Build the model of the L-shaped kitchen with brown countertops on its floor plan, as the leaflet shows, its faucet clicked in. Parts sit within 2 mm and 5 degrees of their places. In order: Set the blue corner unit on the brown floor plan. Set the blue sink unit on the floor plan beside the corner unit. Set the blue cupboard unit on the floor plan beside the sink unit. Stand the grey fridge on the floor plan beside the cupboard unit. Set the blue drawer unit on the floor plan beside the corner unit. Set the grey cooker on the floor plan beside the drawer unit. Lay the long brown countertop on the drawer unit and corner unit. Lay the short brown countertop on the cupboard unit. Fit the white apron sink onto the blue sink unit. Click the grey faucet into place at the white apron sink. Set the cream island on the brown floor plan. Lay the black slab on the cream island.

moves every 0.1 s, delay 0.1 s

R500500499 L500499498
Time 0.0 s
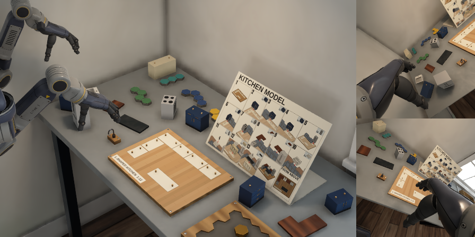C535 R434750607500600500585500553096t515488623i521606624m504606625r487607622l472604602e358751583 L392734691500600500415500447096t515512623i521394624m504394625r487393622l472396602e331748679

hold
R500499498 Li501500500r500511501l500502501
L499499499i502500500m501500500r500542494l502524507
Li502500500m502500500r502563467l506554496
Lr503551448l507561468
Ll505539455
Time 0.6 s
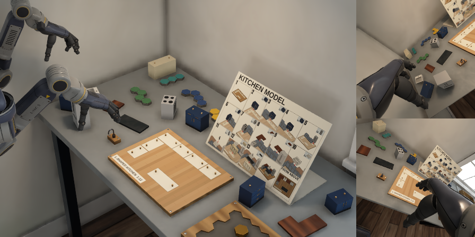C535 R434750607500600500585500553096t515488623i521606624m504606625r487607622l472604602e358751583 L392734691500600500415500447096t515512623i523395624m505394625r488437613l474423609e331748679

Ll501511465
Ll500499484
Lr500499495l500499494
B501498501
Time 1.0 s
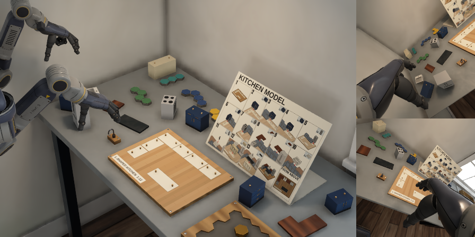C535 R434750607500600500585500553096t515488623i521606624m504606625r487607622l472604602e358751583 L392734691500600500415500447096t515512623i523394624m506394625r490461571l478461563e331748679

B504493505
R500500498 B509486510
B513479515
B517473520
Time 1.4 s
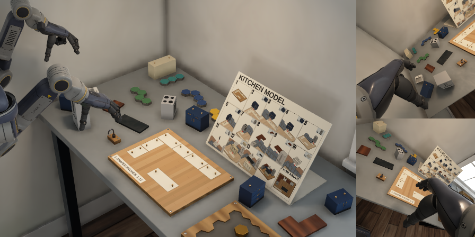C535 R436750607500600500584500554096t515488623i521606624m504606625r487607622l472604602e361751582 L392734690500600500416500446096t515512623i523394624m506394625r490460566l478461560e333748677

B521467524
B524462528
B527457532
B531453535
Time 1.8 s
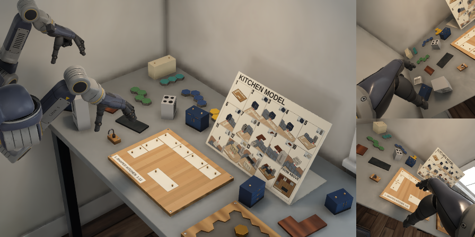C535 R449750607500600500580500560096t515488623i521606624m504606625r487607622l472604602e375751577 L399734687500600500420500440096t515512623i523394624m506394625r490460566l478461560e340748669

B533449538
B535446540
B537444542
B538442543
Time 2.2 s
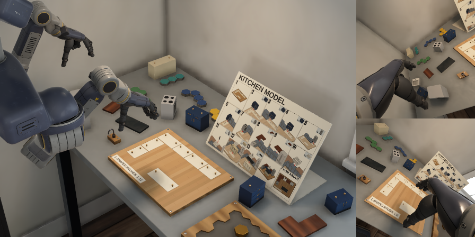C535 R467750609500600500573500569096t515488623i521606624m504606625r487607622l472604602e398751571 L409734683500600500427500431096t515512623i523394624m506394625r490460566l478461560e352748658

B538442543
B538442543
B537443542
B536445541
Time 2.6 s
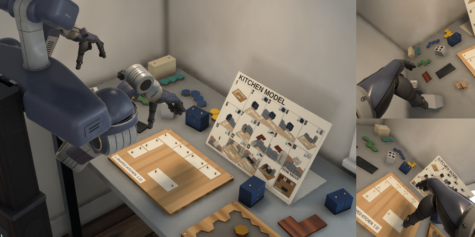C535 R489750614500600500563500578096t515488623i521606624m504606625r487607622l472604602e425751567 L422733679500600500437500422096t515512623i523394624m506394625r490460566l478461560e368748648

B534448539
B532451537
B529454534
B526459531
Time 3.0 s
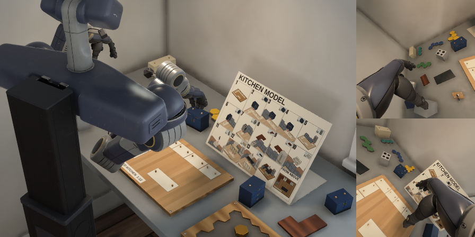C535 R508750621500600500553500585096t515488623i521606624m504606625r487607622l472604602e450751566 L433734678500600500447500415096t515512623i523394624m506394625r490460566l478461560e383748640

B523464526
B519470522
B515476518
B511483513
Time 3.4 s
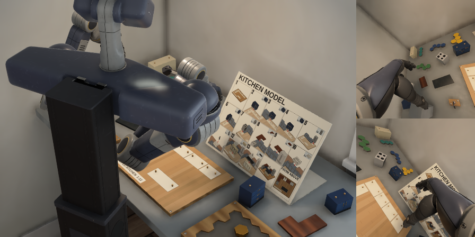C535 R521750627500600500545500589096t515488623i521606624m504606625r487607622l472604602e468751568 L441733677500600500455500411096t515512623i523394624m506394625r490460566l478461560e395748635

B507489508
hold
hold
hold
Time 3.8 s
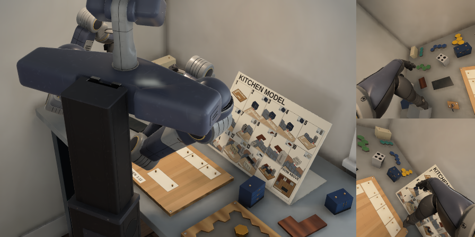C535 R525750630500600500543500590096t515488623i521606624m504606625r487607622l472604602e473751569 L444734678500600500457500410096t515512623i523394624m506394625r490460566l478461560e398748634

L490499505t500492501i501511501m500508500e490497498
L482499512500499500500t500488501i501515501m500512500e479493495
L473499517500498500500t500488501i500513500m500512500e469488492
L465499522500498500500t500495500i500504500m500505500e462483489
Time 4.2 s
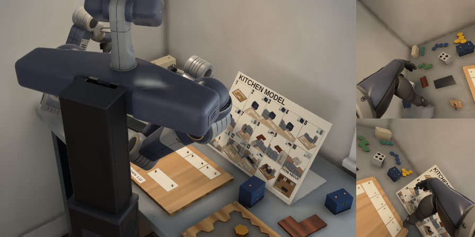C535 R524750630500600500543500590096t515488623i521606624m504606625r487607622l472604602e473751569 L439733680500600500458500409087t515505624i524405626m506401625r490460566l478461560e394747633

L459499525500498500500t500495500i500502500m500505500e462481487
L456499526501497500500t500496500i500503500m500502500l500500499e472485488
L456501527501497500500t500486500i499508500m500506499r500500498l501499498e484492492
L458504527501497500500t500495500i500502500m500502500r500500499l500500499e491495495
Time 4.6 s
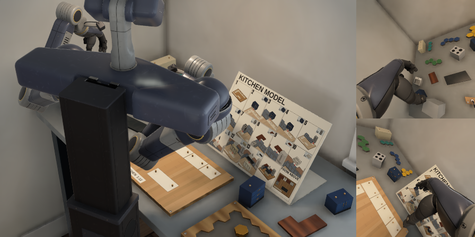C535 R524750630500600500543500590096t515488623i521606624m504606625r487607622l472604602e473751569 L421734692500600499461499408073t515497624i524411625m506408625r490460566l478461560e379739628

L460512526501497500500t500502500i500498500e494499494
L462521524501497500500t500506500r500500501l500500501e496504492
L467532520500496500500
L473539516500496500500i500499500
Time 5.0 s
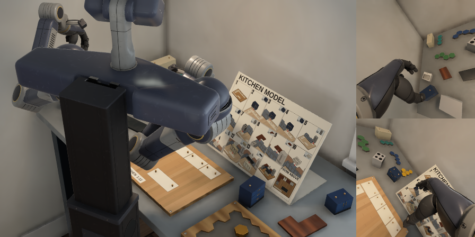C535 R524750630500600500543500590096t515488623i521606624m504606625r487607622l472604602e473751569 L403739704500600499465500406068t515494624i524412625m506410625r490460565l478461559e375739626

L480545511501497501500e511522488
L486548508501497501500e513524487
L492548505501497500500e511521487
L494545503501497500500
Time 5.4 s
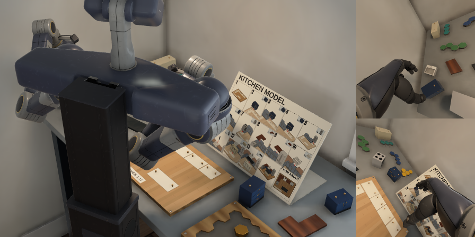C535 R524750630500600500543500590096t515488623i521606624m504606625r487607622l472604602e473751569 L393759710500600499470499405070t515496624i524411625m506410625r490460566l479461560e379747621

L497539501
L499532500500499501500
L500525499500499501500
L501518499501499500500
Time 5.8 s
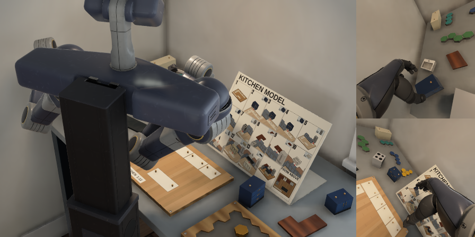C535 R524750630500600500543500590096t515488623i521606624m504606625r487607622l472604602e473751569 L391777712500600499472499404070t515496624i524411625m506410625r490460566l479461560e383754616

L500510499
L500503498
hold
hold
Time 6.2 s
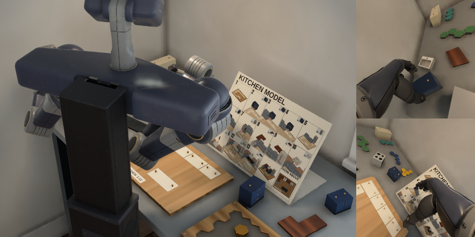C535 R524750630500600500543500590096t515488623i521606624m504606625r487607622l472604602e473751569 L391782712500600500473500404070t515496624i524411625m506410625r490460566l479461560e385756614

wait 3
L501498498
hold
L501498498
hold
hold
L500508499
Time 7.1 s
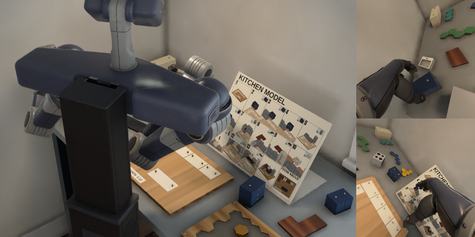C535 R524750630500600500543500590096t515488623i521606624m504606625r487607622l472604602e473751569 L391782711500600500473500404070t515496624i524411625m506410625r490460566l479461560e385756614

L500517500
L501521499
L501520499t500497500i500503500m500503500
L501517499t500492500i500504500m500504500r500500499l500500499
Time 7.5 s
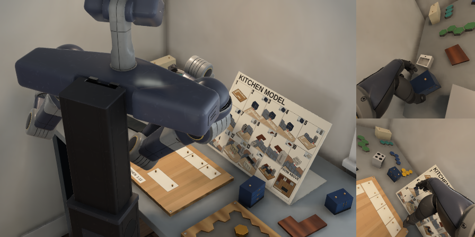C535 R524750630500600500543500590096t515488623i521606624m504606625r487607622l472604602e473751569 L391788712500600500473500404070t515496624i524411625m506410625r490460566l479461560e386758613

L501512498t500497500i500502500m500503500r499500500l501500500
L500505498t500491500i500505500m500505500r500500499l500500499
L500501499t500502500i500499500m501500500r500500501l500500501
Li500499500
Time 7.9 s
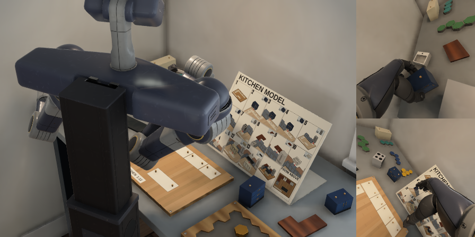C535 R524750630500600500543500590096t515488623i521606624m504606625r487607622l472604602e473751569 L391794711500600500473500404060t515490625i524415625m506415625r490460566l479461559e388759612

Lt500498500i500504500m500504500
Lt500496500i500505500
Li500505500
Lt500496500i500505500m500505500
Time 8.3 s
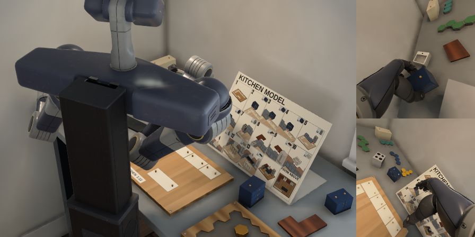C535 R524750630500600500543500590096t515488623i521606624m504606625r487607622l472604602e473751569 L391794712500600500473500404055t515488625i524418625m506418625r490460567l478461560e388759612

Lt500496500i500505500m500505500
Lt500501500i500505500m500505500
Li500502500m500501500
Lt501485498i499506499m500506498r500500498l500500498
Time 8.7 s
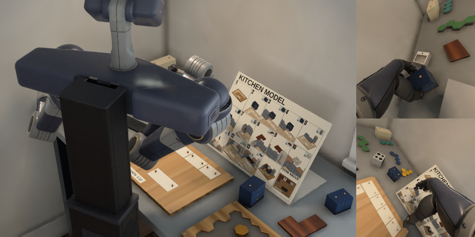C535 R524750630500600500543500590096t515488623i521606624m504606625r487607622l472604602e473751569 L391794712500600500473500404048t515486625i524423625m506423626r490460567l478461560e388759612

Lt502467492i499513497m500512496r500500497
Lt503458486i498520495m499519493l501500497
L500497498t503461487r500500497
L501489498t504460487i498523495m499522493r500500497l501499497e494495502
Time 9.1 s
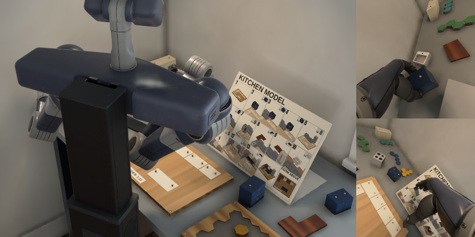C535 R524750630500600500543500590096t515488623i521606624m504606625r487607622l472604602e473751569 L391794712500600500473500404044t515483624i523424625m506424625r490460564l478461558e388759612

L502479499r500500497
L508469498500502500500r500500497l500500498
L517463495500504500500t503459486i498522494r500500497l500500498
L530466492500506500500
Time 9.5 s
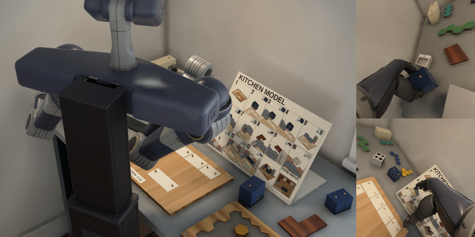C535 R524750630500600500543500590096t515488623i521606624m504606625r487607622l472604602e473751569 L393787711500600500472500404043t515484625i523425626m505425625r490460561l479460555e386757613

L541473490500507500500r500499497l500499498
L548483489500507500500
L550490488500507500500e508503504
L551495486500507500500m500520493r499499499l500499499e508504503
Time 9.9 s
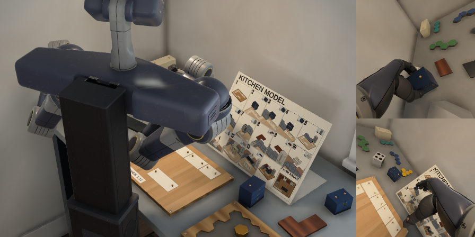C535 R524750630500600500543500590096t515488623i521606624m504606625r487607622l472604602e473751569 L409775708500600500463500407043t515484625i523425625m505425625r490459557l478459552e388757615

L550498485500507500500
L550499482499508500500
L549498479500508500500r500498499l500500499
L547498476500508499500
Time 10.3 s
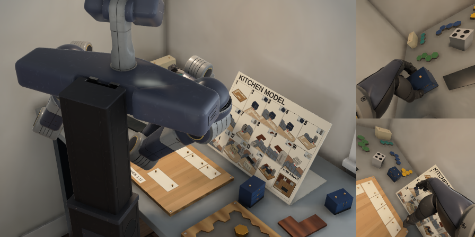C535 R524750630500600500543500590096t515488623i521606624m504606625r487607622l472604602e473751569 L431774701499600500453499412043t515484624i523425625m506425625r490458557l478458552e392759616

L546499474500508499500e510505499
L545499471500508500500e509504499
L543499469500508500500e511505498
L541499467500508500500e511506497
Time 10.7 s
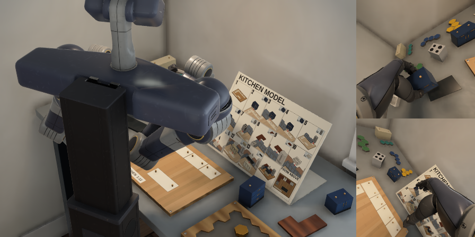C535 R524750630500600500543500590096t515488623i521606624m504606625r487607622l472604602e473751569 L452774690500600500442500418043t515484624i523425625m506425625r490457556l478458551e397762616

L540498465500508500500e511505498
L539498463500508500500e511505498
L538499463500507500500e512505498
L537500463499507500500e512504499
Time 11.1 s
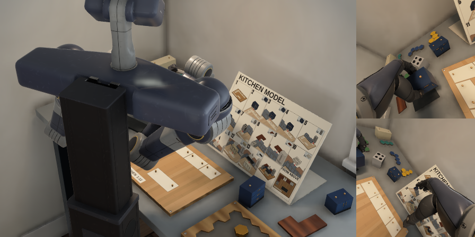C535 R524750630500600500543500590096t515488623i521606624m504606625r487607622l472604602e473751569 L470774675500600500433500426043t515484624i523425625m506425625r490457556l478458551e402764614

L537502463499507499500e512503500
L534506466500506499500
L529511471500505500500
L521517479500504500500
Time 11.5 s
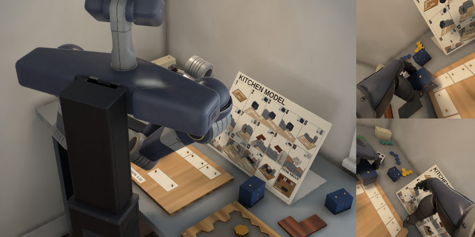C535 R524750630500600500543500590096t515488623i521606624m504606625r487607622l472604602e473751569 L486776660500600500426500433043t515484624i523425625m506425625r490457556l478458551e408767613

L513521486500503500500
L506518493500502500500
L501513497
L500508498
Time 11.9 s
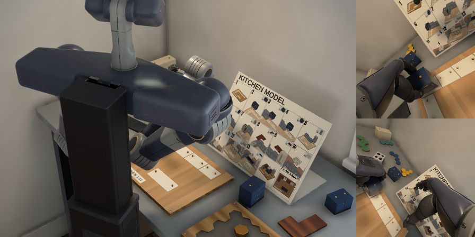C535 R524750629500600500543500590096t515488623i521606624m504606625r487607622l472604602e473751569 L492784653500600499422499437043t515484625i523425625m506425625r490457556l478458551e410769607

L500503499
hold
L500499499
hold
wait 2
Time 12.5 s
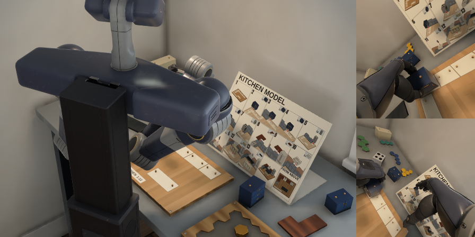C535 R524750630500600500543500590096t515488623i521606624m504606625r487607622l472604602e473751569 L492787653500600499422499437043t515484625i523425625m506425625r490457556l478458551e411770605

hold
L500499499
L500500499
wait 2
Lt502459486
hold
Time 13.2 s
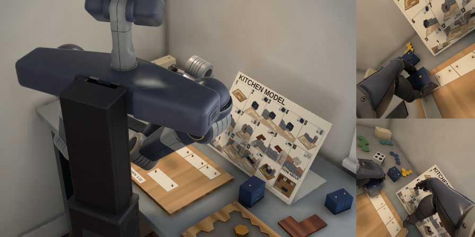C535 R524750630500600500543500590096t515488623i521606624m504606625r487607622l472604602e473751569 L492787653500600499422499437043t515484624i523425625m506425625r490457556l478458551e411770604

hold
L500500498500501500500
L499501498500502499500
L499502498
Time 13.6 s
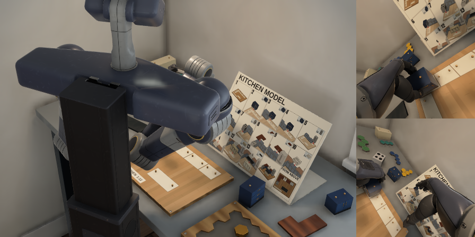C535 R524750630500600500543500590096t515488623i521606624m504606625r487607622l472604602e473751569 L492787653500600499422500438043t514484624i523425625m506425625r490457556l478458551e411770604

L500503498
L500504498
L500505499e498500499
L500505499
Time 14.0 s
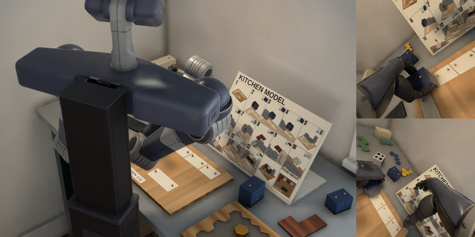C535 R524750630500600500543500590096t515488623i521606624m504606625r487607622l472604602e473751569 L492789653501600499421500438043t514484624i523425625m506425625r490457556l478458551e411771602

L500505499
L500504499
L500502499
L500501499
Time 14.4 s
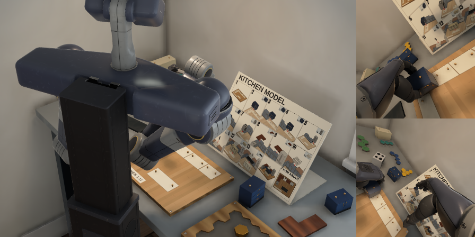C535 R524750629500600500543500590096t515488623i521606624m504606625r487607622l472604602e473751569 L492791653501600499421500438043t514484624i523425625m506425625r490457556l478458551e410771601

hold
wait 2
Ri501500500r500492501l500499501
Ri502500500m501500500r500462496l502480507
Rm502500500r502437471l505448498
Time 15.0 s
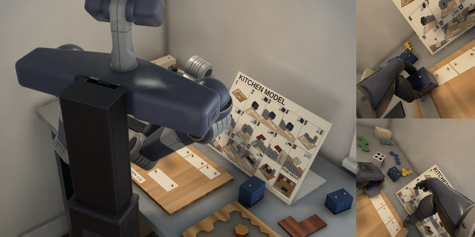C535 R524750629500600500543500590096t515488623i522605624m504606625r487601622l472603603e473751569 L492791653501600499421500438043t514484624i523425625m506425625r490457556l478458551e410771601

Rm502500500r502447450l507438471
Ri501500500r502474452l505459452
Rr501496473l502486462
Rl500500483
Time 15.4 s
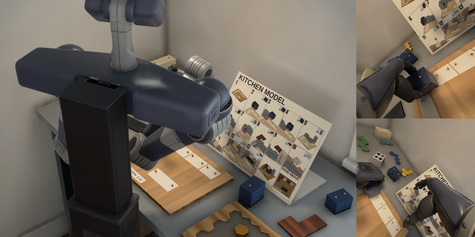C535 R524750629500600500543500590096t515488623i523605624m506606625r489540572l479538569e473751569 L492791653501600499421500438043t514484624i523425625m506425625r490457556l478458551e410771601

hold
Rr500500499l500501498 Lt502478496i500511498m500510498
Rr500500499l501501499 Lt500499500i500501500m500501500
Rl501501499 Lt500501500i500499500m500499500
Lt500502500i499497500m500497500
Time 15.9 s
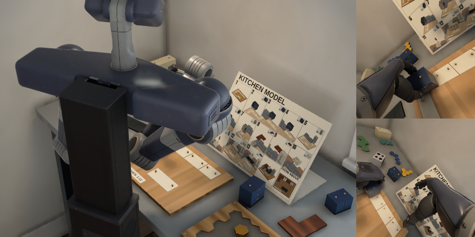C535 R524750629500600500543500590096t515488623i524605624m506606625r490540566l479539560e473751569 L492791653501600499421500438046t515485625i523424626m506424625r490457556l478458551e410771601

Lt500503500i500496500m500497500
Lt500508499i500492500m500492500r500501502l500501501
Lt500506500i501494500m500494500r500504504l501503503
Lt500502500i500497500m500497500r500501505l501502505
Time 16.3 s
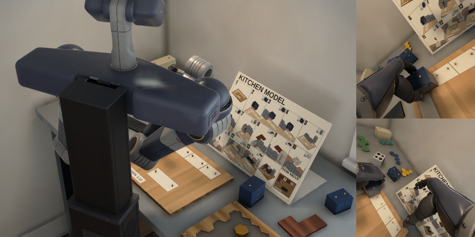C535 R524750630500600500543500590096t515488623i524605624m506606625r490540566l479539560e473751569 L492791653501600499421500438058t514491624i523418626m506418625r490457557l478459551e410771600

Lr500501503
Lt501498500i500501500r500499504
R501494498500499500500t500508501i500489501m500492500 L500494499t501502500i500497500m500497500r500499503l500499503
R504483495500498500500t500512501i500485501m500488500 L500483498r500499503
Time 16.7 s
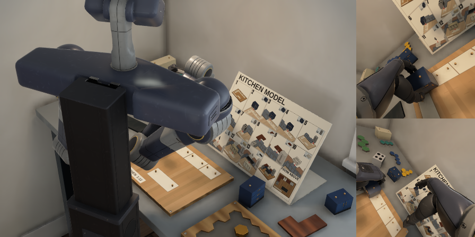C535 R524750629500600500543500590096t515488623i524605624m506606625r490540566l479539560e473751569 L492791653501600499421500438059t515491624i523417626m506417625r490459562l478461556e410771600

R512476490500496500500t500512501i500487500m500488500e499481525 L497473500t500502500r500500502l500500502
R525476484501494500500t500505500i500496500m500495500e496468534 L492466503501500500500l500500501
R536482479500493500500t500505500i500498500m500495500e497456540 L482468508t500503500i500497500m500497500r500501501
R543490474500492500500t500504500i500497500m500498500e505451544 L470475515r500501501l501500501
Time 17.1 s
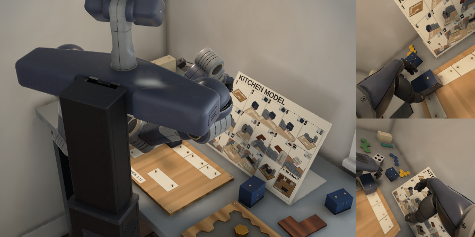C535 R532740625500600500536500593077t515500624i524590625m506594625r490540566l479539560e472742579 L489779654501600500421501438065t515493624i523413626m506414625r490459565l478460558e409769608

R546495472500491500500t500515501i500492500m500493500r500500498l500500498e519448547 L461482520t500502500
R547498472500491500500t500505500i500498500m500498500r500500499l500500499e533447548 L457486521r500501501
R547499472500490499500t500498500i500503500r500500501e546446544 L457488521
R548500472499490499500r500500501l500500501e556447537 L457489521
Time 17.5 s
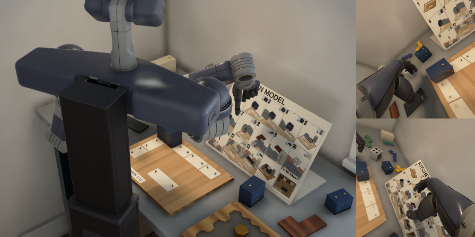C535 R552738613499600501524500597062t515510625i524585625m506589625r490540565l479539559e480719600 L472771663501600500421501438069t515496624i523411626m506411625r490460566l479460559e403767610

R548500471499489499500e565449528 L457489521500500501500e491495502
R547500471500489499500e569451517 L457488521e482490506
R547500471500489500500e570454507 L458488521
R547499472500489500500e569458497 L456488522
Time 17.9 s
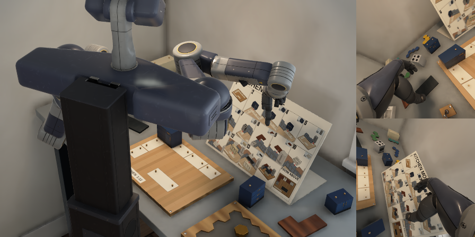C535 R573739601499600500508500600070t515504625i524589625m506589625r490540566l479539560e508696612 L453766673501600500421501438070t515496624i523411626m506411625r490460566l479460559e396764610

R547500472500489499500e565462488 L457488521
R547501471500489499500e561464480 L459488520
R547503472500490499500e559478476 L462489519
R546506472500490499500e556491474 L465490517
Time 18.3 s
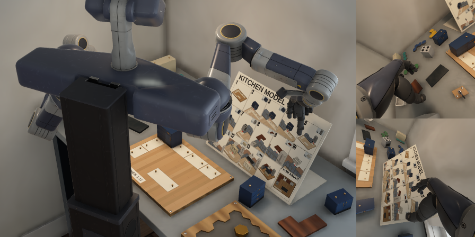C535 R594739589499600501490499600070t515504625i524589625m506589625r490540566l479539560e538678607 L434761683501600500421501438070t515496624i523411626m506411625r490460566l479460559e388758614

R545511473500490499500e552498472 L470492514
R544515473500490499500e549507471 L475493511
R542521474500490500500e545511469 L484495508
R539528477500491500500e541515468 L493498503
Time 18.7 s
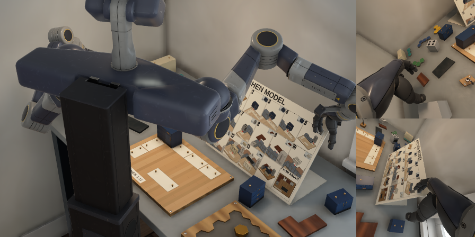C535 R614745577500600500475500597070t515504625i524589625m506589625r490540566l479539560e562677595 L422758689501600500421501438070t515496624i523411626m506411625r490460566l479460559e382753616

R534535480500492499500e534524472
R527541483500492499500e528533476
R520545488500492499500e522534479
R512545493500493499500e516531483
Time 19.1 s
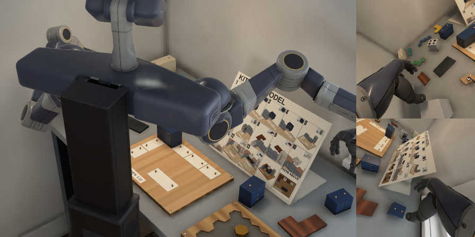C535 R628762569499600500462500593070t515504625i524589625m506589625r490540566l479539560e578687581 L421758690500600500421500438070t515496624i523411626m506411625r490460566l479460559e382752617

R505542496500495499500e508528490
R501537498500497499500e505524493 Le500500502
R500529499500498499500e504519494
R499522499e502514496
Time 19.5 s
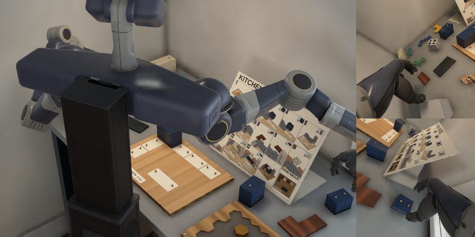C535 R630780568499600500455500590070t515504625i524589625m506589625r490540566l479539560e583700575 L421758690500600500421500438070t515496624i523411626m506411625r490460566l479460559e382752617

R499514499e502509497
R499506499
hold
hold
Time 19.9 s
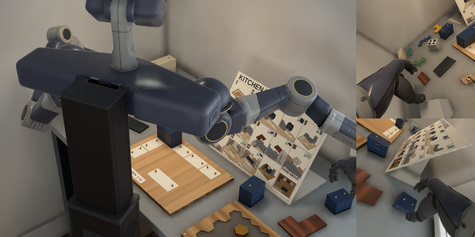C535 R630785568500600500455500589070t515504625i524589625m506589625r490540566l479539560e584704574 L421758690500600500421500438070t515496624i523411626m506411625r490460566l479460559e382752617

hold
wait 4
L498500500
hold
hold
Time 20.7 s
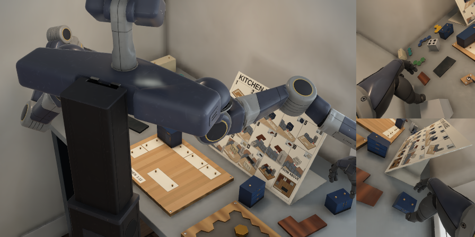C535 R630785568500600500455500589070t515504625i524589625m506589625r490540566l479539560e584704574 L421758690500600500421500438070t515496624i523411626m506411625r490460566l479460559e382752617

hold
R499508500
R499516501
R500521500
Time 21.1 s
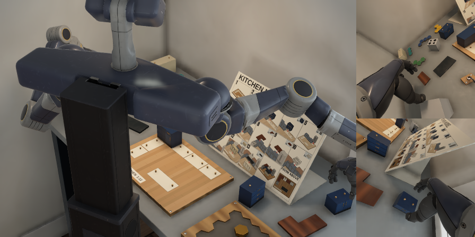C535 R630788568500600500455500589070t515504625i524589625m506589625r490540566l479539560e584705574 L420758690500600500421500438070t515496624i523411626m506411625r490460566l479460559e382752617

R500521499t500503500i500497500m500497500
R499518499t500508500i500495500m500495500r500500499l500500499
R499513500t500502500i500497500m500497500r499500500l500499500
Rt500510499i500494500m500494499r500500499l500500499
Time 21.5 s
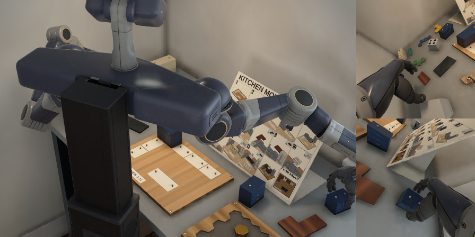C535 R630796568500600500455500589062t515509625i524586625m506586625r490540566l478539559e584711572 L421758690500600500421500438070t515496624i523411626m506411625r490460566l479460559e382752617

R499501499t500498500i500501500m500501500r500500501l501500500
Rt500501500i500496500m500497500
Rt500504500i500495500m500495500
Rt500504500i500495500m500495500
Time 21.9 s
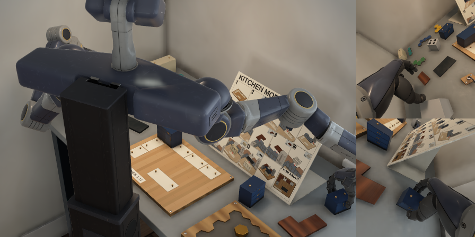C535 R630797568500600500455500589058t515510625i524583625m506584625r490540566l479539559e584712571 L421758690500600500421500438070t515496624i523411626m506411625r490460566l479460559e382752617

Rt500504500i500495500m500495500
Rt500504500i500495500m500495500
Ri500495500
Rt500500499i500499500m501500500
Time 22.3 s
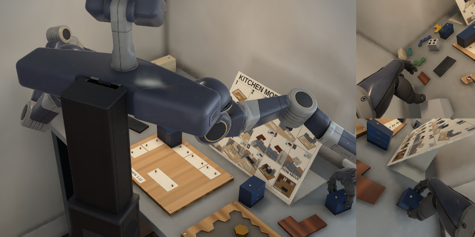C535 R630797568500600500455500589048t515515625i524577626m506577625r490540566l479539559e584712571 L421758690500600500421500438070t515496624i523411626m506411625r490460566l479460559e382752617

Rt501516498i499493499m500494499r500500498l500500499
Rt502531492i499486497m500487496r500500497l500500497
Rt504541487i498480495m499481494
R499498500r500500497l501500497
R499492500t504540486i498477494m499479493r500500497
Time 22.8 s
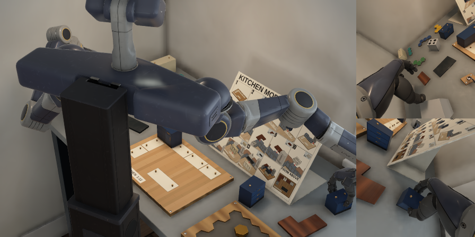C535 R630797568500600500455500589044t515518624i524576625m506577625r490540564l479539557e584712571 L421758690500600500421500438070t515496624i523411626m506411625r490460566l479460559e382752617

R499485499l501501498e501489503
R499480499r500500497l500500498e499485505
R500478499e500486504
R500479499r500501497l500500498
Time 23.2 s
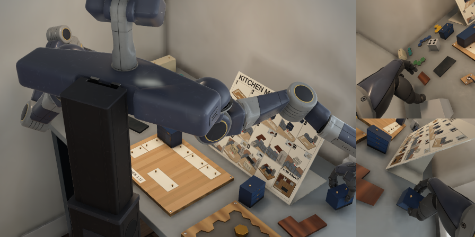C535 R630791568500600500455500589044t515518624i524576625m506576625r490540560l479540554e584708573 L421758690500600500421500438070t515496624i523411626m506411625r490460566l479460559e382752617

R499482500
R499489500
R499496499r500501498l500501499
hold
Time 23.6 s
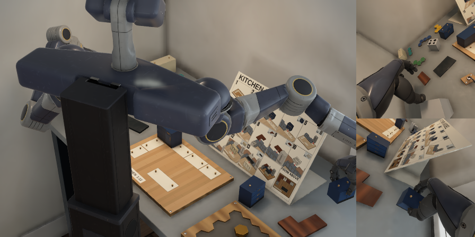C535 R630785568500600500455500589044t515518624i524576625m506576625r490541558l479540552e584704574 L421758690500600500421500438070t515496624i523411626m506411625r490460566l479460559e382752617

hold
Rr499501499l500501499 B500502497
B499511488
L499500499 B498525474
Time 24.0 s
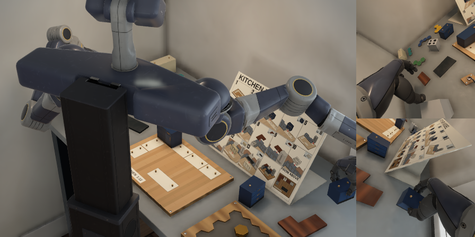C535 R630785567500600500456500590044t515518624i524576625m506576625r490542556l478541551e583704574 L421758691500600500421500439070t515496624i523411626m506411625r490460566l479460559e382752617

L496501500500500500500 B498537461
B498547451
B497555443
B497559437
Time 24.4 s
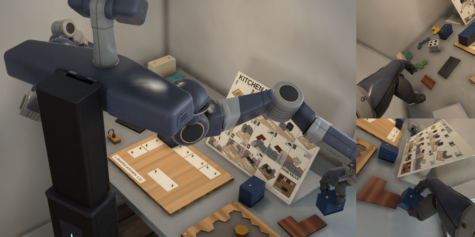C535 R615785553500600500468500595044t515518624i524576625m506576625r490542556l478542551e572703567 L424758702500600500414500449070t515496624i523411626m506411625r490460566l479460559e377752632

B497561435
B498560437
B498555441
B498548448
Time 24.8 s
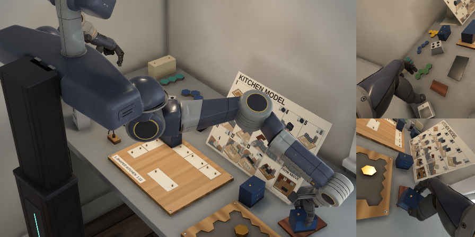C535 R590784534500600500487500599043t515518624i524576625m506576625r490542556l478542551e551704556 L432758717500600500405500468070t515496624i523411626m506411625r490460566l479460559e371752658

B497539458
B498528470
B499516483
hold
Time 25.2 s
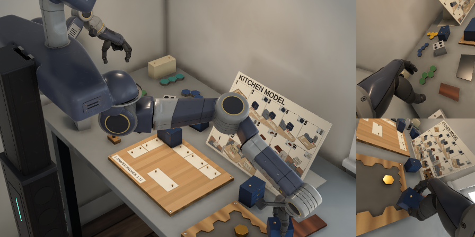C535 R574784526500600500498500600043t515518624i524576625m506576625r490542556l478542551e535704551 L438758727500600500402500479070t515496624i523411626m506411625r490460566l479460559e371752676

hold
hold
hold
hold
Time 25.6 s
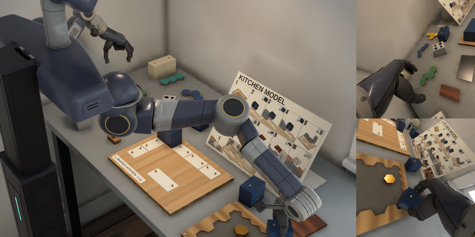C535 R574785525500600500499500600043t515518624i524576625m506576625r490542556l478542551e534704551 L439758726500600500402500479070t515496624i523411626m506411625r490460566l479460559e371752678

hold
hold
hold
hold
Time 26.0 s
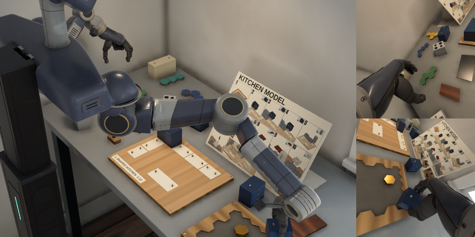C535 R574785525500600500499500600043t515518624i524576625m506576625r490542556l478542551e534704551 L438758726500600500402500479070t515496624i523411626m506411625r490460566l479460559e371752678

hold
hold
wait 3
R499498500 L499498500
R499493500e500494500 L499493500e501494501
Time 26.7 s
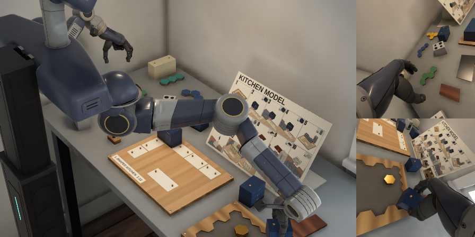C535 R574785525500600500499500600043t515518624i524576625m506576625r490542556l478542551e534704551 L438758726500600500402500479070t515496624i523411626m506411625r490460566l479460559e371752678

R499485500e500486500 L499486499e501486500
R499478499e500480500 L499479499e500480500
R499474499e500477501 L498475499e500477503
R499475499e500478501 L498475500e500478503
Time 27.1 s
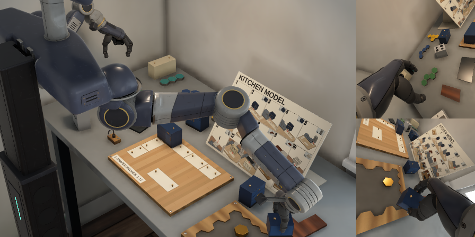C535 R574777525500600500499500600043t515518624i524576625m506576625r490542556l478542551e534698551 L438751726500600500402500479070t515496624i523411626m506411625r490460566l479460559e371747678

R499478500e500481501 L499479500e501479501
R499479500e500481501 L500480500e501479500
R499479500e500479500 L500479499e501479500
R499479500e500479500 L499479499e500479500
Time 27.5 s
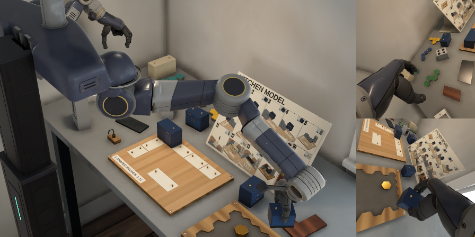C535 R574767525500600500499500600043t515518624i524576625m506576625r490542556l478542551e534689551 L438741726500600500402500479070t515496624i523411626m506411625r490460566l479460559e371737678

R499479500e500480500 L498480499e500480500
R499483500e500483499 L498484500e500482498
R499491500e500489498 L499491500e501488498
hold
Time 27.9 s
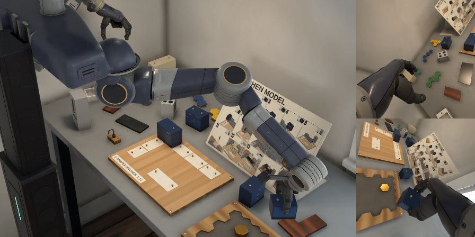C535 R574760525500600500499500600043t515518624i524576625m506576625r490542556l478542551e534680551 L438733726500600500402500479070t515496624i523411626m506411625r490460566l479460559e371728678

hold
hold
hold
hold
R498498499t505540486r500501500
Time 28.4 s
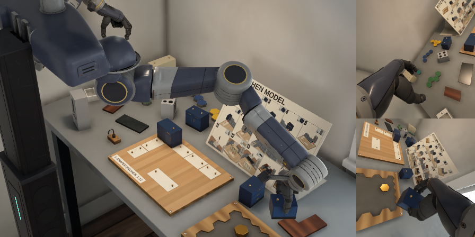C535 R574760525500600500499500600043t515518624i524576625m506576625r490542556l478542551e534679551 L438733726500600500402500479070t515496624i523411626m506411625r490460566l479460559e371727678

hold
hold
hold
hold
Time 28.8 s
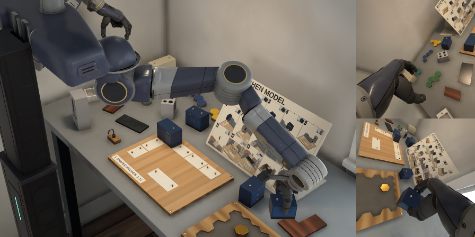C535 R574760525500600500499500600044t516518624i524576625m506576625r490543556l478542551e534679551 L438733726500600500402500479070t515496624i523411626m506411625r490460566l479460559e371727678

R494500507500501500500
R488501516500503500500
R483503526500505500500
R478505533500506500500e493491538
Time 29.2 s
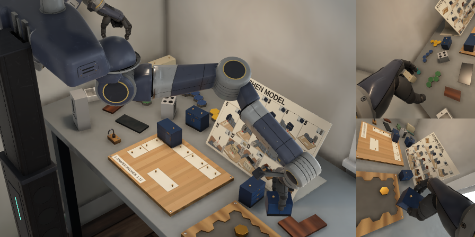C535 R571760530500600500502500600044t516518624i524576625m506576625r490543556l478542551e534678555 L438733726500600500402500479070t515496624i523411626m506411625r490460566l479460559e371727678

R475507539500507500500e490489542
R473508542500508500500e487492542
R472507543500509500500e483491543
R472507543500510500500e481489540
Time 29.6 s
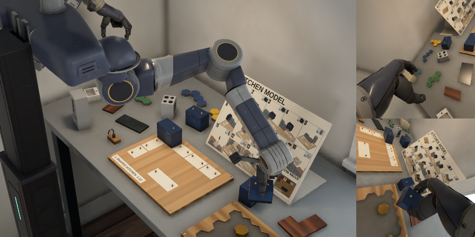C535 R560764547500600500514500599044t516518624i524576625m506576625r490543556l478542551e530674573 L438733726500600500402500479070t515496624i523411626m506411625r490460566l479460559e371727678

R471508543501511501500e477498541
R472508543501511501500e470505546
R473509542500511500500e465510547
R473508543500511500500e458510545
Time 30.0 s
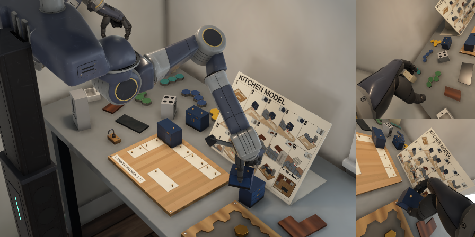C535 R548768567500600500530500595043t516518624i524576625m506576625r490543556l478542551e519673592 L438733726500600500402500479070t515496624i523411626m506411625r490460566l479460559e371727678

R472508543500511500500e453507541 Le501501502
R472508543500511500500e447506538
R473508542500511500500e442505534
R472508542501511500500e436507529
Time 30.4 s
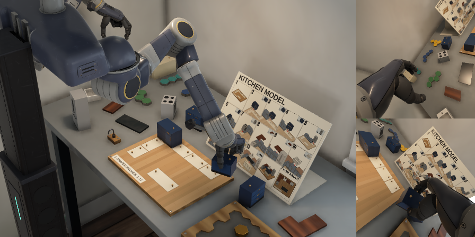C535 R536772587500600499546501589043t516518624i524576625m506576625r490543556l478542551e498676611 L438733727500600500402500479070t515496624i523411626m506411625r490460566l479460559e371727678

R472508542501511500500e429510523
R473508542500511500500t503540486e425510515
R473508543500511500500e425506507
R472508543500510499500e427506498
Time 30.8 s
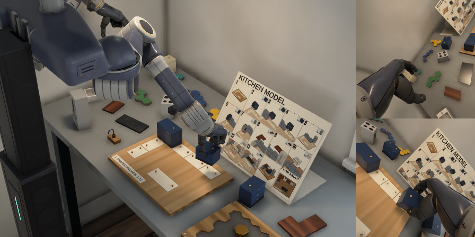C535 R524775606500600500561500579044t516518624i524576625m506576625r490543556l478542551e468680621 L438733727500600500402500479070t515496624i523411626m506411625r490460566l479460559e371727678

R472508541500510500500e432505492
R473508541500510500500e446499489
R476509539500508499500e467490492
R479510534501507500500
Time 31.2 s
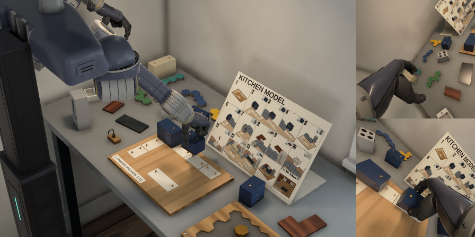C535 R512780625500600499572500569043t516518624i524576625m506576625r490543556l478542551e439682619 L438733726500600500402500479070t515496624i523411626m506411625r490460566l479460559e372727678

R483513526500506500500
R488515519500504500500
R493515510500502500500
R498512502
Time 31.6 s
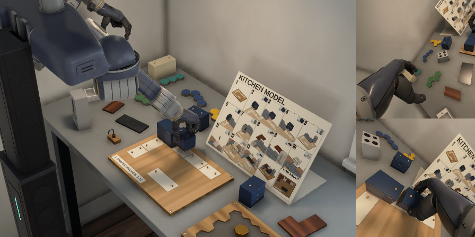C535 R505786636500600500577501563043t516518624i524576625m506576625r490543556l478542551e433680617 L438733727500600500402500479070t515496624i523411626m506411625r490460566l479460559e372727678

R499507499
R500503498
R500501499
hold
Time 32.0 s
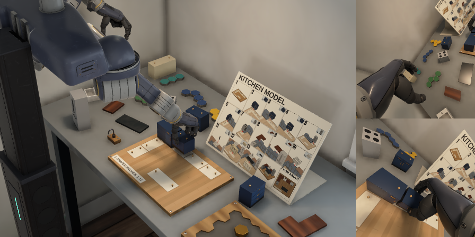C535 R505789636500600499578501563043t516518624i524576625m506576625r490543556l478542551e433683616 L438733726500600500402500479070t515496624i523411626m506411625r490460566l479460559e372727678

hold
Rt502540486
hold
R500499498500501500500
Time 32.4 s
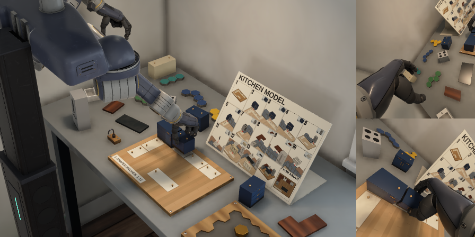C535 R505789636500600499577500563043t515518624i524576625m506576625r490543556l478542551e433684616 L438733727500600500402500479070t515496624i523411626m506411625r490460566l479460559e372727678

hold
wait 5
R499500498
hold
R500499498
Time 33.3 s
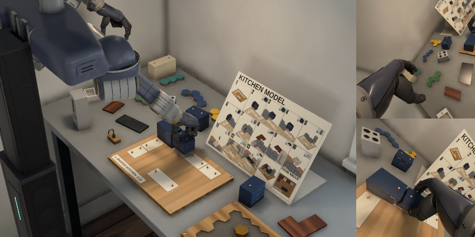C535 R505789636500600499578501563043t515518624i524576625m506576625r490543556l478542551e433683616 L438733727500600500402500479070t515496624i523411626m506411625r490460566l479460559e372727678

hold
R500499500501500499500
R498501502
R498502503
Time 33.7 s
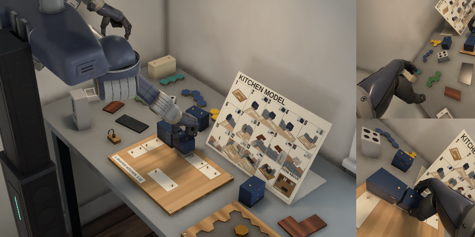C535 R505789636501600500578500563043t515518624i524576625m506576625r490543556l478542551e432684616 L438733727500600500402500479070t515496624i523411626m506411625r490460566l479460559e372727678

R499504501
R500505498
R500506498
R500505499
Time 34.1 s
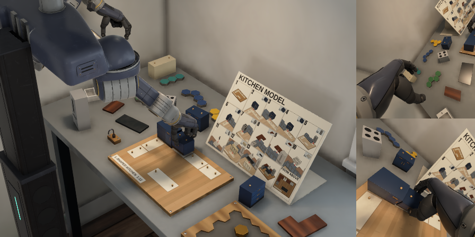C535 R504792637501600500578500563043t515518624i524576625m506576625r490543556l478542551e431686616 L438733727500600500402500479070t515496624i523411626m506411625r490460566l479460559e372727678

R500504499
R500503498
R500502498
R500501499t505540486m500479492
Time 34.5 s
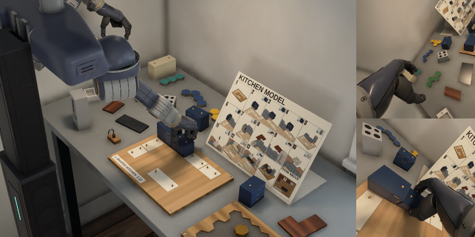C535 R504794637501600500578500563043t515518624i524576625m506576625r490543556l478542551e431688615 L438733727500600500402500479070t515496624i523411626m506411625r490460566l479460559e372727678

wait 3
Rt502522495i499489498m499489497
Rt499500500i499500500m499500500
Rt500499500i500502500m500501500
Rt500498500i500503500m500503500
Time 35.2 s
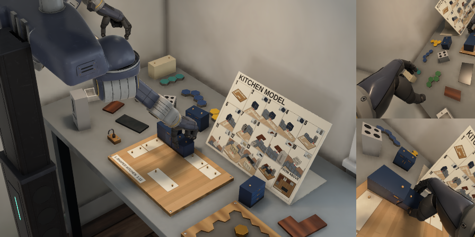C535 R505794637500600500578500563045t515516624i524576625m507577625r490543556l478542551e432688615 L438733727500600500402500479070t515496624i523411626m506411625r490460566l479460559e372727678

Rt500497500i500504500m501503500
Rt500492500i500507500m500508500r500499502l500499501
Rt500494500i500505500m500506500r500499504l501497503
Rt500497500i500502500m499502500l501498505
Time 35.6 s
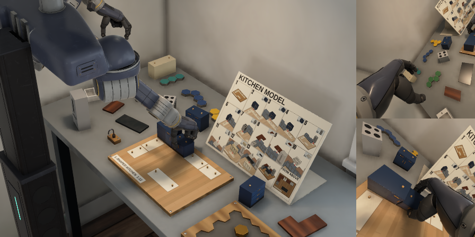C535 R504794637501600500578500563054t515512624i524581625m507581625r490542556l478541551e431689615 L438733727500600500402500479070t515496624i523411626m506411625r490460566l479460559e372727678

Rt500501500r500499506
Rl500500502
R500495498t500498500i500503500m500503500r500499504l500500502
R500485498r500500502
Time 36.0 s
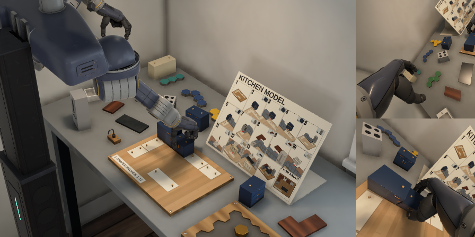C535 R504794637501600500578500563059t515509624i524584625m506583625r490541563l479539556e431689615 L438733727500600500402500479070t515496624i523411626m506411625r490460566l479460559e372727678

R500474499r500500502l501500502e501475504
R500467499e501467504
R500472498l500500502e497475501
R500487498e490498496
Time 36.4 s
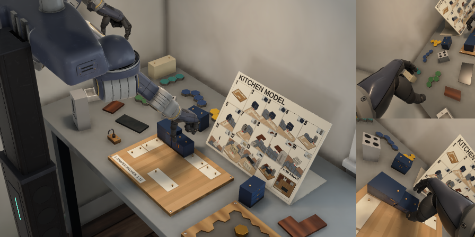C535 R505784637501600500578499563064t515507624i524587625m506587625r490541566l479539558e431679616 L438733727500600500402500479070t515496624i523411626m506411625r490460566l479460559e372727678

Rl500500501e484515492
Re483521490
R499500499501500500500e483523488
Re483525486
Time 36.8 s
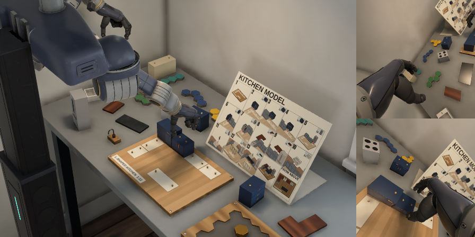C535 R505781637501600500578500563065t515507624i524587625m506587625r490541566l478539559e425683613 L438733727500600500402500479070t515496624i523411626m506411625r490460566l479460559e372727678

Re484528484
Re486530482
R501498498t500498500i500503500m500503500e488530481
R500484499t500497500e491511489
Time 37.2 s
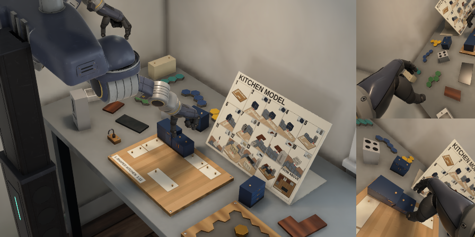C535 R504781637501600500578499563065t515507624i524587625m506587625r490541566l478539559e418695606 L438733727500600500402500479070t515496624i523411626m506411625r490460566l479460559e372727678

R500467499e494485501
R500461499e495473506
R500465499e496473506
R500470499e498476505
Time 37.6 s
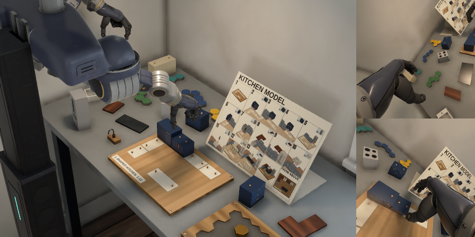C535 R505769637501600501578499562070t515504624i524589625m507589625r490541566l478539559e414693604 L438733727500600500402500479070t515496624i523411626m506411625r490460566l479460559e372727678

R500475498e498480503
R500485498e498489501 L500499498
Re500496501
hold
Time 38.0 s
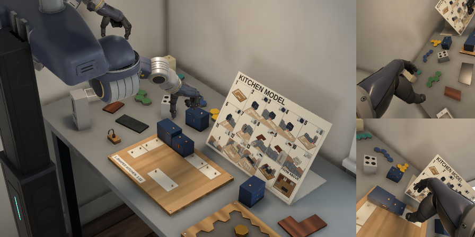C535 R504759637501600501578499562070t515504624i524589625m507589625r490541566l478539559e413685605 L438733727500600500402500479070t515496624i523411626m506411625r490460566l479460559e372727678

hold
hold
R500503498 L500503498
R500510498e500510500 L500510498e500509500
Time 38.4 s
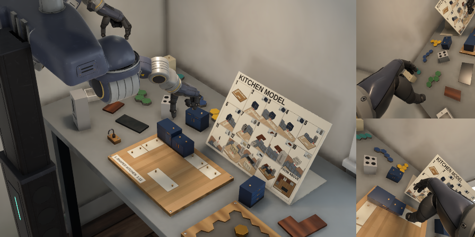C535 R505759637501600501578499562070t515504624i524589625m507589625r490541566l478539559e413685605 L438733727500600500402500479070t515496624i523411626m506411625r490460566l479460559e372727678

R500518499e500518500 L500517499e500517501
R500523499e500523500 L500523499e500522499
R500523499e500522500 L500523499e500522498
R499522499e500520500 L499521498e500521499
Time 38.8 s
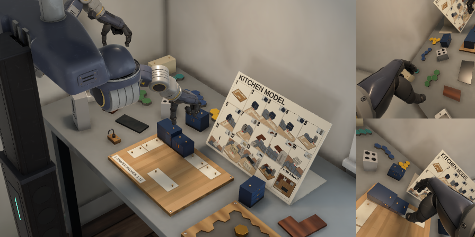C535 R505768637501600501578499562070t515504624i524589625m507589625r490541566l478539559e413692605 L438742727500600500402500479070t515496624i523411626m506411625r490460566l479460559e372734677

R499519498e500519500 L499518498e500520501
R500519498e500520500 L500518498e500520501
R500517499e500518501 L500517498e500519502
R500511499e500512501 L500511499e500515504
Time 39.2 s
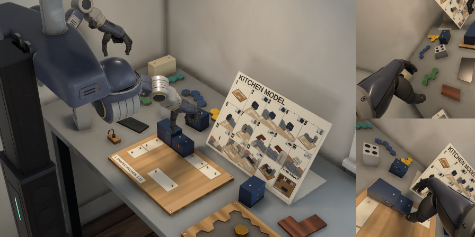C535 R505777637501600501578499563070t515504624i524589625m507589625r490541566l478539559e413701605 L438751726500600500402500479070t515496624i523411626m506411625r490460566l479460559e371743677

L500503499
hold
R500500498
hold
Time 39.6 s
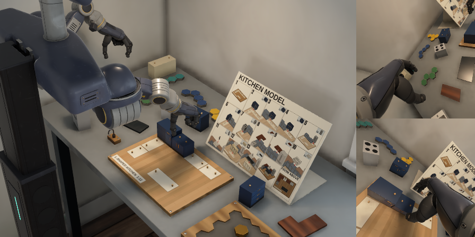C535 R504778637501600501578499562070t515504624i524589625m507589625r490541566l478539559e413704605 L438753727500600500402500479070t515496624i523411626m506411625r490460566l479460559e371747678

hold
R503497508500499499500
R507494519500498499500
R510495531500497500500
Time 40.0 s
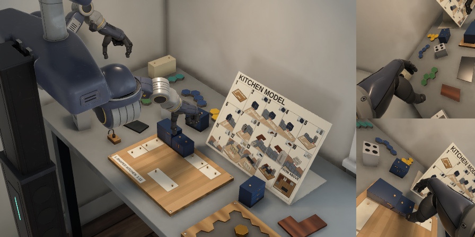C535 R505778640502600501577498563070t515504624i524589625m507589625r490541566l478539559e414704606 L438753726500600500402500479070t515496624i523411626m506411625r490460566l479460559e371747678

R512498539500496501500
R514499545500496500500e527494517
R515500547500495500500e531497517
R515499546501495500500e531500515
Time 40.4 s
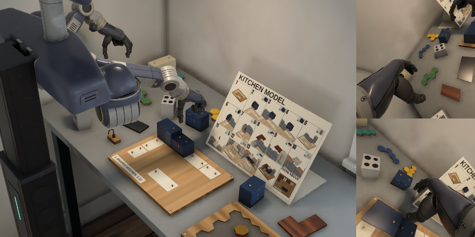C535 R511777658501600500573500568070t515504624i524589625m507589625r490541566l478539559e423701612 L438753727500600500402500479070t515496624i523411626m506411625r490460566l479460559e372747678

R514500542501495500500e529503512
R511503536501496500500
R509507529501497500500
R506510519
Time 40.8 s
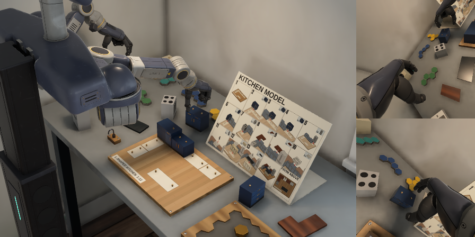C535 R517778676500600500569500573070t515504624i524589625m507589625r490541566l478539559e436702618 L438753727500600500402500479070t515496624i523411626m506411625r490460566l479460559e371747678

R503512510501499500500
R501508504
R500503500
R500500499
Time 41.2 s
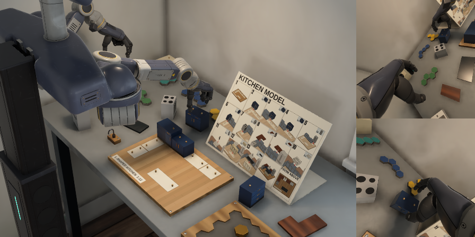C535 R519783681500600500568500574070t515504624i524589625m507589625r490541566l478539559e442707619 L438753726500600500402500479070t515496624i523411626m506411625r490460566l479460559e371747678

hold
hold
R500508499
R500517499
R500521499499500500500e507511499
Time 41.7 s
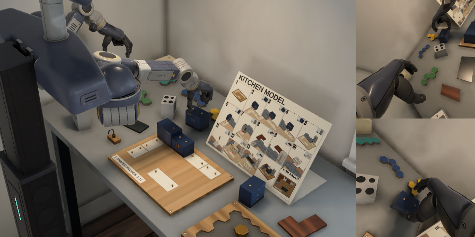C535 R519784682500600501568500574070t515504624i524589625m507589625r490541566l478539559e442708619 L438753726500600500402500479070t515496624i523411626m506411625r490460566l479460559e371747678

R499520499t500503500i500497500m500497500e507510499
R500517498t501508500i499496500m500496500e505510498
R500512498t500503500i500497500m500497500e505509499
R499506498t500510500i499495500m500495500r500500499e502505499
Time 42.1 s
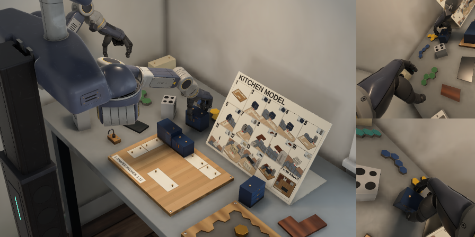C535 R519793682500600499568500574065t515507624i524587625m506587625r490541566l478539559e445713618 L438753727500600500402500479070t515496624i523411626m506411625r490460566l479460559e371747678

Rt500498500i500501500m500501500r500499500e501501500
R500499499i500501500m500501500
Rt500502500i500496500m500496500r500500501
Rt500504500i500495500m500495500
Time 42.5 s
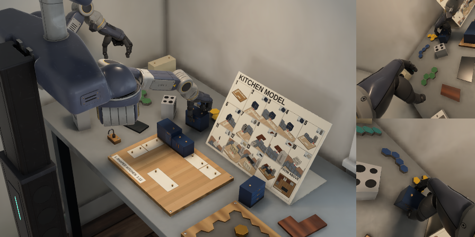C535 R519795681500600500568500574061t515510625i523586625m507586625r490540566l478539559e445714618 L438753726500600500402500479070t515496624i523411626m506411625r490460566l479460559e371747678

Ri500495500m500495500
Rt500504500i500495500m500495500
Rt500504500i500495500m500495500
Ri500495500m500495500
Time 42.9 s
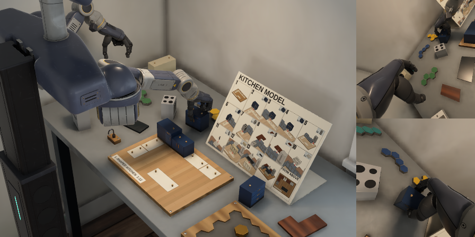C535 R519795682500600500568500574051t515513625i523580625m506580625r490540566l478539559e445714618 L438753726500600500402500479070t515496624i523411626m506411625r490460566l479460559e371747678

Rt500499500i500499500m500499500
Rt501515498i500493499m500494498r500500498l500500499
Rt502531492i499486497m499487496r500500497l501500497
Rt504542486i498480495m499481493r500500497
R500498498t503540487m499481494r500500497l501501497
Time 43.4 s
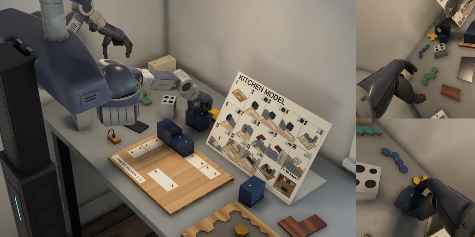C535 R519795682500600500568500574044t515517624i524576625m506576625r490540564l479539557e445714618 L438753726500600500402500479070t515496624i523411626m506411625r490460566l479460559e371747678

R500490498t504540486i498478494m499479493r500500497l501501498
R500481497r500500497l500500498
R499471493501501500500i498478495r500500497l500500498
R499466485500502500500e485478500
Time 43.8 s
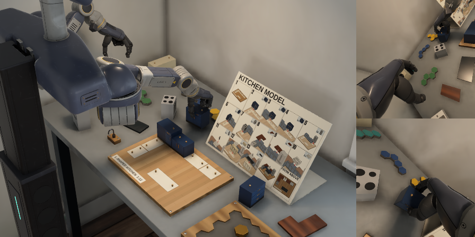C535 R519789681500600500568500574044t515517624i523576625m505576625r490540561l479540555e444711618 L438753727500600500402500479070t515496624i523411626m506411625r490460566l479460559e371747678

R499466473500502500500r500501497l500501498e482474499
R499470462500503500500
R499477455500503500500
R499483452500503500500t503540486r500501498l500501499
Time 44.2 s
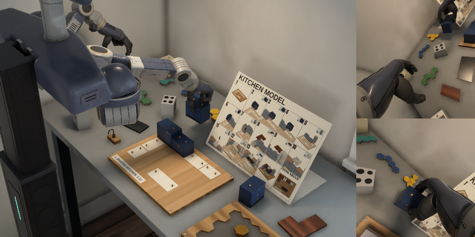C535 R518776668500600501571499571043t516518624i523576625m505576625r490541558l479541552e435701618 L438753726500600500402500479070t515496624i523411626m506411625r490460566l479460559e371747678

R499489449499504500500e484492494
R499492449499504500500e488493495
R499493449500503500500r499501499l500501499
R499494449500503500500
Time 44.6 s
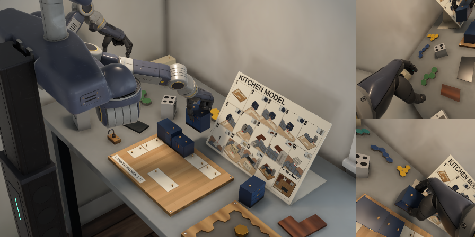C535 R518771647501600500574499567043t516518624i523576625m505576625r490542556l478542551e428698615 L438753726500600500402500479070t515496624i523411626m506411625r490460566l479460559e371747678

R499498449499503501500
R499503451499503501500
R499514462500502500500e502515499
R499525475500501500500e503522498
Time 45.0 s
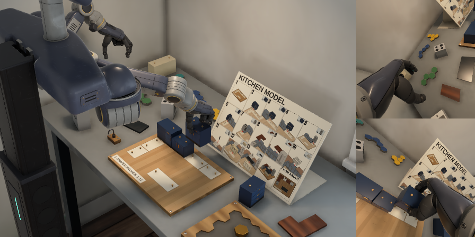C535 R517771626501600500577499564043t516518624i523576625m505576625r490542556l478542551e425701613 L438753726500600500402500479070t515496624i523411626m506411625r490460566l479460559e371747678

R500529488e502524497
R500527496e502519497
R499520498500501500500
R500514498t502540486m500480494r500501500
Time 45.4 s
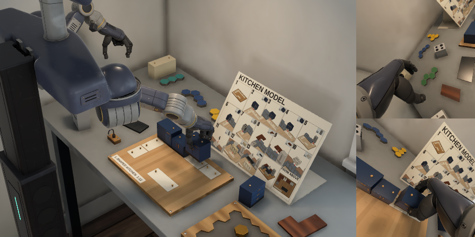C535 R517784621500600500578500563043t516518624i523576625m505576625r490542556l478542551e425711612 L438753727500600500402500479070t515496624i523411626m506411625r490460566l479460559e371747678

R500507499500500500500
R500503499
hold
hold
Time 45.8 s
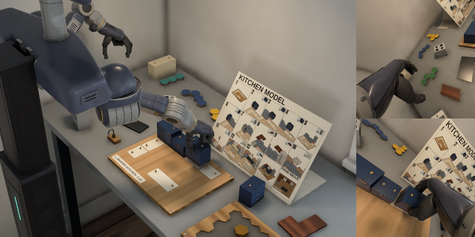C535 R517787621500600500578500563044t514518624i523576625m506576625r490543556l478542551e426714611 L438753726500600500402500479070t515496624i523411626m506411625r490460566l479460559e371747677

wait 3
R497500501
R495502504
R496503503
R499504500500501500500
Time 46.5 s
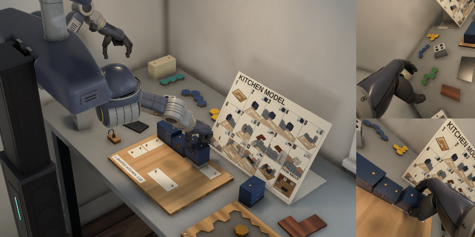C535 R516787623500600500578500563044t514518624i523576625m506576625r490543556l478542551e425713611 L438753726500600500402500479070t515496624i523411626m506411625r490460566l479460559e371747677

R500505498
R500506498
R500505499
R500504499
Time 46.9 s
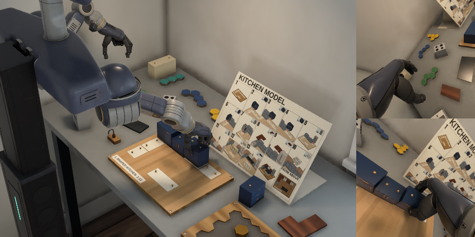C535 R516790623500600500578500562044t514518624i523576625m506576625r490543556l478542551e424715610 L438753726500600500402500479070t515496624i523411626m506411625r490460566l479460559e371747677

R500503499
hold
R500501498
hold
hold
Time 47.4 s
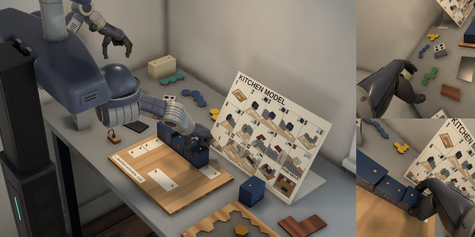C535 R516791623500600500578500562043t514518624i523576625m506576625r490543556l478542551e425716610 L438753726500600500402500479070t515496624i523411626m506411625r490460566l479460559e371747677

Rt501521495i499488498m500489497
Rt500501500i500499500m500499500
Rt500499500i500502500m500501500
Rt500498500i500503500m500503500
R499501498t500498500i500504500m500504500
Rt500491500i500508500m500508500r500499502l500499501
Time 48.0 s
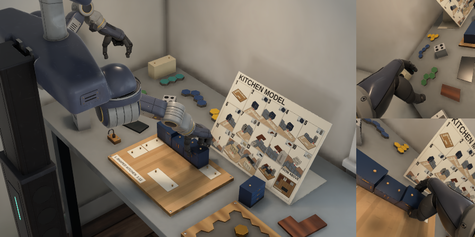C535 R516792623500600500578500562049t514515624i523579625m506579625r490543556l478542551e425716610 L438753726500600500402500479070t515496624i523411626m506411625r490460566l479460559e371747677

Rt501493500i500506500r501497504l501498505
Rt501497500i500502500m500502500r500499505l500499503
R500493499t501498500i500502500m500502500r500499503l501498505
R500482499r500501504l500500503
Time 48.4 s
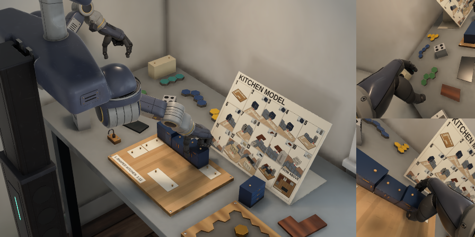C535 R516791623500600500578500562062t515508624i523585625m506585625r490541560l478541554e425716610 L438753726500600500402500479070t515496624i523411626m506411625r490460566l479460559e371747677

R502473495l500500502e502480507
R504466490r500500503l500500502
R510469479t500497500i501503500m500503500
R516480464r500500502
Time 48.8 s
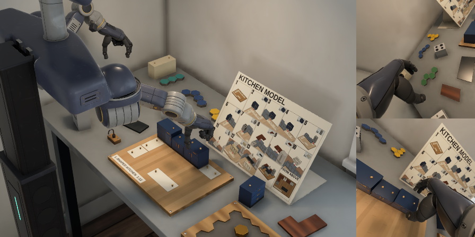C535 R517779620500600500578500562065t515507624i523587625m506587625r490541564l478540558e425709612 L438753727500600500402500479070t515496624i523411626m506411625r490460566l479460559e371747678

R521490455r500499501l501500501e533515511
R523496452r500499501e542519511
R523499452r500499501l501499501e548522508
R522500452e552522504
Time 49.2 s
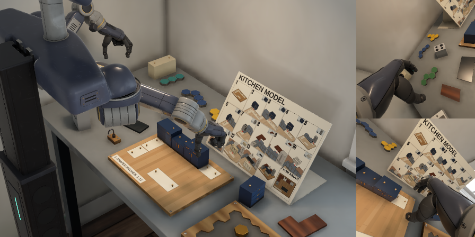C535 R526775601500600500578500562070t515504624i524589625m506589625r490540565l479540559e438714616 L438753726500600500402500479070t515496624i523411626m506411625r490460566l479460559e371747678

R522500452e556523498
R522500451e559522493
R522500452e559520488
R522500453e557518483
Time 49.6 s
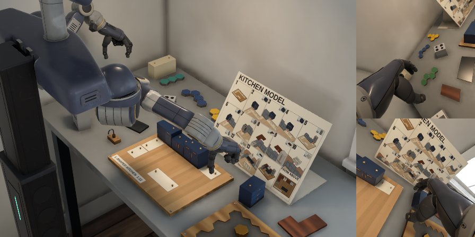C535 R536775580500600500578500562070t515504624i524589625m506589625r490540566l479539560e463724616 L438753726500600500402500479070t515496624i523411626m506411625r490460566l479460559e371747678

R520501456e552514479
R518501460e545511478
R515500466e537508479
R512499472e529504482
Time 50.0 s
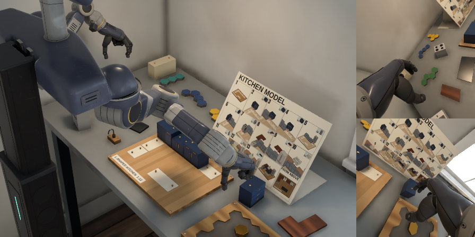C535 R545775562500600500578500562070t515504624i524589625m506589625r490540566l479539560e486731607 L438753726500600500402500479070t515496624i523411626m506411625r490460566l479460559e371747678

R508499481500500500500
R503500491
hold
hold
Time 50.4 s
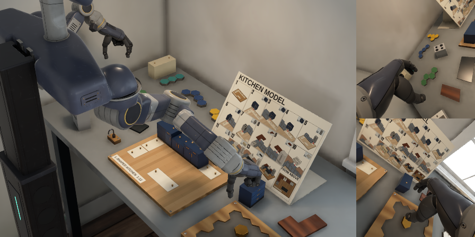C535 R548775555500600500578500562070t515504624i524589625m506589625r490540566l479539560e495732601 L438753726500600500402500479070t515496624i523411626m506411625r490460566l479460559e371747678

hold
hold
B499497500
B497488500
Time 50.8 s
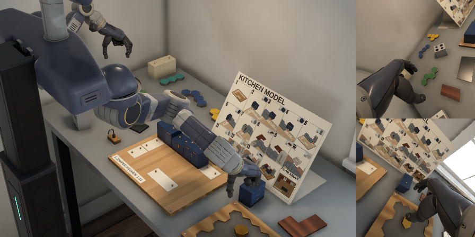C535 R548775555500600500578500562070t515504624i524589625m506589625r490540566l479539560e495732601 L438753726500600500402500479070t515496624i523411626m506411625r490460566l479460559e371747678

B493476500
B489464500
B487453500
B485446501
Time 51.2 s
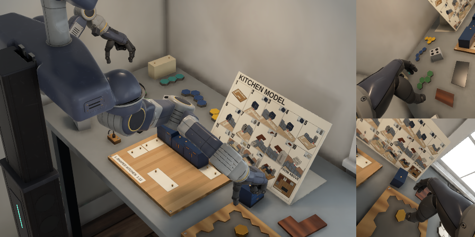C535 R552775544500600499578500562070t515504624i524589625m506589625r490540566l479539560e499732592 L443754715500600500402500479070t515496624i523411626m506411625r490460566l479460559e375747668

B483443501
B483442500
B484444500
B486449500
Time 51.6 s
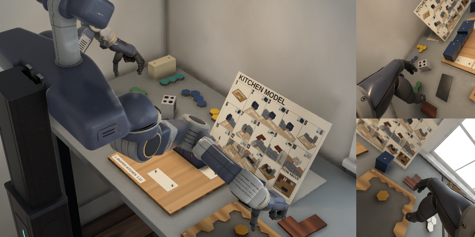C535 R563775519500600500578500562070t515504624i524589625m506589625r490540566l479539560e508732568 L453753690500600500402500479070t515496624i523411626m506411625r490460566l479460559e385747644

B488457500
B490466500
B493478501
B497491500
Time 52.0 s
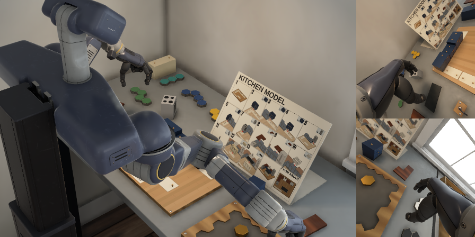C535 R570775502500600500578500562070t515504624i524589625m506589625r490540566l479539560e516732550 L461753672500600500402500479070t515496624i523411626m506411625r490460566l479460559e393747625

hold
hold
hold
hold
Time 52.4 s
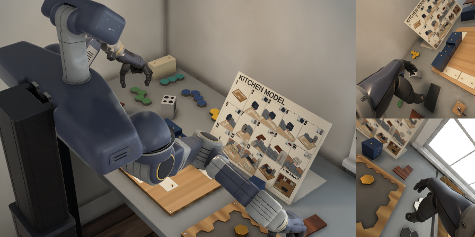C535 R570775502500600500578500562070t515504624i524589625m506589625r490540566l479539560e517732547 L460754673500600500402500479070t515496624i523411626m506411625r490460566l479460559e394747623

hold
R500490498 L489499500500499500500
R499477500 L476500504500498500500
R498466500 L464500506500497500500
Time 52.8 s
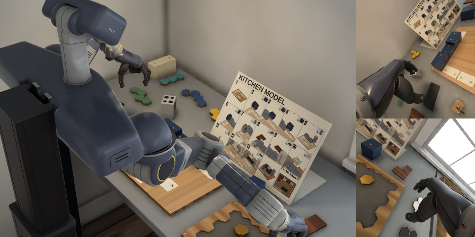C535 R570772501500600500578500562070t515504624i524589625m506589625r490540566l479539560e517732547 L457753673500600500402500478070t515496624i523411626m506411625r490460566l479460559e393747623

R498458500e514481502 L457500507500496500500
R499453499e520463506 L451499507500494500500
R500450499e521448508 L449499507500494500500
R499450499e516442508 L448499508500494500500
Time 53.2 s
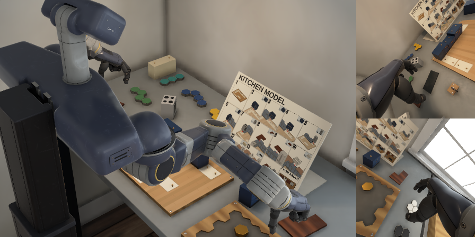C535 R570753502500600500578500562070t515504624i524589625m506589625r490540566l479539560e524722549 L438753676500600500404500471070t515496624i523411626m506411625r490460566l479460559e387749618

R499451499e510439507 L448500508500493501500
R499455499e504442505 L450502507500494501500
R499460499e499449501 L454505507500495500500
R499467499e495458501 L463510505500495500500
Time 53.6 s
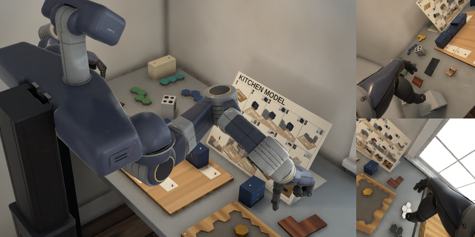C535 R569732502500600500578500562070t515504624i524589625m506589625r490540566l479539560e528696552 L415754680500600500407500462070t515496624i523411626m506411625r490460566l479460559e380748613

R499475498e494468501 L472515503501496501500
R500486498e497483499 L483516502501498501500
L492515500500498500500
L498510499
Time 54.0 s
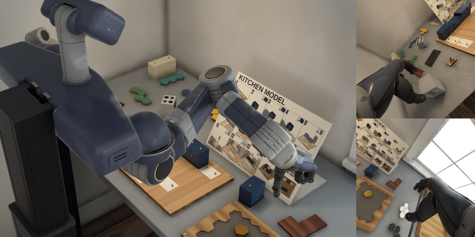C535 R569723502500600500578500562070t515504624i524589625m506589625r490540566l479539560e527682552 L404761682500600501410500457070t515496624i523411626m506411625r490460566l479460559e377749609

L499503499
hold
hold
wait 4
L500498498
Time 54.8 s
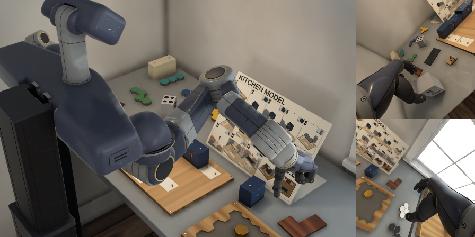C535 R569723502500600500578500562070t515504624i524589625m506589625r490540566l479539560e527682552 L404763682500600500410500456070t515496624i523411626m506411625r490460566l479460559e378750608

hold
hold
hold
L502508498
L503516497
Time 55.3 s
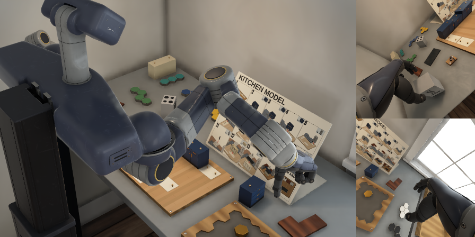C535 R569723502500600500578500562070t515504624i524589625m506589625r490540566l479539560e527682552 L404763682500600500410500456070t515496624i523411626m506411625r490460566l479460559e378750608

R500500499 L502520497
L500521498t500497500i500503500m500503500
L500518498t500492500m500504500r500500499
L500513498t500498500m500502500r500499500
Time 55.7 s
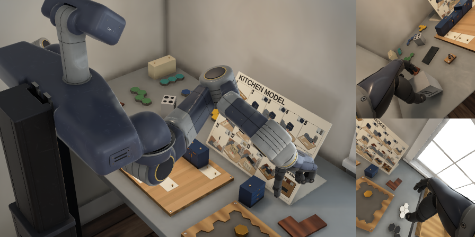C535 R569723502500600500578500562070t515504624i524589625m506589625r490540566l479539560e527682552 L405771682500600500410500456069t515495624i523411626m506412625r490460566l479460559e380753605

L499507499t500491500i500504500m500505499r500500499
Lt500502500i501500500m500499500r500500501
Lm500499500
Lt500498500i500504500m500504501
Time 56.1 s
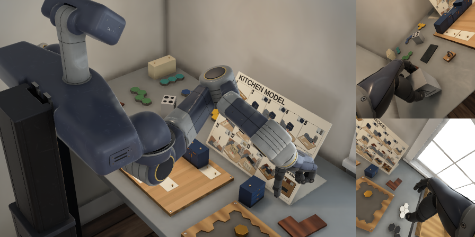C535 R569723502500600500578500562070t515504624i524589625m506589625r490540566l479539560e527682552 L405775681500600500410500456057t515488625i523415626m506416625r490460566l479460559e381755604

Lt500496500i500504500m500505500
Li500505500m500505500
Lt500496500i500505500m500505500
Lt500496500i500505500m500505500
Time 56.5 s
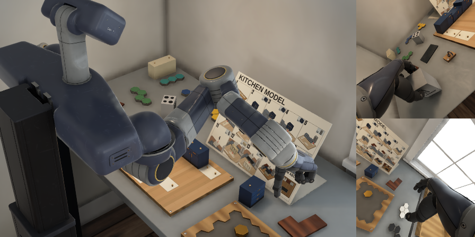C535 R569723502500600500578500562070t515504624i524589625m506589625r490540566l479539560e527682552 L405775682500600500410500456053t515487625i524418626m506419625r490460566l479460559e381754604

Li500505500m500505500
Lt500501500i500505500m500501500
Lt500494499i500503499m500504499r500500499
Lt501477496i499510498m500511497r500500497l500500498
Lt503462489i498516496m500517494
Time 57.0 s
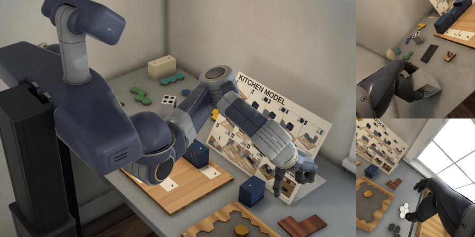C535 R569723502500600500578500562070t515504624i524589625m506589625r490540566l479539560e527682552 L405775682500600500410500456047t515485624i524424625m506424625r490460566l479460559e381754604

L500497498t504459486i498520495m500519493r500500497l500500497
L500488498t504459486i498522495m499521493r500500497
L501477498r500500497l501499498
L506465496m499522493r500500497l501499498
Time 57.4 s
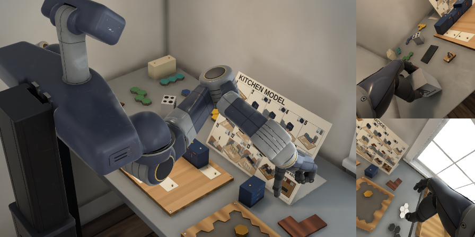C535 R569723502500600500578500562070t515504624i524589625m506589625r490540566l479539560e527682552 L405772681500600500410500456044t515483624i524424625m506424625r490460562l479460556e381754604

L512457492500499500500r500500497l501499498
L521457485500498500500
L531462479500498500500r500499497l500500498
L539470475500498500500
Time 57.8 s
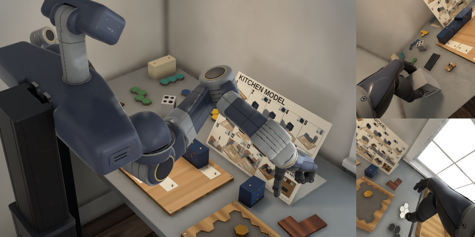C535 R569723502500600500578500562070t515504624i524589625m506589625r490540566l479539560e527682552 L412755677500600500411500455043t516483624i524425625m506425625r490460559l479459554e380751608

L543479473500498500500l500500498
L545486472500498500500
L546490471499498500500r499499499l500499499e512506503
L546494470499498500500e512505503
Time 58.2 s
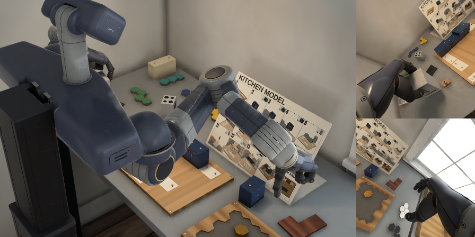C535 R569723502500600500578500562070t515504624i524589625m506589625r490540566l479539560e527682552 L432747666499600501412500452043t516483624i524425625m506425625r490459557l479459552e385753610

L546495470500498499500e515505504
L547496471500497499500r500498499e517504506
L547496471500497500500e518501510
L547496470500498500500e520499514
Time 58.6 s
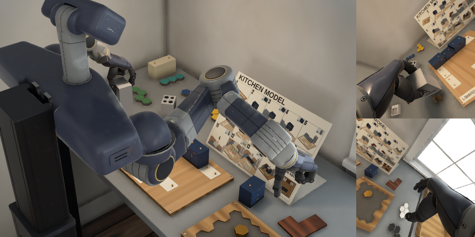C535 R569723502500600500578500562070t515504624i524589625m506589625r490540566l479539560e527682552 L452745653500600500414500448043t516483624i524425625m506425625r490457556l478458551e391755612

L546496470500498499500e522497517
L546496471500497499500e525494519
L546495471500497500500e529491521
L546495470500498500500e534489521
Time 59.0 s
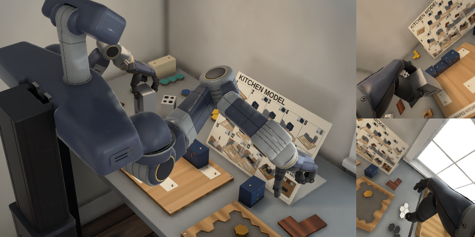C535 R569723502500600500578500562070t515504624i524589625m506589625r490540566l479539560e527682552 L473744640500600500416500445043t516483624i524425625m506425625r490457556l478458551e401753619

L546496470500498499500e538488519
L546496471500498499500e541487517
L546496471500498500500e545485513
L546496471500497500500e547484508
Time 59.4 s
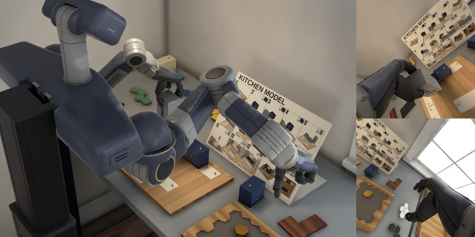C535 R569723502500600500578500562070t515504624i524589625m506589625r490540566l479539560e527682552 L494743628499600500418500443043t516483624i524425625m506425625r490457556l478458551e418748628

L546496470500497499500e547484503
L546497470500498499500e546485499
L546499471500498499500e544486494
L543506473e537490489
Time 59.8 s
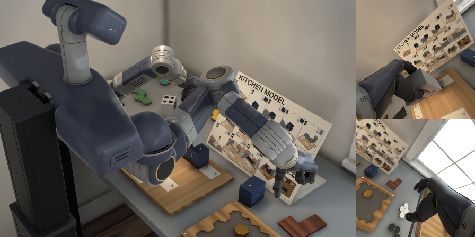C535 R569723502500600500578500562070t515504624i524589625m506589625r490540566l479539560e527682552 L515742615499600500420499439043t516483624i524425625m506425625r490457556l478458551e439740630

L538517476500499499500e527497487
L524530485e508509488
L508538494500499499500e491518490
L499538499e484519492
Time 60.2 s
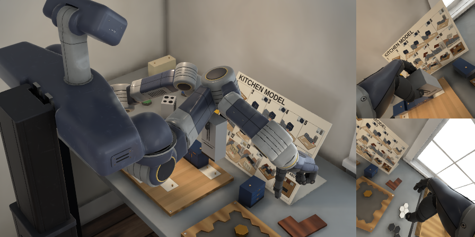C535 R570723502500600500578500562070t515504624i524589625m506589625r490540566l479539560e527682552 L530752606499600500422500438043t516483624i524425625m506425626r490457556l478458551e451739624

L497532500
L498523501500500500500
L499515500
L499508499
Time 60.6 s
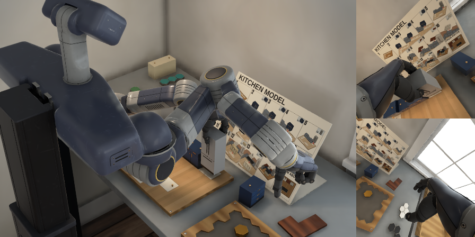C535 R569723502500600500578500562070t515504624i524589625m506589625r490540566l479539560e527682552 L530765606500600500422500438043t516483624i524425625m506425626r490457556l478458551e445746621

hold
L498500500
hold
hold
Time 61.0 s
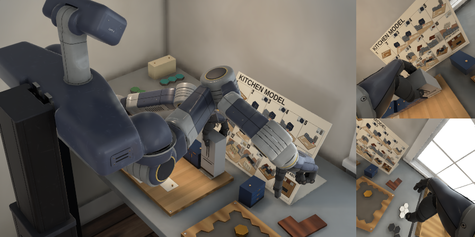C535 R570723502500600500578500562070t515504624i524589625m506589625r490540566l479539560e527682552 L530767606500600500422500438043t516483624i524425625m506425626r490457556l478458551e444748621

hold
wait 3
L498499501
hold
hold
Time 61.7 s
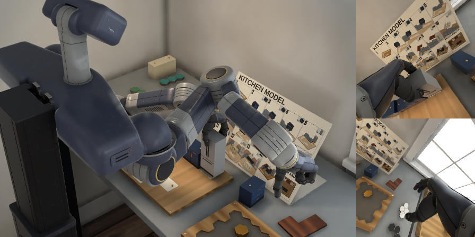C535 R570723502500600500578500562070t515504624i524589625m506589625r490540566l479539560e527682552 L529767606500600500422500438043t516483624i524425625m506425626r490457556l478458551e443748621

hold
L497499501
L496499503
L496499503
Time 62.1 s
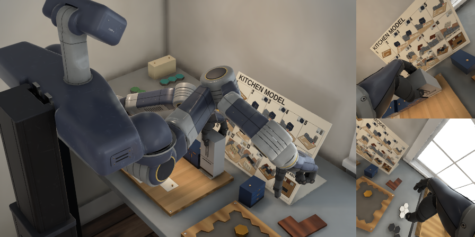C535 R570723502500600500578500562070t515504624i524589625m506589625r490540566l479539560e527682552 L529768607500600500422500438043t516483624i524425625m506425626r490457556l478458551e443748621

L496500503
L497502502
L498504501
L499505500
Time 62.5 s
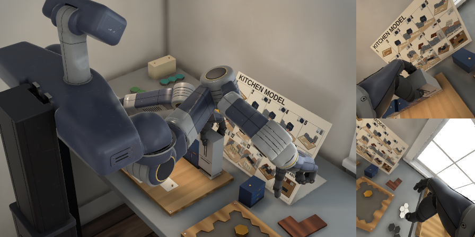C535 R569723502500600500578500562070t515504624i524589625m506589625r490540566l479539560e527682552 L528769608500600500422500438043t516483624i524425625m506425626r490457556l478458551e441749621

L499505499
L499504499
L499503499
L499502500
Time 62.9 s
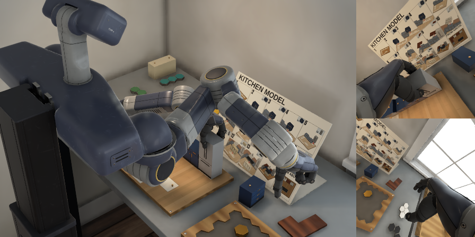C535 R570723502500600500578500562070t515504624i524589625m506589625r490540566l479539560e527682552 L528771608500600500422500438043t516483624i524425625m506425626r490457556l478458551e440750620

L499501500
hold
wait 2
L499502500t501478495i499511498m500511497
Lt500499500i500500501m500501500
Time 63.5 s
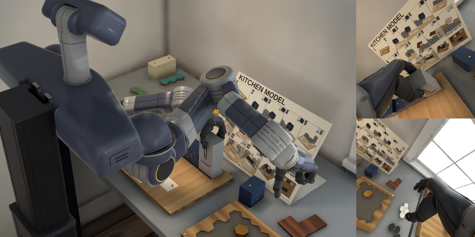C535 R569723502500600500578500562070t515504624i524589625m506589625r490540566l479539560e527682552 L528772608500600500422500438044t516484624i524425625m506425625r490457556l478458551e440750620

Lt500501500i500498500m500498500
Lt500502500i500497500m500497500
Lt500502500i500496500m500496500
Lt500507500i500493500m500493500r500501502l500501501
Li500495500m500495500r500504503l500500503
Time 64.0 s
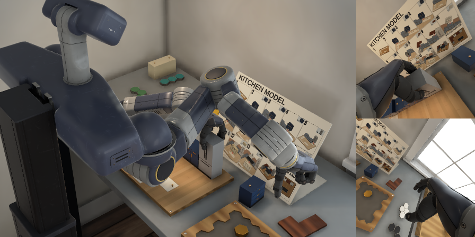C535 R570723502500600500578500562070t515504624i524589625m506589625r490540566l479539560e527682552 L528772608500600500422500438050t516487625i524421626m506421626r490457556l478458551e439751619

Lt500503500r500501505l500501503
Lt500499500r500501503l501502506
Lr500499505
L499492499t500502500i500497500m500497500l500500503
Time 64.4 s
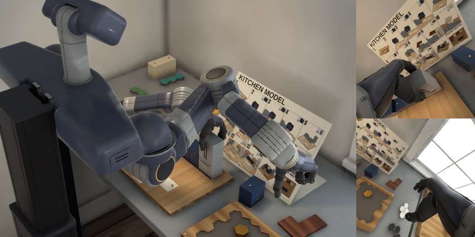C535 R569723502500600500578500562070t515504624i524589625m506589625r490540566l479539560e527682552 L528772608500600500422500438060t515492625i524416626m506417626r490459560l478460555e439751619

L499481499r500499503l500500502e508490507
L501472497500503500500m500497500r500500502
L505468493500507500500
L511473488500512500500t500503500i500497500m500497500
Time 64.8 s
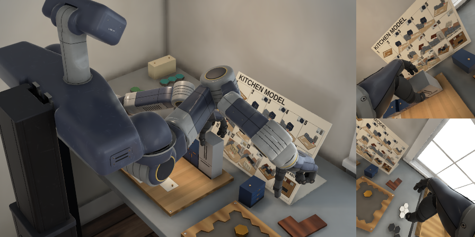C535 R569723502500600500578500562070t515504624i524589625m506589625r490540566l479539560e527682552 L528765608500600500421500439064t515493625i524414626m506414626r490459564l478461559e442747622

L517483483500516500500r500501501
L520492481500518500500
L520496480500519499500
L519498481500519499500e511491501
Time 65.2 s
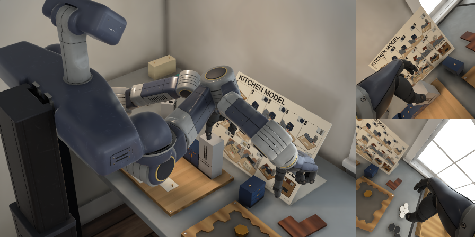C535 R570723502500600500578500562070t515504624i524589625m506589625r490540566l479539560e527682552 L535757601499600501409500458069t515496625i524411626m506411626r490460566l478461559e450741623

L518499482500518500500e511490501
L517500483500518500500e511491499
L517500483499518499500e510493498
L517501483499518499500
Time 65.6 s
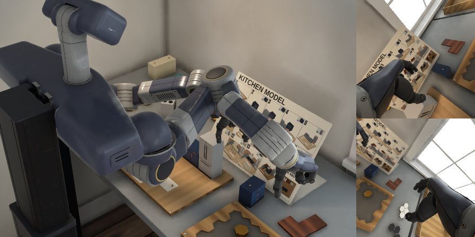C535 R570723502500600500578500562070t515504624i524589625m506589625r490540566l479539560e527682552 L544757593499600501401499486070t515496625i524411626m506411626r490460566l478461559e455737623

L516504484500519499500
L516507484500519499500
L515510485499518499500
L513513486500518500500
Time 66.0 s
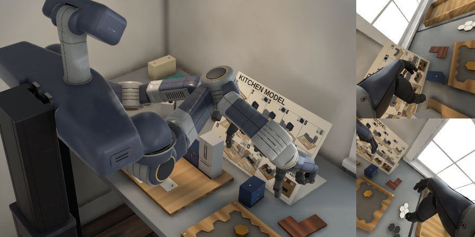C535 R570723502500600500578500562070t515504624i524589625m506589625r490540566l479539560e527682552 L552759586500600501401500515070t515496625i524411626m506411626r490460566l478461559e460734621

L512516488500518500500
L510519489500518499500
L508523491500518499500
L506526493500518499500
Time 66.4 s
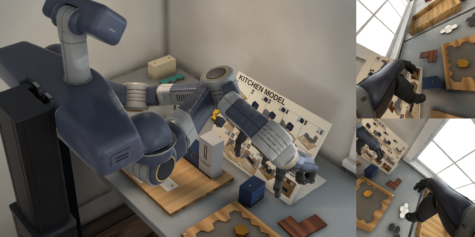C535 R570723502500600500578500562070t515504624i524589625m506589625r490540566l479539560e527682552 L558766580500600500409500542070t515496625i524411626m506411626r490460566l478461559e464734617

L504527495499518499500
L501526497500516500500
L500522499500512500500
L499514500500508499500
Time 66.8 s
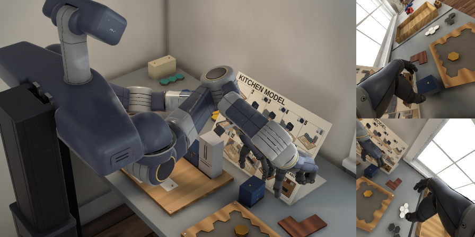C535 R570723502500600500578500562070t515504624i524589625m506589625r490540566l479539560e527682552 L560778578500600500423500564070t515496625i524411626m506411626r490460566l478461559e467735613

L498506500
L498502499500501500500
L499500500
hold
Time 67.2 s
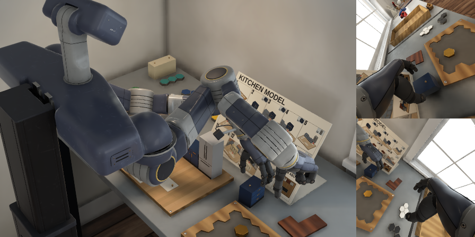C535 R570723502500600500578500562070t515504624i524589625m506589625r490540566l479539560e527682552 L561783577500600500428500570070t515496625i524411626m506411626r490460566l478461559e468735611

hold
hold
L497507500
L497516499
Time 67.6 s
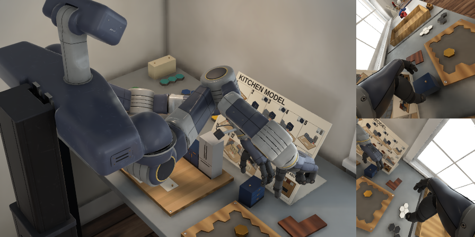C535 R570723502500600500578500562070t515504624i524589625m506589625r490540566l479539560e527682552 L561783578500600500428500570070t515496625i524411626m506411626r490460566l478461559e468735611

L498521499e500503496
L499520500t500497500i500503500m500503500
L498517500t500491500i499503500m500504499
L498512500t500497500i500502500m500502500
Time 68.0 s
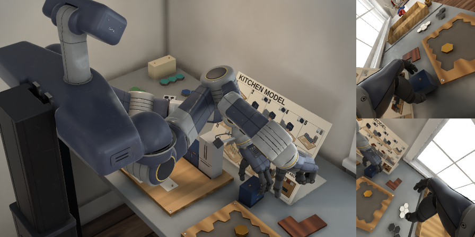C535 R570723502500600500578500562070t515504624i524589625m506589625r490540566l479539560e527682552 L560792577500600500428500570067t515494625i524412626m506412626r490460566l478461559e468737609

L499506500t500490500i499504500m500505500r500500499
Lt500503500i500500499m500499501r500500501
Lm500499500
Lt499498500i500503500m500504500r500500501
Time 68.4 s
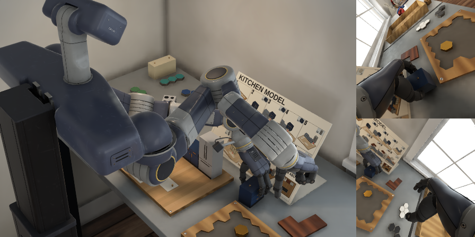C535 R570723502500600500578500562070t515504624i524589625m506589625r490540566l479539560e527682552 L560794577500600500428500570059t515489625i523415625m506415626r490460566l478461559e467738608

Lt500496500i500506501
Lt500496500
Lt500496500i500505500m500505500
Li500505500m500505500
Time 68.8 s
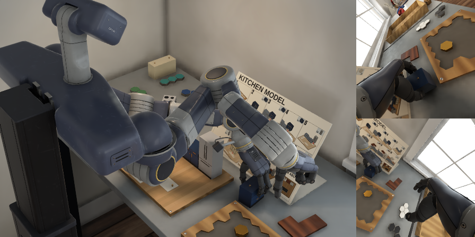C535 R570723502500600500578500562070t515504624i524589625m506589625r490540566l479539560e527682552 L560794577500600500428500570052t515487625i523420626m506420626r490460566l478461559e467738608

Lt500496500i500505500m500505500
Lt500501500i500502500m500501500
Lt501485498i500507499m500507498r500500498l500500499
Lt502469492i499514497m500514495r500500497l501500497
Lt504458486i498520495m499519493r500500497
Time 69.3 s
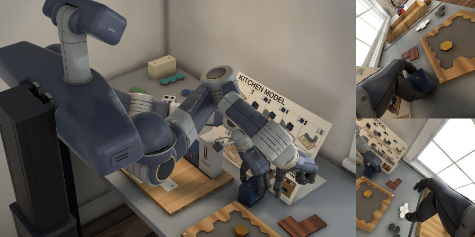C535 R570723502500600500578500562070t515504624i524589625m506589625r490540566l479539560e527682552 L560794577500600500428500570046t515485625i524424626m506424625r490460565l478461559e467738608

L498497500m499519493r500500497
L498489500t504459486i498522494m499522493r500500497l500500498
L498478500500501500500i498523494r500500497l500500498
L498465501r500500497l500499498
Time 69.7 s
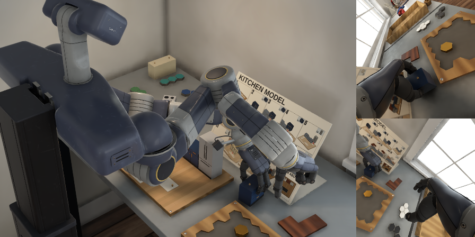C535 R570723502500600500578500562070t515504624i524589625m506589625r490540566l479539560e527682552 L560792577500600500428500570043t515483625i524424625m506424625r490460562l479461555e467738609

L496456503
L491450506500501500500r500499497l500499498e500485517
L487448509e498484519
L482450513500501500500e494486519
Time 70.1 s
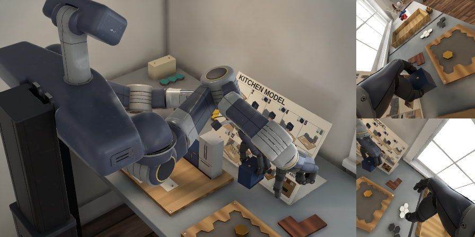C535 R570723502500600500578500562070t515504624i524589625m506589625r490540566l479539560e527682552 L558772579500600500429500571043t515483625i523425625m506424625r490459558l479459553e467733615

L477453517i498522494r499499498l500499498
L472458521500501501500
L467463525500502501500
L463470528t503458485r500498499
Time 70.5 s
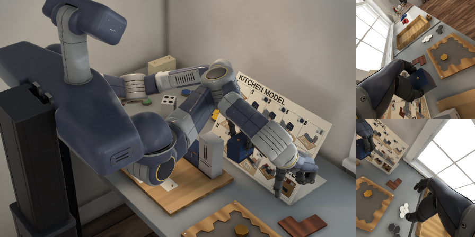C535 R570723502500600500578500562070t515504624i524589625m506589625r490540566l479539560e527682552 L548753588500600501430500572043t515483625i523425625m506425625r490459556l478458551e462729623

L461476531499501500500e473499521
L459482532499502500500
L457487533
L456492533500501501500
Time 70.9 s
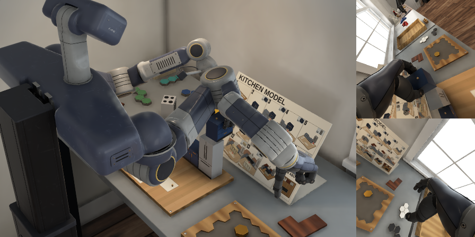C535 R569723502500600500578500562070t515504624i524589625m506589625r490540566l479539560e527682552 L531743602501600500432501573043t515483625i523425625m506424625r490457556l478458551e450729632

L456496534500502501500
L456499534e465506509
L456503533500502501500e465507506
L457506533e466508502
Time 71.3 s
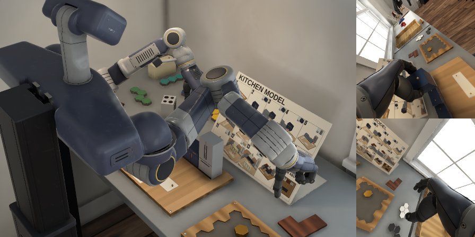C535 R569723502500600500578500562070t515504624i524589625m506589625r490540566l479539560e527682552 L511742617501600501433500575043t515483625i523425625m506424625r490457556l478458551e435733637

L458509533e465508501
L458514533500502500500e461503502
L460518531e458498502
L462524529499501501500e461499498
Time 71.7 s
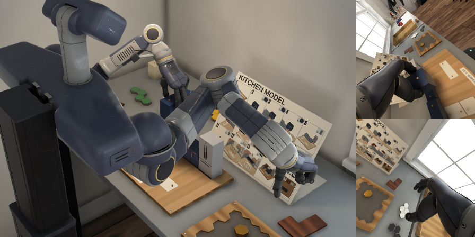C535 R569723502500600500578500562070t515504624i524589625m506589625r490540566l479539560e527682552 L493747632501600500435500576043t515483625i523425625m506424625r490457556l478458551e418736638

L465531526500501501500e470506492
L471538522e478513487
L477542517500501500500e484515486
L484543512e490514486
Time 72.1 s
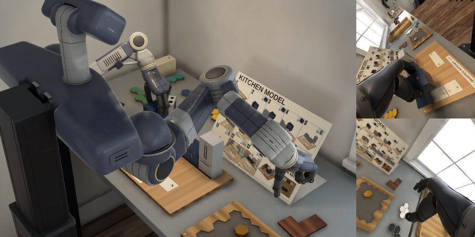C535 R569723502500600500578500562070t515504624i524589625m506589625r490540566l479539560e527682552 L479763643500600500436500577043t515483625i523425625m506424625r490457556l478458551e403739634

L489541508500501500500e495513488
L493537504e498511490
L497531501501501501500
L498522499
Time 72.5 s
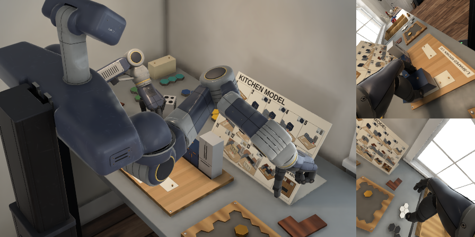C535 R569723502500600500578500562070t515504624i524589625m506589625r490540566l479539560e527682552 L475781646501600499437501578043t515483625i523425625m506424625r490457556l478458551e400745628

L499514499
L500507499
L500502499
L500500499
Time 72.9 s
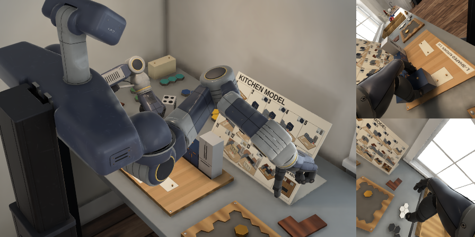C535 R569723502500600500578500562070t515504624i524589625m506589625r490540566l479539560e527682552 L474787646500600500438500578043t515483625i523425625m506424625r490457556l478458551e400747626

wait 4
L499499499
hold
L502500499500500499500
L504501500
L503502500
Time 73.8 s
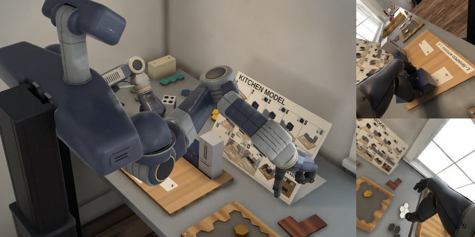C535 R569723502500600500578500562070t515504624i524589625m506589625r490540566l479539560e527682552 L475787646500600500438500578043t515483625i523425625m506424625r490457556l478458551e400747626

L501504499
L500505498
L499505498
L499504499
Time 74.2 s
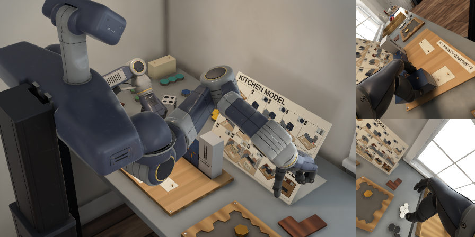C535 R569723502500600500578500562070t515504624i524589625m506589625r490540566l479539560e527682552 L476789647501600500438500578043t515483625i523425625m506424625r490457556l478458551e401748626

L499504499
L500503499
hold
hold
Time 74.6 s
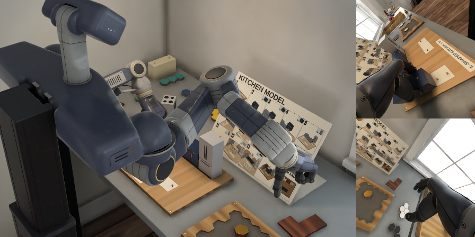C535 R569723502500600500578500562070t515504624i524589625m506589625r490540566l479539560e527682552 L476791647501600500438501578043t515483625i523425625m506424625r490457556l478458551e401748625

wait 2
L499501499t502478495i499511498m500511497
Lt499500500i500501500m500501500
Lt500501500i500498500m500499500
Lt500502500i500497500m500497500
Lt500502500i500496500m500496500
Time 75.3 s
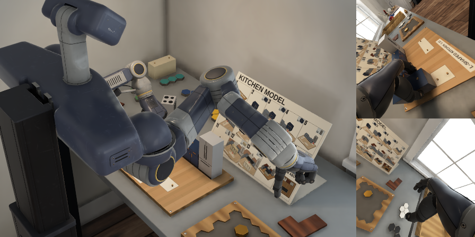C535 R569723502500600500578500562070t515504624i524589625m506589625r490540566l479539560e527682552 L476791646501600500438500578048t514486625i523423625m506423625r490457556l478458551e401748625

Lt500508500i500493500m500492500r500501502l500501501
Lt500506500r500504503l501503503
Lt500503500i500498500m500498500r500501505l501502505
Lt501499500r500501504
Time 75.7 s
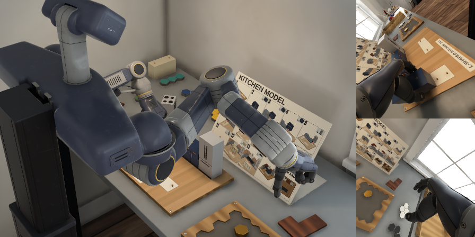C535 R569723502500600500578500562070t515504624i524589625m506589625r490540566l479539560e527682552 L476792647501600500438500578061t514492625i523416625m506415625r490460558l478461553e401748625

Lr500499505l500500502
L500495499t500502500i500497500m500497500l500499503
L500486499r500500503
L499478499r500500502l500500503
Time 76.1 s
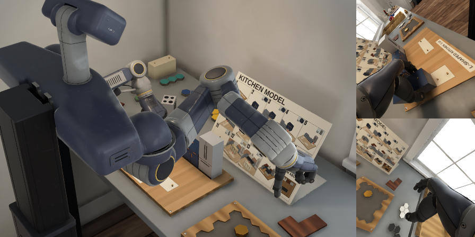C535 R569723502500600500578500562070t515504624i524589625m506589625r490540566l479539560e527682552 L476790646501600500438500578061t515492625i523415626m506415626r490459564l478460557e401748625

L499473499
L499472502t500503500i500497500m500497500r500501501e499488511
L497474507r500501501
L496482513
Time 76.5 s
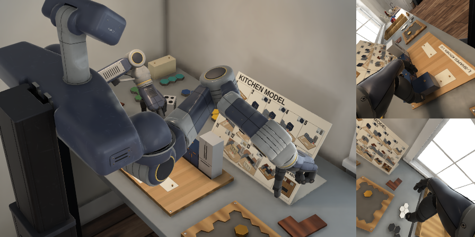C535 R569723502500600500578500562070t515504624i524589625m506589625r490540566l479539560e527682552 L475779648501600500438500578067t515494625i523412626m506412626r490460565l478461559e401745628

L495492516
L496498513
hold
L499499500
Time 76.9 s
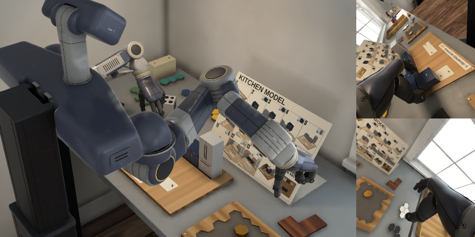C535 R569723502500600500578500562070t515504624i524589625m506589625r490540566l479539560e527682552 L474775654501600500437501578069t515496625i523411626m506411625r490460566l478461559e401741632

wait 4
L500500499
hold
L500500498
hold
hold
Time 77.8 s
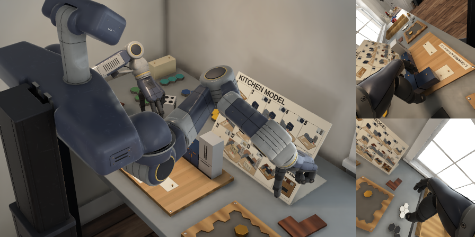C535 R569723502500600500578500562070t515504624i524589625m506589625r490540566l479539560e527682552 L474776654501600500438500578069t515496625i523411626m506411625r490460566l478461559e401741632

B501501500
B504508500
B509520500
R498499502500500500500 B516533501
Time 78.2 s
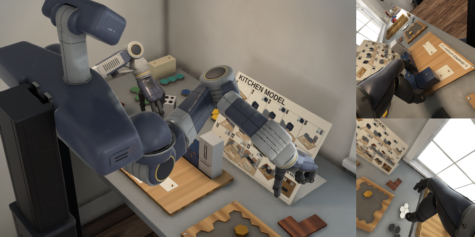C535 R569723502500600500578500562070t515504624i524589625m506589625r490540566l479539560e526682553 L474775654501600500438500578070t515496625i523411626m506411625r490460566l478461559e401741633

B521543501
B524549501
B524550501
B522546501
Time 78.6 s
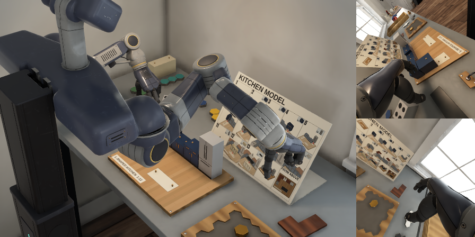C535 R565723523500600500578500563070t515504624i524589625m506589625r490540566l479539560e522682573 L469776674501600500437500578070t515496625i523411626m506411625r490460566l478461559e397741652

B519537501
B513526501
R502501494 B506513500
hold
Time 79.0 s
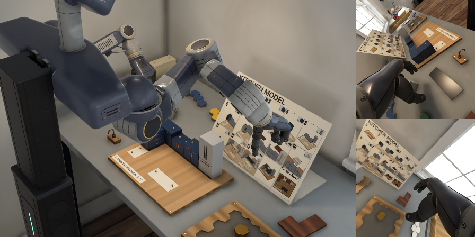C535 R560723543500600500578500563070t515504624i524589625m506589625r490540566l479539560e518682591 L464776693501600500437501578070t515496625i523411626m506411625r490460566l478461559e392741670

hold
hold
hold
hold
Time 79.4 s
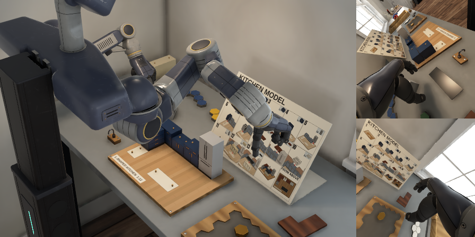C535 R561723541500600501578500563070t515504624i524589625m506589625r490540566l479539560e518682591 L464775692501600500437500578070t515496625i523411626m506411625r490460566l478461559e392741671

hold
hold
hold
hold
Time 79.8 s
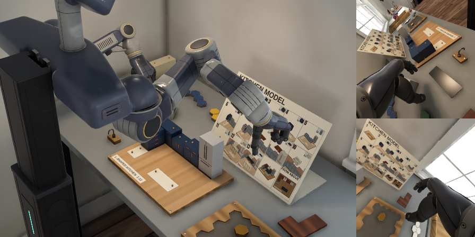C535 R560723543500600500578500563070t515504624i524589625m506589625r490540566l479539560e518682592 L464776694501600500437501578070t515496625i523411626m506411625r490460566l478461559e392741671

L509499501500495500500
L518500503500489500500
L522500504500485500500
L522499504500483500500
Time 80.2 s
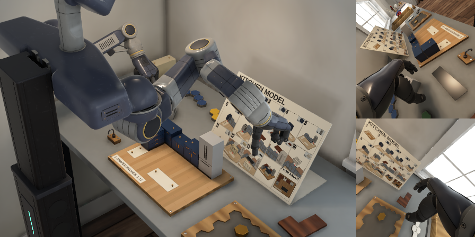C535 R560723542500600500578500563070t515504624i524589625m506589625r490540566l479539560e518682592 L468776694500600500431500573070t515496625i523411626m506411625r490460566l478461559e393741672

L521499504501483500500
L520499503501483500500
L520500503500483499500
L520501504500483499500
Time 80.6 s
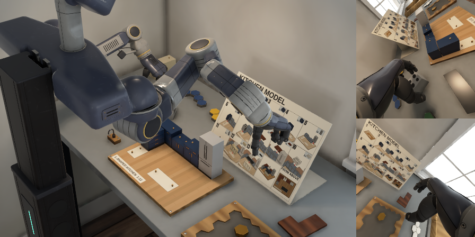C535 R560723542500600500578500563070t515504624i524589625m506589625r490540566l479539560e518682592 L478776696500600500415500552070t515496625i523411626m506411625r490460566l478461559e397743671

L520503504501483500500e506501500
L520505503501484500500
L515508502500487500500
L510510501500490500500
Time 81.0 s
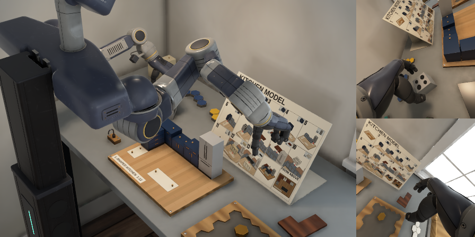C535 R560723542500600500578500563070t515504624i524589625m506589625r490540566l479539560e518682592 L487777699500600500404500529070t515496625i523411626m506411625r490460566l478461559e399744670

L505507500501494499500
hold
L499500499500500500500
hold
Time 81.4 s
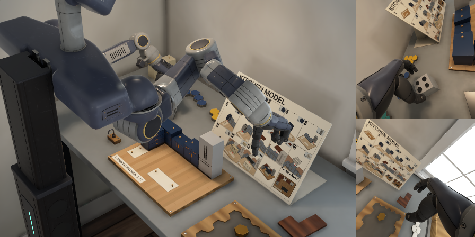C535 R560723542500600500578500563070t515504624i524589625m506589625r490540566l479539560e518682592 L490780699500600500402500519070t515496625i523411626m506411625r490460566l478461559e400746669

hold
hold
L499507500
L499516500
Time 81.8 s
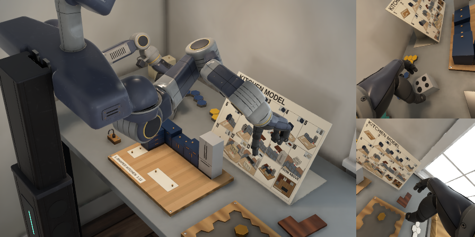C535 R560723542500600500578500563070t515504624i524589625m506589625r490540566l479539560e518682592 L490781699500600500402500519070t515496625i523411626m506411625r490460566l478461559e400746669

L499521499
L499521499t500497500i500503500m500503500
L499517499t500496500i500502500
L499512499t501483499i500508500m500509499r500499498l501500498
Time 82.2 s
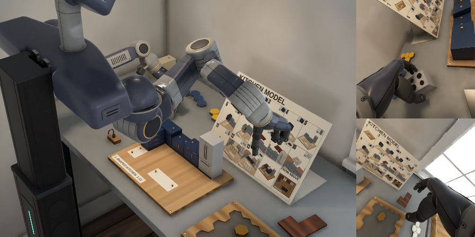C535 R560723542500600500578500563070t515504624i524589625m506589625r490540566l479539560e518682592 L490790699500600500402500519067t515494625i523413625m506412625r490460566l478461559e401748666

L500506499t500498500i500502500m500502500r500499500l501500500
Lt500503500i500499500m500499500r500500501
hold
L499499499t500497500i500504500m500505500
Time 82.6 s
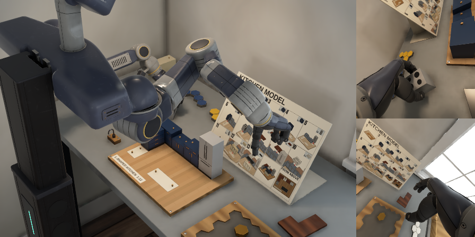C535 R560723542500600500578500563070t515504624i524589625m506589625r490540566l479539560e518682592 L490793699500600500402500519060t515490625i523415626m506415625r490460566l479461559e401749665

Lt500497500i500504500m500505500
Lt500496500i500504500m500505500
Lt500496500i500505500m500505500
Lm500505500
Lt500496500i500505500m500502500
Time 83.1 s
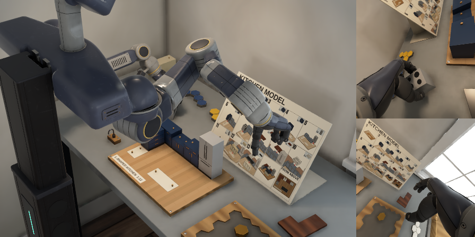C535 R560723542500600500578500563070t515504624i524589625m506589625r490540566l479539560e518682592 L490793699500600500402500519052t515487625i523419626m506421625r490460566l479461559e401749665

Lt500501500i500505500m500499500
Lt500500499i500501500m500501500
Lt501484497i500507499m500508498r500500498l500500499
Lt502467492i499514497m499516495r500500497l500500497
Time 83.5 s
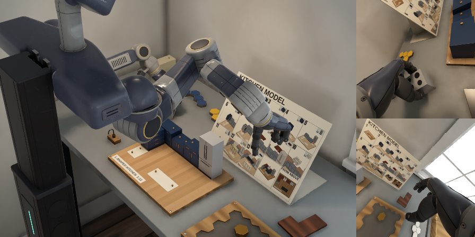C535 R560723542500600500578500563070t515504624i524589625m506589625r490540566l479539560e518682592 L490793699500600500402500519048t515486624i524423626m506423625r490460566l479461559e401749665

L499497499t504458487i498520495m499520493
L500489499t504460487r500500497l501500497
L499478498500502500500t504459486i498522494m500521493r500500497e499492509
L497467494500505500500r500500497l501499498e497488511
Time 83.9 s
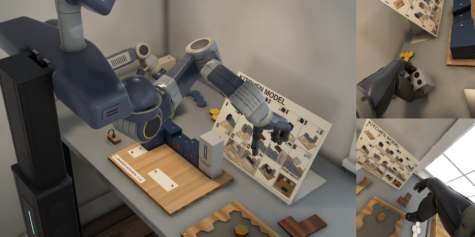C535 R560723542500600500578500563070t515504624i524589625m506589625r490540566l479539560e518682592 L490790699500600500402500520044t515483624i523424625m506424625r490460562l479461556e401749666

L494459488500507500500r500500497l500500498e496488511
L490457478500510500500e494491508
L486461468500512500500r500499497l500500498e491494504
L482468460500513500500
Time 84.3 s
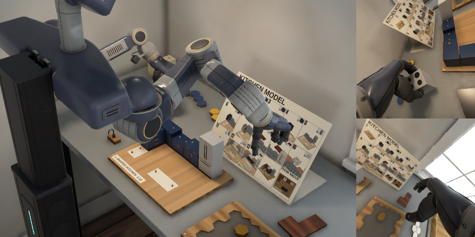C535 R560723542500600500578500563070t515504624i524589625m506589625r490540566l479539560e518682592 L487773692500600500405500532043t515483624i524425625m507424625r491460559l479460554e399745670

L479476454500514500500
L478483452499514500500r499499498l500499499
L478488450499514501500
L478492449499514501500e490508489
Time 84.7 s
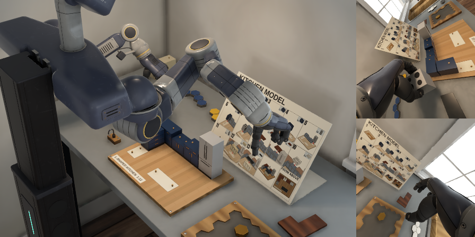C535 R560723542500600500578500563070t515504624i524589625m506589625r490540566l479539560e518682592 L478763673501600501414500551043t515483624i524425625m507424625r490459557l479459552e393747667

L477493449499514500500r500498499l500499499e490508488
L477495449499514500500e492509486
L477497449499513501500e494511484
L478505451500512501500e488509484
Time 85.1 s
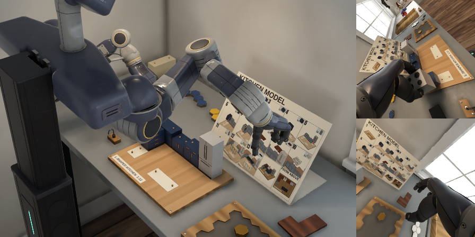C535 R560723542500600500578500563070t515504624i524589625m506589625r490540566l479539560e518682592 L468760651501600500427500568043t515483624i524425625m507424625r490457556l478458551e388751661

L481515455500511500500e482507482
L487528470499508500500e483510475
L494538487499504500500e486512470
L499538496499502500500
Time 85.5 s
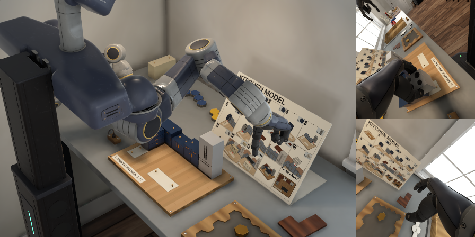C535 R560723542500600500578500563070t515504624i524589625m506589625r490540566l479539560e518682592 L461770635500600501437500577043t515483624i524425625m507424625r490457556l478458551e382755651

L499532499
L499524499
L499516499
L499508499
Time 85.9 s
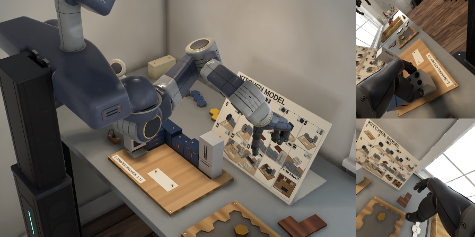C535 R561723542500600500578500563070t515504624i524589625m506589625r490540566l479539560e518682592 L461783635500600500437500578043t515483624i524425625m507424625r490457556l478458551e378758642

L499503499
hold
Lt505459486
hold
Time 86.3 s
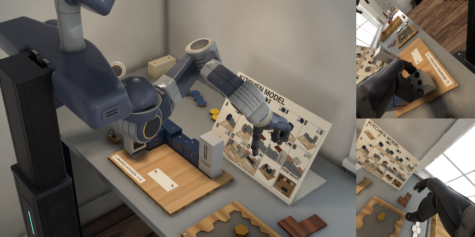C535 R560723542500600500578500563070t515504624i524589625m506589625r490540566l479539560e518682592 L461785635500600500437500578043t515483624i524425625m507424625r490457556l478458551e377758641

hold
hold
L503500501
L505502503
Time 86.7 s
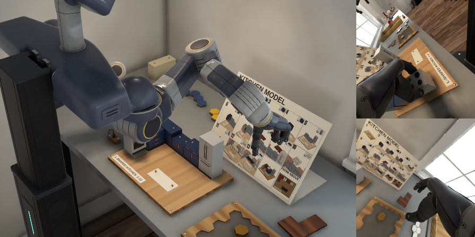C535 R560723542500600500578500563070t515504624i524589625m506589625r490540566l479539560e518682592 L461785635500600500437500578043t516483624i524425625m507425625r490457556l478458551e377758641

L504504502
L501505500501500500500
L499506499
L498506499
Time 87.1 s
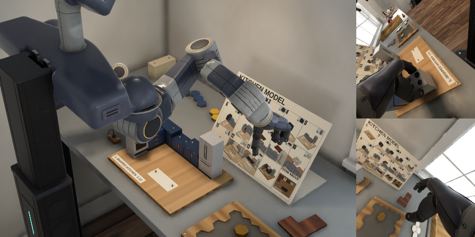C535 R561723542500600500578500563070t515504624i524589625m506589625r490540566l479539560e518682592 L462787636500600501437499578043t516483624i524425625m507425625r490457556l478458551e378758642

L499505499
L500504500
L500503500
hold
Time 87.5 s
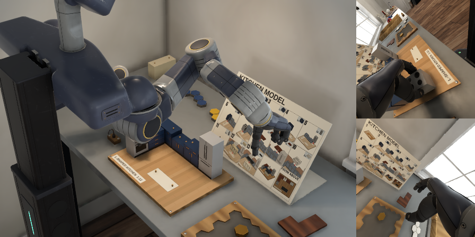C535 R560723542500600500578500563070t515504624i524589625m506589625r490540566l479539560e518682592 L462789636500600501437500578043t516483624i524425625m507425625r490457556l478458551e378758641

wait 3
Ri499501500m500499500
Rt500496500i498505500m500487497
Rt500490500i495511500m499466482
Rt500486499i494513499m500460463
Rt500488498i493510498m501470459
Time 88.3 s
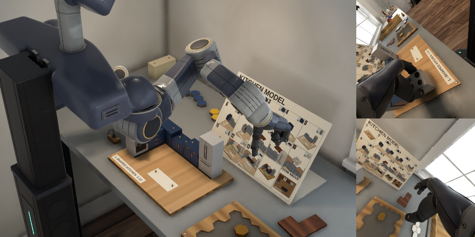C535 R560723542500600500578500563069t515500625i522595626m505573620r490540566l479539560e518682592 L462789636500600501437499578043t516483624i524425625m507425625r490457556l478458551e378758641

Rm501487472
Ri498502499
Rt500499500m500499494
Rm500500495
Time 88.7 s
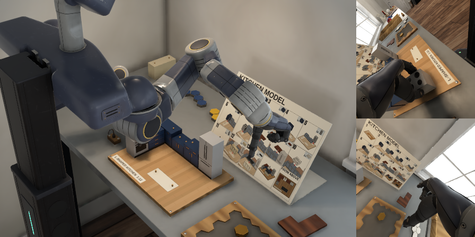C535 R560723542500600500578500563071t515488623i515605624m506543579r490540566l479539560e518682592 L462789636500600501437499578043t516483624i524425625m507425625r490457556l478458551e378758641

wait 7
Lt503466490i498517496m499516495
Lt501487498i499507499m499506499
Lt500501500i500499500m500499500
Lt500502500i500498500m500498500
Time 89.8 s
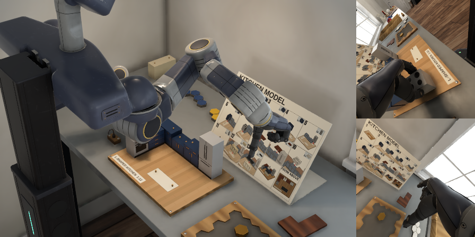C535 R560723542500600500578500563072t515488623i515606624m506543574r490540566l479539560e518682592 L462789636500600501437499578044t516484624i524424625m507424625r490457556l478458551e378758641

L499502500t500503500i500497500m501497500
Lt500503500i500496500m500496500
L499500499t500507500i500492500m500492500r500501502l500501501
Lt499504500i500495500m499495500r500502506l500502505
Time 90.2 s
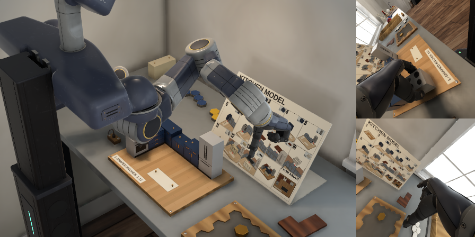C535 R561723542500600500578500563072t515488623i515606624m506543574r490540566l479539560e518682592 L462790636500600501437500578051t516487624i524421625m507421625r490457556l478458551e377758641

Lt499502500i500498500m500498500r500502504l500501504
Lt499499500m500501500r500503504l501501506
R500501499t500503501i500492502 L499498499t500502500i500497500m500497500r500501505
R504508499500505500500t500511501i500483500e496499502 L499489499l501501504
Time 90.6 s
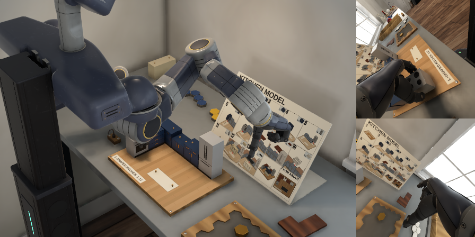C535 R560723542500600500578500563072t515488623i515606624m506543574r490540566l479539560e518682592 L462790636500600501437500578060t515491624i524416625m507416625r490459561l478460555e377758641

R510518498500511500500t500511501i500484497e491497506 L500477500r500499503
R513524499500514500500t500512500i500488491e490504508 L499468507r500500502
R514526500500517500500t500509496i500495492e490514509 L497465517t500503500i500498500m500497500r500500501
R514526500500518499500t500511490i500496493e488520512 L494471531
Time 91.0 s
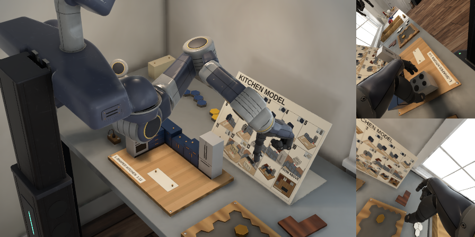C535 R564730542499600500586500552050t515500624i515586621m506543574r490540566l479539560e515682593 L462781637500600501437500578065t515493624i524413625m507413625r490460565l479461559e380758645

R513525500500519499500t500508489i500496493e487520511 L492480544i500498500
R512524500500519500500t500502494e486518511 L491485550
R512523500500518500500t500502495i500499500e486515510 L491487551
R512522499499518499500t500504499i500496500m500500499r500500499l500500499 L491489551
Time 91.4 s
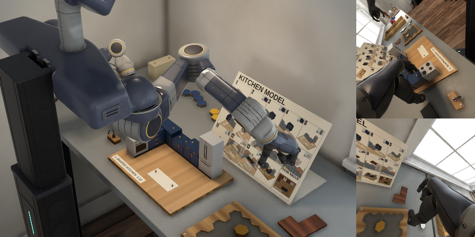C535 R571742542499600501597501525036t515511614i515581611m506543574r490540566l479539560e510690598 L460771655500600500437500578070t515495625i524411625m507411625r490460566l479461559e380751656

R512522499499519499500t500502497i500500499m500501500r499500500l500501500 L491489551
R512521500500519500500t500502500i500498499r499500500 L491488551e497469528
R512521500500518500500t500505499i501495498m500500498r500501498l500500498 L491488550e497466528
R511521500499518499500t500500498i500501500m500499500r501500500l500499500 L492488550e504471524
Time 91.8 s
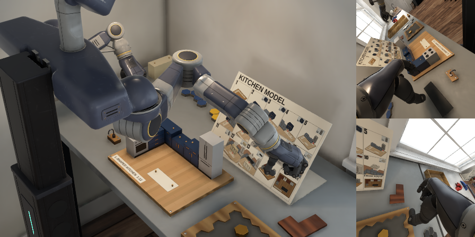C535 R576752542499600501600501497033t515514612i515579611m506544574r490540566l479540559e505697600 L456766678500600500438500578070t515496625i524411625m507411625r490460566l479461559e380741667

R511521499500518499500 L492488549500499500500e509476520
R512521499500518500500t500497498 L492489544e511478518
R512521499500518500500 L493491538e512479516
R512521499500518500500 L495492531
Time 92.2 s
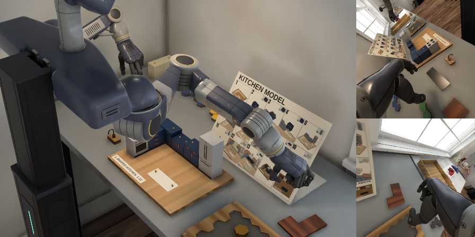C535 R582761543500600501595500470032t515514610i515580611m506543574r491540566l479539559e502701601 L452761700500600499437501578070t515496625i524411625m507411625r490460566l479461559e382729676

R512521499500519499500m500501500 L496493525
R512522499500519499500 L497495514
R512522499500519500500
R512523498500519500500
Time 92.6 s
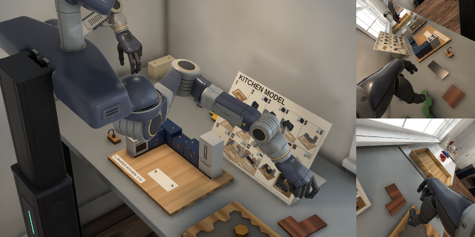C535 R587771543500600500583500444033t515514609i515580611m506544574r491540566l479539559e503706601 L451758711500600499437501578070t515496625i524411625m507411625r490460566l479461559e386723681

R512523499500518500500
R513524499500519500500
R513525500500519500500
R512527499500518500500e515521484
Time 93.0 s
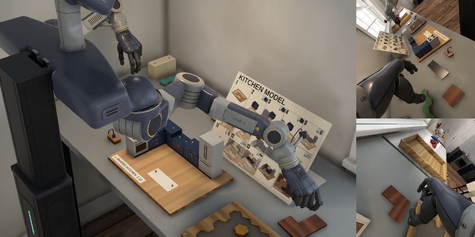C535 R593781543500600500564500423033t515514609i515580611m506544574r491540566l479539559e506716596 L450758711500600500437500578070t515496625i524411625m507411625r490460566l479461559e386723680

R511527499501517499500e516517484
R508524499501514499500e513514485 L500499499
R504519498500510499500e509511488
R501511498500506500500
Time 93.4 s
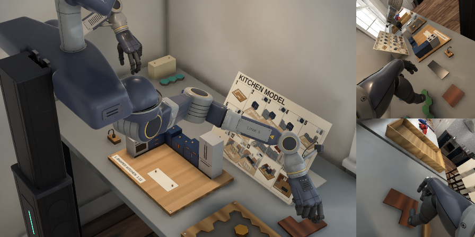C535 R598793543500600500543500410033t515514609i515580611m506544574r491540566l479539559e512724590 L451758712500600500437500577070t515496625i524411625m507411625r490460566l479461559e386723681

R500504499
hold
hold
hold
R499508500500501499500
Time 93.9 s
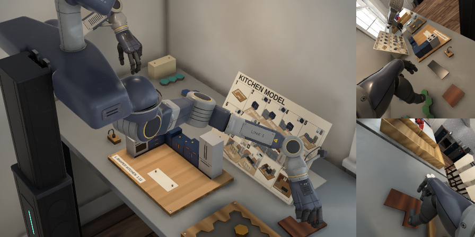C535 R598796543500600500538500408033t515514609i515580611m506544574r491540566l479539559e514725588 L451758712500600500437500577070t515496625i524411625m507411625r490460566l479461559e386723681

R499516501
R499521500
R500521500
R500517499501500500500
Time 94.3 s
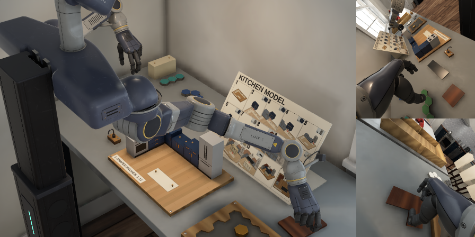C535 R598802544500600500537499407033t515514609i515580611m506544574r491540566l479539559e513729586 L451758712500600500437500577070t515496625i524411625m507411625r490460566l479461559e386723681

R500512499t501502498i501498497
R499508499t500503499i500498499l500501500
R499504499t500502498i500501500
Rt500502500i500498500
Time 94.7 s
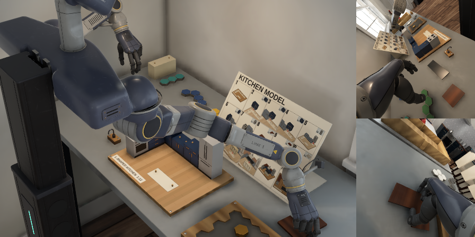C535 R598808544500600500537500407032t516515608i516579609m506544574r491540566l479539559e514732584 L451758712500600500437500577070t515496625i524411625m507411625r490460566l479461559e386723681

R500502498t500504500i500495499m500500498r499501498l501500498
Rm500500497r500500497
Ri501495499m500500497r500500497l500500497
R499501498m500500497r500500497
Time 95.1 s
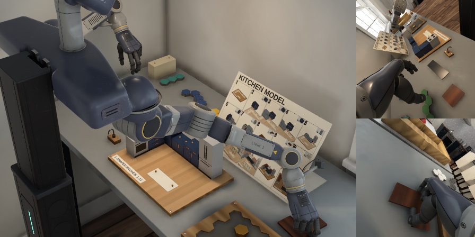C535 R598808544501600500537500407031t515515608i516579609m506544572r490540564l479539558e514732583 L450758712500600500437500577070t515496625i524411625m507411625r490460566l479461559e386723681

R499499498m500500497l500501498
R499495499m500500497r500501498l500501498
R499489499e501492505
R500484499
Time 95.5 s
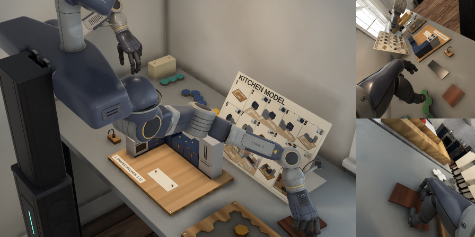C535 R598807544500600500537500407030t516516608i516578609m506544568r490541561l479540555e514732584 L451758712500600500437500577070t515496625i524411625m507411625r490460566l479461559e386723681

R500480499t500505499i500496499m500500498r499501498l500500499
R499478499i500495499l500501498
R499482499t501506499m501500497r500501497
R500487499i501494499l500501498
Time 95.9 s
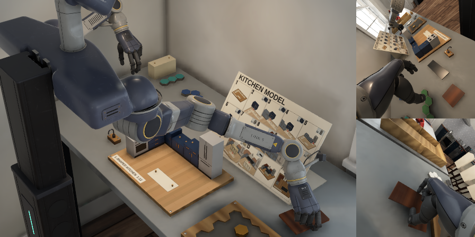C535 R598799544500600500537500407030t516516608i516578609m506544566r490542559l478541554e513727587 L451758712500600500437500577070t515496625i524411625m507411625r490460566l479461559e386723681

R500493499m500501498r500501498
hold
Rm500501499
hold
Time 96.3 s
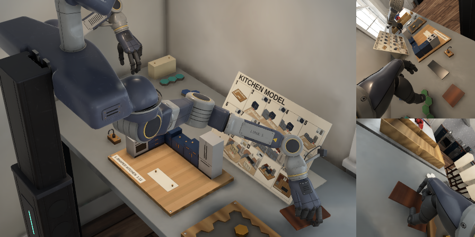C535 R598796544500600500537500407030t516516608i516578609m506545564r490543557l478542552e513726588 L451758712500600500437500577070t515496625i524411625m507411625r490460566l479461559e386723681

R499498498
R499490499500497500500
R499479500500492500500e496486510
R496467502500488500500e491479516
R492459506500484500500e486475519
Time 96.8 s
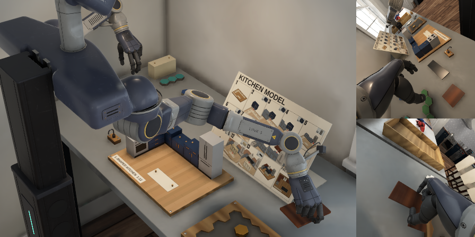C535 R598791544500600500542500409030t516516608i516578609m507545563r490543557l478542552e512723590 L451758712500600500437500577070t515496625i524411625m507411625r490460566l479461559e386723681

R488457510500481500500e481472520
R484459513500480500500e478469520
R479464517500479500500
R476469520500479500500
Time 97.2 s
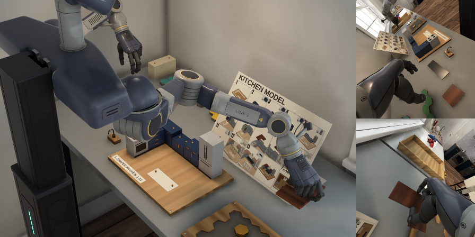C535 R593773549501600501565500424030t517516608i516578609m507545563r490543557l478542552e504710599 L450758712500600500437500578070t515496625i524411625m507411625r490460566l479461559e386723681

R474475522500479500500
R473480524500479501500e469474511
R473484524500479501500
R472487524500479501500
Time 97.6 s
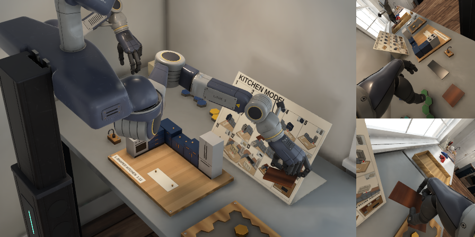C535 R582761559501600501586500449030t517516608i516578609m507545563r490543557l478542552e490698606 L450758712500600500437500577070t515496625i524411625m507411625r490460566l479461559e386723681

R472490524500479500500t499506498r500501499l500500499
R472493524500479500500e470487502
R472495524500479500500e472488500
R473497524500479500500
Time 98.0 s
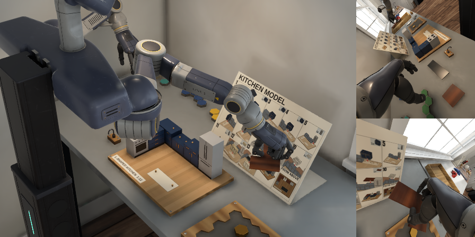C535 R569757571500600501598500479030t516516608i516578609m507545563r490543556l478542551e476691608 L451758712500600500437500578070t515496625i524411625m507411625r490460566l479461559e386723681

R473498524500479501500
R473498524500479501500
R473500524500480500500e474500496
R473500524500480500500e476499495
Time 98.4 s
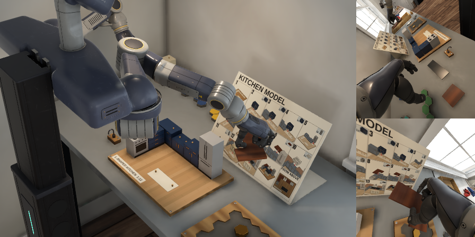C535 R557756582500600500599500511030t516516608i516578609m507545563r490544556l478542551e463690607 L451758712500600500437500577070t515496625i524411625m507411625r490460566l479461559e386723681

R473499523501479501500e478500496
R473499523501479501500e481502495
R474500523500479500500e482501494
R474500523500479500500
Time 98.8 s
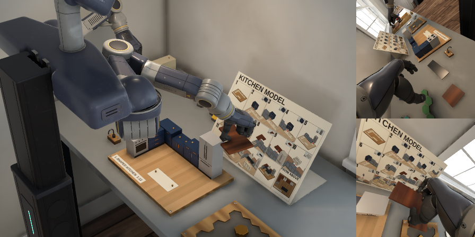C535 R545756593500600500591500542030t516516608i516578609m507545563r490544556l478542551e452690605 L450758712500600500437500578070t515496625i524411625m507411625r490460566l479461559e386723681

R473500523500480501500
R473500523500480501500e482509494
R473500524501479500500e483516494
R473500524501479500500e485512493
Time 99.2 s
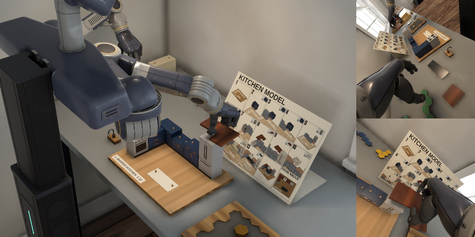C535 R533756604500600499573501568030t516516608i516578609m507545563r490544556l478542551e444692602 L451758712500600500437500578070t515496625i524411625m507411625r490460566l479461559e386723681

R473500524500479501500
R473499524500479501500
R472500524501480500500
R472499525501480500500e490499494
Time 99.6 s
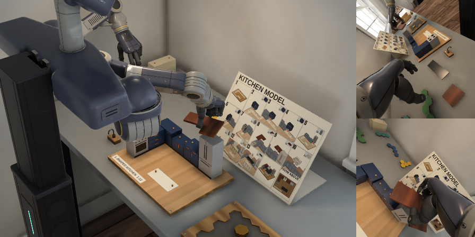C535 R521756616500600499547501588030t516516608i516578609m507545563r490544556l478542551e437696599 L450758712500600500437500578070t515496625i524411625m507411625r490460566l479461559e386723681

R471499525500479500500e493498495
R471500525500479501500e493500496
R471501526500479501500e495501497
R471503527501479500500e495501497
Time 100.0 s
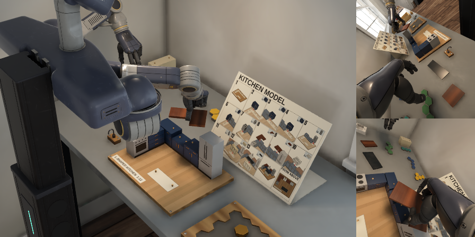C535 R509756628500600499517501598030t516516608i516578609m507545563r490544556l478542551e433696596 L450758712500600500437500577070t515496625i524411625m507411625r490460566l479461559e386723681

R469505527501480500500e494503496
R469508527500480500500e497502498
R469515526500479500500e502502501
R471520526501479501500
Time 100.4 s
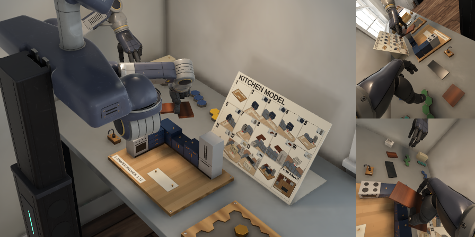C535 R495758640500600499485501599030t516516608i516578609m507545563r490544556l478542551e430697594 L451758712500600500437500577070t515496625i524411625m507411625r490460566l479461559e386723681

R476527522501481501500
R481533516501483500500
R488532509501485500500
R494529503501488500500
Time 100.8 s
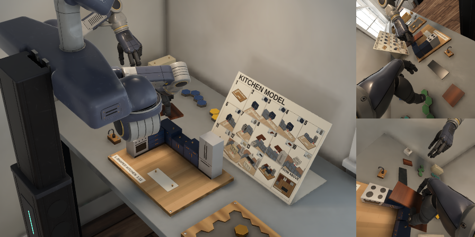C535 R484771651500600499457501590030t516516608i516578609m507545563r490544556l478542551e433704595 L451758712500600500437500578070t515496625i524411625m507411625r490460566l479461559e386723681

R498522500501493500500
R500515499500497500500
R500508499500499500500
R500503499
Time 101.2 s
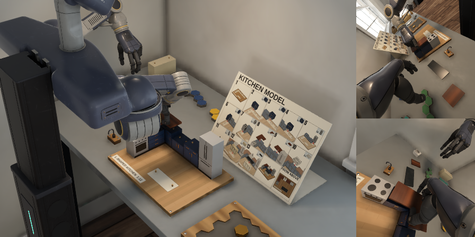C535 R483781652500600500446500584030t516516608i516578609m507545563r490544556l478542551e436710596 L451758712500600500437500577070t515496625i524411625m507411625r490460566l479461559e386723681

R500500499
R500500498
hold
hold
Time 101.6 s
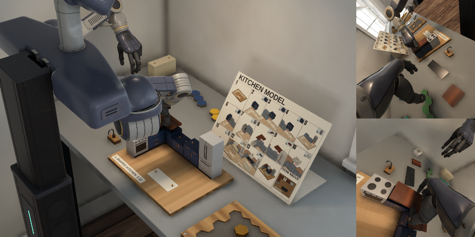C535 R483782652500600500445500584030t516516608i516578609m507545563r490544556l478542551e437711596 L450758712500600500437500577070t515496625i524411625m507411625r490460566l479461559e386723681

hold
R500500499502499499500
R500502498503498499500
R500505498
R500508498
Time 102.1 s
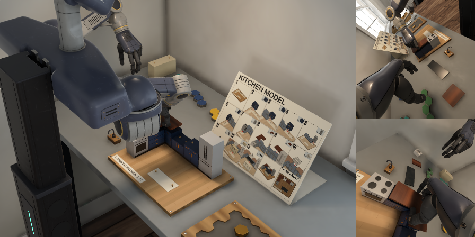C535 R483783652501600502444499583030t516516608i516578609m507545563r490544556l478542551e436712596 L450758712500600500437500577070t515496625i524411625m507411625r490460566l479461559e386723681

R500508498
R500505499
R500503499
R500502499500500499500
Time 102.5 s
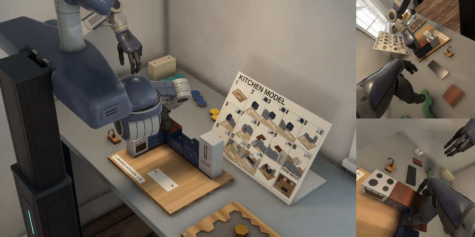C535 R483786652501600502444499583030t516516608i516578609m507545563r490544556l478542551e437714596 L451758712500600500437500577070t515496625i524411625m507411625r490460566l479461559e386723681

R500502498
R500502498
hold
hold
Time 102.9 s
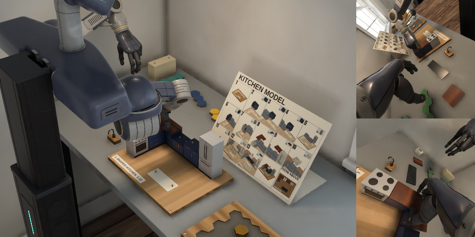C535 R483787652502600502444499583030t516516608i516578609m507545563r490544556l478542551e437714595 L450758712500600500437500577070t515496625i524411625m507411625r490460566l479461559e386723681

hold
Li499499500m500501500
Lt500504500i498495500m499512498
Lt500510500i495489500m498531483
Lt500514499i494488499m499542461
Lt500512498i493489498m501531456
Lm501514469
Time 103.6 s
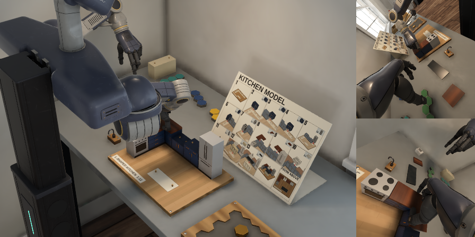C535 R483787652502600502444499583030t516516608i516578609m507545563r490544556l478542551e437715595 L450758712500600500437500577069t515505624i519400625m505443607r490460566l479461559e386723681

Lm501503487
Lm500500495
Lm500500498
hold
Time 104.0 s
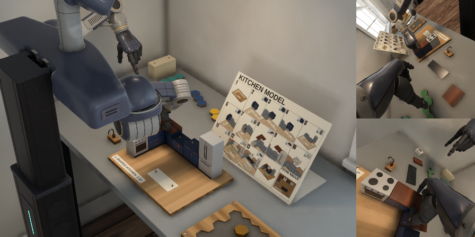C535 R483787652502600502444499583030t516516608i516578609m507545563r490544556l478542551e437715595 L450758712500600500437500577072t515512623i515394623m506456575r490460566l479461559e386723681

Rt501506500i501494497
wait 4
R499500499
hold
Rt500503500i500496499
R500499499t500501500i500499500e502497502
R500497499t500499502i500502502e501495502
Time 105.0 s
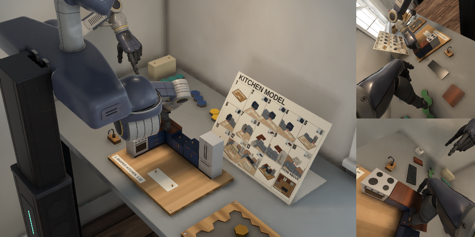C535 R483787652502600502444500583030t516516608i516578608m507545563r490544556l478542551e437715595 L451758712500600500437500578071t515512623i515394623m506457574r490460566l479461559e386723681

R500496499t500497504i500503505
R499495499t500498502i500501502m500500501
R499494499t499495506i499505507m500499505r500500503l500499501
R500491498t499494508i499507510m500498507r500498506l501498505 L498503498t500486502i500507502
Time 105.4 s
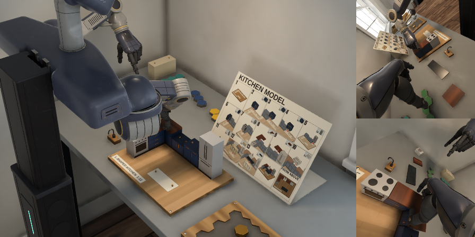C535 R483786652502600502444499583034t516514611i516581612m507545563r490544556l478542551e437713596 L451758712500600500437500577071t515512623i515394623m506457574r490460566l479461559e386723681

R500487498t500494509m500499508r500497507l501499504 L493511498500498500500t500483499i500512502
R501478497t500495506i500503505r500499504l501499506 L488519498500495500500t500484495i500511501
R504465495t500496505i500501503m500500504r500500502e498482503 L484527498500493500500t500488488i500512495
R510457489i500501502r500500502l500499504e501478505 L480532498500492500500t500495494i500511490
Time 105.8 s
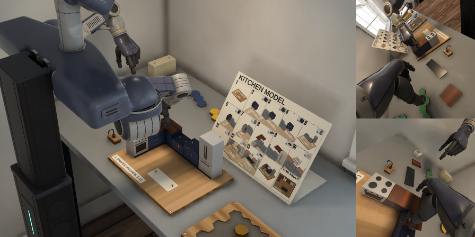C535 R483780652502600502444499583044t515507620i515588622m507544572r490541563l478540555e435711596 L448763711500600500434500575049t515495622i515405626m506457574r490460566l479461559e384726678

R519458480l500500502e507481507 L478537498500490500500t500496493i500508490
R528466471r500500502e513487509 L478538498501489500500t500497494i500504492
R534476465r500499501e519493511 L480535498501490500500t500496495i500502498
R537486461r500499501e527498513 L483532498500491500500t500493496i501506500m500500498r500500499l500500499
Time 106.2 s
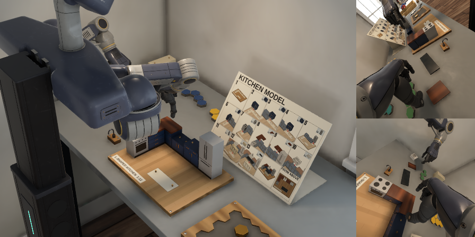C535 R491762644502600502444499583047t515505624i515589624m507543574r490541565l478539559e437702598 L438779711500600500424500565036t515488612i515417615m506457574r490460566l479461559e377735670

R538492460r500499501e531502513 L486528498500493500500t500499500i500501500m501500500r499500500l500500501
R538496460499500501500e537496514 L489523498500495500500t500496500i500505498m500500499r500500499l500500499
R538499460e542484514 L492518498501496500500t501494500i501508497m500500497r500500497l500500497e497505494
R538500460e546476512 L496512498501497500500t501491499i502510498l501500497
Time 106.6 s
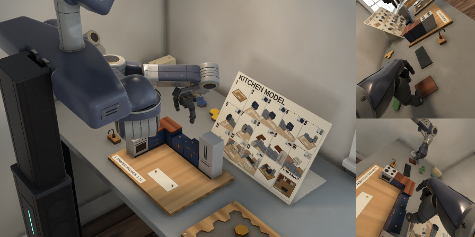C535 R507758627501600502444499583047t515504623i515589624m507543574r490540566l478539559e450701604 L432792711500600500417500556030t515484609i515421613m507457574r490460565l479461560e374741664

R538500460e549471508 L498505499t501495499i501505499m500500497r500500497l501499497
R538500459e554472503 Lt499508501i499492499m500500503r500500502l500500502
R538499460499499500500e555474498 Lt499510501r500499503
R538499460e556474492 Li499492499
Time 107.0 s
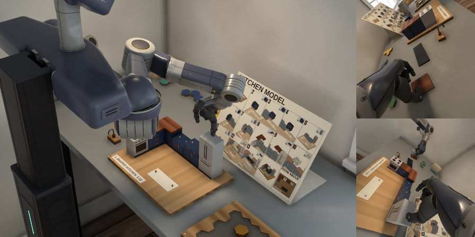C535 R524758610501600502444499583047t515504623i515589624m507543574r490540566l478539559e473689607 L431796711500600500416500553021t516478609i516428611m506457571r490460563l479461556e374742662

R538499460499500500500e554480488 Lr500500502l500500501
R538499460e553489484
R538500460e550493481
R537500460e548494477
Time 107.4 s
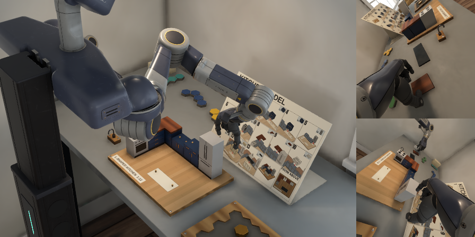C535 R541758592500600501444499583047t515504623i515589624m507543574r490540566l478539559e497681602 L431796711500600500416500554033t515486610i515420610m506457574r490460566l478461559e374742662

R538499460499500500500e547496473
R538499460e543500472
R537500460e542500467
R534500463e537500466
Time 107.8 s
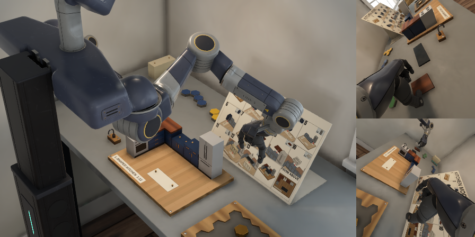C535 R558758575500600500444500583047t515504623i515589624m507543574r490540566l478539559e518679591 L431796711500600500416500554033t515486610i515420610m506457574r490460566l478461559e374742662

R531499466e530505470
R526500471e525510474
R522500476e520509477
R515500483e514507483
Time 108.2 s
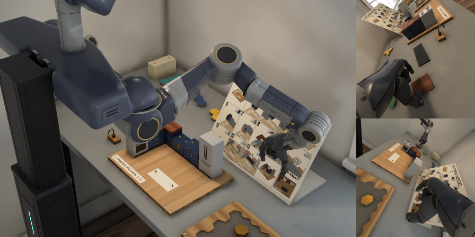C535 R572758560500600500444499583047t515504623i515589624m507543574r490540566l478539559e532681577 L431796711500600500416500554033t515486610i515420610m506457574r490460566l478461559e374742662

R506500492e506502492
R501499498
hold
hold
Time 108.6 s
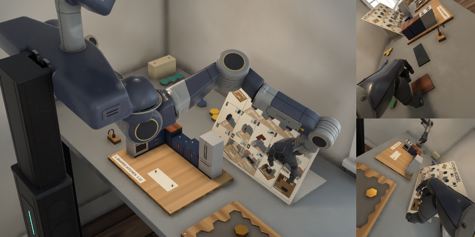C535 R576758556500600500444500583047t515504623i515589624m507543574r490540566l478539559e535682572 L431796711500600500416500554033t515486610i515420610m506457574r490460566l478461559e374742662

hold
hold
L500499498
hold
hold
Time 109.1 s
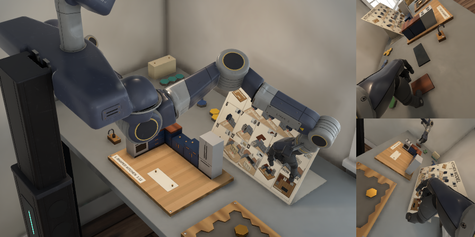C535 R576758556500600500444500583047t515504623i515589624m507543574r490540566l478539559e535682573 L431796711500600500416500554033t515486610i515420610m506457574r490460566l478461559e373742662

hold
L500508499
L500516498
L500520498
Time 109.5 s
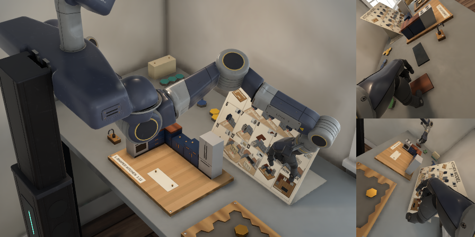C535 R576758556500600500444500583047t515504623i515589624m507543574r490540566l478539559e535682573 L431798711500600500416500554033t515486610i515420610m506457574r490460566l478461559e374742662

L499520499500499501500
L499517499
L500512500500500500500t501498497i501502497
L500507499t500498500i500503499r500500499
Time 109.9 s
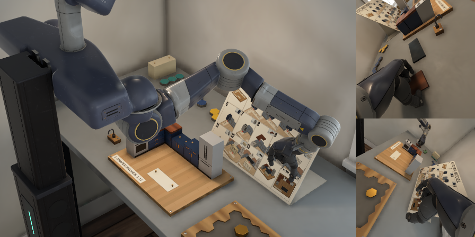C535 R576758556500600500444500583047t515504623i515589624m507543574r490540566l478539559e535682573 L431807710499600500415500553033t515486610i515420610m506457574r490460566l478461559e376745661

L500504499t500498498i500502498r499500500
Lt500498500i500502500
Lt500496500i500504500m500500498r500499498l501500499
Lm500500497r501500497l501500497
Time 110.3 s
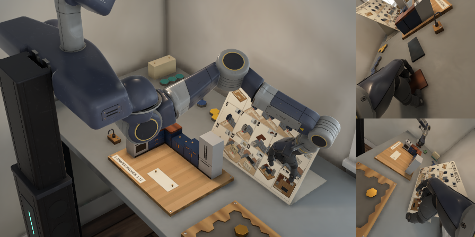C535 R576758556500600500444500583047t515504623i515589624m507543574r490540566l478539559e535682573 L431808711500600500415500553031t516485608i516421608m506457574r490460566l478461559e377745661

Lt501496499i501504499m500500497
Lm500500497r500500497l500500497
L499498499
L499494499m500500497r499499498l500499499
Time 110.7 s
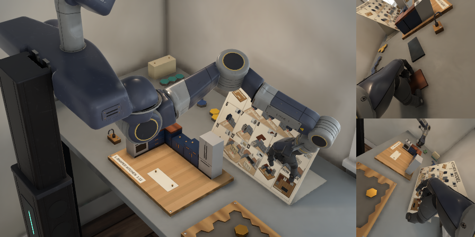C535 R576758556500600500444500583047t515504623i515589624m507543574r490540566l478539559e535682573 L431808711500600500415500553030t516485608i516422608m506456570r490460562l479461556e377745661

L499489499
L499483499t499495499i500505499m500500498r500499498l500499499
L500479499t499494499m500499498r500499498l500499498
L500478499e494493504
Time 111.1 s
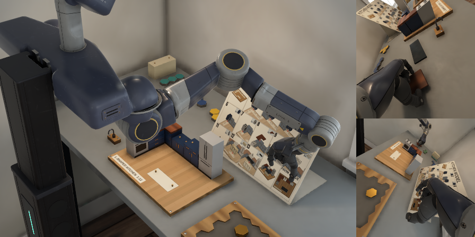C535 R576758556500600500444500583047t515504623i515589624m507543574r490540566l478539559e535682573 L431803711500600500415500553030t516484608i516422608m506456567r490459560l478460554e376744661

L500482499t500493499i501507499m500500497r500499497l500499498e495493504
L499487499
L500493499m500499497l500499498
Lr500499498
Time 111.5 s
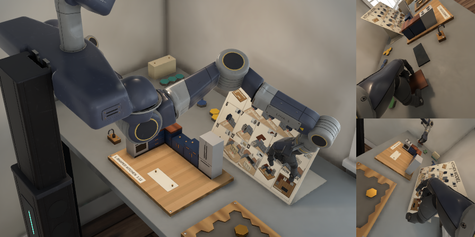C535 R576758556500600500444500583047t515504623i515589624m507543574r490540566l478539559e535682573 L431796711500600500415500553030t515484608i516422609m506456564r490458557l478458552e374742662

hold
hold
L500490498500498500500
L502479496500496500500
L506470492500494500500
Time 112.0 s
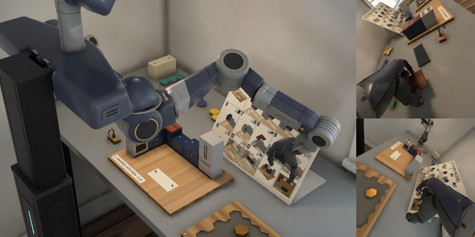C535 R576758556500600500444500583047t515504623i515589624m507543574r490540566l478539559e535682573 L431794710499600500415500552031t515484608i516422609m506455563r490457556l478458551e373742662

L512466486500492500500
L521469476500490500500e494504490
L529475468500488500500e496508488
L533482464500487500500
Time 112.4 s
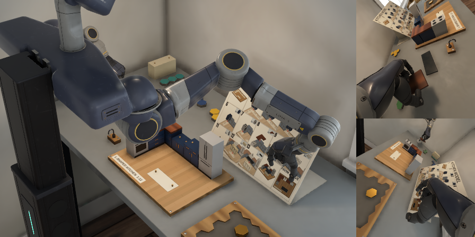C535 R576758556500600500444500583047t515504623i515589624m507543574r490540566l478539559e535682573 L437781704499600500409499541031t515484608i516422609m506455563r490457556l478458551e370743659

L535489463500486499500
L536495462500485499500
L536498461499485499500e511516485
L536498461499485500500
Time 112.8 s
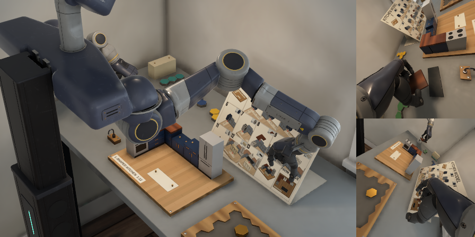C535 R576758556500600500444500583047t515504623i515589624m507543574r490540566l478539559e535682573 L453776688500600500402499521031t515484608i516422609m506455563r490457556l478458551e372750651

R499500499 L535499462500485500500
L535500462500484499500
L536499461500484499500
L536499461500484500500
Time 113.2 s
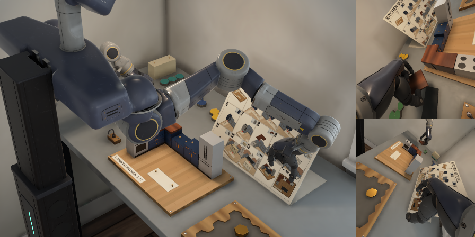C535 R576758556500600500444500583047t515504623i515589624m507543574r490540566l478539559e535682573 L469775672500600500400500498031t515484608i516422609m506455563r490457556l478458551e379757645

L535500462500484500500
L535500462500485500500
L535500462501485500500e536506505
L534499463501485499500e539502510
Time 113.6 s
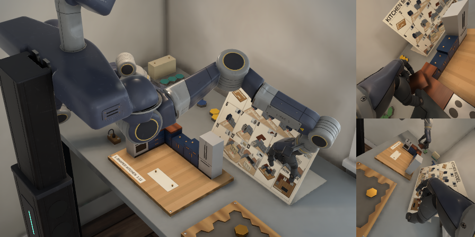C535 R576758556500600500444500583047t515504623i515589624m507543574r490540566l478539559e535682573 L485775654499600499403499474031t515484608i516422609m506455563r490457556l478458551e393763643

L534499464500486499500e543498512
L534500463500487500500e549493513
L535500462500487500500e553490510
L533501463500488499500e552489504
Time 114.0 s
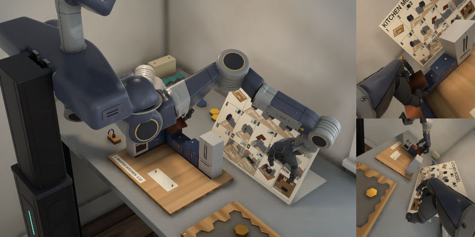C535 R577758556500600500444500583047t515504623i515589624m507543574r490540566l478539559e535682573 L500775638499600500411499454031t515484608i516422609m506455563r490457556l478458551e412762648

L529502466500490499500e546489499
L523506473500493499500
L517511480500494499500
L509514489500496499500
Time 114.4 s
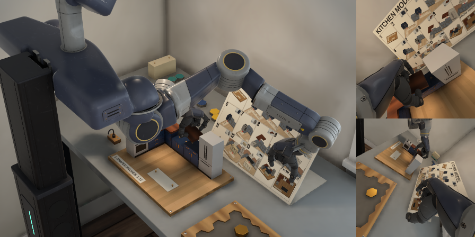C535 R577758556500600500444500583047t515504623i515589624m507543574r490540566l478539559e535682573 L514777624499600500419500441031t515484608i516422609m506455563r490457556l478458551e432757648

L502513496
L499508499
L499503500
hold
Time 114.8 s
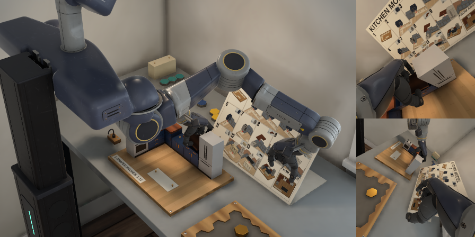C535 R577758556500600500444500583047t515504623i515589624m507543574r490540566l478539559e535682573 L517782621500600500422500438031t515484608i516422609m506455563r490457556l478458551e434758645

L498501500500499500500
hold
hold
L499499500
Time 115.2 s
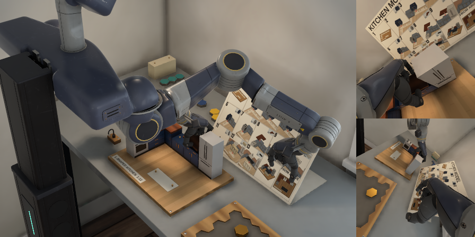C535 R577758556500600500444500583047t515504623i515589624m507543574r490540566l478539559e535682573 L517783621500600500422500437031t515484608i516422609m506455563r490457556l478458551e433758645

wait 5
L498499501
hold
L498500501t502493499i501507498
hold
hold
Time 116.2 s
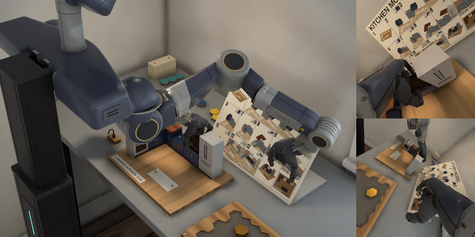C535 R577758556500600500444500583047t515504623i515589624m507543574r490540566l478539559e535682573 L517783621500600500422500437031t516484608i516422609m506455563r490457556l478458551e433758645

L499500500497501497500
L499500500493501494500
L499500500492500493500
L499501500493500493500
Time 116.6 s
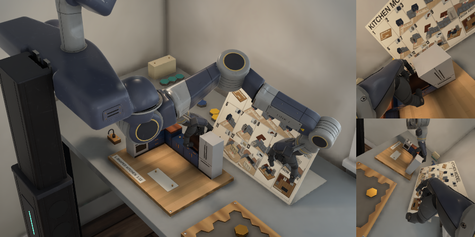C535 R577758556500600500444500583047t515504623i515589624m507543574r490540566l478539559e535682573 L517783621504600495422500438031t517484608i516422609m506455563r490457556l478458551e429760645

L499504499496500496500
L499507499t499493499
L499507500
L499504500
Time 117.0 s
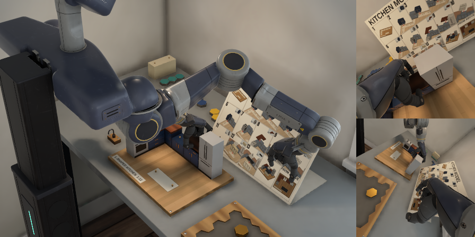C535 R576758556500600500444500583047t515504623i515589624m507543574r490540566l478539559e535682573 L517785621510599488422501438031t517484608i516422609m506455563r490457556l478458551e424762643

L499503500e499499503
L498503500
L498502501
hold
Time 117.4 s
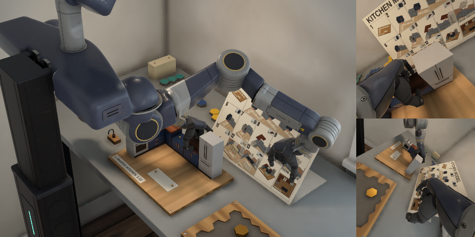C535 R577758556500600500444500583047t515504623i515589624m507543574r490540566l478539559e535682573 L517787621510599489422501438031t516484608i516422609m506455563r490457556l478458551e423762643

L499502500
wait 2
L499500500t500497499i500503499
L499499500t499500500i500501500
L499497500t500502502i500498502
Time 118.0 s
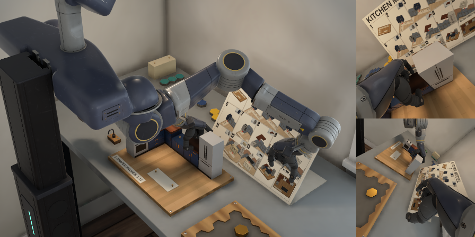C535 R577758556500600500444500583047t515504623i515589624m507543574r490540566l478539559e535682573 L517787621510599488422501438031t516484608i516422609m506455563r490457556l478458551e423762643

L498496500t500501501i500499501
L498495499t500502503i500497504m500500501r500500501l500500501
L498493500t499503504i499496506m500501505r500502504l501502503
L499490500t499507511i499494512m500502507r500501503l501503504
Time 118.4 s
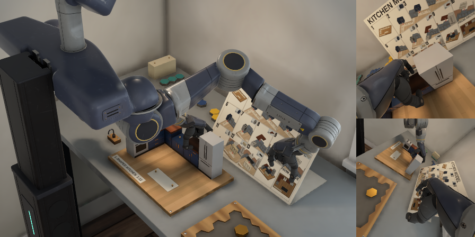C535 R577758556500600500444500583047t515504623i515589624m507543574r490540566l478539559e535682573 L517785621510599489422501438034t516486610i516419612m506455563r490457556l478458551e424762643

L499487500t500507511m500502508r500502506l500501503
L499482500i500495506m500500506l500500502
L499479500t500502503m500500504r500500504l500500502
L499485500r500500502
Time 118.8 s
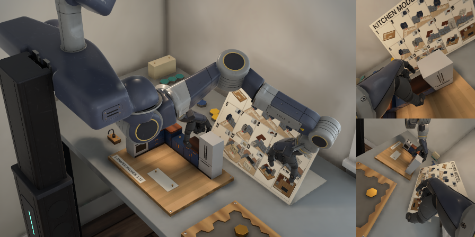C535 R577758556500600500444500583047t515504623i515589624m507543574r490540566l478539559e535682573 L517779621510599489422501438045t516494622i515412623m506456572r490460563l478460555e427761644

Lt499501500m500500501r500500502l500500502
Lr500500502
Lt500501500r500500502l500500502
hold
Lt500502501i501498501m500500505
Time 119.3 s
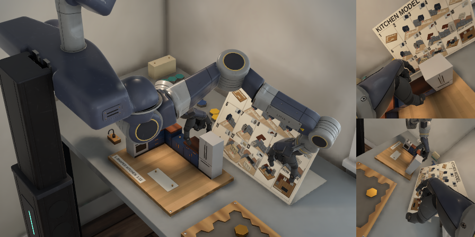C535 R577758556500600500444500583047t515504623i515589624m507543574r490540566l478539559e535682573 L517776621510599489422501438046t515495622i515411623m506456574r490460566l478460558e429760645

Lt500507502i503492502m499495523l501500501
Lt500513501i506490502m499472544
Lt500514500i506487500m500448543
Lt500510499i506492499m501445526l500501500
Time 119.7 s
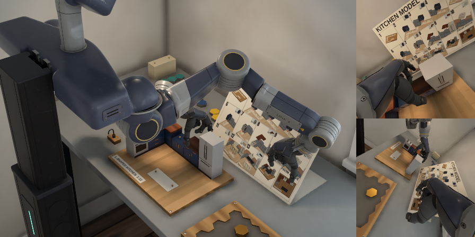C535 R577758556500600500444500583047t515504623i515589624m507543574r490540566l478539559e535682573 L517776621510599489422501438068t515505624i519401625m504443610r490460566l479460559e429760645

Li503495499m502463507
Lm501484500
hold
L497500501t500496501i500505501m500504500
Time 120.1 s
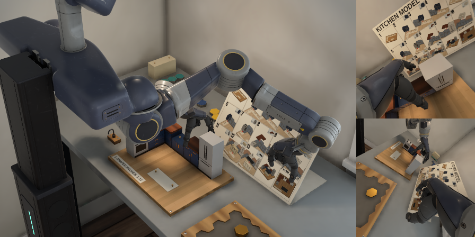C535 R577758556500600500444500583047t515504623i515589624m507543574r490540566l478539559e535682573 L517776621510599489422501438096t515512623i523394624m506395625r490460566l479461559e429760645

L490500508500501500500t500489501i500512501m500512500
L482499517t500492501i500512501m500512500e479505502
L473499526500501501500t500494500i500504500m500505500
L467500533501502501500t500497500
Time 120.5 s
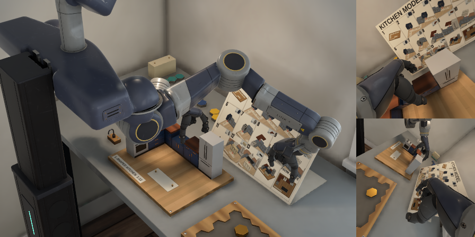C535 R577758556500600500444500583047t515504623i515589624m507543574r490540566l478539559e535682573 L512776626510599489421501439082t515503624i523406626m506406625r490460566l479461559e423761645

L463500537501503501500t500494501i500501500m500502500r500500499
L460500538501503501500t500497500m500502500r499500500e459511472
L460500539501503501500t500496500i500501500
L460500540501502501500t500500499i500501500
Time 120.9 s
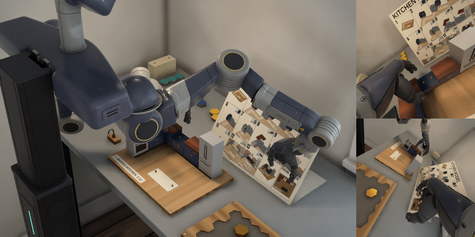C535 R576758556500600500444500583047t515504623i515589624m507543574r490540566l478539559e535682573 L496776642508599489418501442076t515498625i523407626m506407625r490460566l479461559e405767636

L460500539502502502500t500501500
L460500539502503502500r501500500e500503467
L459501539502504502500e501501482
L459501539502503501500e495500499
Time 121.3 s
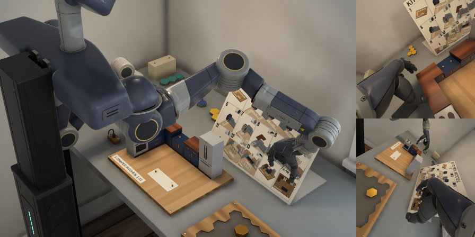C535 R577758556500600500444500583047t515504623i515589624m507543574r490540566l478539559e535682573 L479776660507599491416500445076t515499624i523408626m506407625r490460566l478461559e400769617

L459500539502503501500e487498513
L459500539502503502500e485497519
L459500539502503502500e483495521
L460500538501503501500e483494522
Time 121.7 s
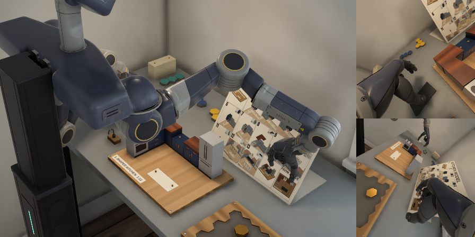C535 R576758556500600500444500583047t515504623i515589624m507543574r490540566l478539559e535682573 L462776677504600493413500450076t515499625i523408626m506407625r490460566l478461559e396769619

L460500539501503501500e484494522
L461500538502504501500
L461500538502503501500
L461500539502503501500
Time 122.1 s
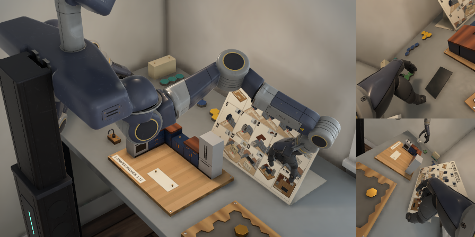C535 R576758556500600500444500583047t515504623i515589624m507543574r490540566l478539559e535682573 L444776695503600495411500455076t515499625i523408626m506407625r490460566l479461559e389766629

L461499538502503501500
L461500538501503501500e478483524
L461502538501503501500e479482524
L461504537502502501500e483483522
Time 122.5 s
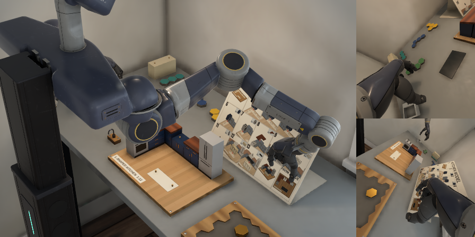C535 R576758556500600500444500583047t515504623i515589624m507543574r490540566l478539559e535682573 L427777712501600497409500459076t515499625i523408626m506407625r490460566l479461559e380760640

L464509534502502500500
L468515530502502500500
L476521523501502501500
L484524515501501501500
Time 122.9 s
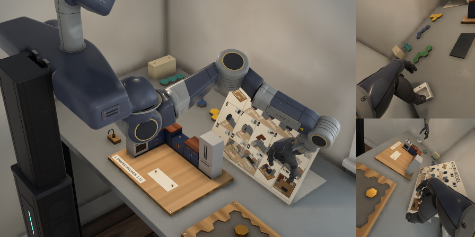C535 R576758556500600500444500583047t515504623i515589624m507543574r490540566l478539559e535682573 L412782727501600499407500462076t515499625i523408626m506407625r490460566l479461559e374753648

L491522507
L496518502501501500500
L499510500
L500503499
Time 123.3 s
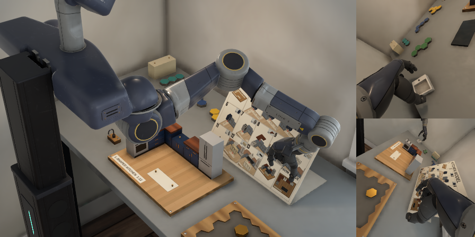C535 R576758556500600500444500583047t515504623i515589624m507543574r490540566l478539559e535682573 L409791731500600499407500464076t515499625i523408626m506407625r490460566l479461559e374752650

hold
hold
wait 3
L500499498
hold
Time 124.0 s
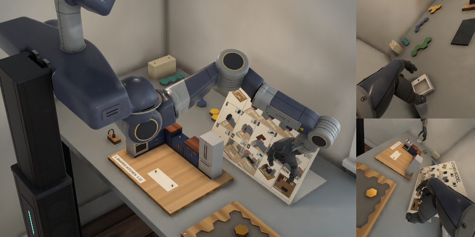C535 R576758556500600500444500583047t515504623i515589624m507543574r490540566l478539559e535682573 L409792731500600499407500464076t515499625i523408626m506407625r490460566l479461559e375753650

hold
hold
L501508498
L501516498501500500500
L501520498
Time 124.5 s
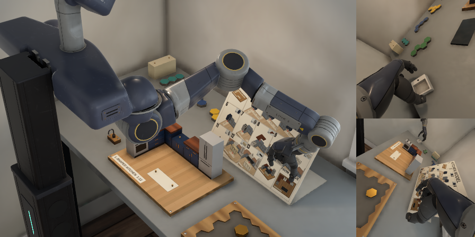C535 R576758556500600500444500583047t515504623i515589624m507543574r490540566l478539559e535682573 L409793730500600499407500464076t515499625i523408626m506407625r490460566l479461559e375753649

L500520499t500497500i500503500m500503500
L499517499t500491501m500505500r500500499
L499512499t500498500i500502500m500503500r499500500e500500499
L500506499t500490500i500504500m500505500r500500499
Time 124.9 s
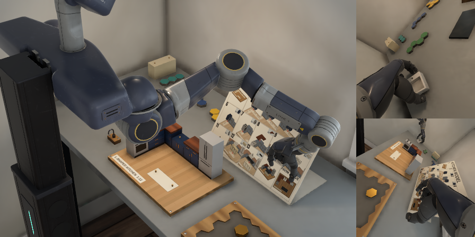C535 R576758556500600500444500583047t515504623i515589624m507543574r490540566l478539559e535682573 L409802730500600500407500464071t515496625i523410626m506410625r490460566l479461559e377755648

Lt501479498i500511500m500511499r500500497l501499498
Lt500503500i501500500m500499500r500500501l500500501
Lt500506500i501501500m500502500r500500501l500500501
Lt500488498i500506499m500507499r500500501l500500501
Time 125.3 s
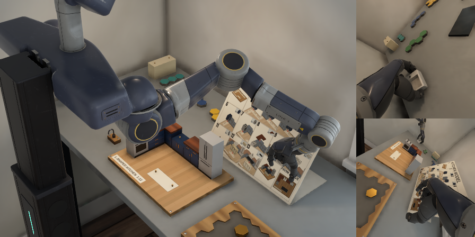C535 R576758556500600500444500583047t515504623i515589624m507543574r490540566l478539559e535682573 L409804730500600500407500464054t516485625i523416626m506416625r490460564l479461558e377755648

Lt502467493i499516498m500517497r500500497l501500498
Lt503457487i498520497m499520495
L499498499m499520495r500500497l501500497
L499490499500499500500t503460487i498522497m499523494r500500497
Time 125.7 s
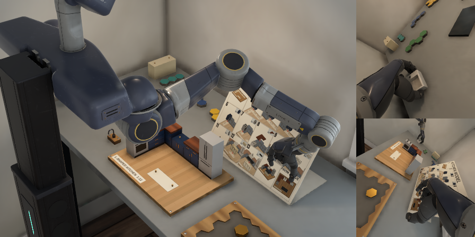C535 R576758556500600500444500583047t515504623i515589624m507543574r490540566l478539559e535682573 L409804730500600500407500464050t515483624i524418625m506418625r490460563l479461558e377755648

L500480498l501500497
L503469496500499501500r500500497
L506461493500498501500t504459486m500522494r500500497l500500498
L511458487500498500500m500521494l500500498
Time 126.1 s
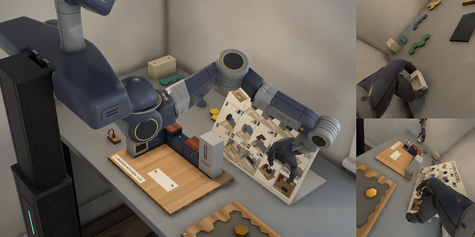C535 R576758556500600500444500583047t515504623i515589624m507543574r490540566l478539559e535682573 L410796730500600500407500463050t515484625i523419625m506419625r490460560l480461555e376754648

L518459481500498499500e497501495
L525464474500497500500r500499498l500499498
L530471469500497500500
L533479466500498500500
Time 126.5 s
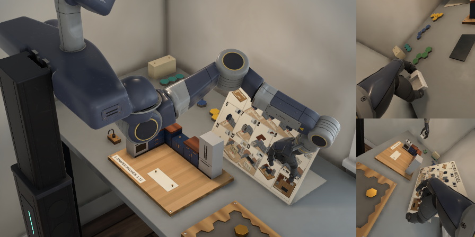C535 R576758556500600500444500583047t515504623i515589624m507543574r490540566l478539559e535682573 L417778722499600501409500459049t515483625i523419625m506419625r491460558l479461553e375755645

L535485465499498500500r499499499l500499499
L536490464499497499500e513511486
L536494463500497499500e514511484
L535497463500497500500t503459486r500498499l500499500
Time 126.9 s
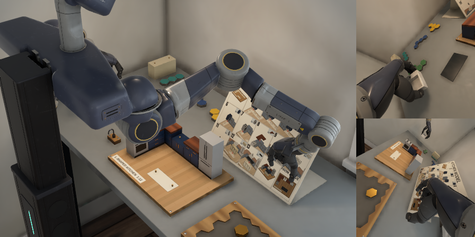C535 R576758556500600500444500583047t515504623i515589624m507543574r490540566l478539559e535682573 L433771707500600500411500455049t515483625i523419625m506419625r490459556l478459551e381761639

L536499463500497500500
L536499463499497500500
L536499463499497500500
L536500463500497500500
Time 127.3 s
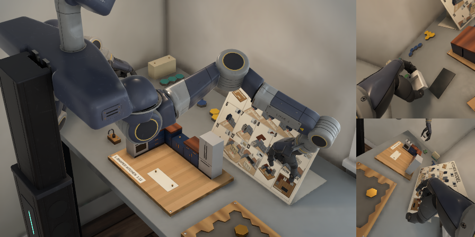C535 R576758556500600500444500583047t515504623i515589624m507543574r490540566l478539559e535682573 L449771690500600500413500451049t515483625i523419625m506419625r490457556l478458551e389766631

L536500463500497500500e514505488
L536499463500497500500e510503494
L535499463500497499500e508502500
L535500463500497499500
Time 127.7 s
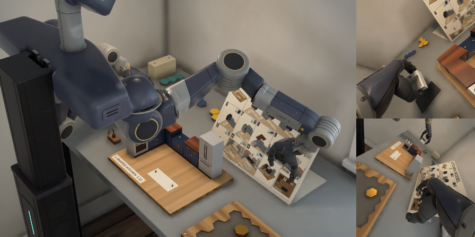C535 R576758556500600500444500583047t515504623i515589624m507543574r490540566l478539559e535682573 L466771674499600500416499446049t515483625i523419625m506419625r490457556l478458551e396768625

L536500464500497500500
L536499464500497500500
L536500464500497499500
L536500463500497499500
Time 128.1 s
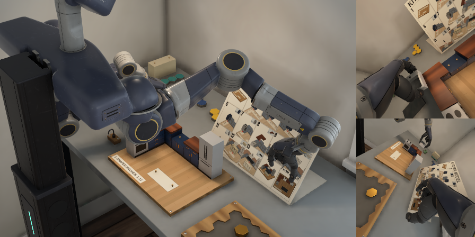C535 R576758556500600500444500583047t515504623i515589624m507543574r490540566l478539559e535682573 L482771658499600500418499442049t515483625i523419625m506419625r490457556l478458551e400767633

L535500463
L532500466499498499500e536488525
L528503470499498499500e533488517
L522508476500498500500e525493506
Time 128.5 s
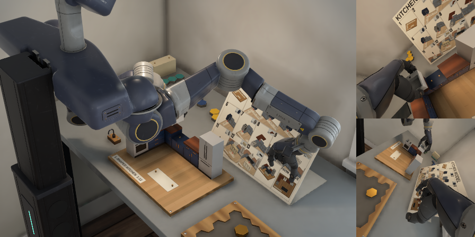C535 R577758556500600500444500583047t515504623i515589624m507543574r490540566l478539559e535682573 L498771642500600500421500439049t515483625i523419625m506419625r490457556l478458551e414763645

L516512482
L508513490
L502511496
L499508499
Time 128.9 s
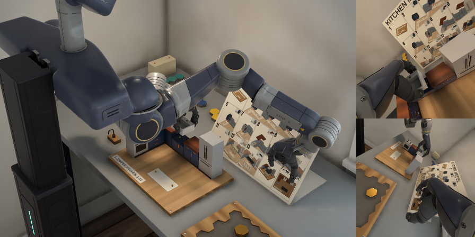C535 R577758556500600500444500583047t515504623i515589624m507543574r490540566l478539559e535682573 L506776634499600501422500438049t515483625i523419625m506419625r490457556l478458551e421761646

hold
L499501501
hold
hold
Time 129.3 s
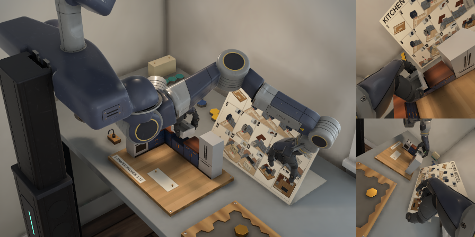C535 R577758556500600500444500583047t515504623i515589624m507543574r490540566l478539559e535682573 L506778634499600500422500438049t515483625i523419625m506419625r490457556l478458551e420762645

hold
hold
hold
L498499500
hold
L498500500500499500500
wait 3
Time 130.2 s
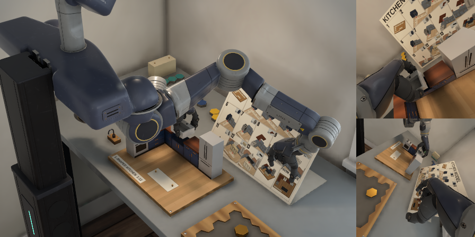C535 R577758556500600500444500583047t515504623i515589624m507543574r490540566l478539559e535682573 L505778634499600500422500437049t515483625i523419625m506419625r490457556l478458551e420762645

L498500499500501499500
L498501499
L498504499500501500500
L498507500
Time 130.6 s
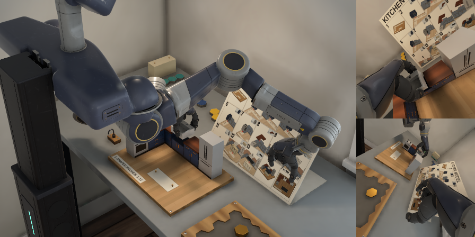C535 R577758556500600500444500583047t515504623i515589624m507543574r490540566l478539559e535682573 L505779634500600500422500438049t515483625i523419625m506419625r490457556l478458551e419763644

L499510500
L499511500
L498511500
L499510500
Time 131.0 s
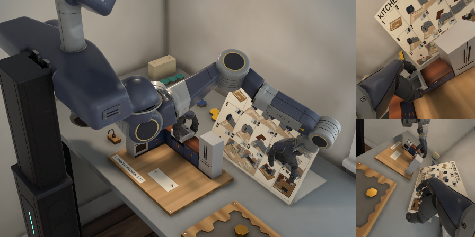C535 R577758556500600500444500583047t515504623i515589624m507543574r490540566l478539559e535682573 L505784634500600500421500438049t515483625i523419625m506419625r490457556l478458551e416764642

L499509500
L499507500
L498505500
hold
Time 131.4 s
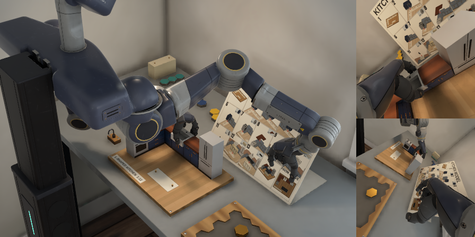C535 R577758556500600500444500583047t515504623i515589624m507543574r490540566l478539559e535682573 L505788634500600500421500438049t515483625i523419625m506419625r490457556l478458551e414765640

L499501500
L499501500
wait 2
Lt501478496i500511499m499511498
Lt500499500i500500501m500501500
Lt500501500i500498500m500499500
Lt500502500i500497500m500497500
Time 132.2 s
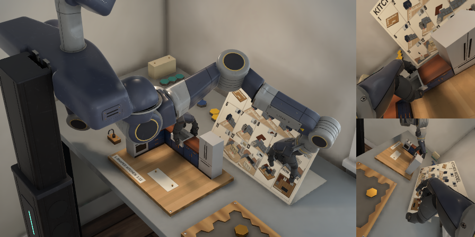C535 R577758556500600500444500583047t515504623i515589624m507543574r490540566l478539559e535682573 L505788634500600500421500438051t515484625i524418626m506418625r490457556l478458551e414765639

Lt500503500i500497500m500497500
Lt500510499i500493500m500492500r500501502l500501501
Lt500509499i500495499m500494500r500503503l501503503
Lt500505500i500499500m500498500r500502506l501502505
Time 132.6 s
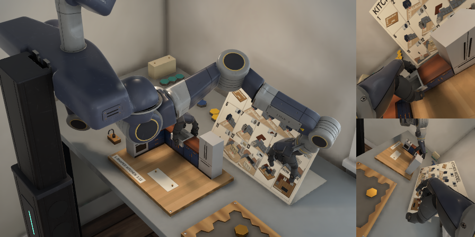C535 R577758556500600500444500583047t515504623i515589624m507543574r490540566l478539559e535682573 L505788634500600500421500438061t515489625i524413626m506414625r490457556l478459551e414765639

L499493500t500503500i500499500m500499500r500501504l500501503e504497507
L499483500l500500502e509494512
L499476500r500500502l500500502e513493513
L499474500e515493513
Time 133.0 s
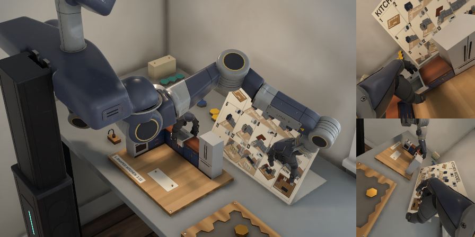C535 R577758556500600500444500583047t515504623i515589624m507543574r490540566l478539559e535682573 L505785634500600500421500438070t515496624i524410626m506410625r490459561l478461555e415764641

L499479499r500500502e512494510
Lr500500502l501500502e506497505
Lr500500502
Lr500500502
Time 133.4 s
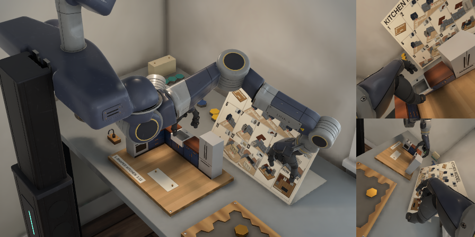C535 R577758556500600500444500583047t515504623i515589624m507543574r490540566l478539559e535682573 L505777634500600500421500438071t515496624i524410626m506410625r490459564l478461558e420762645

Lr500500502l500500501
hold
L499499500
Lt500502500i499498500m500506499
Lt500507500i496492500m499526490
Lt500512500i493488499m499540472
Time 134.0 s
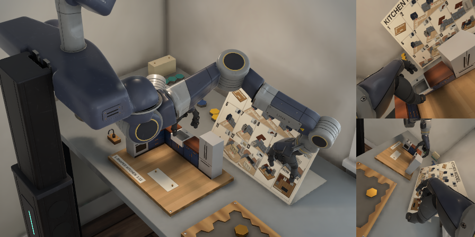C535 R577758556500600500444500583047t515504623i515589624m507543574r490540566l478539559e535682573 L505777634500600500421500438071t515497624i524410626m506411625r490460566l479461559e420762645

Lt500513499i493488498m500536457
Lt500509498m502520465
Li498497499
Lm500502493
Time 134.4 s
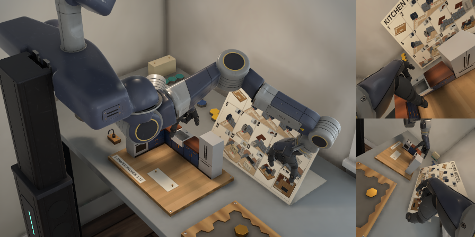C535 R577758556500600500444500583047t515504623i515589624m507543574r490540566l478539559e535682573 L505777634500600500421500438070t515510623i516395624m506455584r490460566l479461559e420762645

Lt500501500m500500495
Lm500500496
hold
hold
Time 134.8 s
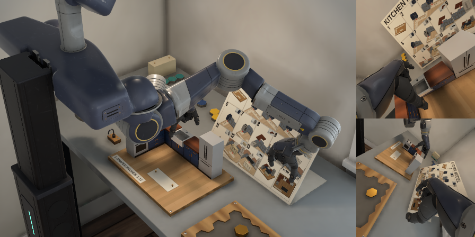C535 R577758556500600500444500583047t515504623i515589624m507543574r490540566l478539559e535682573 L505777634500600500421500438072t515513623i515395624m506456575r490460566l479461559e420762645

hold
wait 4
L488500504500505499500t501498501i500506502
L477500508500511499500t500489502i499516502
L470500510500515500500t500488501i500516501
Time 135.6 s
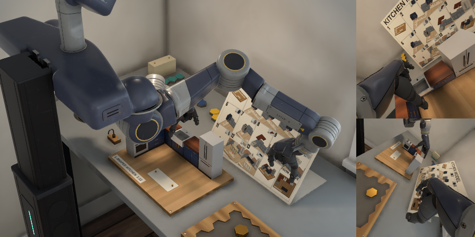C535 R577758556500600500444500583047t515504623i515589624m507543574r490540566l478539559e535682573 L504777635500600500419500441071t515512623i515396624m506456575r490460566l479461559e417763644

L468500510500516500500t500487501i500511500
L474499508500514500500t500492500i500509499
L480500506500512500500i500511500e485507462
L484500506501510500500t500497498i500511500e489504471
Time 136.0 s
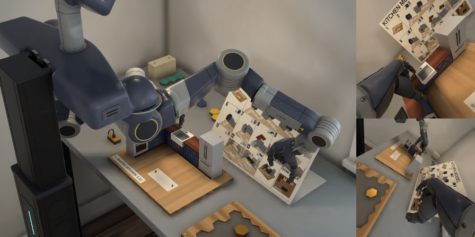C535 R576758556500600500444500583047t515504623i515589624m507543574r490540566l478539559e535682573 L492777639501600500408501460046t515496626i515414625m506456574r490460566l479461559e402768630

L483499507501511499500t500491499i500512500e483498498
L477500509500515500500t500489500i500510500e470491524
L471501510500517500500t500488500i500505500e462486531
L470501509500518500500t500489500i500503500e462484526
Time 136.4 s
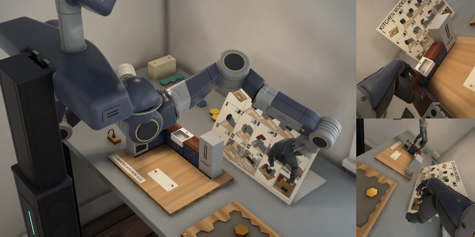C535 R577758555500600500444500583047t515504623i515589624m507543574r490540566l478539559e535682573 L484776642501600501402502479031t515489624i515428625m506457574r490460566l479461559e393767628

L472500509500518500500t500490500i500502500
L474499508499518499500t501496499i501508498m500500499r500500499e467479522
L474500508499518500500t499500500i500501500m499500500r500501500e466474525
L474500509499518500500t500496499i500504499m499500500e471475519
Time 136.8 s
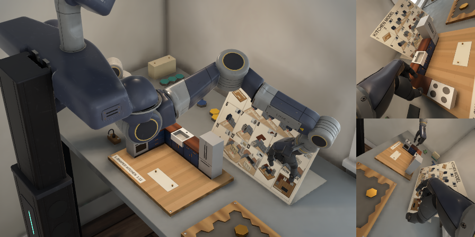C535 R576758556500600500444500583047t515504623i515589624m507543574r490540566l478539559e535682573 L472776646502600500400502506018t515477624i515433625m506457574r490460566l479461559e376759638

L474500509499518500500t501483496i502514496m500500498r500500498l500500498
L474500508500518499500t500497500i499498500m501500500r500499500l501500500
L474500508500518499500l500500501
L473500508500519500500r500500501
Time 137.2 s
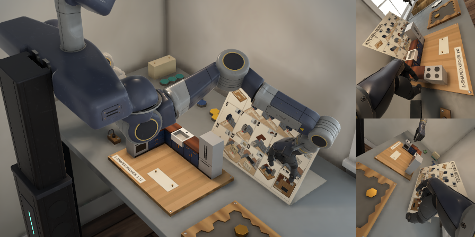C535 R576758556500600500444500583047t515504623i515589624m507543574r490540566l478539559e535682573 L461777650503600499406503533003t516468622i517442623m506457573r490460565l479461558e365749644

L472501509499519500500t500503501
L471502510499518500500
L471505509500518500500
L473510508500518500500
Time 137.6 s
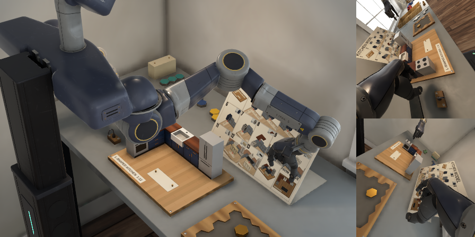C535 R576758556500600500444500583047t515504623i515589624m507543574r490540566l478539559e535682573 L449777654503600498419504558015t515475624i515432625m507457574r490460566l478461560e359743645

L477514507500515500500
L485516504500512501500
L493514502500508501500
L497508500500504500500
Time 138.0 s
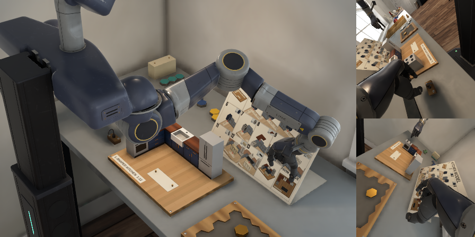C535 R576758556500600500444500583047t515504623i515589624m507543574r490540566l478539559e535682573 L439783657503600497435504576015t515475624i515432625m507457574r490460566l478461560e356740646

L499503499
hold
hold
hold
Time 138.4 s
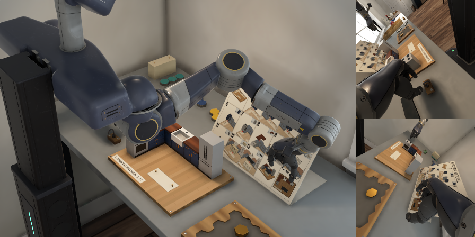C535 R576758556500600500444500583047t515504623i515589624m507543574r490540566l478539559e535682573 L439785657503600497437504578015t515475624i515432625m507457574r490460566l478461560e357741646

hold
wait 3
L499510499
L500521499500500501500
L500526499
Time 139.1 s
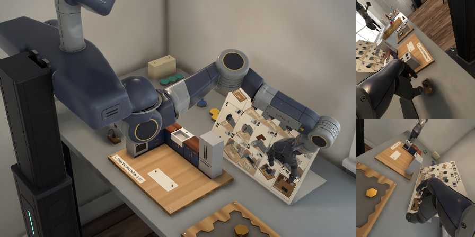C535 R576758556500600500444500583047t515504623i515589624m507543574r490540566l478539559e535682573 L439788657502600497437504578015t515475624i515432625m507457574r490460566l478461560e357741646

L500527499t500497500i500503500e501501501
L499522499t500495499l500500499e498493508
L499515499t500498500i500502500e497490510
L499508499t500496499i500503499e499494506
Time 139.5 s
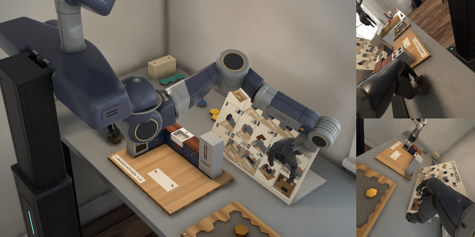C535 R576758556500600500444500583047t515504623i515589624m507543574r490540566l478539559e535682573 L439799657501600497437503578011t515471624i515434625m507457574r490460566l478461559e357741646

Lt501491498i502508498m500500498r500500498l501500498
Lt500498500i500502500m499500500r499500500l501500500
Lt501496499i501505499m500500498r500500498l501500499
Lt499501502i499499502m500500502r500500501l500500501
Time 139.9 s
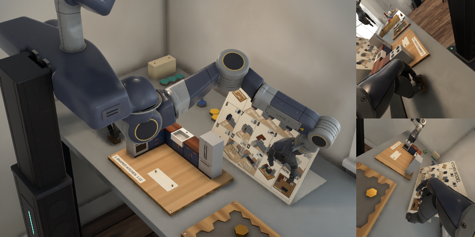C535 R576758556500600500444500583047t515504623i515589624m507543574r490540566l478539559e535682573 L439800657502600497437504578004t516467623i516439624m506457573r490460565l479461558e357740647

Lt500499501i500501501l500500501
Lt499499501i499501501
Lt500496500i501505500
Lt500495500
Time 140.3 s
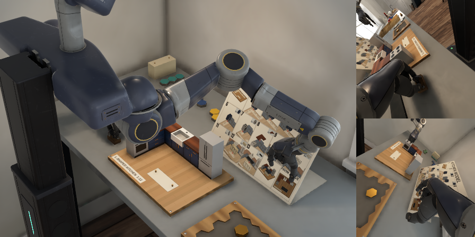C535 R576758556500600500444500583047t515504623i515589624m507543574r490540566l478539559e535682573 L439800657502600497437504578002t515466624i515440625m507457575r490460566l479461559e357740647

Lt500499500i500502500
Lt501493497i501507497m500500498r500500499l500500499
Lt501487495i502513495m500500497r500500497l500500497
Lt501484494i502515494m500500497l501500497
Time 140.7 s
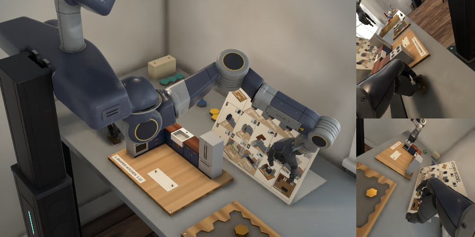C535 R576758556500600500444500583047t515504623i515589624m507543574r490540566l478539559e535682573 L439800657502600497437504578000t515465624i516442625m507457574r490460565l479461559e357740647

L500498500m500500497r500500497
L500490500t502485495m500500497r500500497l501499498e497490508
L500480499m500500497l501499498e494481514
L502469498m500500497r500500497l500500498e495482514
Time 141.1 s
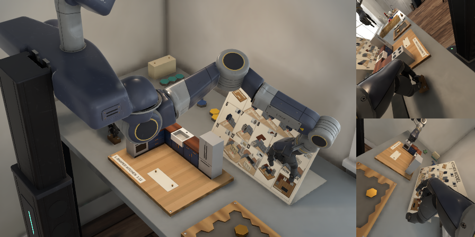C535 R576758556500600500444500583047t515504623i515589624m507543574r490540566l478539559e535682573 L439797657502600497437503578000t515464624i516442625m507456570r490460561l479460555e356738649

L507461497m500500497r500500497l500500498e499486514
L517458495
L527459493m500500497r500499498l500499498
L537466490
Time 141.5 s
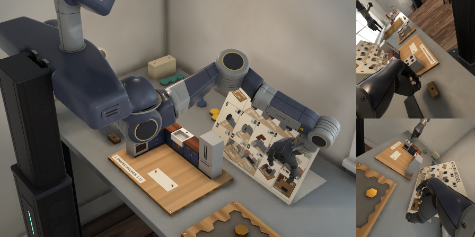C535 R576758556500600500444500583047t515504623i515589624m507543574r490540566l478539559e535682573 L444780656502600497437503578000t515464624i516442625m507456567r490460559l479460553e356731656

L544475488m500500497r500499498e538504531
L548484487e544505530
L550491487m500499498r499499499l500499499e548502528
L550495486e550500525
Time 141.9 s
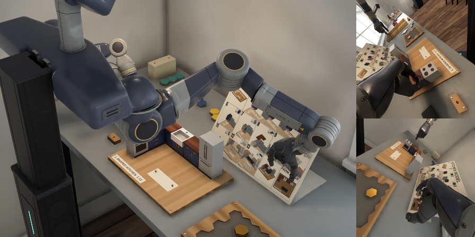C535 R576758556500600500444500583047t515504623i515589624m507543574r490540566l478539559e535682573 L464771651501600497437503578000t515464624i516442625m507456564r491459557l479459552e372732669

L551498486e551499521
L551499487r500498499e552498516
L550500488e552497511
L547502488e548497506
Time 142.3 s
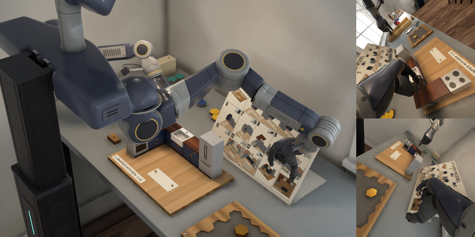C535 R576758556500600500444500583047t515504623i515589624m507543574r490540566l478539559e535682573 L487770645501600497437503578000t515464624i516442625m507455563r490457556l478458551e395731679

L542504489e543497502
L534508492501500498500
L525512494
L514514497
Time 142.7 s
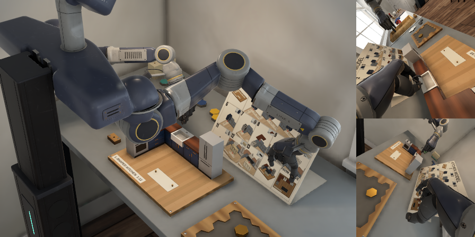C535 R577758556500600500444500583047t515504623i515589624m507543574r490540566l478539559e535682573 L505772641502600497438503578000t515464624i516442625m507455563r490457556l478458551e414730680

L504513500
L499509500
L498504500
hold
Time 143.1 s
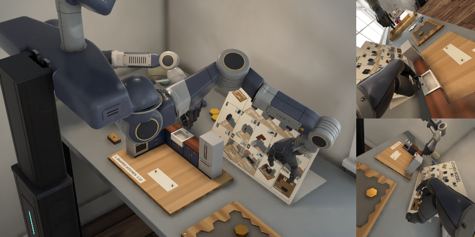C535 R576758556500600500444500583047t515504623i515589624m507543574r490540566l478539559e535682573 L508777640502600497438504578000t515464624i516442625m507455563r490457556l478458551e417732679

L499500500
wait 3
L498503500499500500500
L498506501498500501500
L498505501
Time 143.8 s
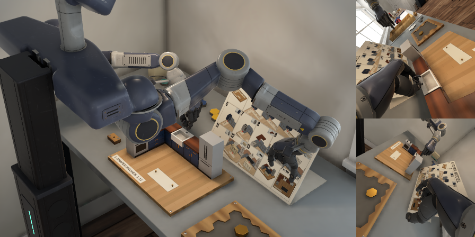C535 R577758556500600500444500583047t515504623i515589624m507543574r490540566l478539559e535682573 L507778640502600497438504578000t515464624i516442625m507455563r490457556l478458551e417733678

L499503500
L499502499
L499501499
hold
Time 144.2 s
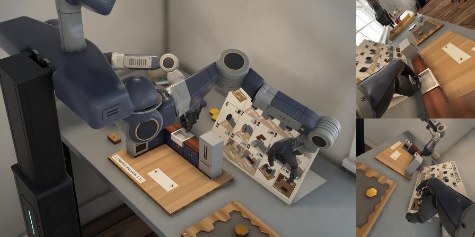C535 R577758556500600500444500583047t515504623i515589624m507543574r490540566l478539559e535682573 L507780640501600495437504578000t515464624i516442625m507455563r490457556l478458551e417734678

L499500500
hold
hold
hold
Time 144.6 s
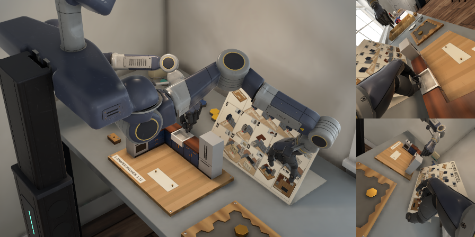C535 R576758556500600500444500583047t515504623i515589624m507543574r490540566l478539559e535682573 L507780640501600496437504578000t515464624i516442625m507455563r490457556l478458551e417734678

L498500500501498499500
L498501499501496498500
L498502499
L499504500
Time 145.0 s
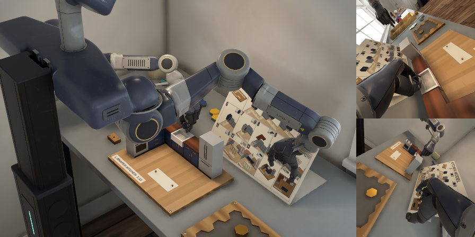C535 R577758556500600500444500583047t515504623i515589624m507543574r490540566l478539559e535682573 L507780640503600496435505576000t515464624i516442625m507455563r490457556l478458551e415734677

L499505500
L499506500
L499507500
L499507500e501500501
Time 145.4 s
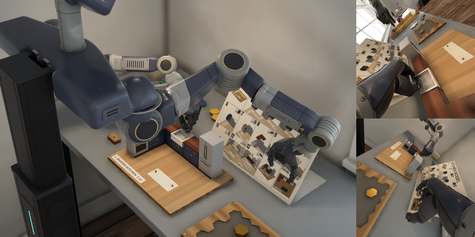C535 R576758556500600500444500583047t515504623i515589624m507543574r490540566l478539559e535682573 L507781640504600496435505576000t515464624i516442625m507455563r490457556l478458551e415735677

hold
L499504500
hold
L499502500
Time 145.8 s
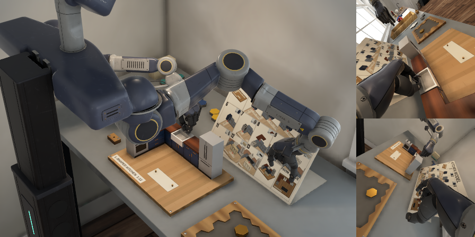C535 R576758556500600500444500583047t515504623i515589624m507543574r490540566l478539559e535682573 L507782640503600496435505576000t515463624i516442625m507455563r490457556l478458551e415735677

L499501500
L499500500
hold
hold
hold
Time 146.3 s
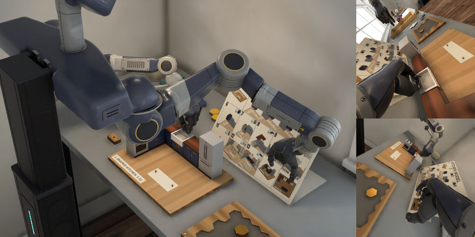C535 R576758556500600500444500583047t515504623i515589624m507543574r490540566l478539559e535682573 L507782640503600496435505576000t515463624i516442625m507455563r490457556l478458551e415735677

Lt501493498i501507498
Lt501500500i500501500
Lt500502500i500499500
Lt500503500i500497500
Lt500504500i500497500
Lt500503500
Lt500503500
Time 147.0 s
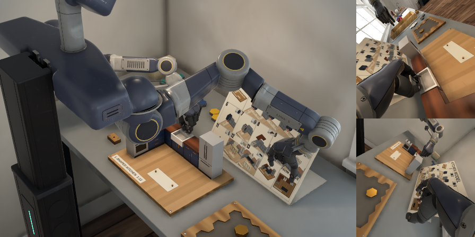C535 R577758556500600500444500583047t515504623i515589624m507543574r490540566l478539559e535682573 L507782640503600496435505576005t516466624i516438626m507455563r490457556l478458551e415735677

Lt500503500
L499499499
L499496499501500500500t500503501
L499495499
Li500499500m500501505r500502504l500501504
L499498500m500501504l500501503
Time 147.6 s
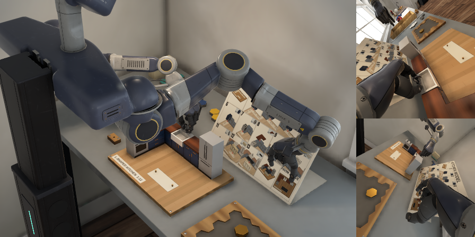C535 R576758556500600500444500583047t515504623i515589624m507543574r490540566l478539559e535682573 L507781640503600497435504576008t515470624i516438626m507455563r490457556l478458551e415734678

Lt500496500i500505500m499501511r500502510l501502508
Lt500495500
Lt499495500i500506500
Lt500495500i501506500
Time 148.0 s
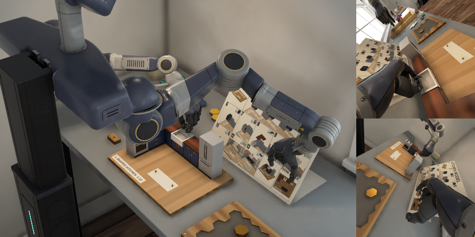C535 R576758556500600500444500583047t515504623i515589624m507543574r490540566l478539559e535682573 L507781640503600497435504576004t515467624i516440626m506457573r490460565l479461558e415734678

Lt500495500i500501500
L499500500t500499500i500504499
L499501500500500501500t501493498i502510497m500500499r500500499l500500499
Lm500500497r500500497l500500498
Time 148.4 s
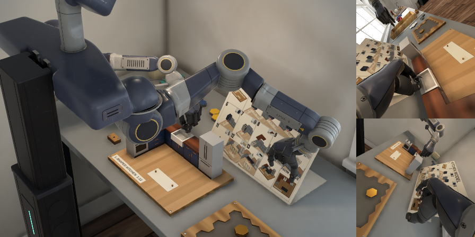C535 R576758556500600500444500583047t515504623i515589624m507543574r490540566l478539559e535682573 L507780640503600497435504576000t515464625i516442626m506457575r490459566l479461560e415734678

Lt501492497i502511497l500500497
Li501510497m500500497r500500497
L498503500m500500497r500500498l500499498
L498505500
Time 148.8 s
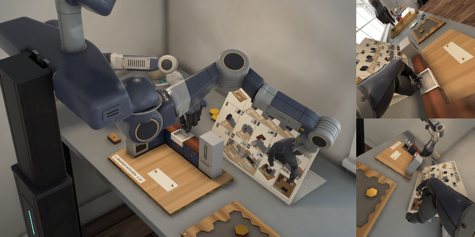C535 R577758556500600500444500583047t515504623i515589624m507543574r490540566l478539559e535682573 L507780640502600497435504576000t515463624i516444626m506457571r490459563l479461557e416734678

L499506500
L499507500
hold
L498507500
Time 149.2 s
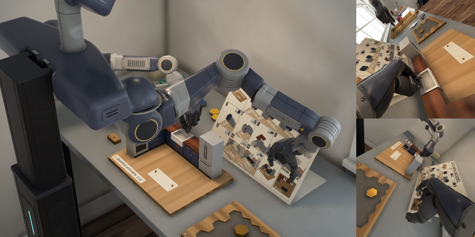C535 R576758556500600500444500583047t515504623i515589624m507543574r490540566l478539559e535682573 L507781640503600497435504576000t515463624i516444626m506456569r490459562l478460556e416734678

hold
L498505500
L498503500t501495499i501507498r500500499
Lt500498500i500502500
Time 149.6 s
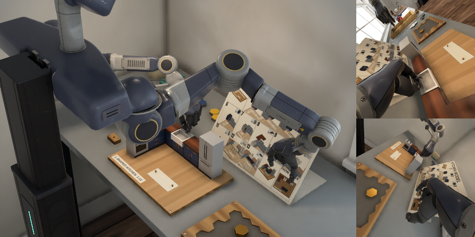C535 R576758556500600500444500583047t515504623i515589624m507543574r490540566l478539559e535682573 L507781640503600497435504576000t515463624i516444626m506456569r490459562l478460556e416734678

Lt500501500i500499500r500500501
Lt500502500i500498500r500500501
Lt500504500i500497499
L499503500t500505500i499497499
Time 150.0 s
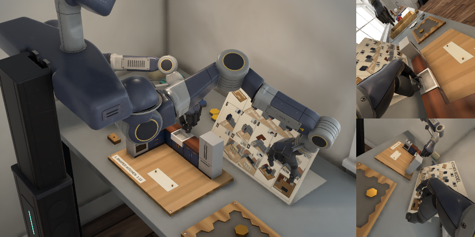C535 R576758556500600500444500583047t515504623i515589624m507543574r490540566l478539559e535682573 L507781640502600497435503576001t515465624i516441627m506457569r490459562l478460556e416734678

Lt500508500i499492499m500500502r500500502l500500502
Lt500505500i499492499
Lt500502500i499496499m500500502r500500502
Lm500500502r500500502l500500501
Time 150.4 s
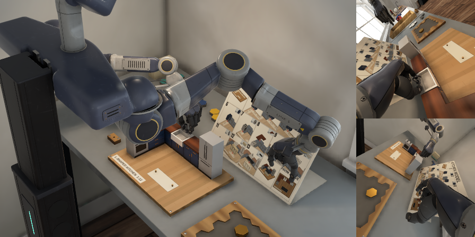C535 R577758556500600500444500583047t515504623i515589624m507543574r490540566l478539559e535682573 L507782640502600497435503576011t515472624i515434625m506456571r490459564l478460557e416734678

Li500502500m500500502
Lm500500502
Lm500500502l501501501
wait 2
Ll500500501
L499498500t500503500i500497500
L499491500
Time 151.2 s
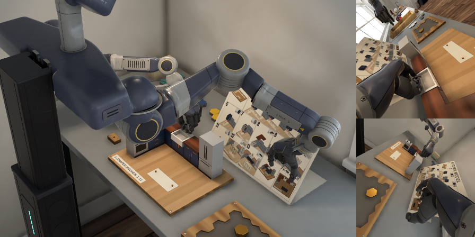C535 R576758556500600500444500583047t515504623i515589624m507543574r490540566l478539559e535682573 L507782640502600497435503576010t515471624i515435625m506457574r490460566l479461559e416734678

L499482499
L498475499
L498472500e503485507
L499473500e504485507
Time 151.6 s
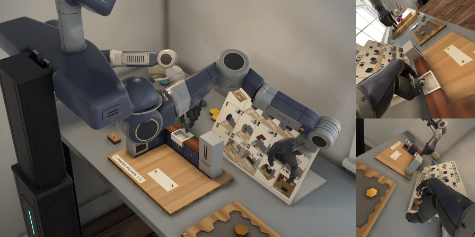C535 R576758556500600500444500583047t515504623i515589624m507543574r490540566l478539559e535682573 L507773640502600497435504576014t515474624i515433625m506457574r490460566l479461560e416732679

L499478499e504489505
L499488499
hold
hold
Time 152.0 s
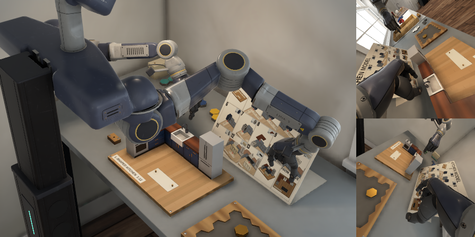C535 R576758556500600500444500583047t515504623i515589624m507543574r490540566l478539559e535682573 L507766640502600497435503576014t515474624i515433625m506457574r490460566l479461560e417727681

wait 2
Lt500502501i500497501
Lt500509502i500488502m499499511
Lt500522502i503477502m498487533
Lt501531499i506470499m498457547
Lt501529497i505477498m500443537
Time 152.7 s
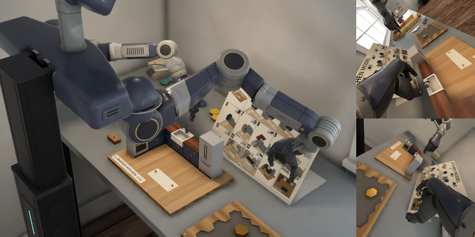C535 R576758556500600500444500583047t515504623i515589624m507543574r490540566l478539559e535682573 L507766640502600497435503576030t514483626i516420627m505456589r490460566l479461560e417727681

Li506484497m502456516
Lm502476502
Lm501490499
Lm500494500
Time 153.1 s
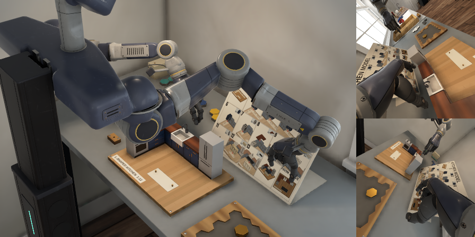C535 R576758556500600500444500583047t515504623i515589624m507543574r490540566l478539559e535682573 L507766640502600497435503576096t515512623i523395624m506400625r490460566l479461560e417727681

hold
hold
hold
B504500500
B513499500
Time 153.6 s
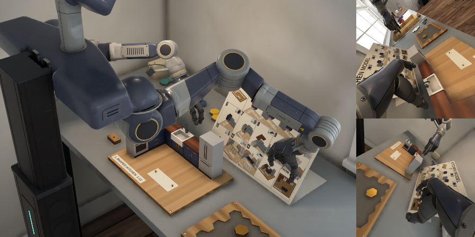C535 R576758556500600500444500583047t515504623i515589624m507543574r490540566l478539559e535682573 L507766640502600497435503576096t515512623i524394624m506393625r490460566l479461560e417727681

B525499499
B532499499
L503501502 B532498499
B525498499
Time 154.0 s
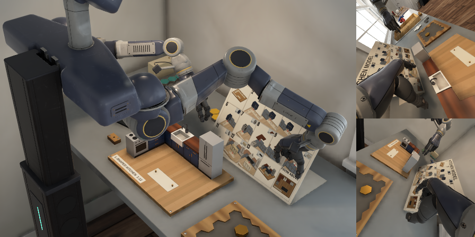C535 R584758561500600500444500583047t515504623i515589624m507543574r490540566l478539559e543682578 L514766646502600497435503576096t515512623i524394624m506394625r490460566l479461560e425727687

B513499499
hold
hold
hold
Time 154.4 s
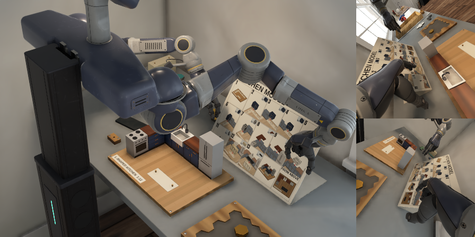C535 R590758565500600500444500583047t515504623i515589624m507543574r490540566l478539559e549681582 L521766650502600497435503576096t515512623i524394624m506394625r490460566l479461560e431727691

hold
hold
hold
hold
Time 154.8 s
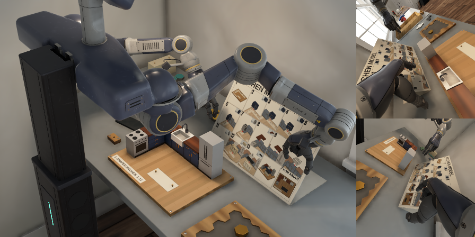C535 R590758565500600500444500583047t515504623i515589624m507543574r490540566l478539559e548682581 L521766650502600497435503576096t515512623i524394624m506394625r490460566l479461560e431727691

hold
hold
L496501511500495500500t500494501i500502501m500503500
L493503523499489501500t500484501i500511501m500511500
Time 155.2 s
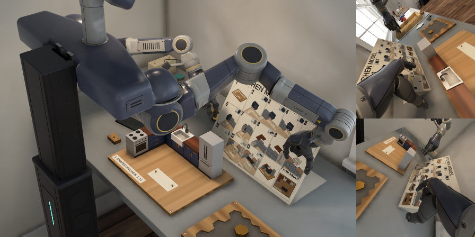C535 R589758564500600500444500583047t515504623i515589624m507543574r490540566l478539559e548682582 L520766649502600497435503576096t515512623i524394624m506394625r490460566l479461560e431727691

L490503530498485501500i500511501m500512500
L489502532499483501500t499494500i500512500m500512500
L489501532499482502500t499497500i500504500m500505500e478499501
L489502530499482502500i500504500m500505500e480499500
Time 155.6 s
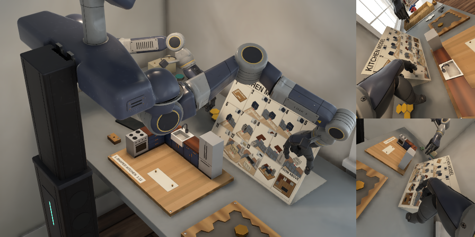C535 R590758565500600500444500583047t515504623i515589624m507543574r490540566l478539559e548682582 L517767662501600496421504561076t515497624i524406625m506406625r490460566l479461560e422729691

L490502530499482501500t500493500i500501500m500501500l500500499e481500499
L491502529498482501500t500499500i500502500m500502500l500501500
L491502528498482501500
L491502527499482501500
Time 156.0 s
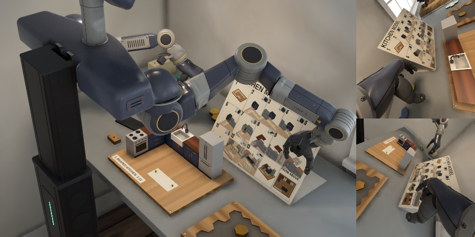C535 R590758564500600500444500583047t515504623i515589624m507543574r490540566l478539559e548682582 L513768675501600493407503536069t515494624i524410625m506410625r490460566l478461559e413729690

L491501526499482500500
L491501525498482500500l500499500
L491501525498482500500e489499498
L491502526498482500500
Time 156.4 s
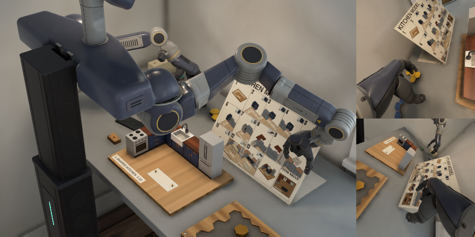C535 R589758565500600500444500583047t515504623i515589624m507543574r490540566l478539559e548682582 L509769687502600491400503509070t515495624i524410626m506410625r490460566l478461560e406730688

L491502525498482500500
L492501524498483500500
L492501524499483500500
L492502523499482500500
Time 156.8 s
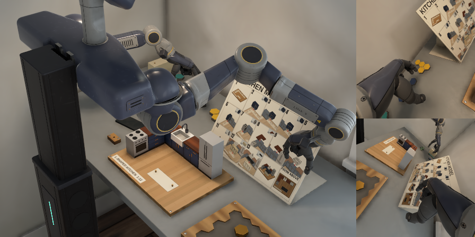C535 R589758565500600500444500583047t515504623i515589624m507543574r490540566l478539559e548682582 L506770699505599488402503481070t515496624i524410626m506410625r490460566l478461560e402731687

L491502523498482500500e495499499
L491501524498482500500
L492501524499482499500
L492501523499482499500
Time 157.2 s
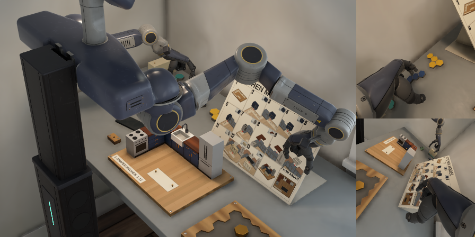C535 R589758565500600500444500583047t515504623i515589624m507543574r490540566l478539559e548682582 L502771709508599487411501455070t515496624i524410626m506410625r490460566l478461560e399731686

L491501522499482499500
L491502522499482499500
L492502523499482499500
L492501523498482499500e503501501
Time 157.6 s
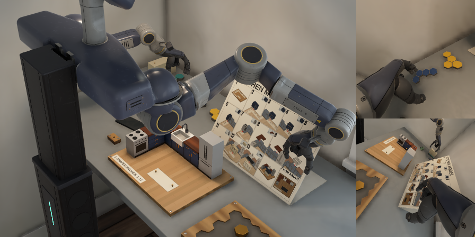C535 R589758565500600500444500583047t515504623i515589624m507543574r490540566l478539559e548682582 L499772720514598488427502432070t515496624i524410626m506410625r490460566l478461560e398733684

L492501523499482498500e503500501
L492501523499482498500
L492502522499482499500
L491502523499482499500
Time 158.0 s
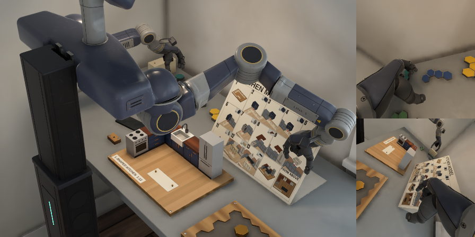C535 R589758565500600500444500583047t515504623i515589624m507543574r490540566l478539559e548682582 L496773731519598490448501414070t515496624i524410626m506410625r490460566l478461560e399734684

L491501523500482498500
L492501523500482498500
L491502524500482498500e510498504
L491502524500483498500
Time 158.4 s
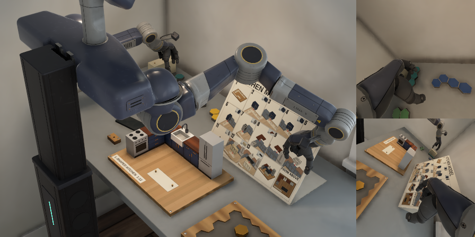C535 R589758565500600500444500583047t515504623i515589624m507543574r490540566l478539559e548682582 L493774742524597495474501403070t515496624i524410626m506410625r490460566l478461560e403735684

L491501524500482498500
L492501524500482498500
L491501525500482498500
L491501526500482498500
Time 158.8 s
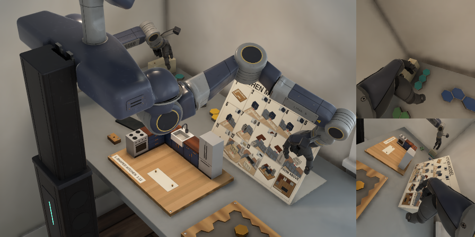C535 R589758565500600500444500583047t515504623i515589624m507543574r490540566l478539559e548682582 L489775753528596501502501400070t515496624i524410626m506410625r490460566l478461560e407735686

L491501527501482498500e517492508
L490502527501482499500e518490508
L490502528501482498500e521490508
L490503528501482498500
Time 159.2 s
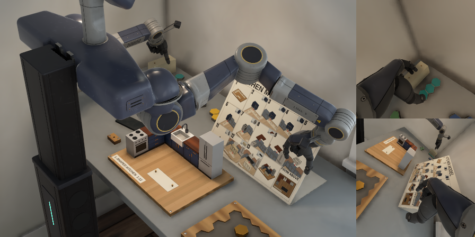C535 R589758565500600500444500583047t515504623i515589624m507543574r490540566l478539559e548682582 L485776766529595509529500404070t515496624i524410626m506410625r490460566l478461560e414732689

L490506528501483499500
L492509526501484499500
L494511519501487498500
L496512510501491499500
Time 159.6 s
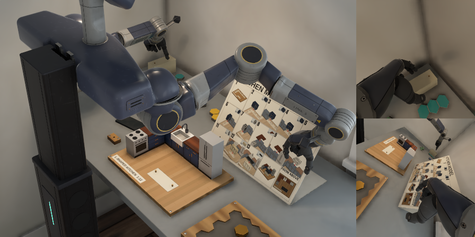C535 R589758565500600500444500583047t515504623i515589624m507543574r490540566l478539559e548682582 L481779779528594517553500415070t515496624i524411626m506410625r490460566l478461560e425727691

L497507503501495500500
L499502500501498500500
hold
hold
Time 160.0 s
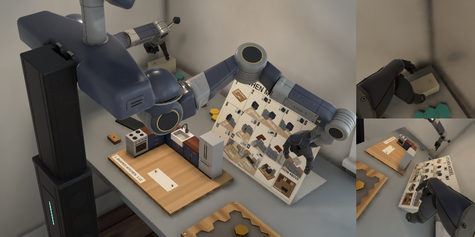C535 R589758565500600500444500583047t515504623i515589624m507543574r490540566l478539559e548682582 L481782783527594520560500420070t515496624i524411626m506410625r490460566l478461560e430726691

hold
hold
hold
L499499498
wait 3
L499507498
L499516499500499500500
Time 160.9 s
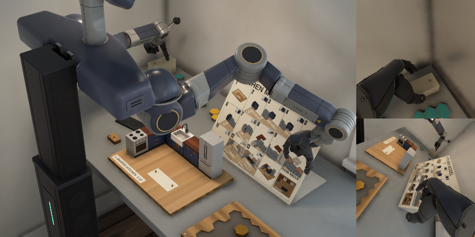C535 R589758565500600500444500583047t515504623i515589624m507543574r490540566l478539559e548682582 L481783782527594521560500420070t515496624i524411626m506410625r490460566l478461560e430727691

L500520499
L500519498t500497500i500503500m500503500
L499515498t501492500m500504500l501500499
L499511498t500497500m500503500l501500500
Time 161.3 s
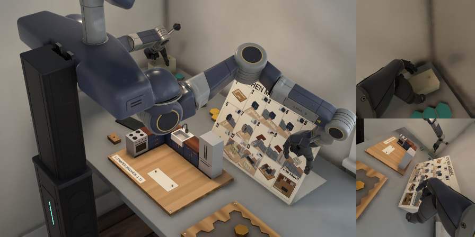C535 R590758565500600500444500583047t515504623i515589624m507543574r490540566l478539559e548682582 L481791782527594521561500421069t515495624i524411626m506411625r490460566l478461560e434728690

Lt500491500i500504500m500504500l501500499
L499501498t500502500i500501500m501500500l500501500
hold
Lt500497500i500504500m500504500
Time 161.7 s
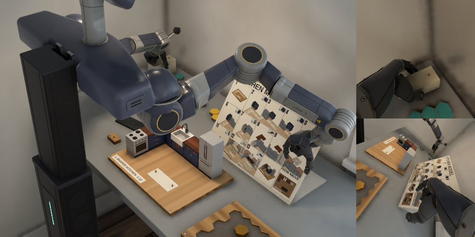C535 R589758565500600500444500583047t515504623i515589624m507543574r490540566l478539559e548682582 L480794782527594521561500421057t515488624i524415626m506415625r490460566l479461559e435729689

Lt500495500
Li500505500m500505500l500499500
Lt500496500i500505500m500505500
Lt500496500i500505500m500505500
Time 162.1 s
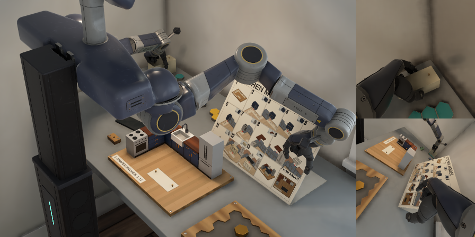C535 R589758565500600500444500583047t515504623i515589624m507543574r490540566l478539559e548682582 L480794782527594521561500421052t515486624i524419626m506419625r490460566l479461559e436729689

Lt500501500i500505500m500505500
Li500502500m500502500
Lt501485498i499507499m500507498r500500499l500500499
Lt502468493i499513497m500513496r500500497l500500497
Lt504457486i498519495m499518493l501500497
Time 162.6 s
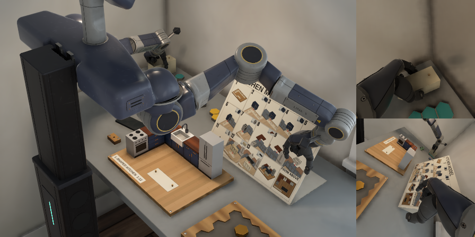C535 R589758565500600500444500583047t515504623i515589624m507543574r490540566l478539559e548682582 L480794782527594521561500421047t515486624i524424626m506424625r490460566l478461559e436729689

Lt504459487m499518494r500500497
Lt504459486i498522495m499520493r500500497l501499498
Ll501499498
Lr500500497l500500498
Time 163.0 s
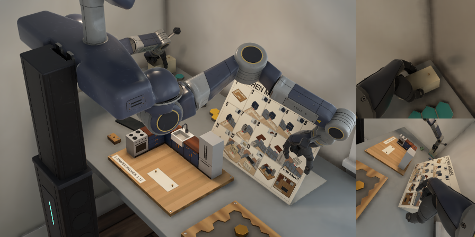C535 R589758565500600500444500583047t515504623i515589624m507543574r490540566l478539559e548682582 L481794782527594521561500421044t515483624i523424625m506424625r490460562l479460556e436729689

Lr500500497l500500498
L499497499
L499489499500502500500r500499497l500499498
L499478498500506500500
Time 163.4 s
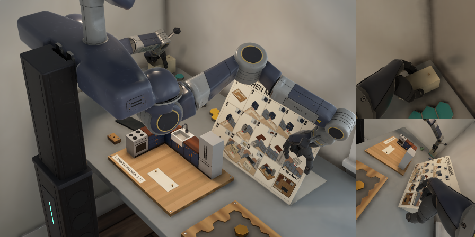C535 R590758565500600500444500583047t515504623i515589624m507543574r490540566l478539559e548682582 L480794782527594520561500421044t515483624i524424625m506424625r490460558l479460553e435729689

L498467493500512500500e468500505
L497459487500519499500r499499499l500499499e458501503
L496459476500525499500e452505497
L496463466500528500500e452508492
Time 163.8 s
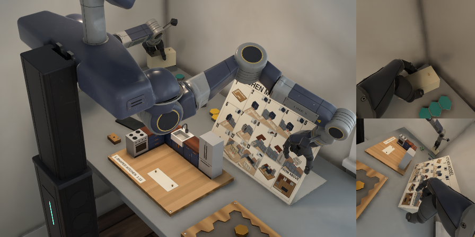C535 R589758565500600500444500583047t515504623i515589624m507543574r490540566l478539559e548682582 L480779778531594514542500409043t515483624i524424625m506424625r490458556l478458551e422730690

L496473459500529500500e457510488
L496481456500529500500e461510485
L496488455500529500500e466509484
L496492456500529499500e471507484
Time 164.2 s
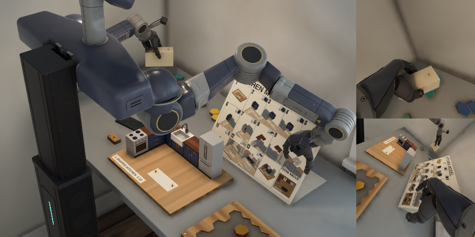C535 R589758565500600500444500583047t515504623i515589624m507543574r490540566l478539559e548682582 L478769760534594500500500400043t515483624i524424625m506424625r490458556l478458551e401734685

L497495456499529499500
L497497457499530500500
L497499458499530500500
L497499459500529499500
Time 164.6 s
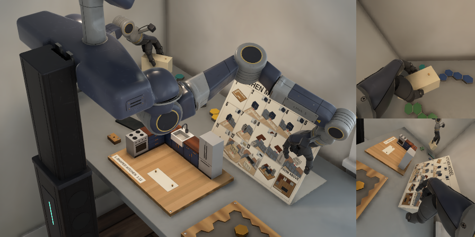C535 R589758565500600500444500583047t515504623i515589624m507543574r490540566l478539559e548682582 L477768741530594485457500410043t515483624i524424625m506424625r490458556l478458551e390737678

L497499459500529499500e489500492
L498499460499529500500
L498498461499529500500
L499499460499529500500
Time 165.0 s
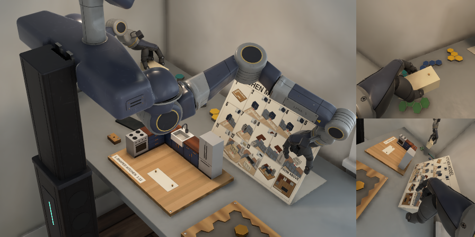C535 R589758565500600500444500583047t515504623i515589624m507543574r490540566l478539559e548682582 L475768723521594474423500437043t515483624i524424625m506424625r490458556l478458551e384738673

L499499460500529500500
L499498461500529500500e502497504
L500498461499529500500e504496507
L501499461499529500500e506497508
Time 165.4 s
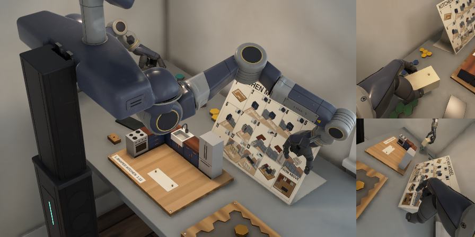C535 R589758565500600500444500583047t515504623i515589624m507543574r490540566l478539559e548682582 L474768706508594468403500476044t515483624i524424625m506424625r490458556l478458551e384738673

L501499461499529500500t503459486r500499499e508497509
L501499461499529500500e510497509
L502499460500529500500e512497510
L502498460500528500500e514497511
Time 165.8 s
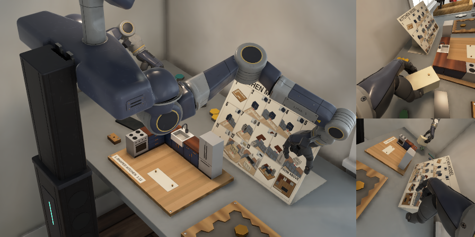C535 R589758565500600500444500583047t515504623i515589624m507543574r490540566l478539559e548682582 L474768689493594467402500520043t514483624i524425625m506424625r490457556l478458551e387737676

L502498460499528500500e517497512
L502499461499529500500e519497512
L503499460500529500500e522497512
L504499459500528500500e525497512
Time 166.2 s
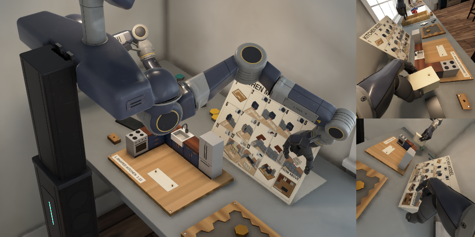C535 R589758565500600500444500583047t515504623i515589624m507543574r490540566l478539559e548682582 L475768671479594473420500560043t514483624i524425625m506424625r490457556l478458551e394736681

L504499459500528500500e528497512
L504499459500528500500e532497511
L504499458500528500500e536497510
L505499457499528500500e541497509
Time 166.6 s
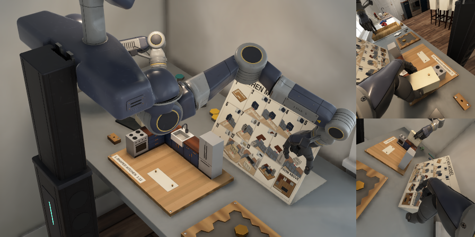C535 R590758565500600500444500583047t515504623i515589624m507543574r490540566l478539559e548682582 L476768654470594485453499588043t514483624i524425625m506424625r490457556l478458551e406735685

L506498457499528500500
L506498457500528500500
L507499456500528500500
L507500455500528500500
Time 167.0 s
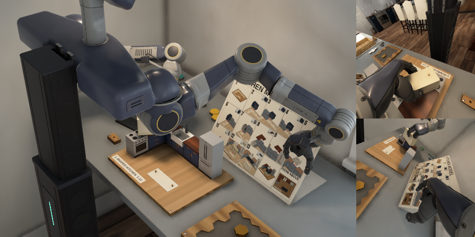C535 R590758565500600500444500583047t515504623i515589624m507543574r490540566l478539559e548682582 L479768636466594499496500600043t514483624i524425625m506424625r490457556l478458551e425733688

L507500454500528500500e559493486
L507501453500528500500e560492480
L507505451499528499500e559494471
L506510452499527500500e554497463
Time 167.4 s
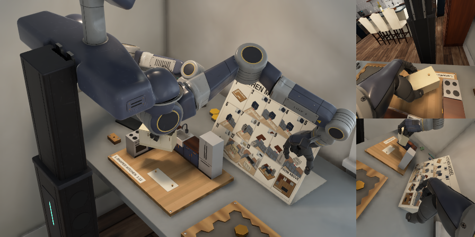C535 R590758564500600500444500583047t515504623i515589624m507543574r490540566l478539559e548682582 L483769616468594514539500592043t514483624i524425625m506424625r490457556l478458551e452731682

L505517458500525500500e545499461
L503524466500523499500e535501463
L502526478499519499500e522503470
L500525488499514500500t505459485m499520494e512504479
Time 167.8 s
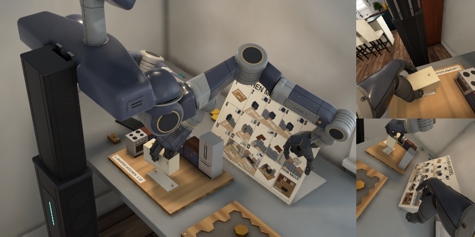C535 R590758564500600500444500583047t515504623i515589624m507543574r490540566l478539559e548682582 L486778599475594525570500571043t514483624i524425625m506424625r490457556l478458551e472730665

L499521495499508499500e506504488
L499514499500504499500
L499507501
L499502500500501500500
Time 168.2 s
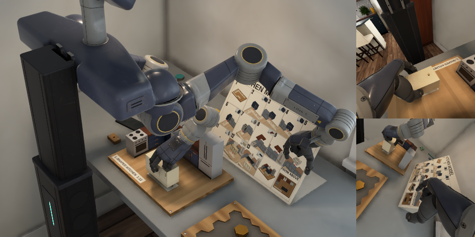C535 R590758564500600500444500583047t515504623i515589624m507543574r490540566l478539559e548682582 L486786597478594527578500563043t514483624i524424626m506424625r490457556l478458551e476732658

hold
L498499500
hold
hold
L499499500
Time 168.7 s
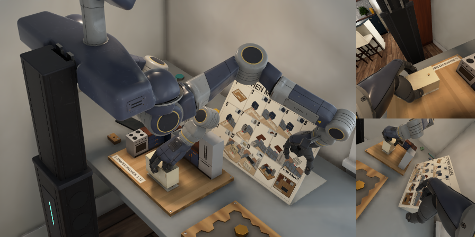C535 R590758564500600500444500583047t515504623i515589624m507543574r490540566l478539559e548682582 L486787597478594527578500562043t514483624i524424626m506424625r490457556l478458551e476732658

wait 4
L498500501
hold
L498499501
hold
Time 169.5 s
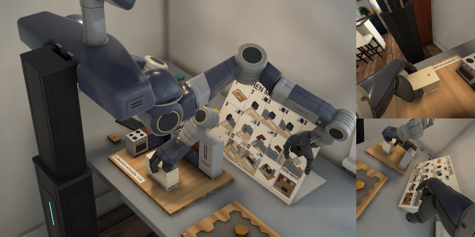C535 R590758564500600500444500583047t515504623i515589624m507543574r490540566l478539559e548682582 L486787597478594527578500563043t514483624i524424626m506424625r490457556l478458551e476733658

hold
L500500500
L500501500500499499500
L500502500
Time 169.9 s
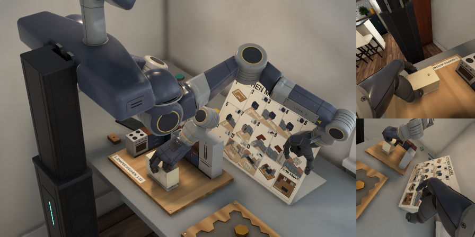C535 R590758564500600500444500583047t515504623i515589624m507543574r490540566l478539559e548682582 L486787597478594527578500563043t514483624i524424626m506424625r490457556l478458551e476733658

L499504500500500500500
L498505500
L498505500
L499505500
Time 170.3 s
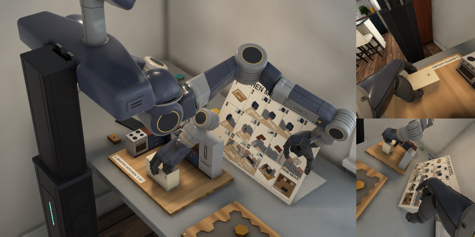C535 R590758564500600500444500583047t515504623i515589624m507543574r490540566l478539559e548682582 L486789597478594527578500563043t514483624i524424626m506424625r490457556l478458551e475733658

L499504500
L499502500
L499501500
hold
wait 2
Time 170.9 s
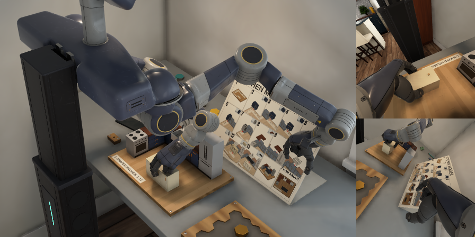C535 R590758564500600500444500583047t515504623i515589624m507543574r490540566l478539559e548682582 L486791597478594527578500563043t515483624i524424626m506424625r490457556l478458551e475734657

L499501500t503478495i499512498m500511497
Lt499500500i500501500m500501500
Lt500501500i500498500m500499500
L499501501t500502500i500497500m500497500
Lt500502500i500496500m500496500
Lt500508500i500493500m500492500r500501502l500501501
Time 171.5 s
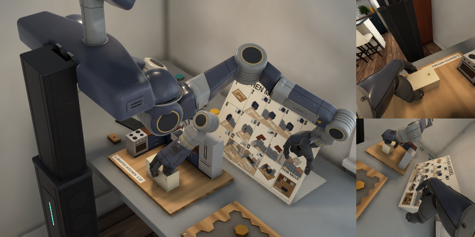C535 R590758564500600500444500583047t515504623i515589624m507543574r490540566l478539559e548682582 L486791597478594527578500563049t515485624i524421626m506421625r490457556l478458551e475734657

Lt500506500r500502507l500500503
L498500500t500503500i500498500m500498500l500501503
Lr500501506l501502506
Lt500499500r500499507
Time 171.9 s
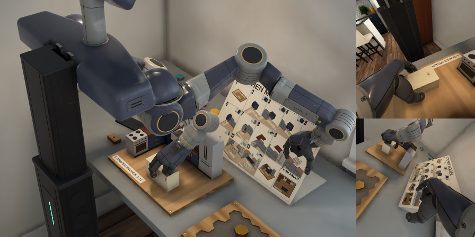C535 R590758564500600500444500583047t515504623i515589624m507543574r490540566l478539559e548682582 L487791597479594527578500563061t515491624i524416626m506415625r490460561l478459554e475734657

L498497500t500502500i500497500m500498500r500499508l500500503
L498490500m500497500r500500507l500500502
L499482500r500500503
L499478500r500500499
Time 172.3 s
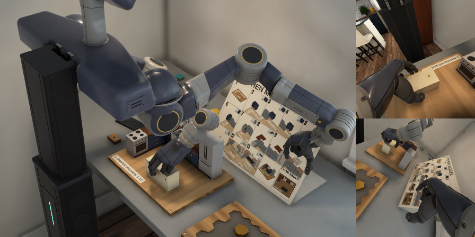C535 R590758564500600500444500583047t515504623i515589624m507543574r490540566l478539559e548682582 L486788597478594527578500563064t515492624i524414626m506414625r490460570l478460559e475734657

L499478500r500500498e504490504
L498481500r500500498e505487504
L498487500r500500498e505487504
L499494500r500500498
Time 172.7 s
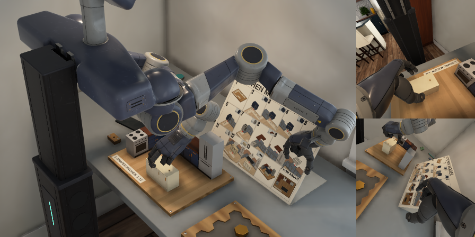C535 R590758564500600500444500583047t515504623i515589624m507543574r490540566l478539559e548682582 L486779597479594527578500563065t515493624i524413626m506413625r490460568l478461559e477730659

hold
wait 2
Lt500501500i499499500m500501500
Lt500505501i498494501m499512496
Lt500512500i495488500m499534479
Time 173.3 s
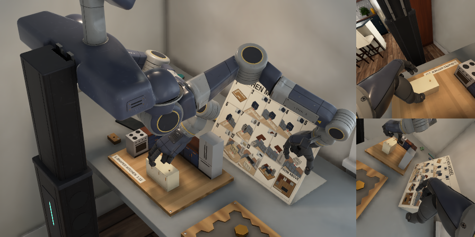C535 R590758564500600500444500583047t515504623i515589624m507543574r490540566l478539559e548682582 L486779597478594527578500563065t515493624i524413626m506413625r490460566l478461559e478728660

Lt501516499i494485498m500539461
Lt501514498i494488497m501528459
Li496493498
Lt500503499
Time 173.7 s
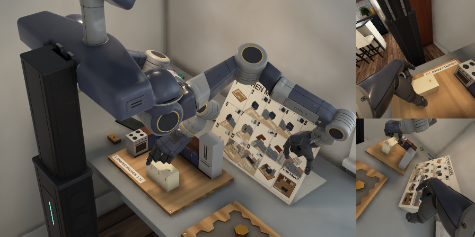C535 R590758564500600500444500583047t515504623i515589624m507543574r490540566l478539559e548682582 L486779597478594527578500563068t515509624i517397624m505454588r490460566l478461559e478728659

Lm500500494
hold
hold
L495499510499492499500t500487502i500508502
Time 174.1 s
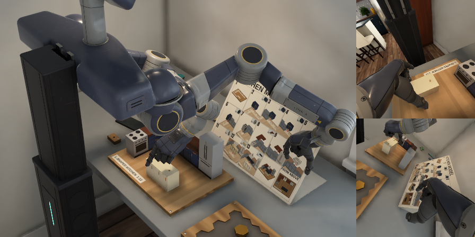C535 R590758564500600500444500583047t515504623i515589624m507543574r490540566l478539559e548682582 L486779597478594527578500563072t515512623i515394624m506457575r490460566l478461559e478728659

L491499521498484499500t500483500i500512502
L490500526498481498500t500485498i500514501
L490500526499479498500t500490492i500512494
L490499524499479499500i500511488e460506529
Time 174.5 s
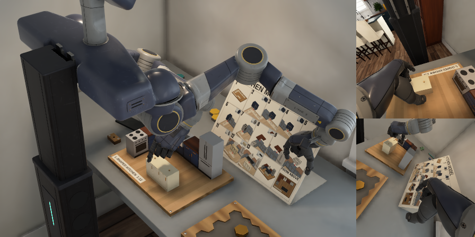C535 R590758564500600500444500583047t515504623i515589624m507543574r490540566l478539559e548682582 L484779604476595520564500577050t516496623i515406626m506457575r490460566l478461559e467731670

L491499522499479498500i500504492e460504525
L491500522499479498500t500496492i500503492
L491500522499479498500t500495497i500502500
L491500522500479498500t500488497i501511499m500500497r500500497l501500499
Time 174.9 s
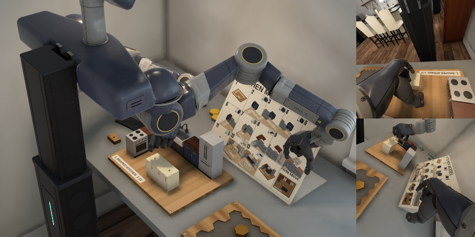C535 R590758564500600500444500583047t515504623i515589624m507543574r490540566l478539559e548682582 L480779614473596510535500594039t516490615i515417615m506457575r490460566l478461559e448734681

L491499520500479498500t499497499i500502500m500500499r500500499l501500500
L492499520500479498500t500493497i501507497m500500498r500500498l500500499e456503507
L492500520500479498500t500490496i501509496m500500497r500500497l500500497e456502504
L492500520500479498500t500505499i499496499m500500501r500500501l500500501e456502500
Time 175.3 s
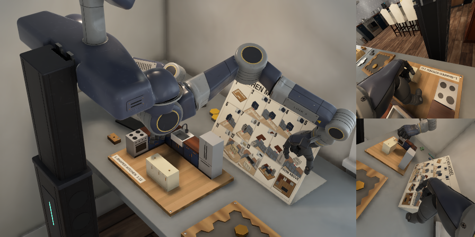C535 R590758564500600500444500583047t515504623i515589624m507543574r490540566l478539559e548682582 L477778623474597501503500600028t515482612i516423613m506457573r490460565l479461559e428736686

L492500518500479498500i499492499
L492499518501479498500m500500503r500500502l500500502
L492499518501480498500r500500501l500500501
L492500518501480498500
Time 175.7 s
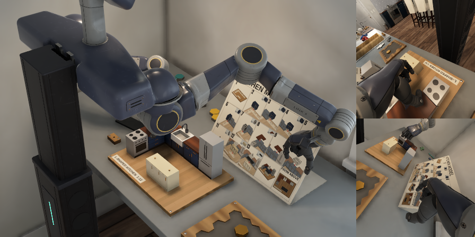C535 R590758564500600500444500583047t515504623i515589624m507543574r490540566l478539559e548682582 L474779632479597493471500596033t515486611i515420611m506457574r490460566l479461559e408738684

L492500518501479498500
L492499518502479498500
L491500517502479498500
L492500517502479498500e469498480
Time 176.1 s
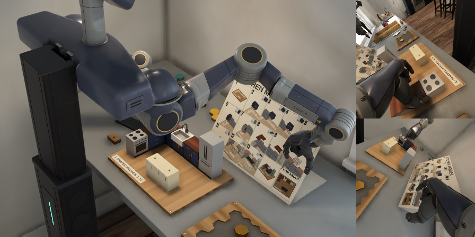C535 R590758565500600500444500583047t515504623i515589624m507543574r490540566l478539559e548682582 L471778640485598489442500581034t515487611i515419611m506457574r490460566l479461560e391739677

L492499517501479499500e472497480
L492499518501479499500e474498478
L492500517502479499500
L492500517503479499500
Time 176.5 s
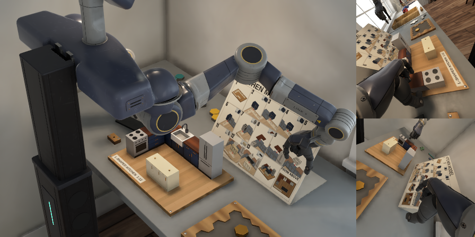C535 R589758565500600500444500583047t515504623i515589624m507543574r490540566l478539559e548682582 L468778648491599487419500558034t515487611i515419611m506457574r490460566l479461560e377738667

L493500517503479499500e479492483
L493500517502479499500e478481491
L492500517502479499500e479475495
L492500517502479499500e480468501
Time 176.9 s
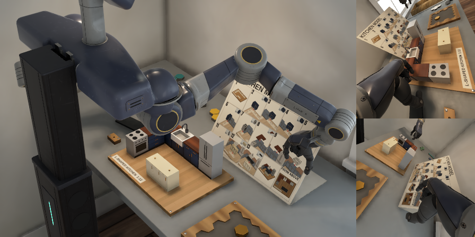C535 R589758564500600500444500583047t515504623i515589624m507543574r490540566l478539559e548682582 L465779656496599488404500529034t515487611i515419611m506457574r490460566l479461560e367734659

L492500517502479500500e483462507
L492501517503479500500e488460509
L492502518503479500500e491465508
L492503518502479500500e495474506
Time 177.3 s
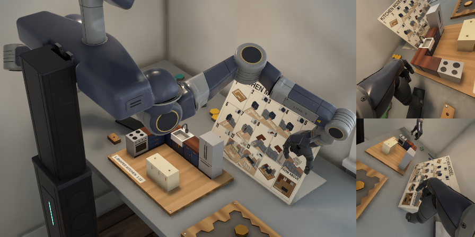C535 R589758565500600500444500583047t515504623i515589624m507543574r490540566l478539559e548682582 L462779664500600491400499496034t515487611i515419611m506457574r490460566l479461560e359718660

L493504518502479500500e497483504
L492506518503479500500e499491501
L492508517502479501500e500498501
L493511517502478501500e502507501
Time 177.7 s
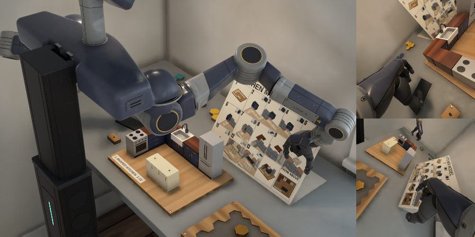C535 R589758565500600500444500583047t515504623i515589624m507543574r490540566l478539559e548682582 L459781672502600495406500465034t515487611i515419611m506457574r490460566l479461560e357709662

L493515517502478501500e505515500
L494518514502479501500e505521498
L495520511502479501500e507527496
L497520506502482502500e509530496
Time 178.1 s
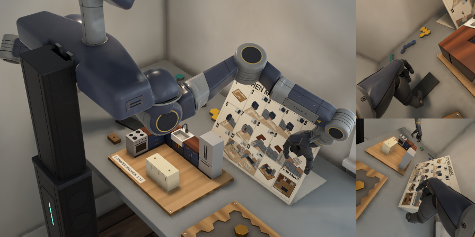C535 R589758565500600500444500583047t515504623i515589624m507543574r490540566l478539559e548682582 L456788680501600498423500437034t515487611i515419611m506457574r490460566l479461560e359714662

L499517502502486502500e509526497
L499511501501491501500e507513502
L499504500e504501506
Le503496508
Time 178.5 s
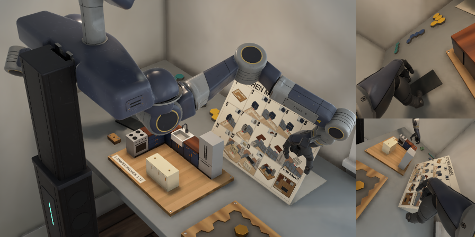C535 R589758565500600500444500583047t515504623i515589624m507543574r490540566l478539559e548682582 L455795682500600500438500421034t515487611i515419611m506457574r490460566l479461560e362724660

Le504495508
hold
hold
hold
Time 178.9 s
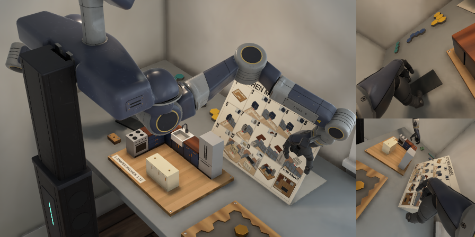C535 R589758565500600500444500583047t515504623i515589624m507543574r490540566l478539559e548682582 L455795682500600500439500421034t515487611i515419611m506457574r490460566l479461560e363722663

hold
hold
L500500499
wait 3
L500508499e504500506
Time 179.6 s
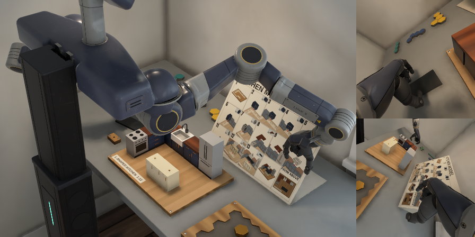C535 R589758565500600500444500583047t515504623i515589624m507543574r490540566l478539559e548682582 L455795682500600500438500421034t515487611i515419611m506457574r490460566l479461560e363723663

L501517498e508501510
L500521499501499500500e509502511
L500521499e509503511
L500517499e508503509
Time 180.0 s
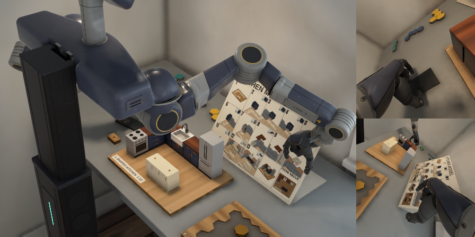C535 R589758565500600500444500583047t515504623i515589624m507543574r490540566l478539559e548682582 L456802682499600500439500421034t515487611i515419611m506457574r490460566l479461560e365723666

L499512499t501497497i501502497e506502506
L499508499t500497500i500503500
L499504499t500498497i500502497
L499502500t500499501i500502500
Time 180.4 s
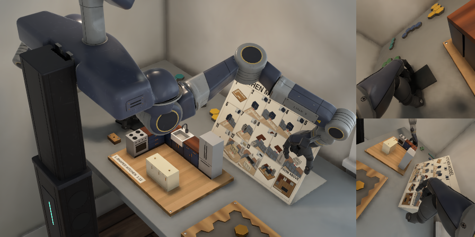C535 R589758565500600500444500583047t515504623i515589624m507543574r490540566l478539559e548682582 L456808682500600501439500421032t516486609i516421609m506457574r490460566l479461560e368724668

L499502500t500496501i500504500m500500498r500500498l500500498
Lm500500497r500500497
Lm500500497l501500497
L499499500m500500497r500500497
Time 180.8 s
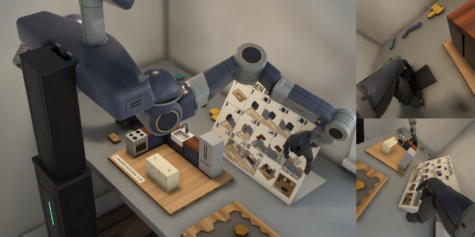C535 R589758564500600500444500583047t515504623i515589624m507543574r490540566l478539559e548682582 L456808682500600501439500421032t515486609i516421609m506456572r490460564l478461558e368724668

L499496500m500500497r500500497l501499498
L499490500
L499484499
L499480498t501496499i501504499m500500498r500499498l500500498
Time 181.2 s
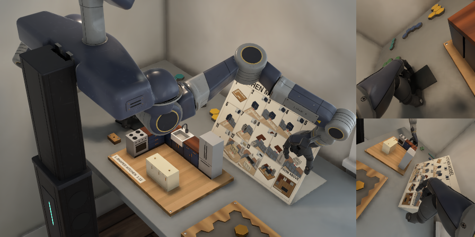C535 R590758565500600500444500583047t515504623i515589624m507543574r490540566l478539559e548682582 L456806682499600501439500421031t515485610i515422610m506456569r490460561l479460556e367723669

L499478499t501495499i501505499m500500497
L500481499i501506498r500499498l500500498
L500487500t500494498m500500497r500499498l500499498
L499494499m500499498r499499498
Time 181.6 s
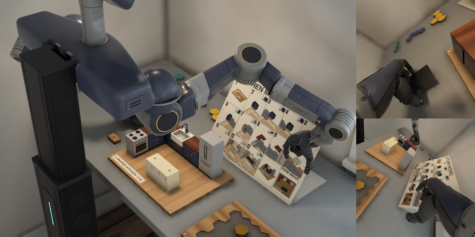C535 R589758564500600500444500583047t515504623i515589624m507543574r490540566l478539559e548682582 L456797682500600501439500421031t516485610i516422610m506456566r490459559l479460554e366718670

L499498499m500499498r499499498l500499498e501497503
Le502497504
hold
hold
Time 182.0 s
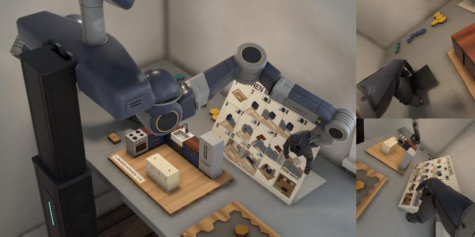C535 R589758565500600500444500583047t515504623i515589624m507543574r490540566l478539559e548682582 L456796682499600501439500421032t516485610i516422610m506455564r490458557l478459551e366716671

L500490499
L501479499500501500500
L503469497500502500500
L508463493500502500500
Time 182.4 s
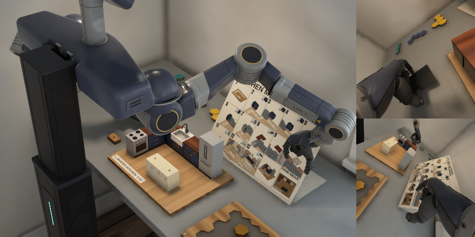C535 R589758565500600500444500583047t515504623i515589624m507543574r490540566l478539559e548682582 L456791682500600501439500421032t516485610i516422610m506455563r490458557l478458551e366713672

L519463486500502500500m500499499r500499499e516488522
L528469479500503500500e532502529
L535481472500503500500e545521531
L536493465500503500500e554534528
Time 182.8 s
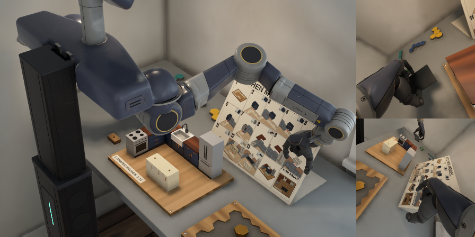C535 R589758564500600500444500583047t515504623i515589624m507543574r490540566l478539559e548682582 L464776676500600501436500423032t516485610i516422610m506455563r490457556l478458551e373708681

L531499459500504500500e559537519
L524499454500504500500e560537511
L518499450500503500500e561538503
L514500448500503500500e561539495
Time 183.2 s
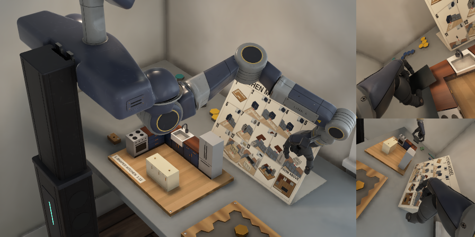C535 R590758565500600500444500583047t515504623i515589624m507543574r490540566l478539559e548682582 L478774659500600500432500427032t516485610i516422610m506454563r490457556l478458551e399724689

L511500448500504500500e560537485
L509500450500504500500e556534478
L505500457500503500500e546527476
L503500465500502500500
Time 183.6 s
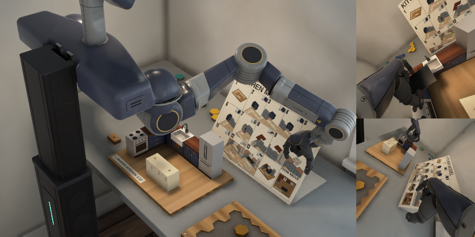C535 R590758564500600500444500583047t515504623i515589624m507543574r490540566l478539559e548682582 L483774636500600500428500431032t516485610i516422610m506454563r490457556l478458551e425740683

L502501469500502500500e540505487
L501501470499503500500e568467501
L503500471e582447499
L504499470500502500500e572455484
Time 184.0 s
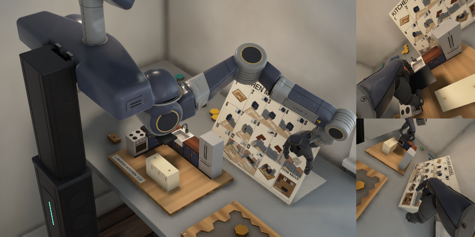C535 R589758564500600500444500583047t515504623i515589624m507543574r490540566l478539559e548682582 L485775622500600500425500433032t516485610i516422610m506454563r490457556l478458551e448740677

L503499468500502500500e556469473
L502500464500502500500e547478465
L502502461499502500500e540483460
L502507466499502500500e530485464
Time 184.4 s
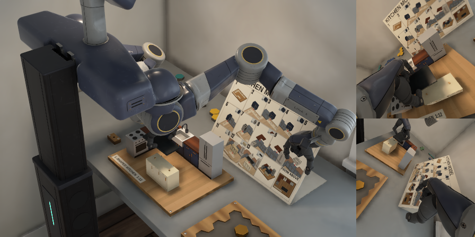C535 R590758564500600500444500583047t515504623i515589624m507543574r490540566l478539559e548682582 L487775607500600500424500435032t516485610i516422610m506454563r490457556l478458551e475725665

L502512474500502500500e522486471
L501514486e513488483
L499512495e506493494
L498508500e501498500
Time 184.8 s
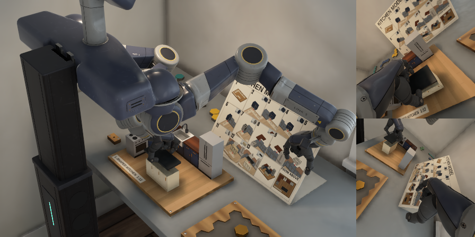C535 R590758564500600500444500583047t515504623i515589624m507543574r490540566l478539559e548682582 L488779596500600500422500437032t516485610i516422610m506454563r490457556l478458551e486719652

Le500499502
L499501500
hold
hold
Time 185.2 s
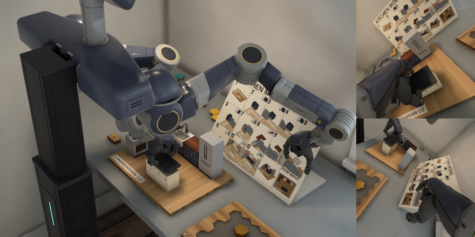C535 R590758564500600500444500583047t515504623i515589624m507543574r490540566l478539559e548682582 L488782596500600500422500437032t516485610i516422610m506454563r490457556l478458551e486719651

hold
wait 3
L498499501
hold
hold
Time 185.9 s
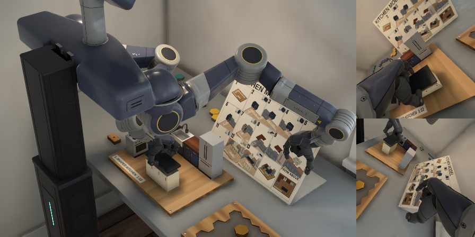C535 R590758564500600500444500583047t515504623i515589624m507543574r490540566l478539559e548682582 L488782596500600500422500437032t516485610i516422610m506454563r490457556l478458551e486719651

hold
L498501500499501500500
L498502501498502499500
L498506501
L499510501
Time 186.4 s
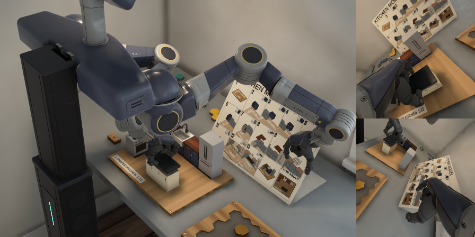C535 R590758564500600500444500583047t515504623i515589624m507543574r490540566l478539559e548682582 L488782596501600499421500438032t516485610i516422610m506454563r490457556l478458551e486719652

L499509500
L499505500
L499504500
L498503500
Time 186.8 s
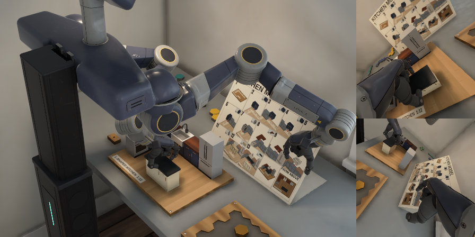C535 R590758564500600500444500583047t515504623i515589624m507543574r490540566l478539559e548682582 L488786596501600498421500439032t516485610i516422610m506454563r490457556l478458551e485720652

L498502500
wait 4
Lt499497500i500503500
L498499500t500499500i500501500
L498498500t500502502i500498502
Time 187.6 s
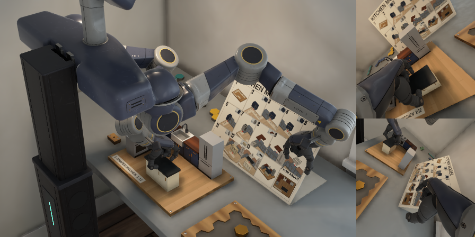C535 R590758564500600500444500583047t515504623i515589624m507543574r490540566l478539559e548682582 L488787596501600498421500438032t516485609i516421610m506454563r490457556l478458551e485721652

L499496500t500501501i500499501
L499495500t500503503i500498503
L499494500t500503505i500496507m500501505r500502504l500500503
L499491500t500507511i500491513m500501506r500501503l500501503e502493502
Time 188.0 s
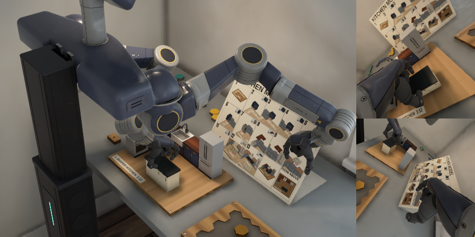C535 R590758564500600500444500583047t515504623i515589624m507543574r490540566l478539559e548682582 L488785596501600498421500439035t516487612i516419612m506454563r490457556l478458551e485720652

L498486500t501508511m500500506r500502507l501502506e502492501
L492477497t500505507m500500506e505490496
L485469493i500499502m500501505r500500504l500500503e512481486
L476468487t499505501i499495501m500501504r500500502l500500502e519472472
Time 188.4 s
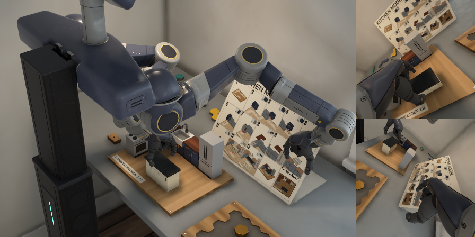C535 R590758564500600500444500583047t515504623i515589624m507543574r490540566l478539559e548682582 L486777595501600498421500438047t516495623i516411624m506455571r490460563l479461557e486717652

L470470484t500506501r500500502e520467461
L469474484m500500501e516465456
L472478486t499502500i500499500l500500501e511464459
L477481489r500500501e506470467
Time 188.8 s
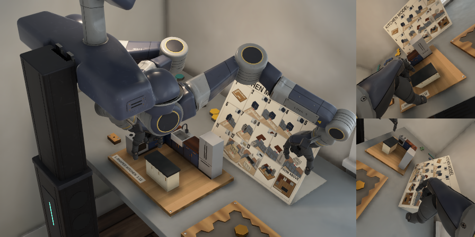C535 R590758564500600500444500583047t515504623i515589624m507543574r490540566l478539559e548682582 L474764589502600498421500439055t516501624i515406625m506456574r490460565l478460559e494704635

L481485491e503478474
L488492495e501489486
Le500496498
hold
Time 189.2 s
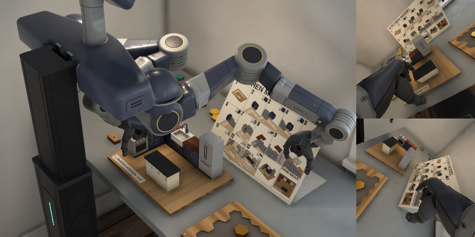C535 R590758564500600500444500583047t515504623i515589624m507543574r490540566l478539559e548682582 L468759585501600498421500439055t515501624i515405625m506456574r490460566l478460559e496694623

hold
hold
hold
L498500499
L499500499
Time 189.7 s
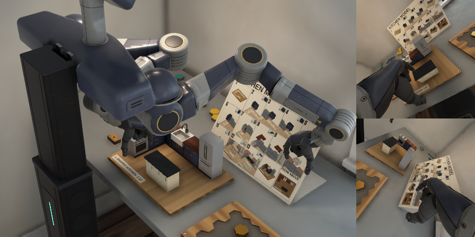C535 R590758564500600500444500583047t515504623i515589624m507543574r490540566l478539559e548682582 L468759586501600498421500438055t515501624i515405625m506456574r490460566l478460559e496694623

L499500499
hold
hold
hold
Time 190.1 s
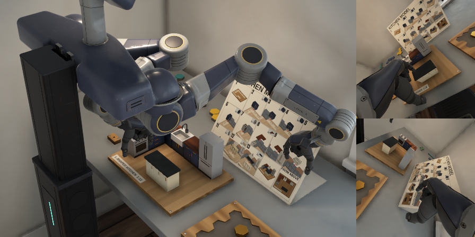C535 R590758564500600500444500583047t515504623i515589624m507543574r490540566l478539559e548682582 L468759585501600498421500438055t515501624i515405625m506456574r490460566l478460559e496694622

hold
hold
hold
hold
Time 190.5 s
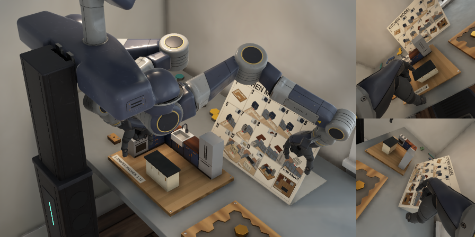C535 R590758564500600500444500583047t515504623i515589624m507543574r490540566l478539559e548682582 L468759585501600498421500439055t515501624i515405625m506456574r490460566l478460559e496694622

hold
hold
hold
hold
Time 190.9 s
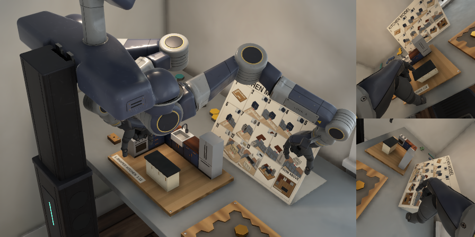C535 R590758564500600500444500583047t515504623i515589624m507543574r490540566l478539559e548682582 L468759585501600498421500439055t515501624i515405625m506456574r490460566l478460559e496694622

done
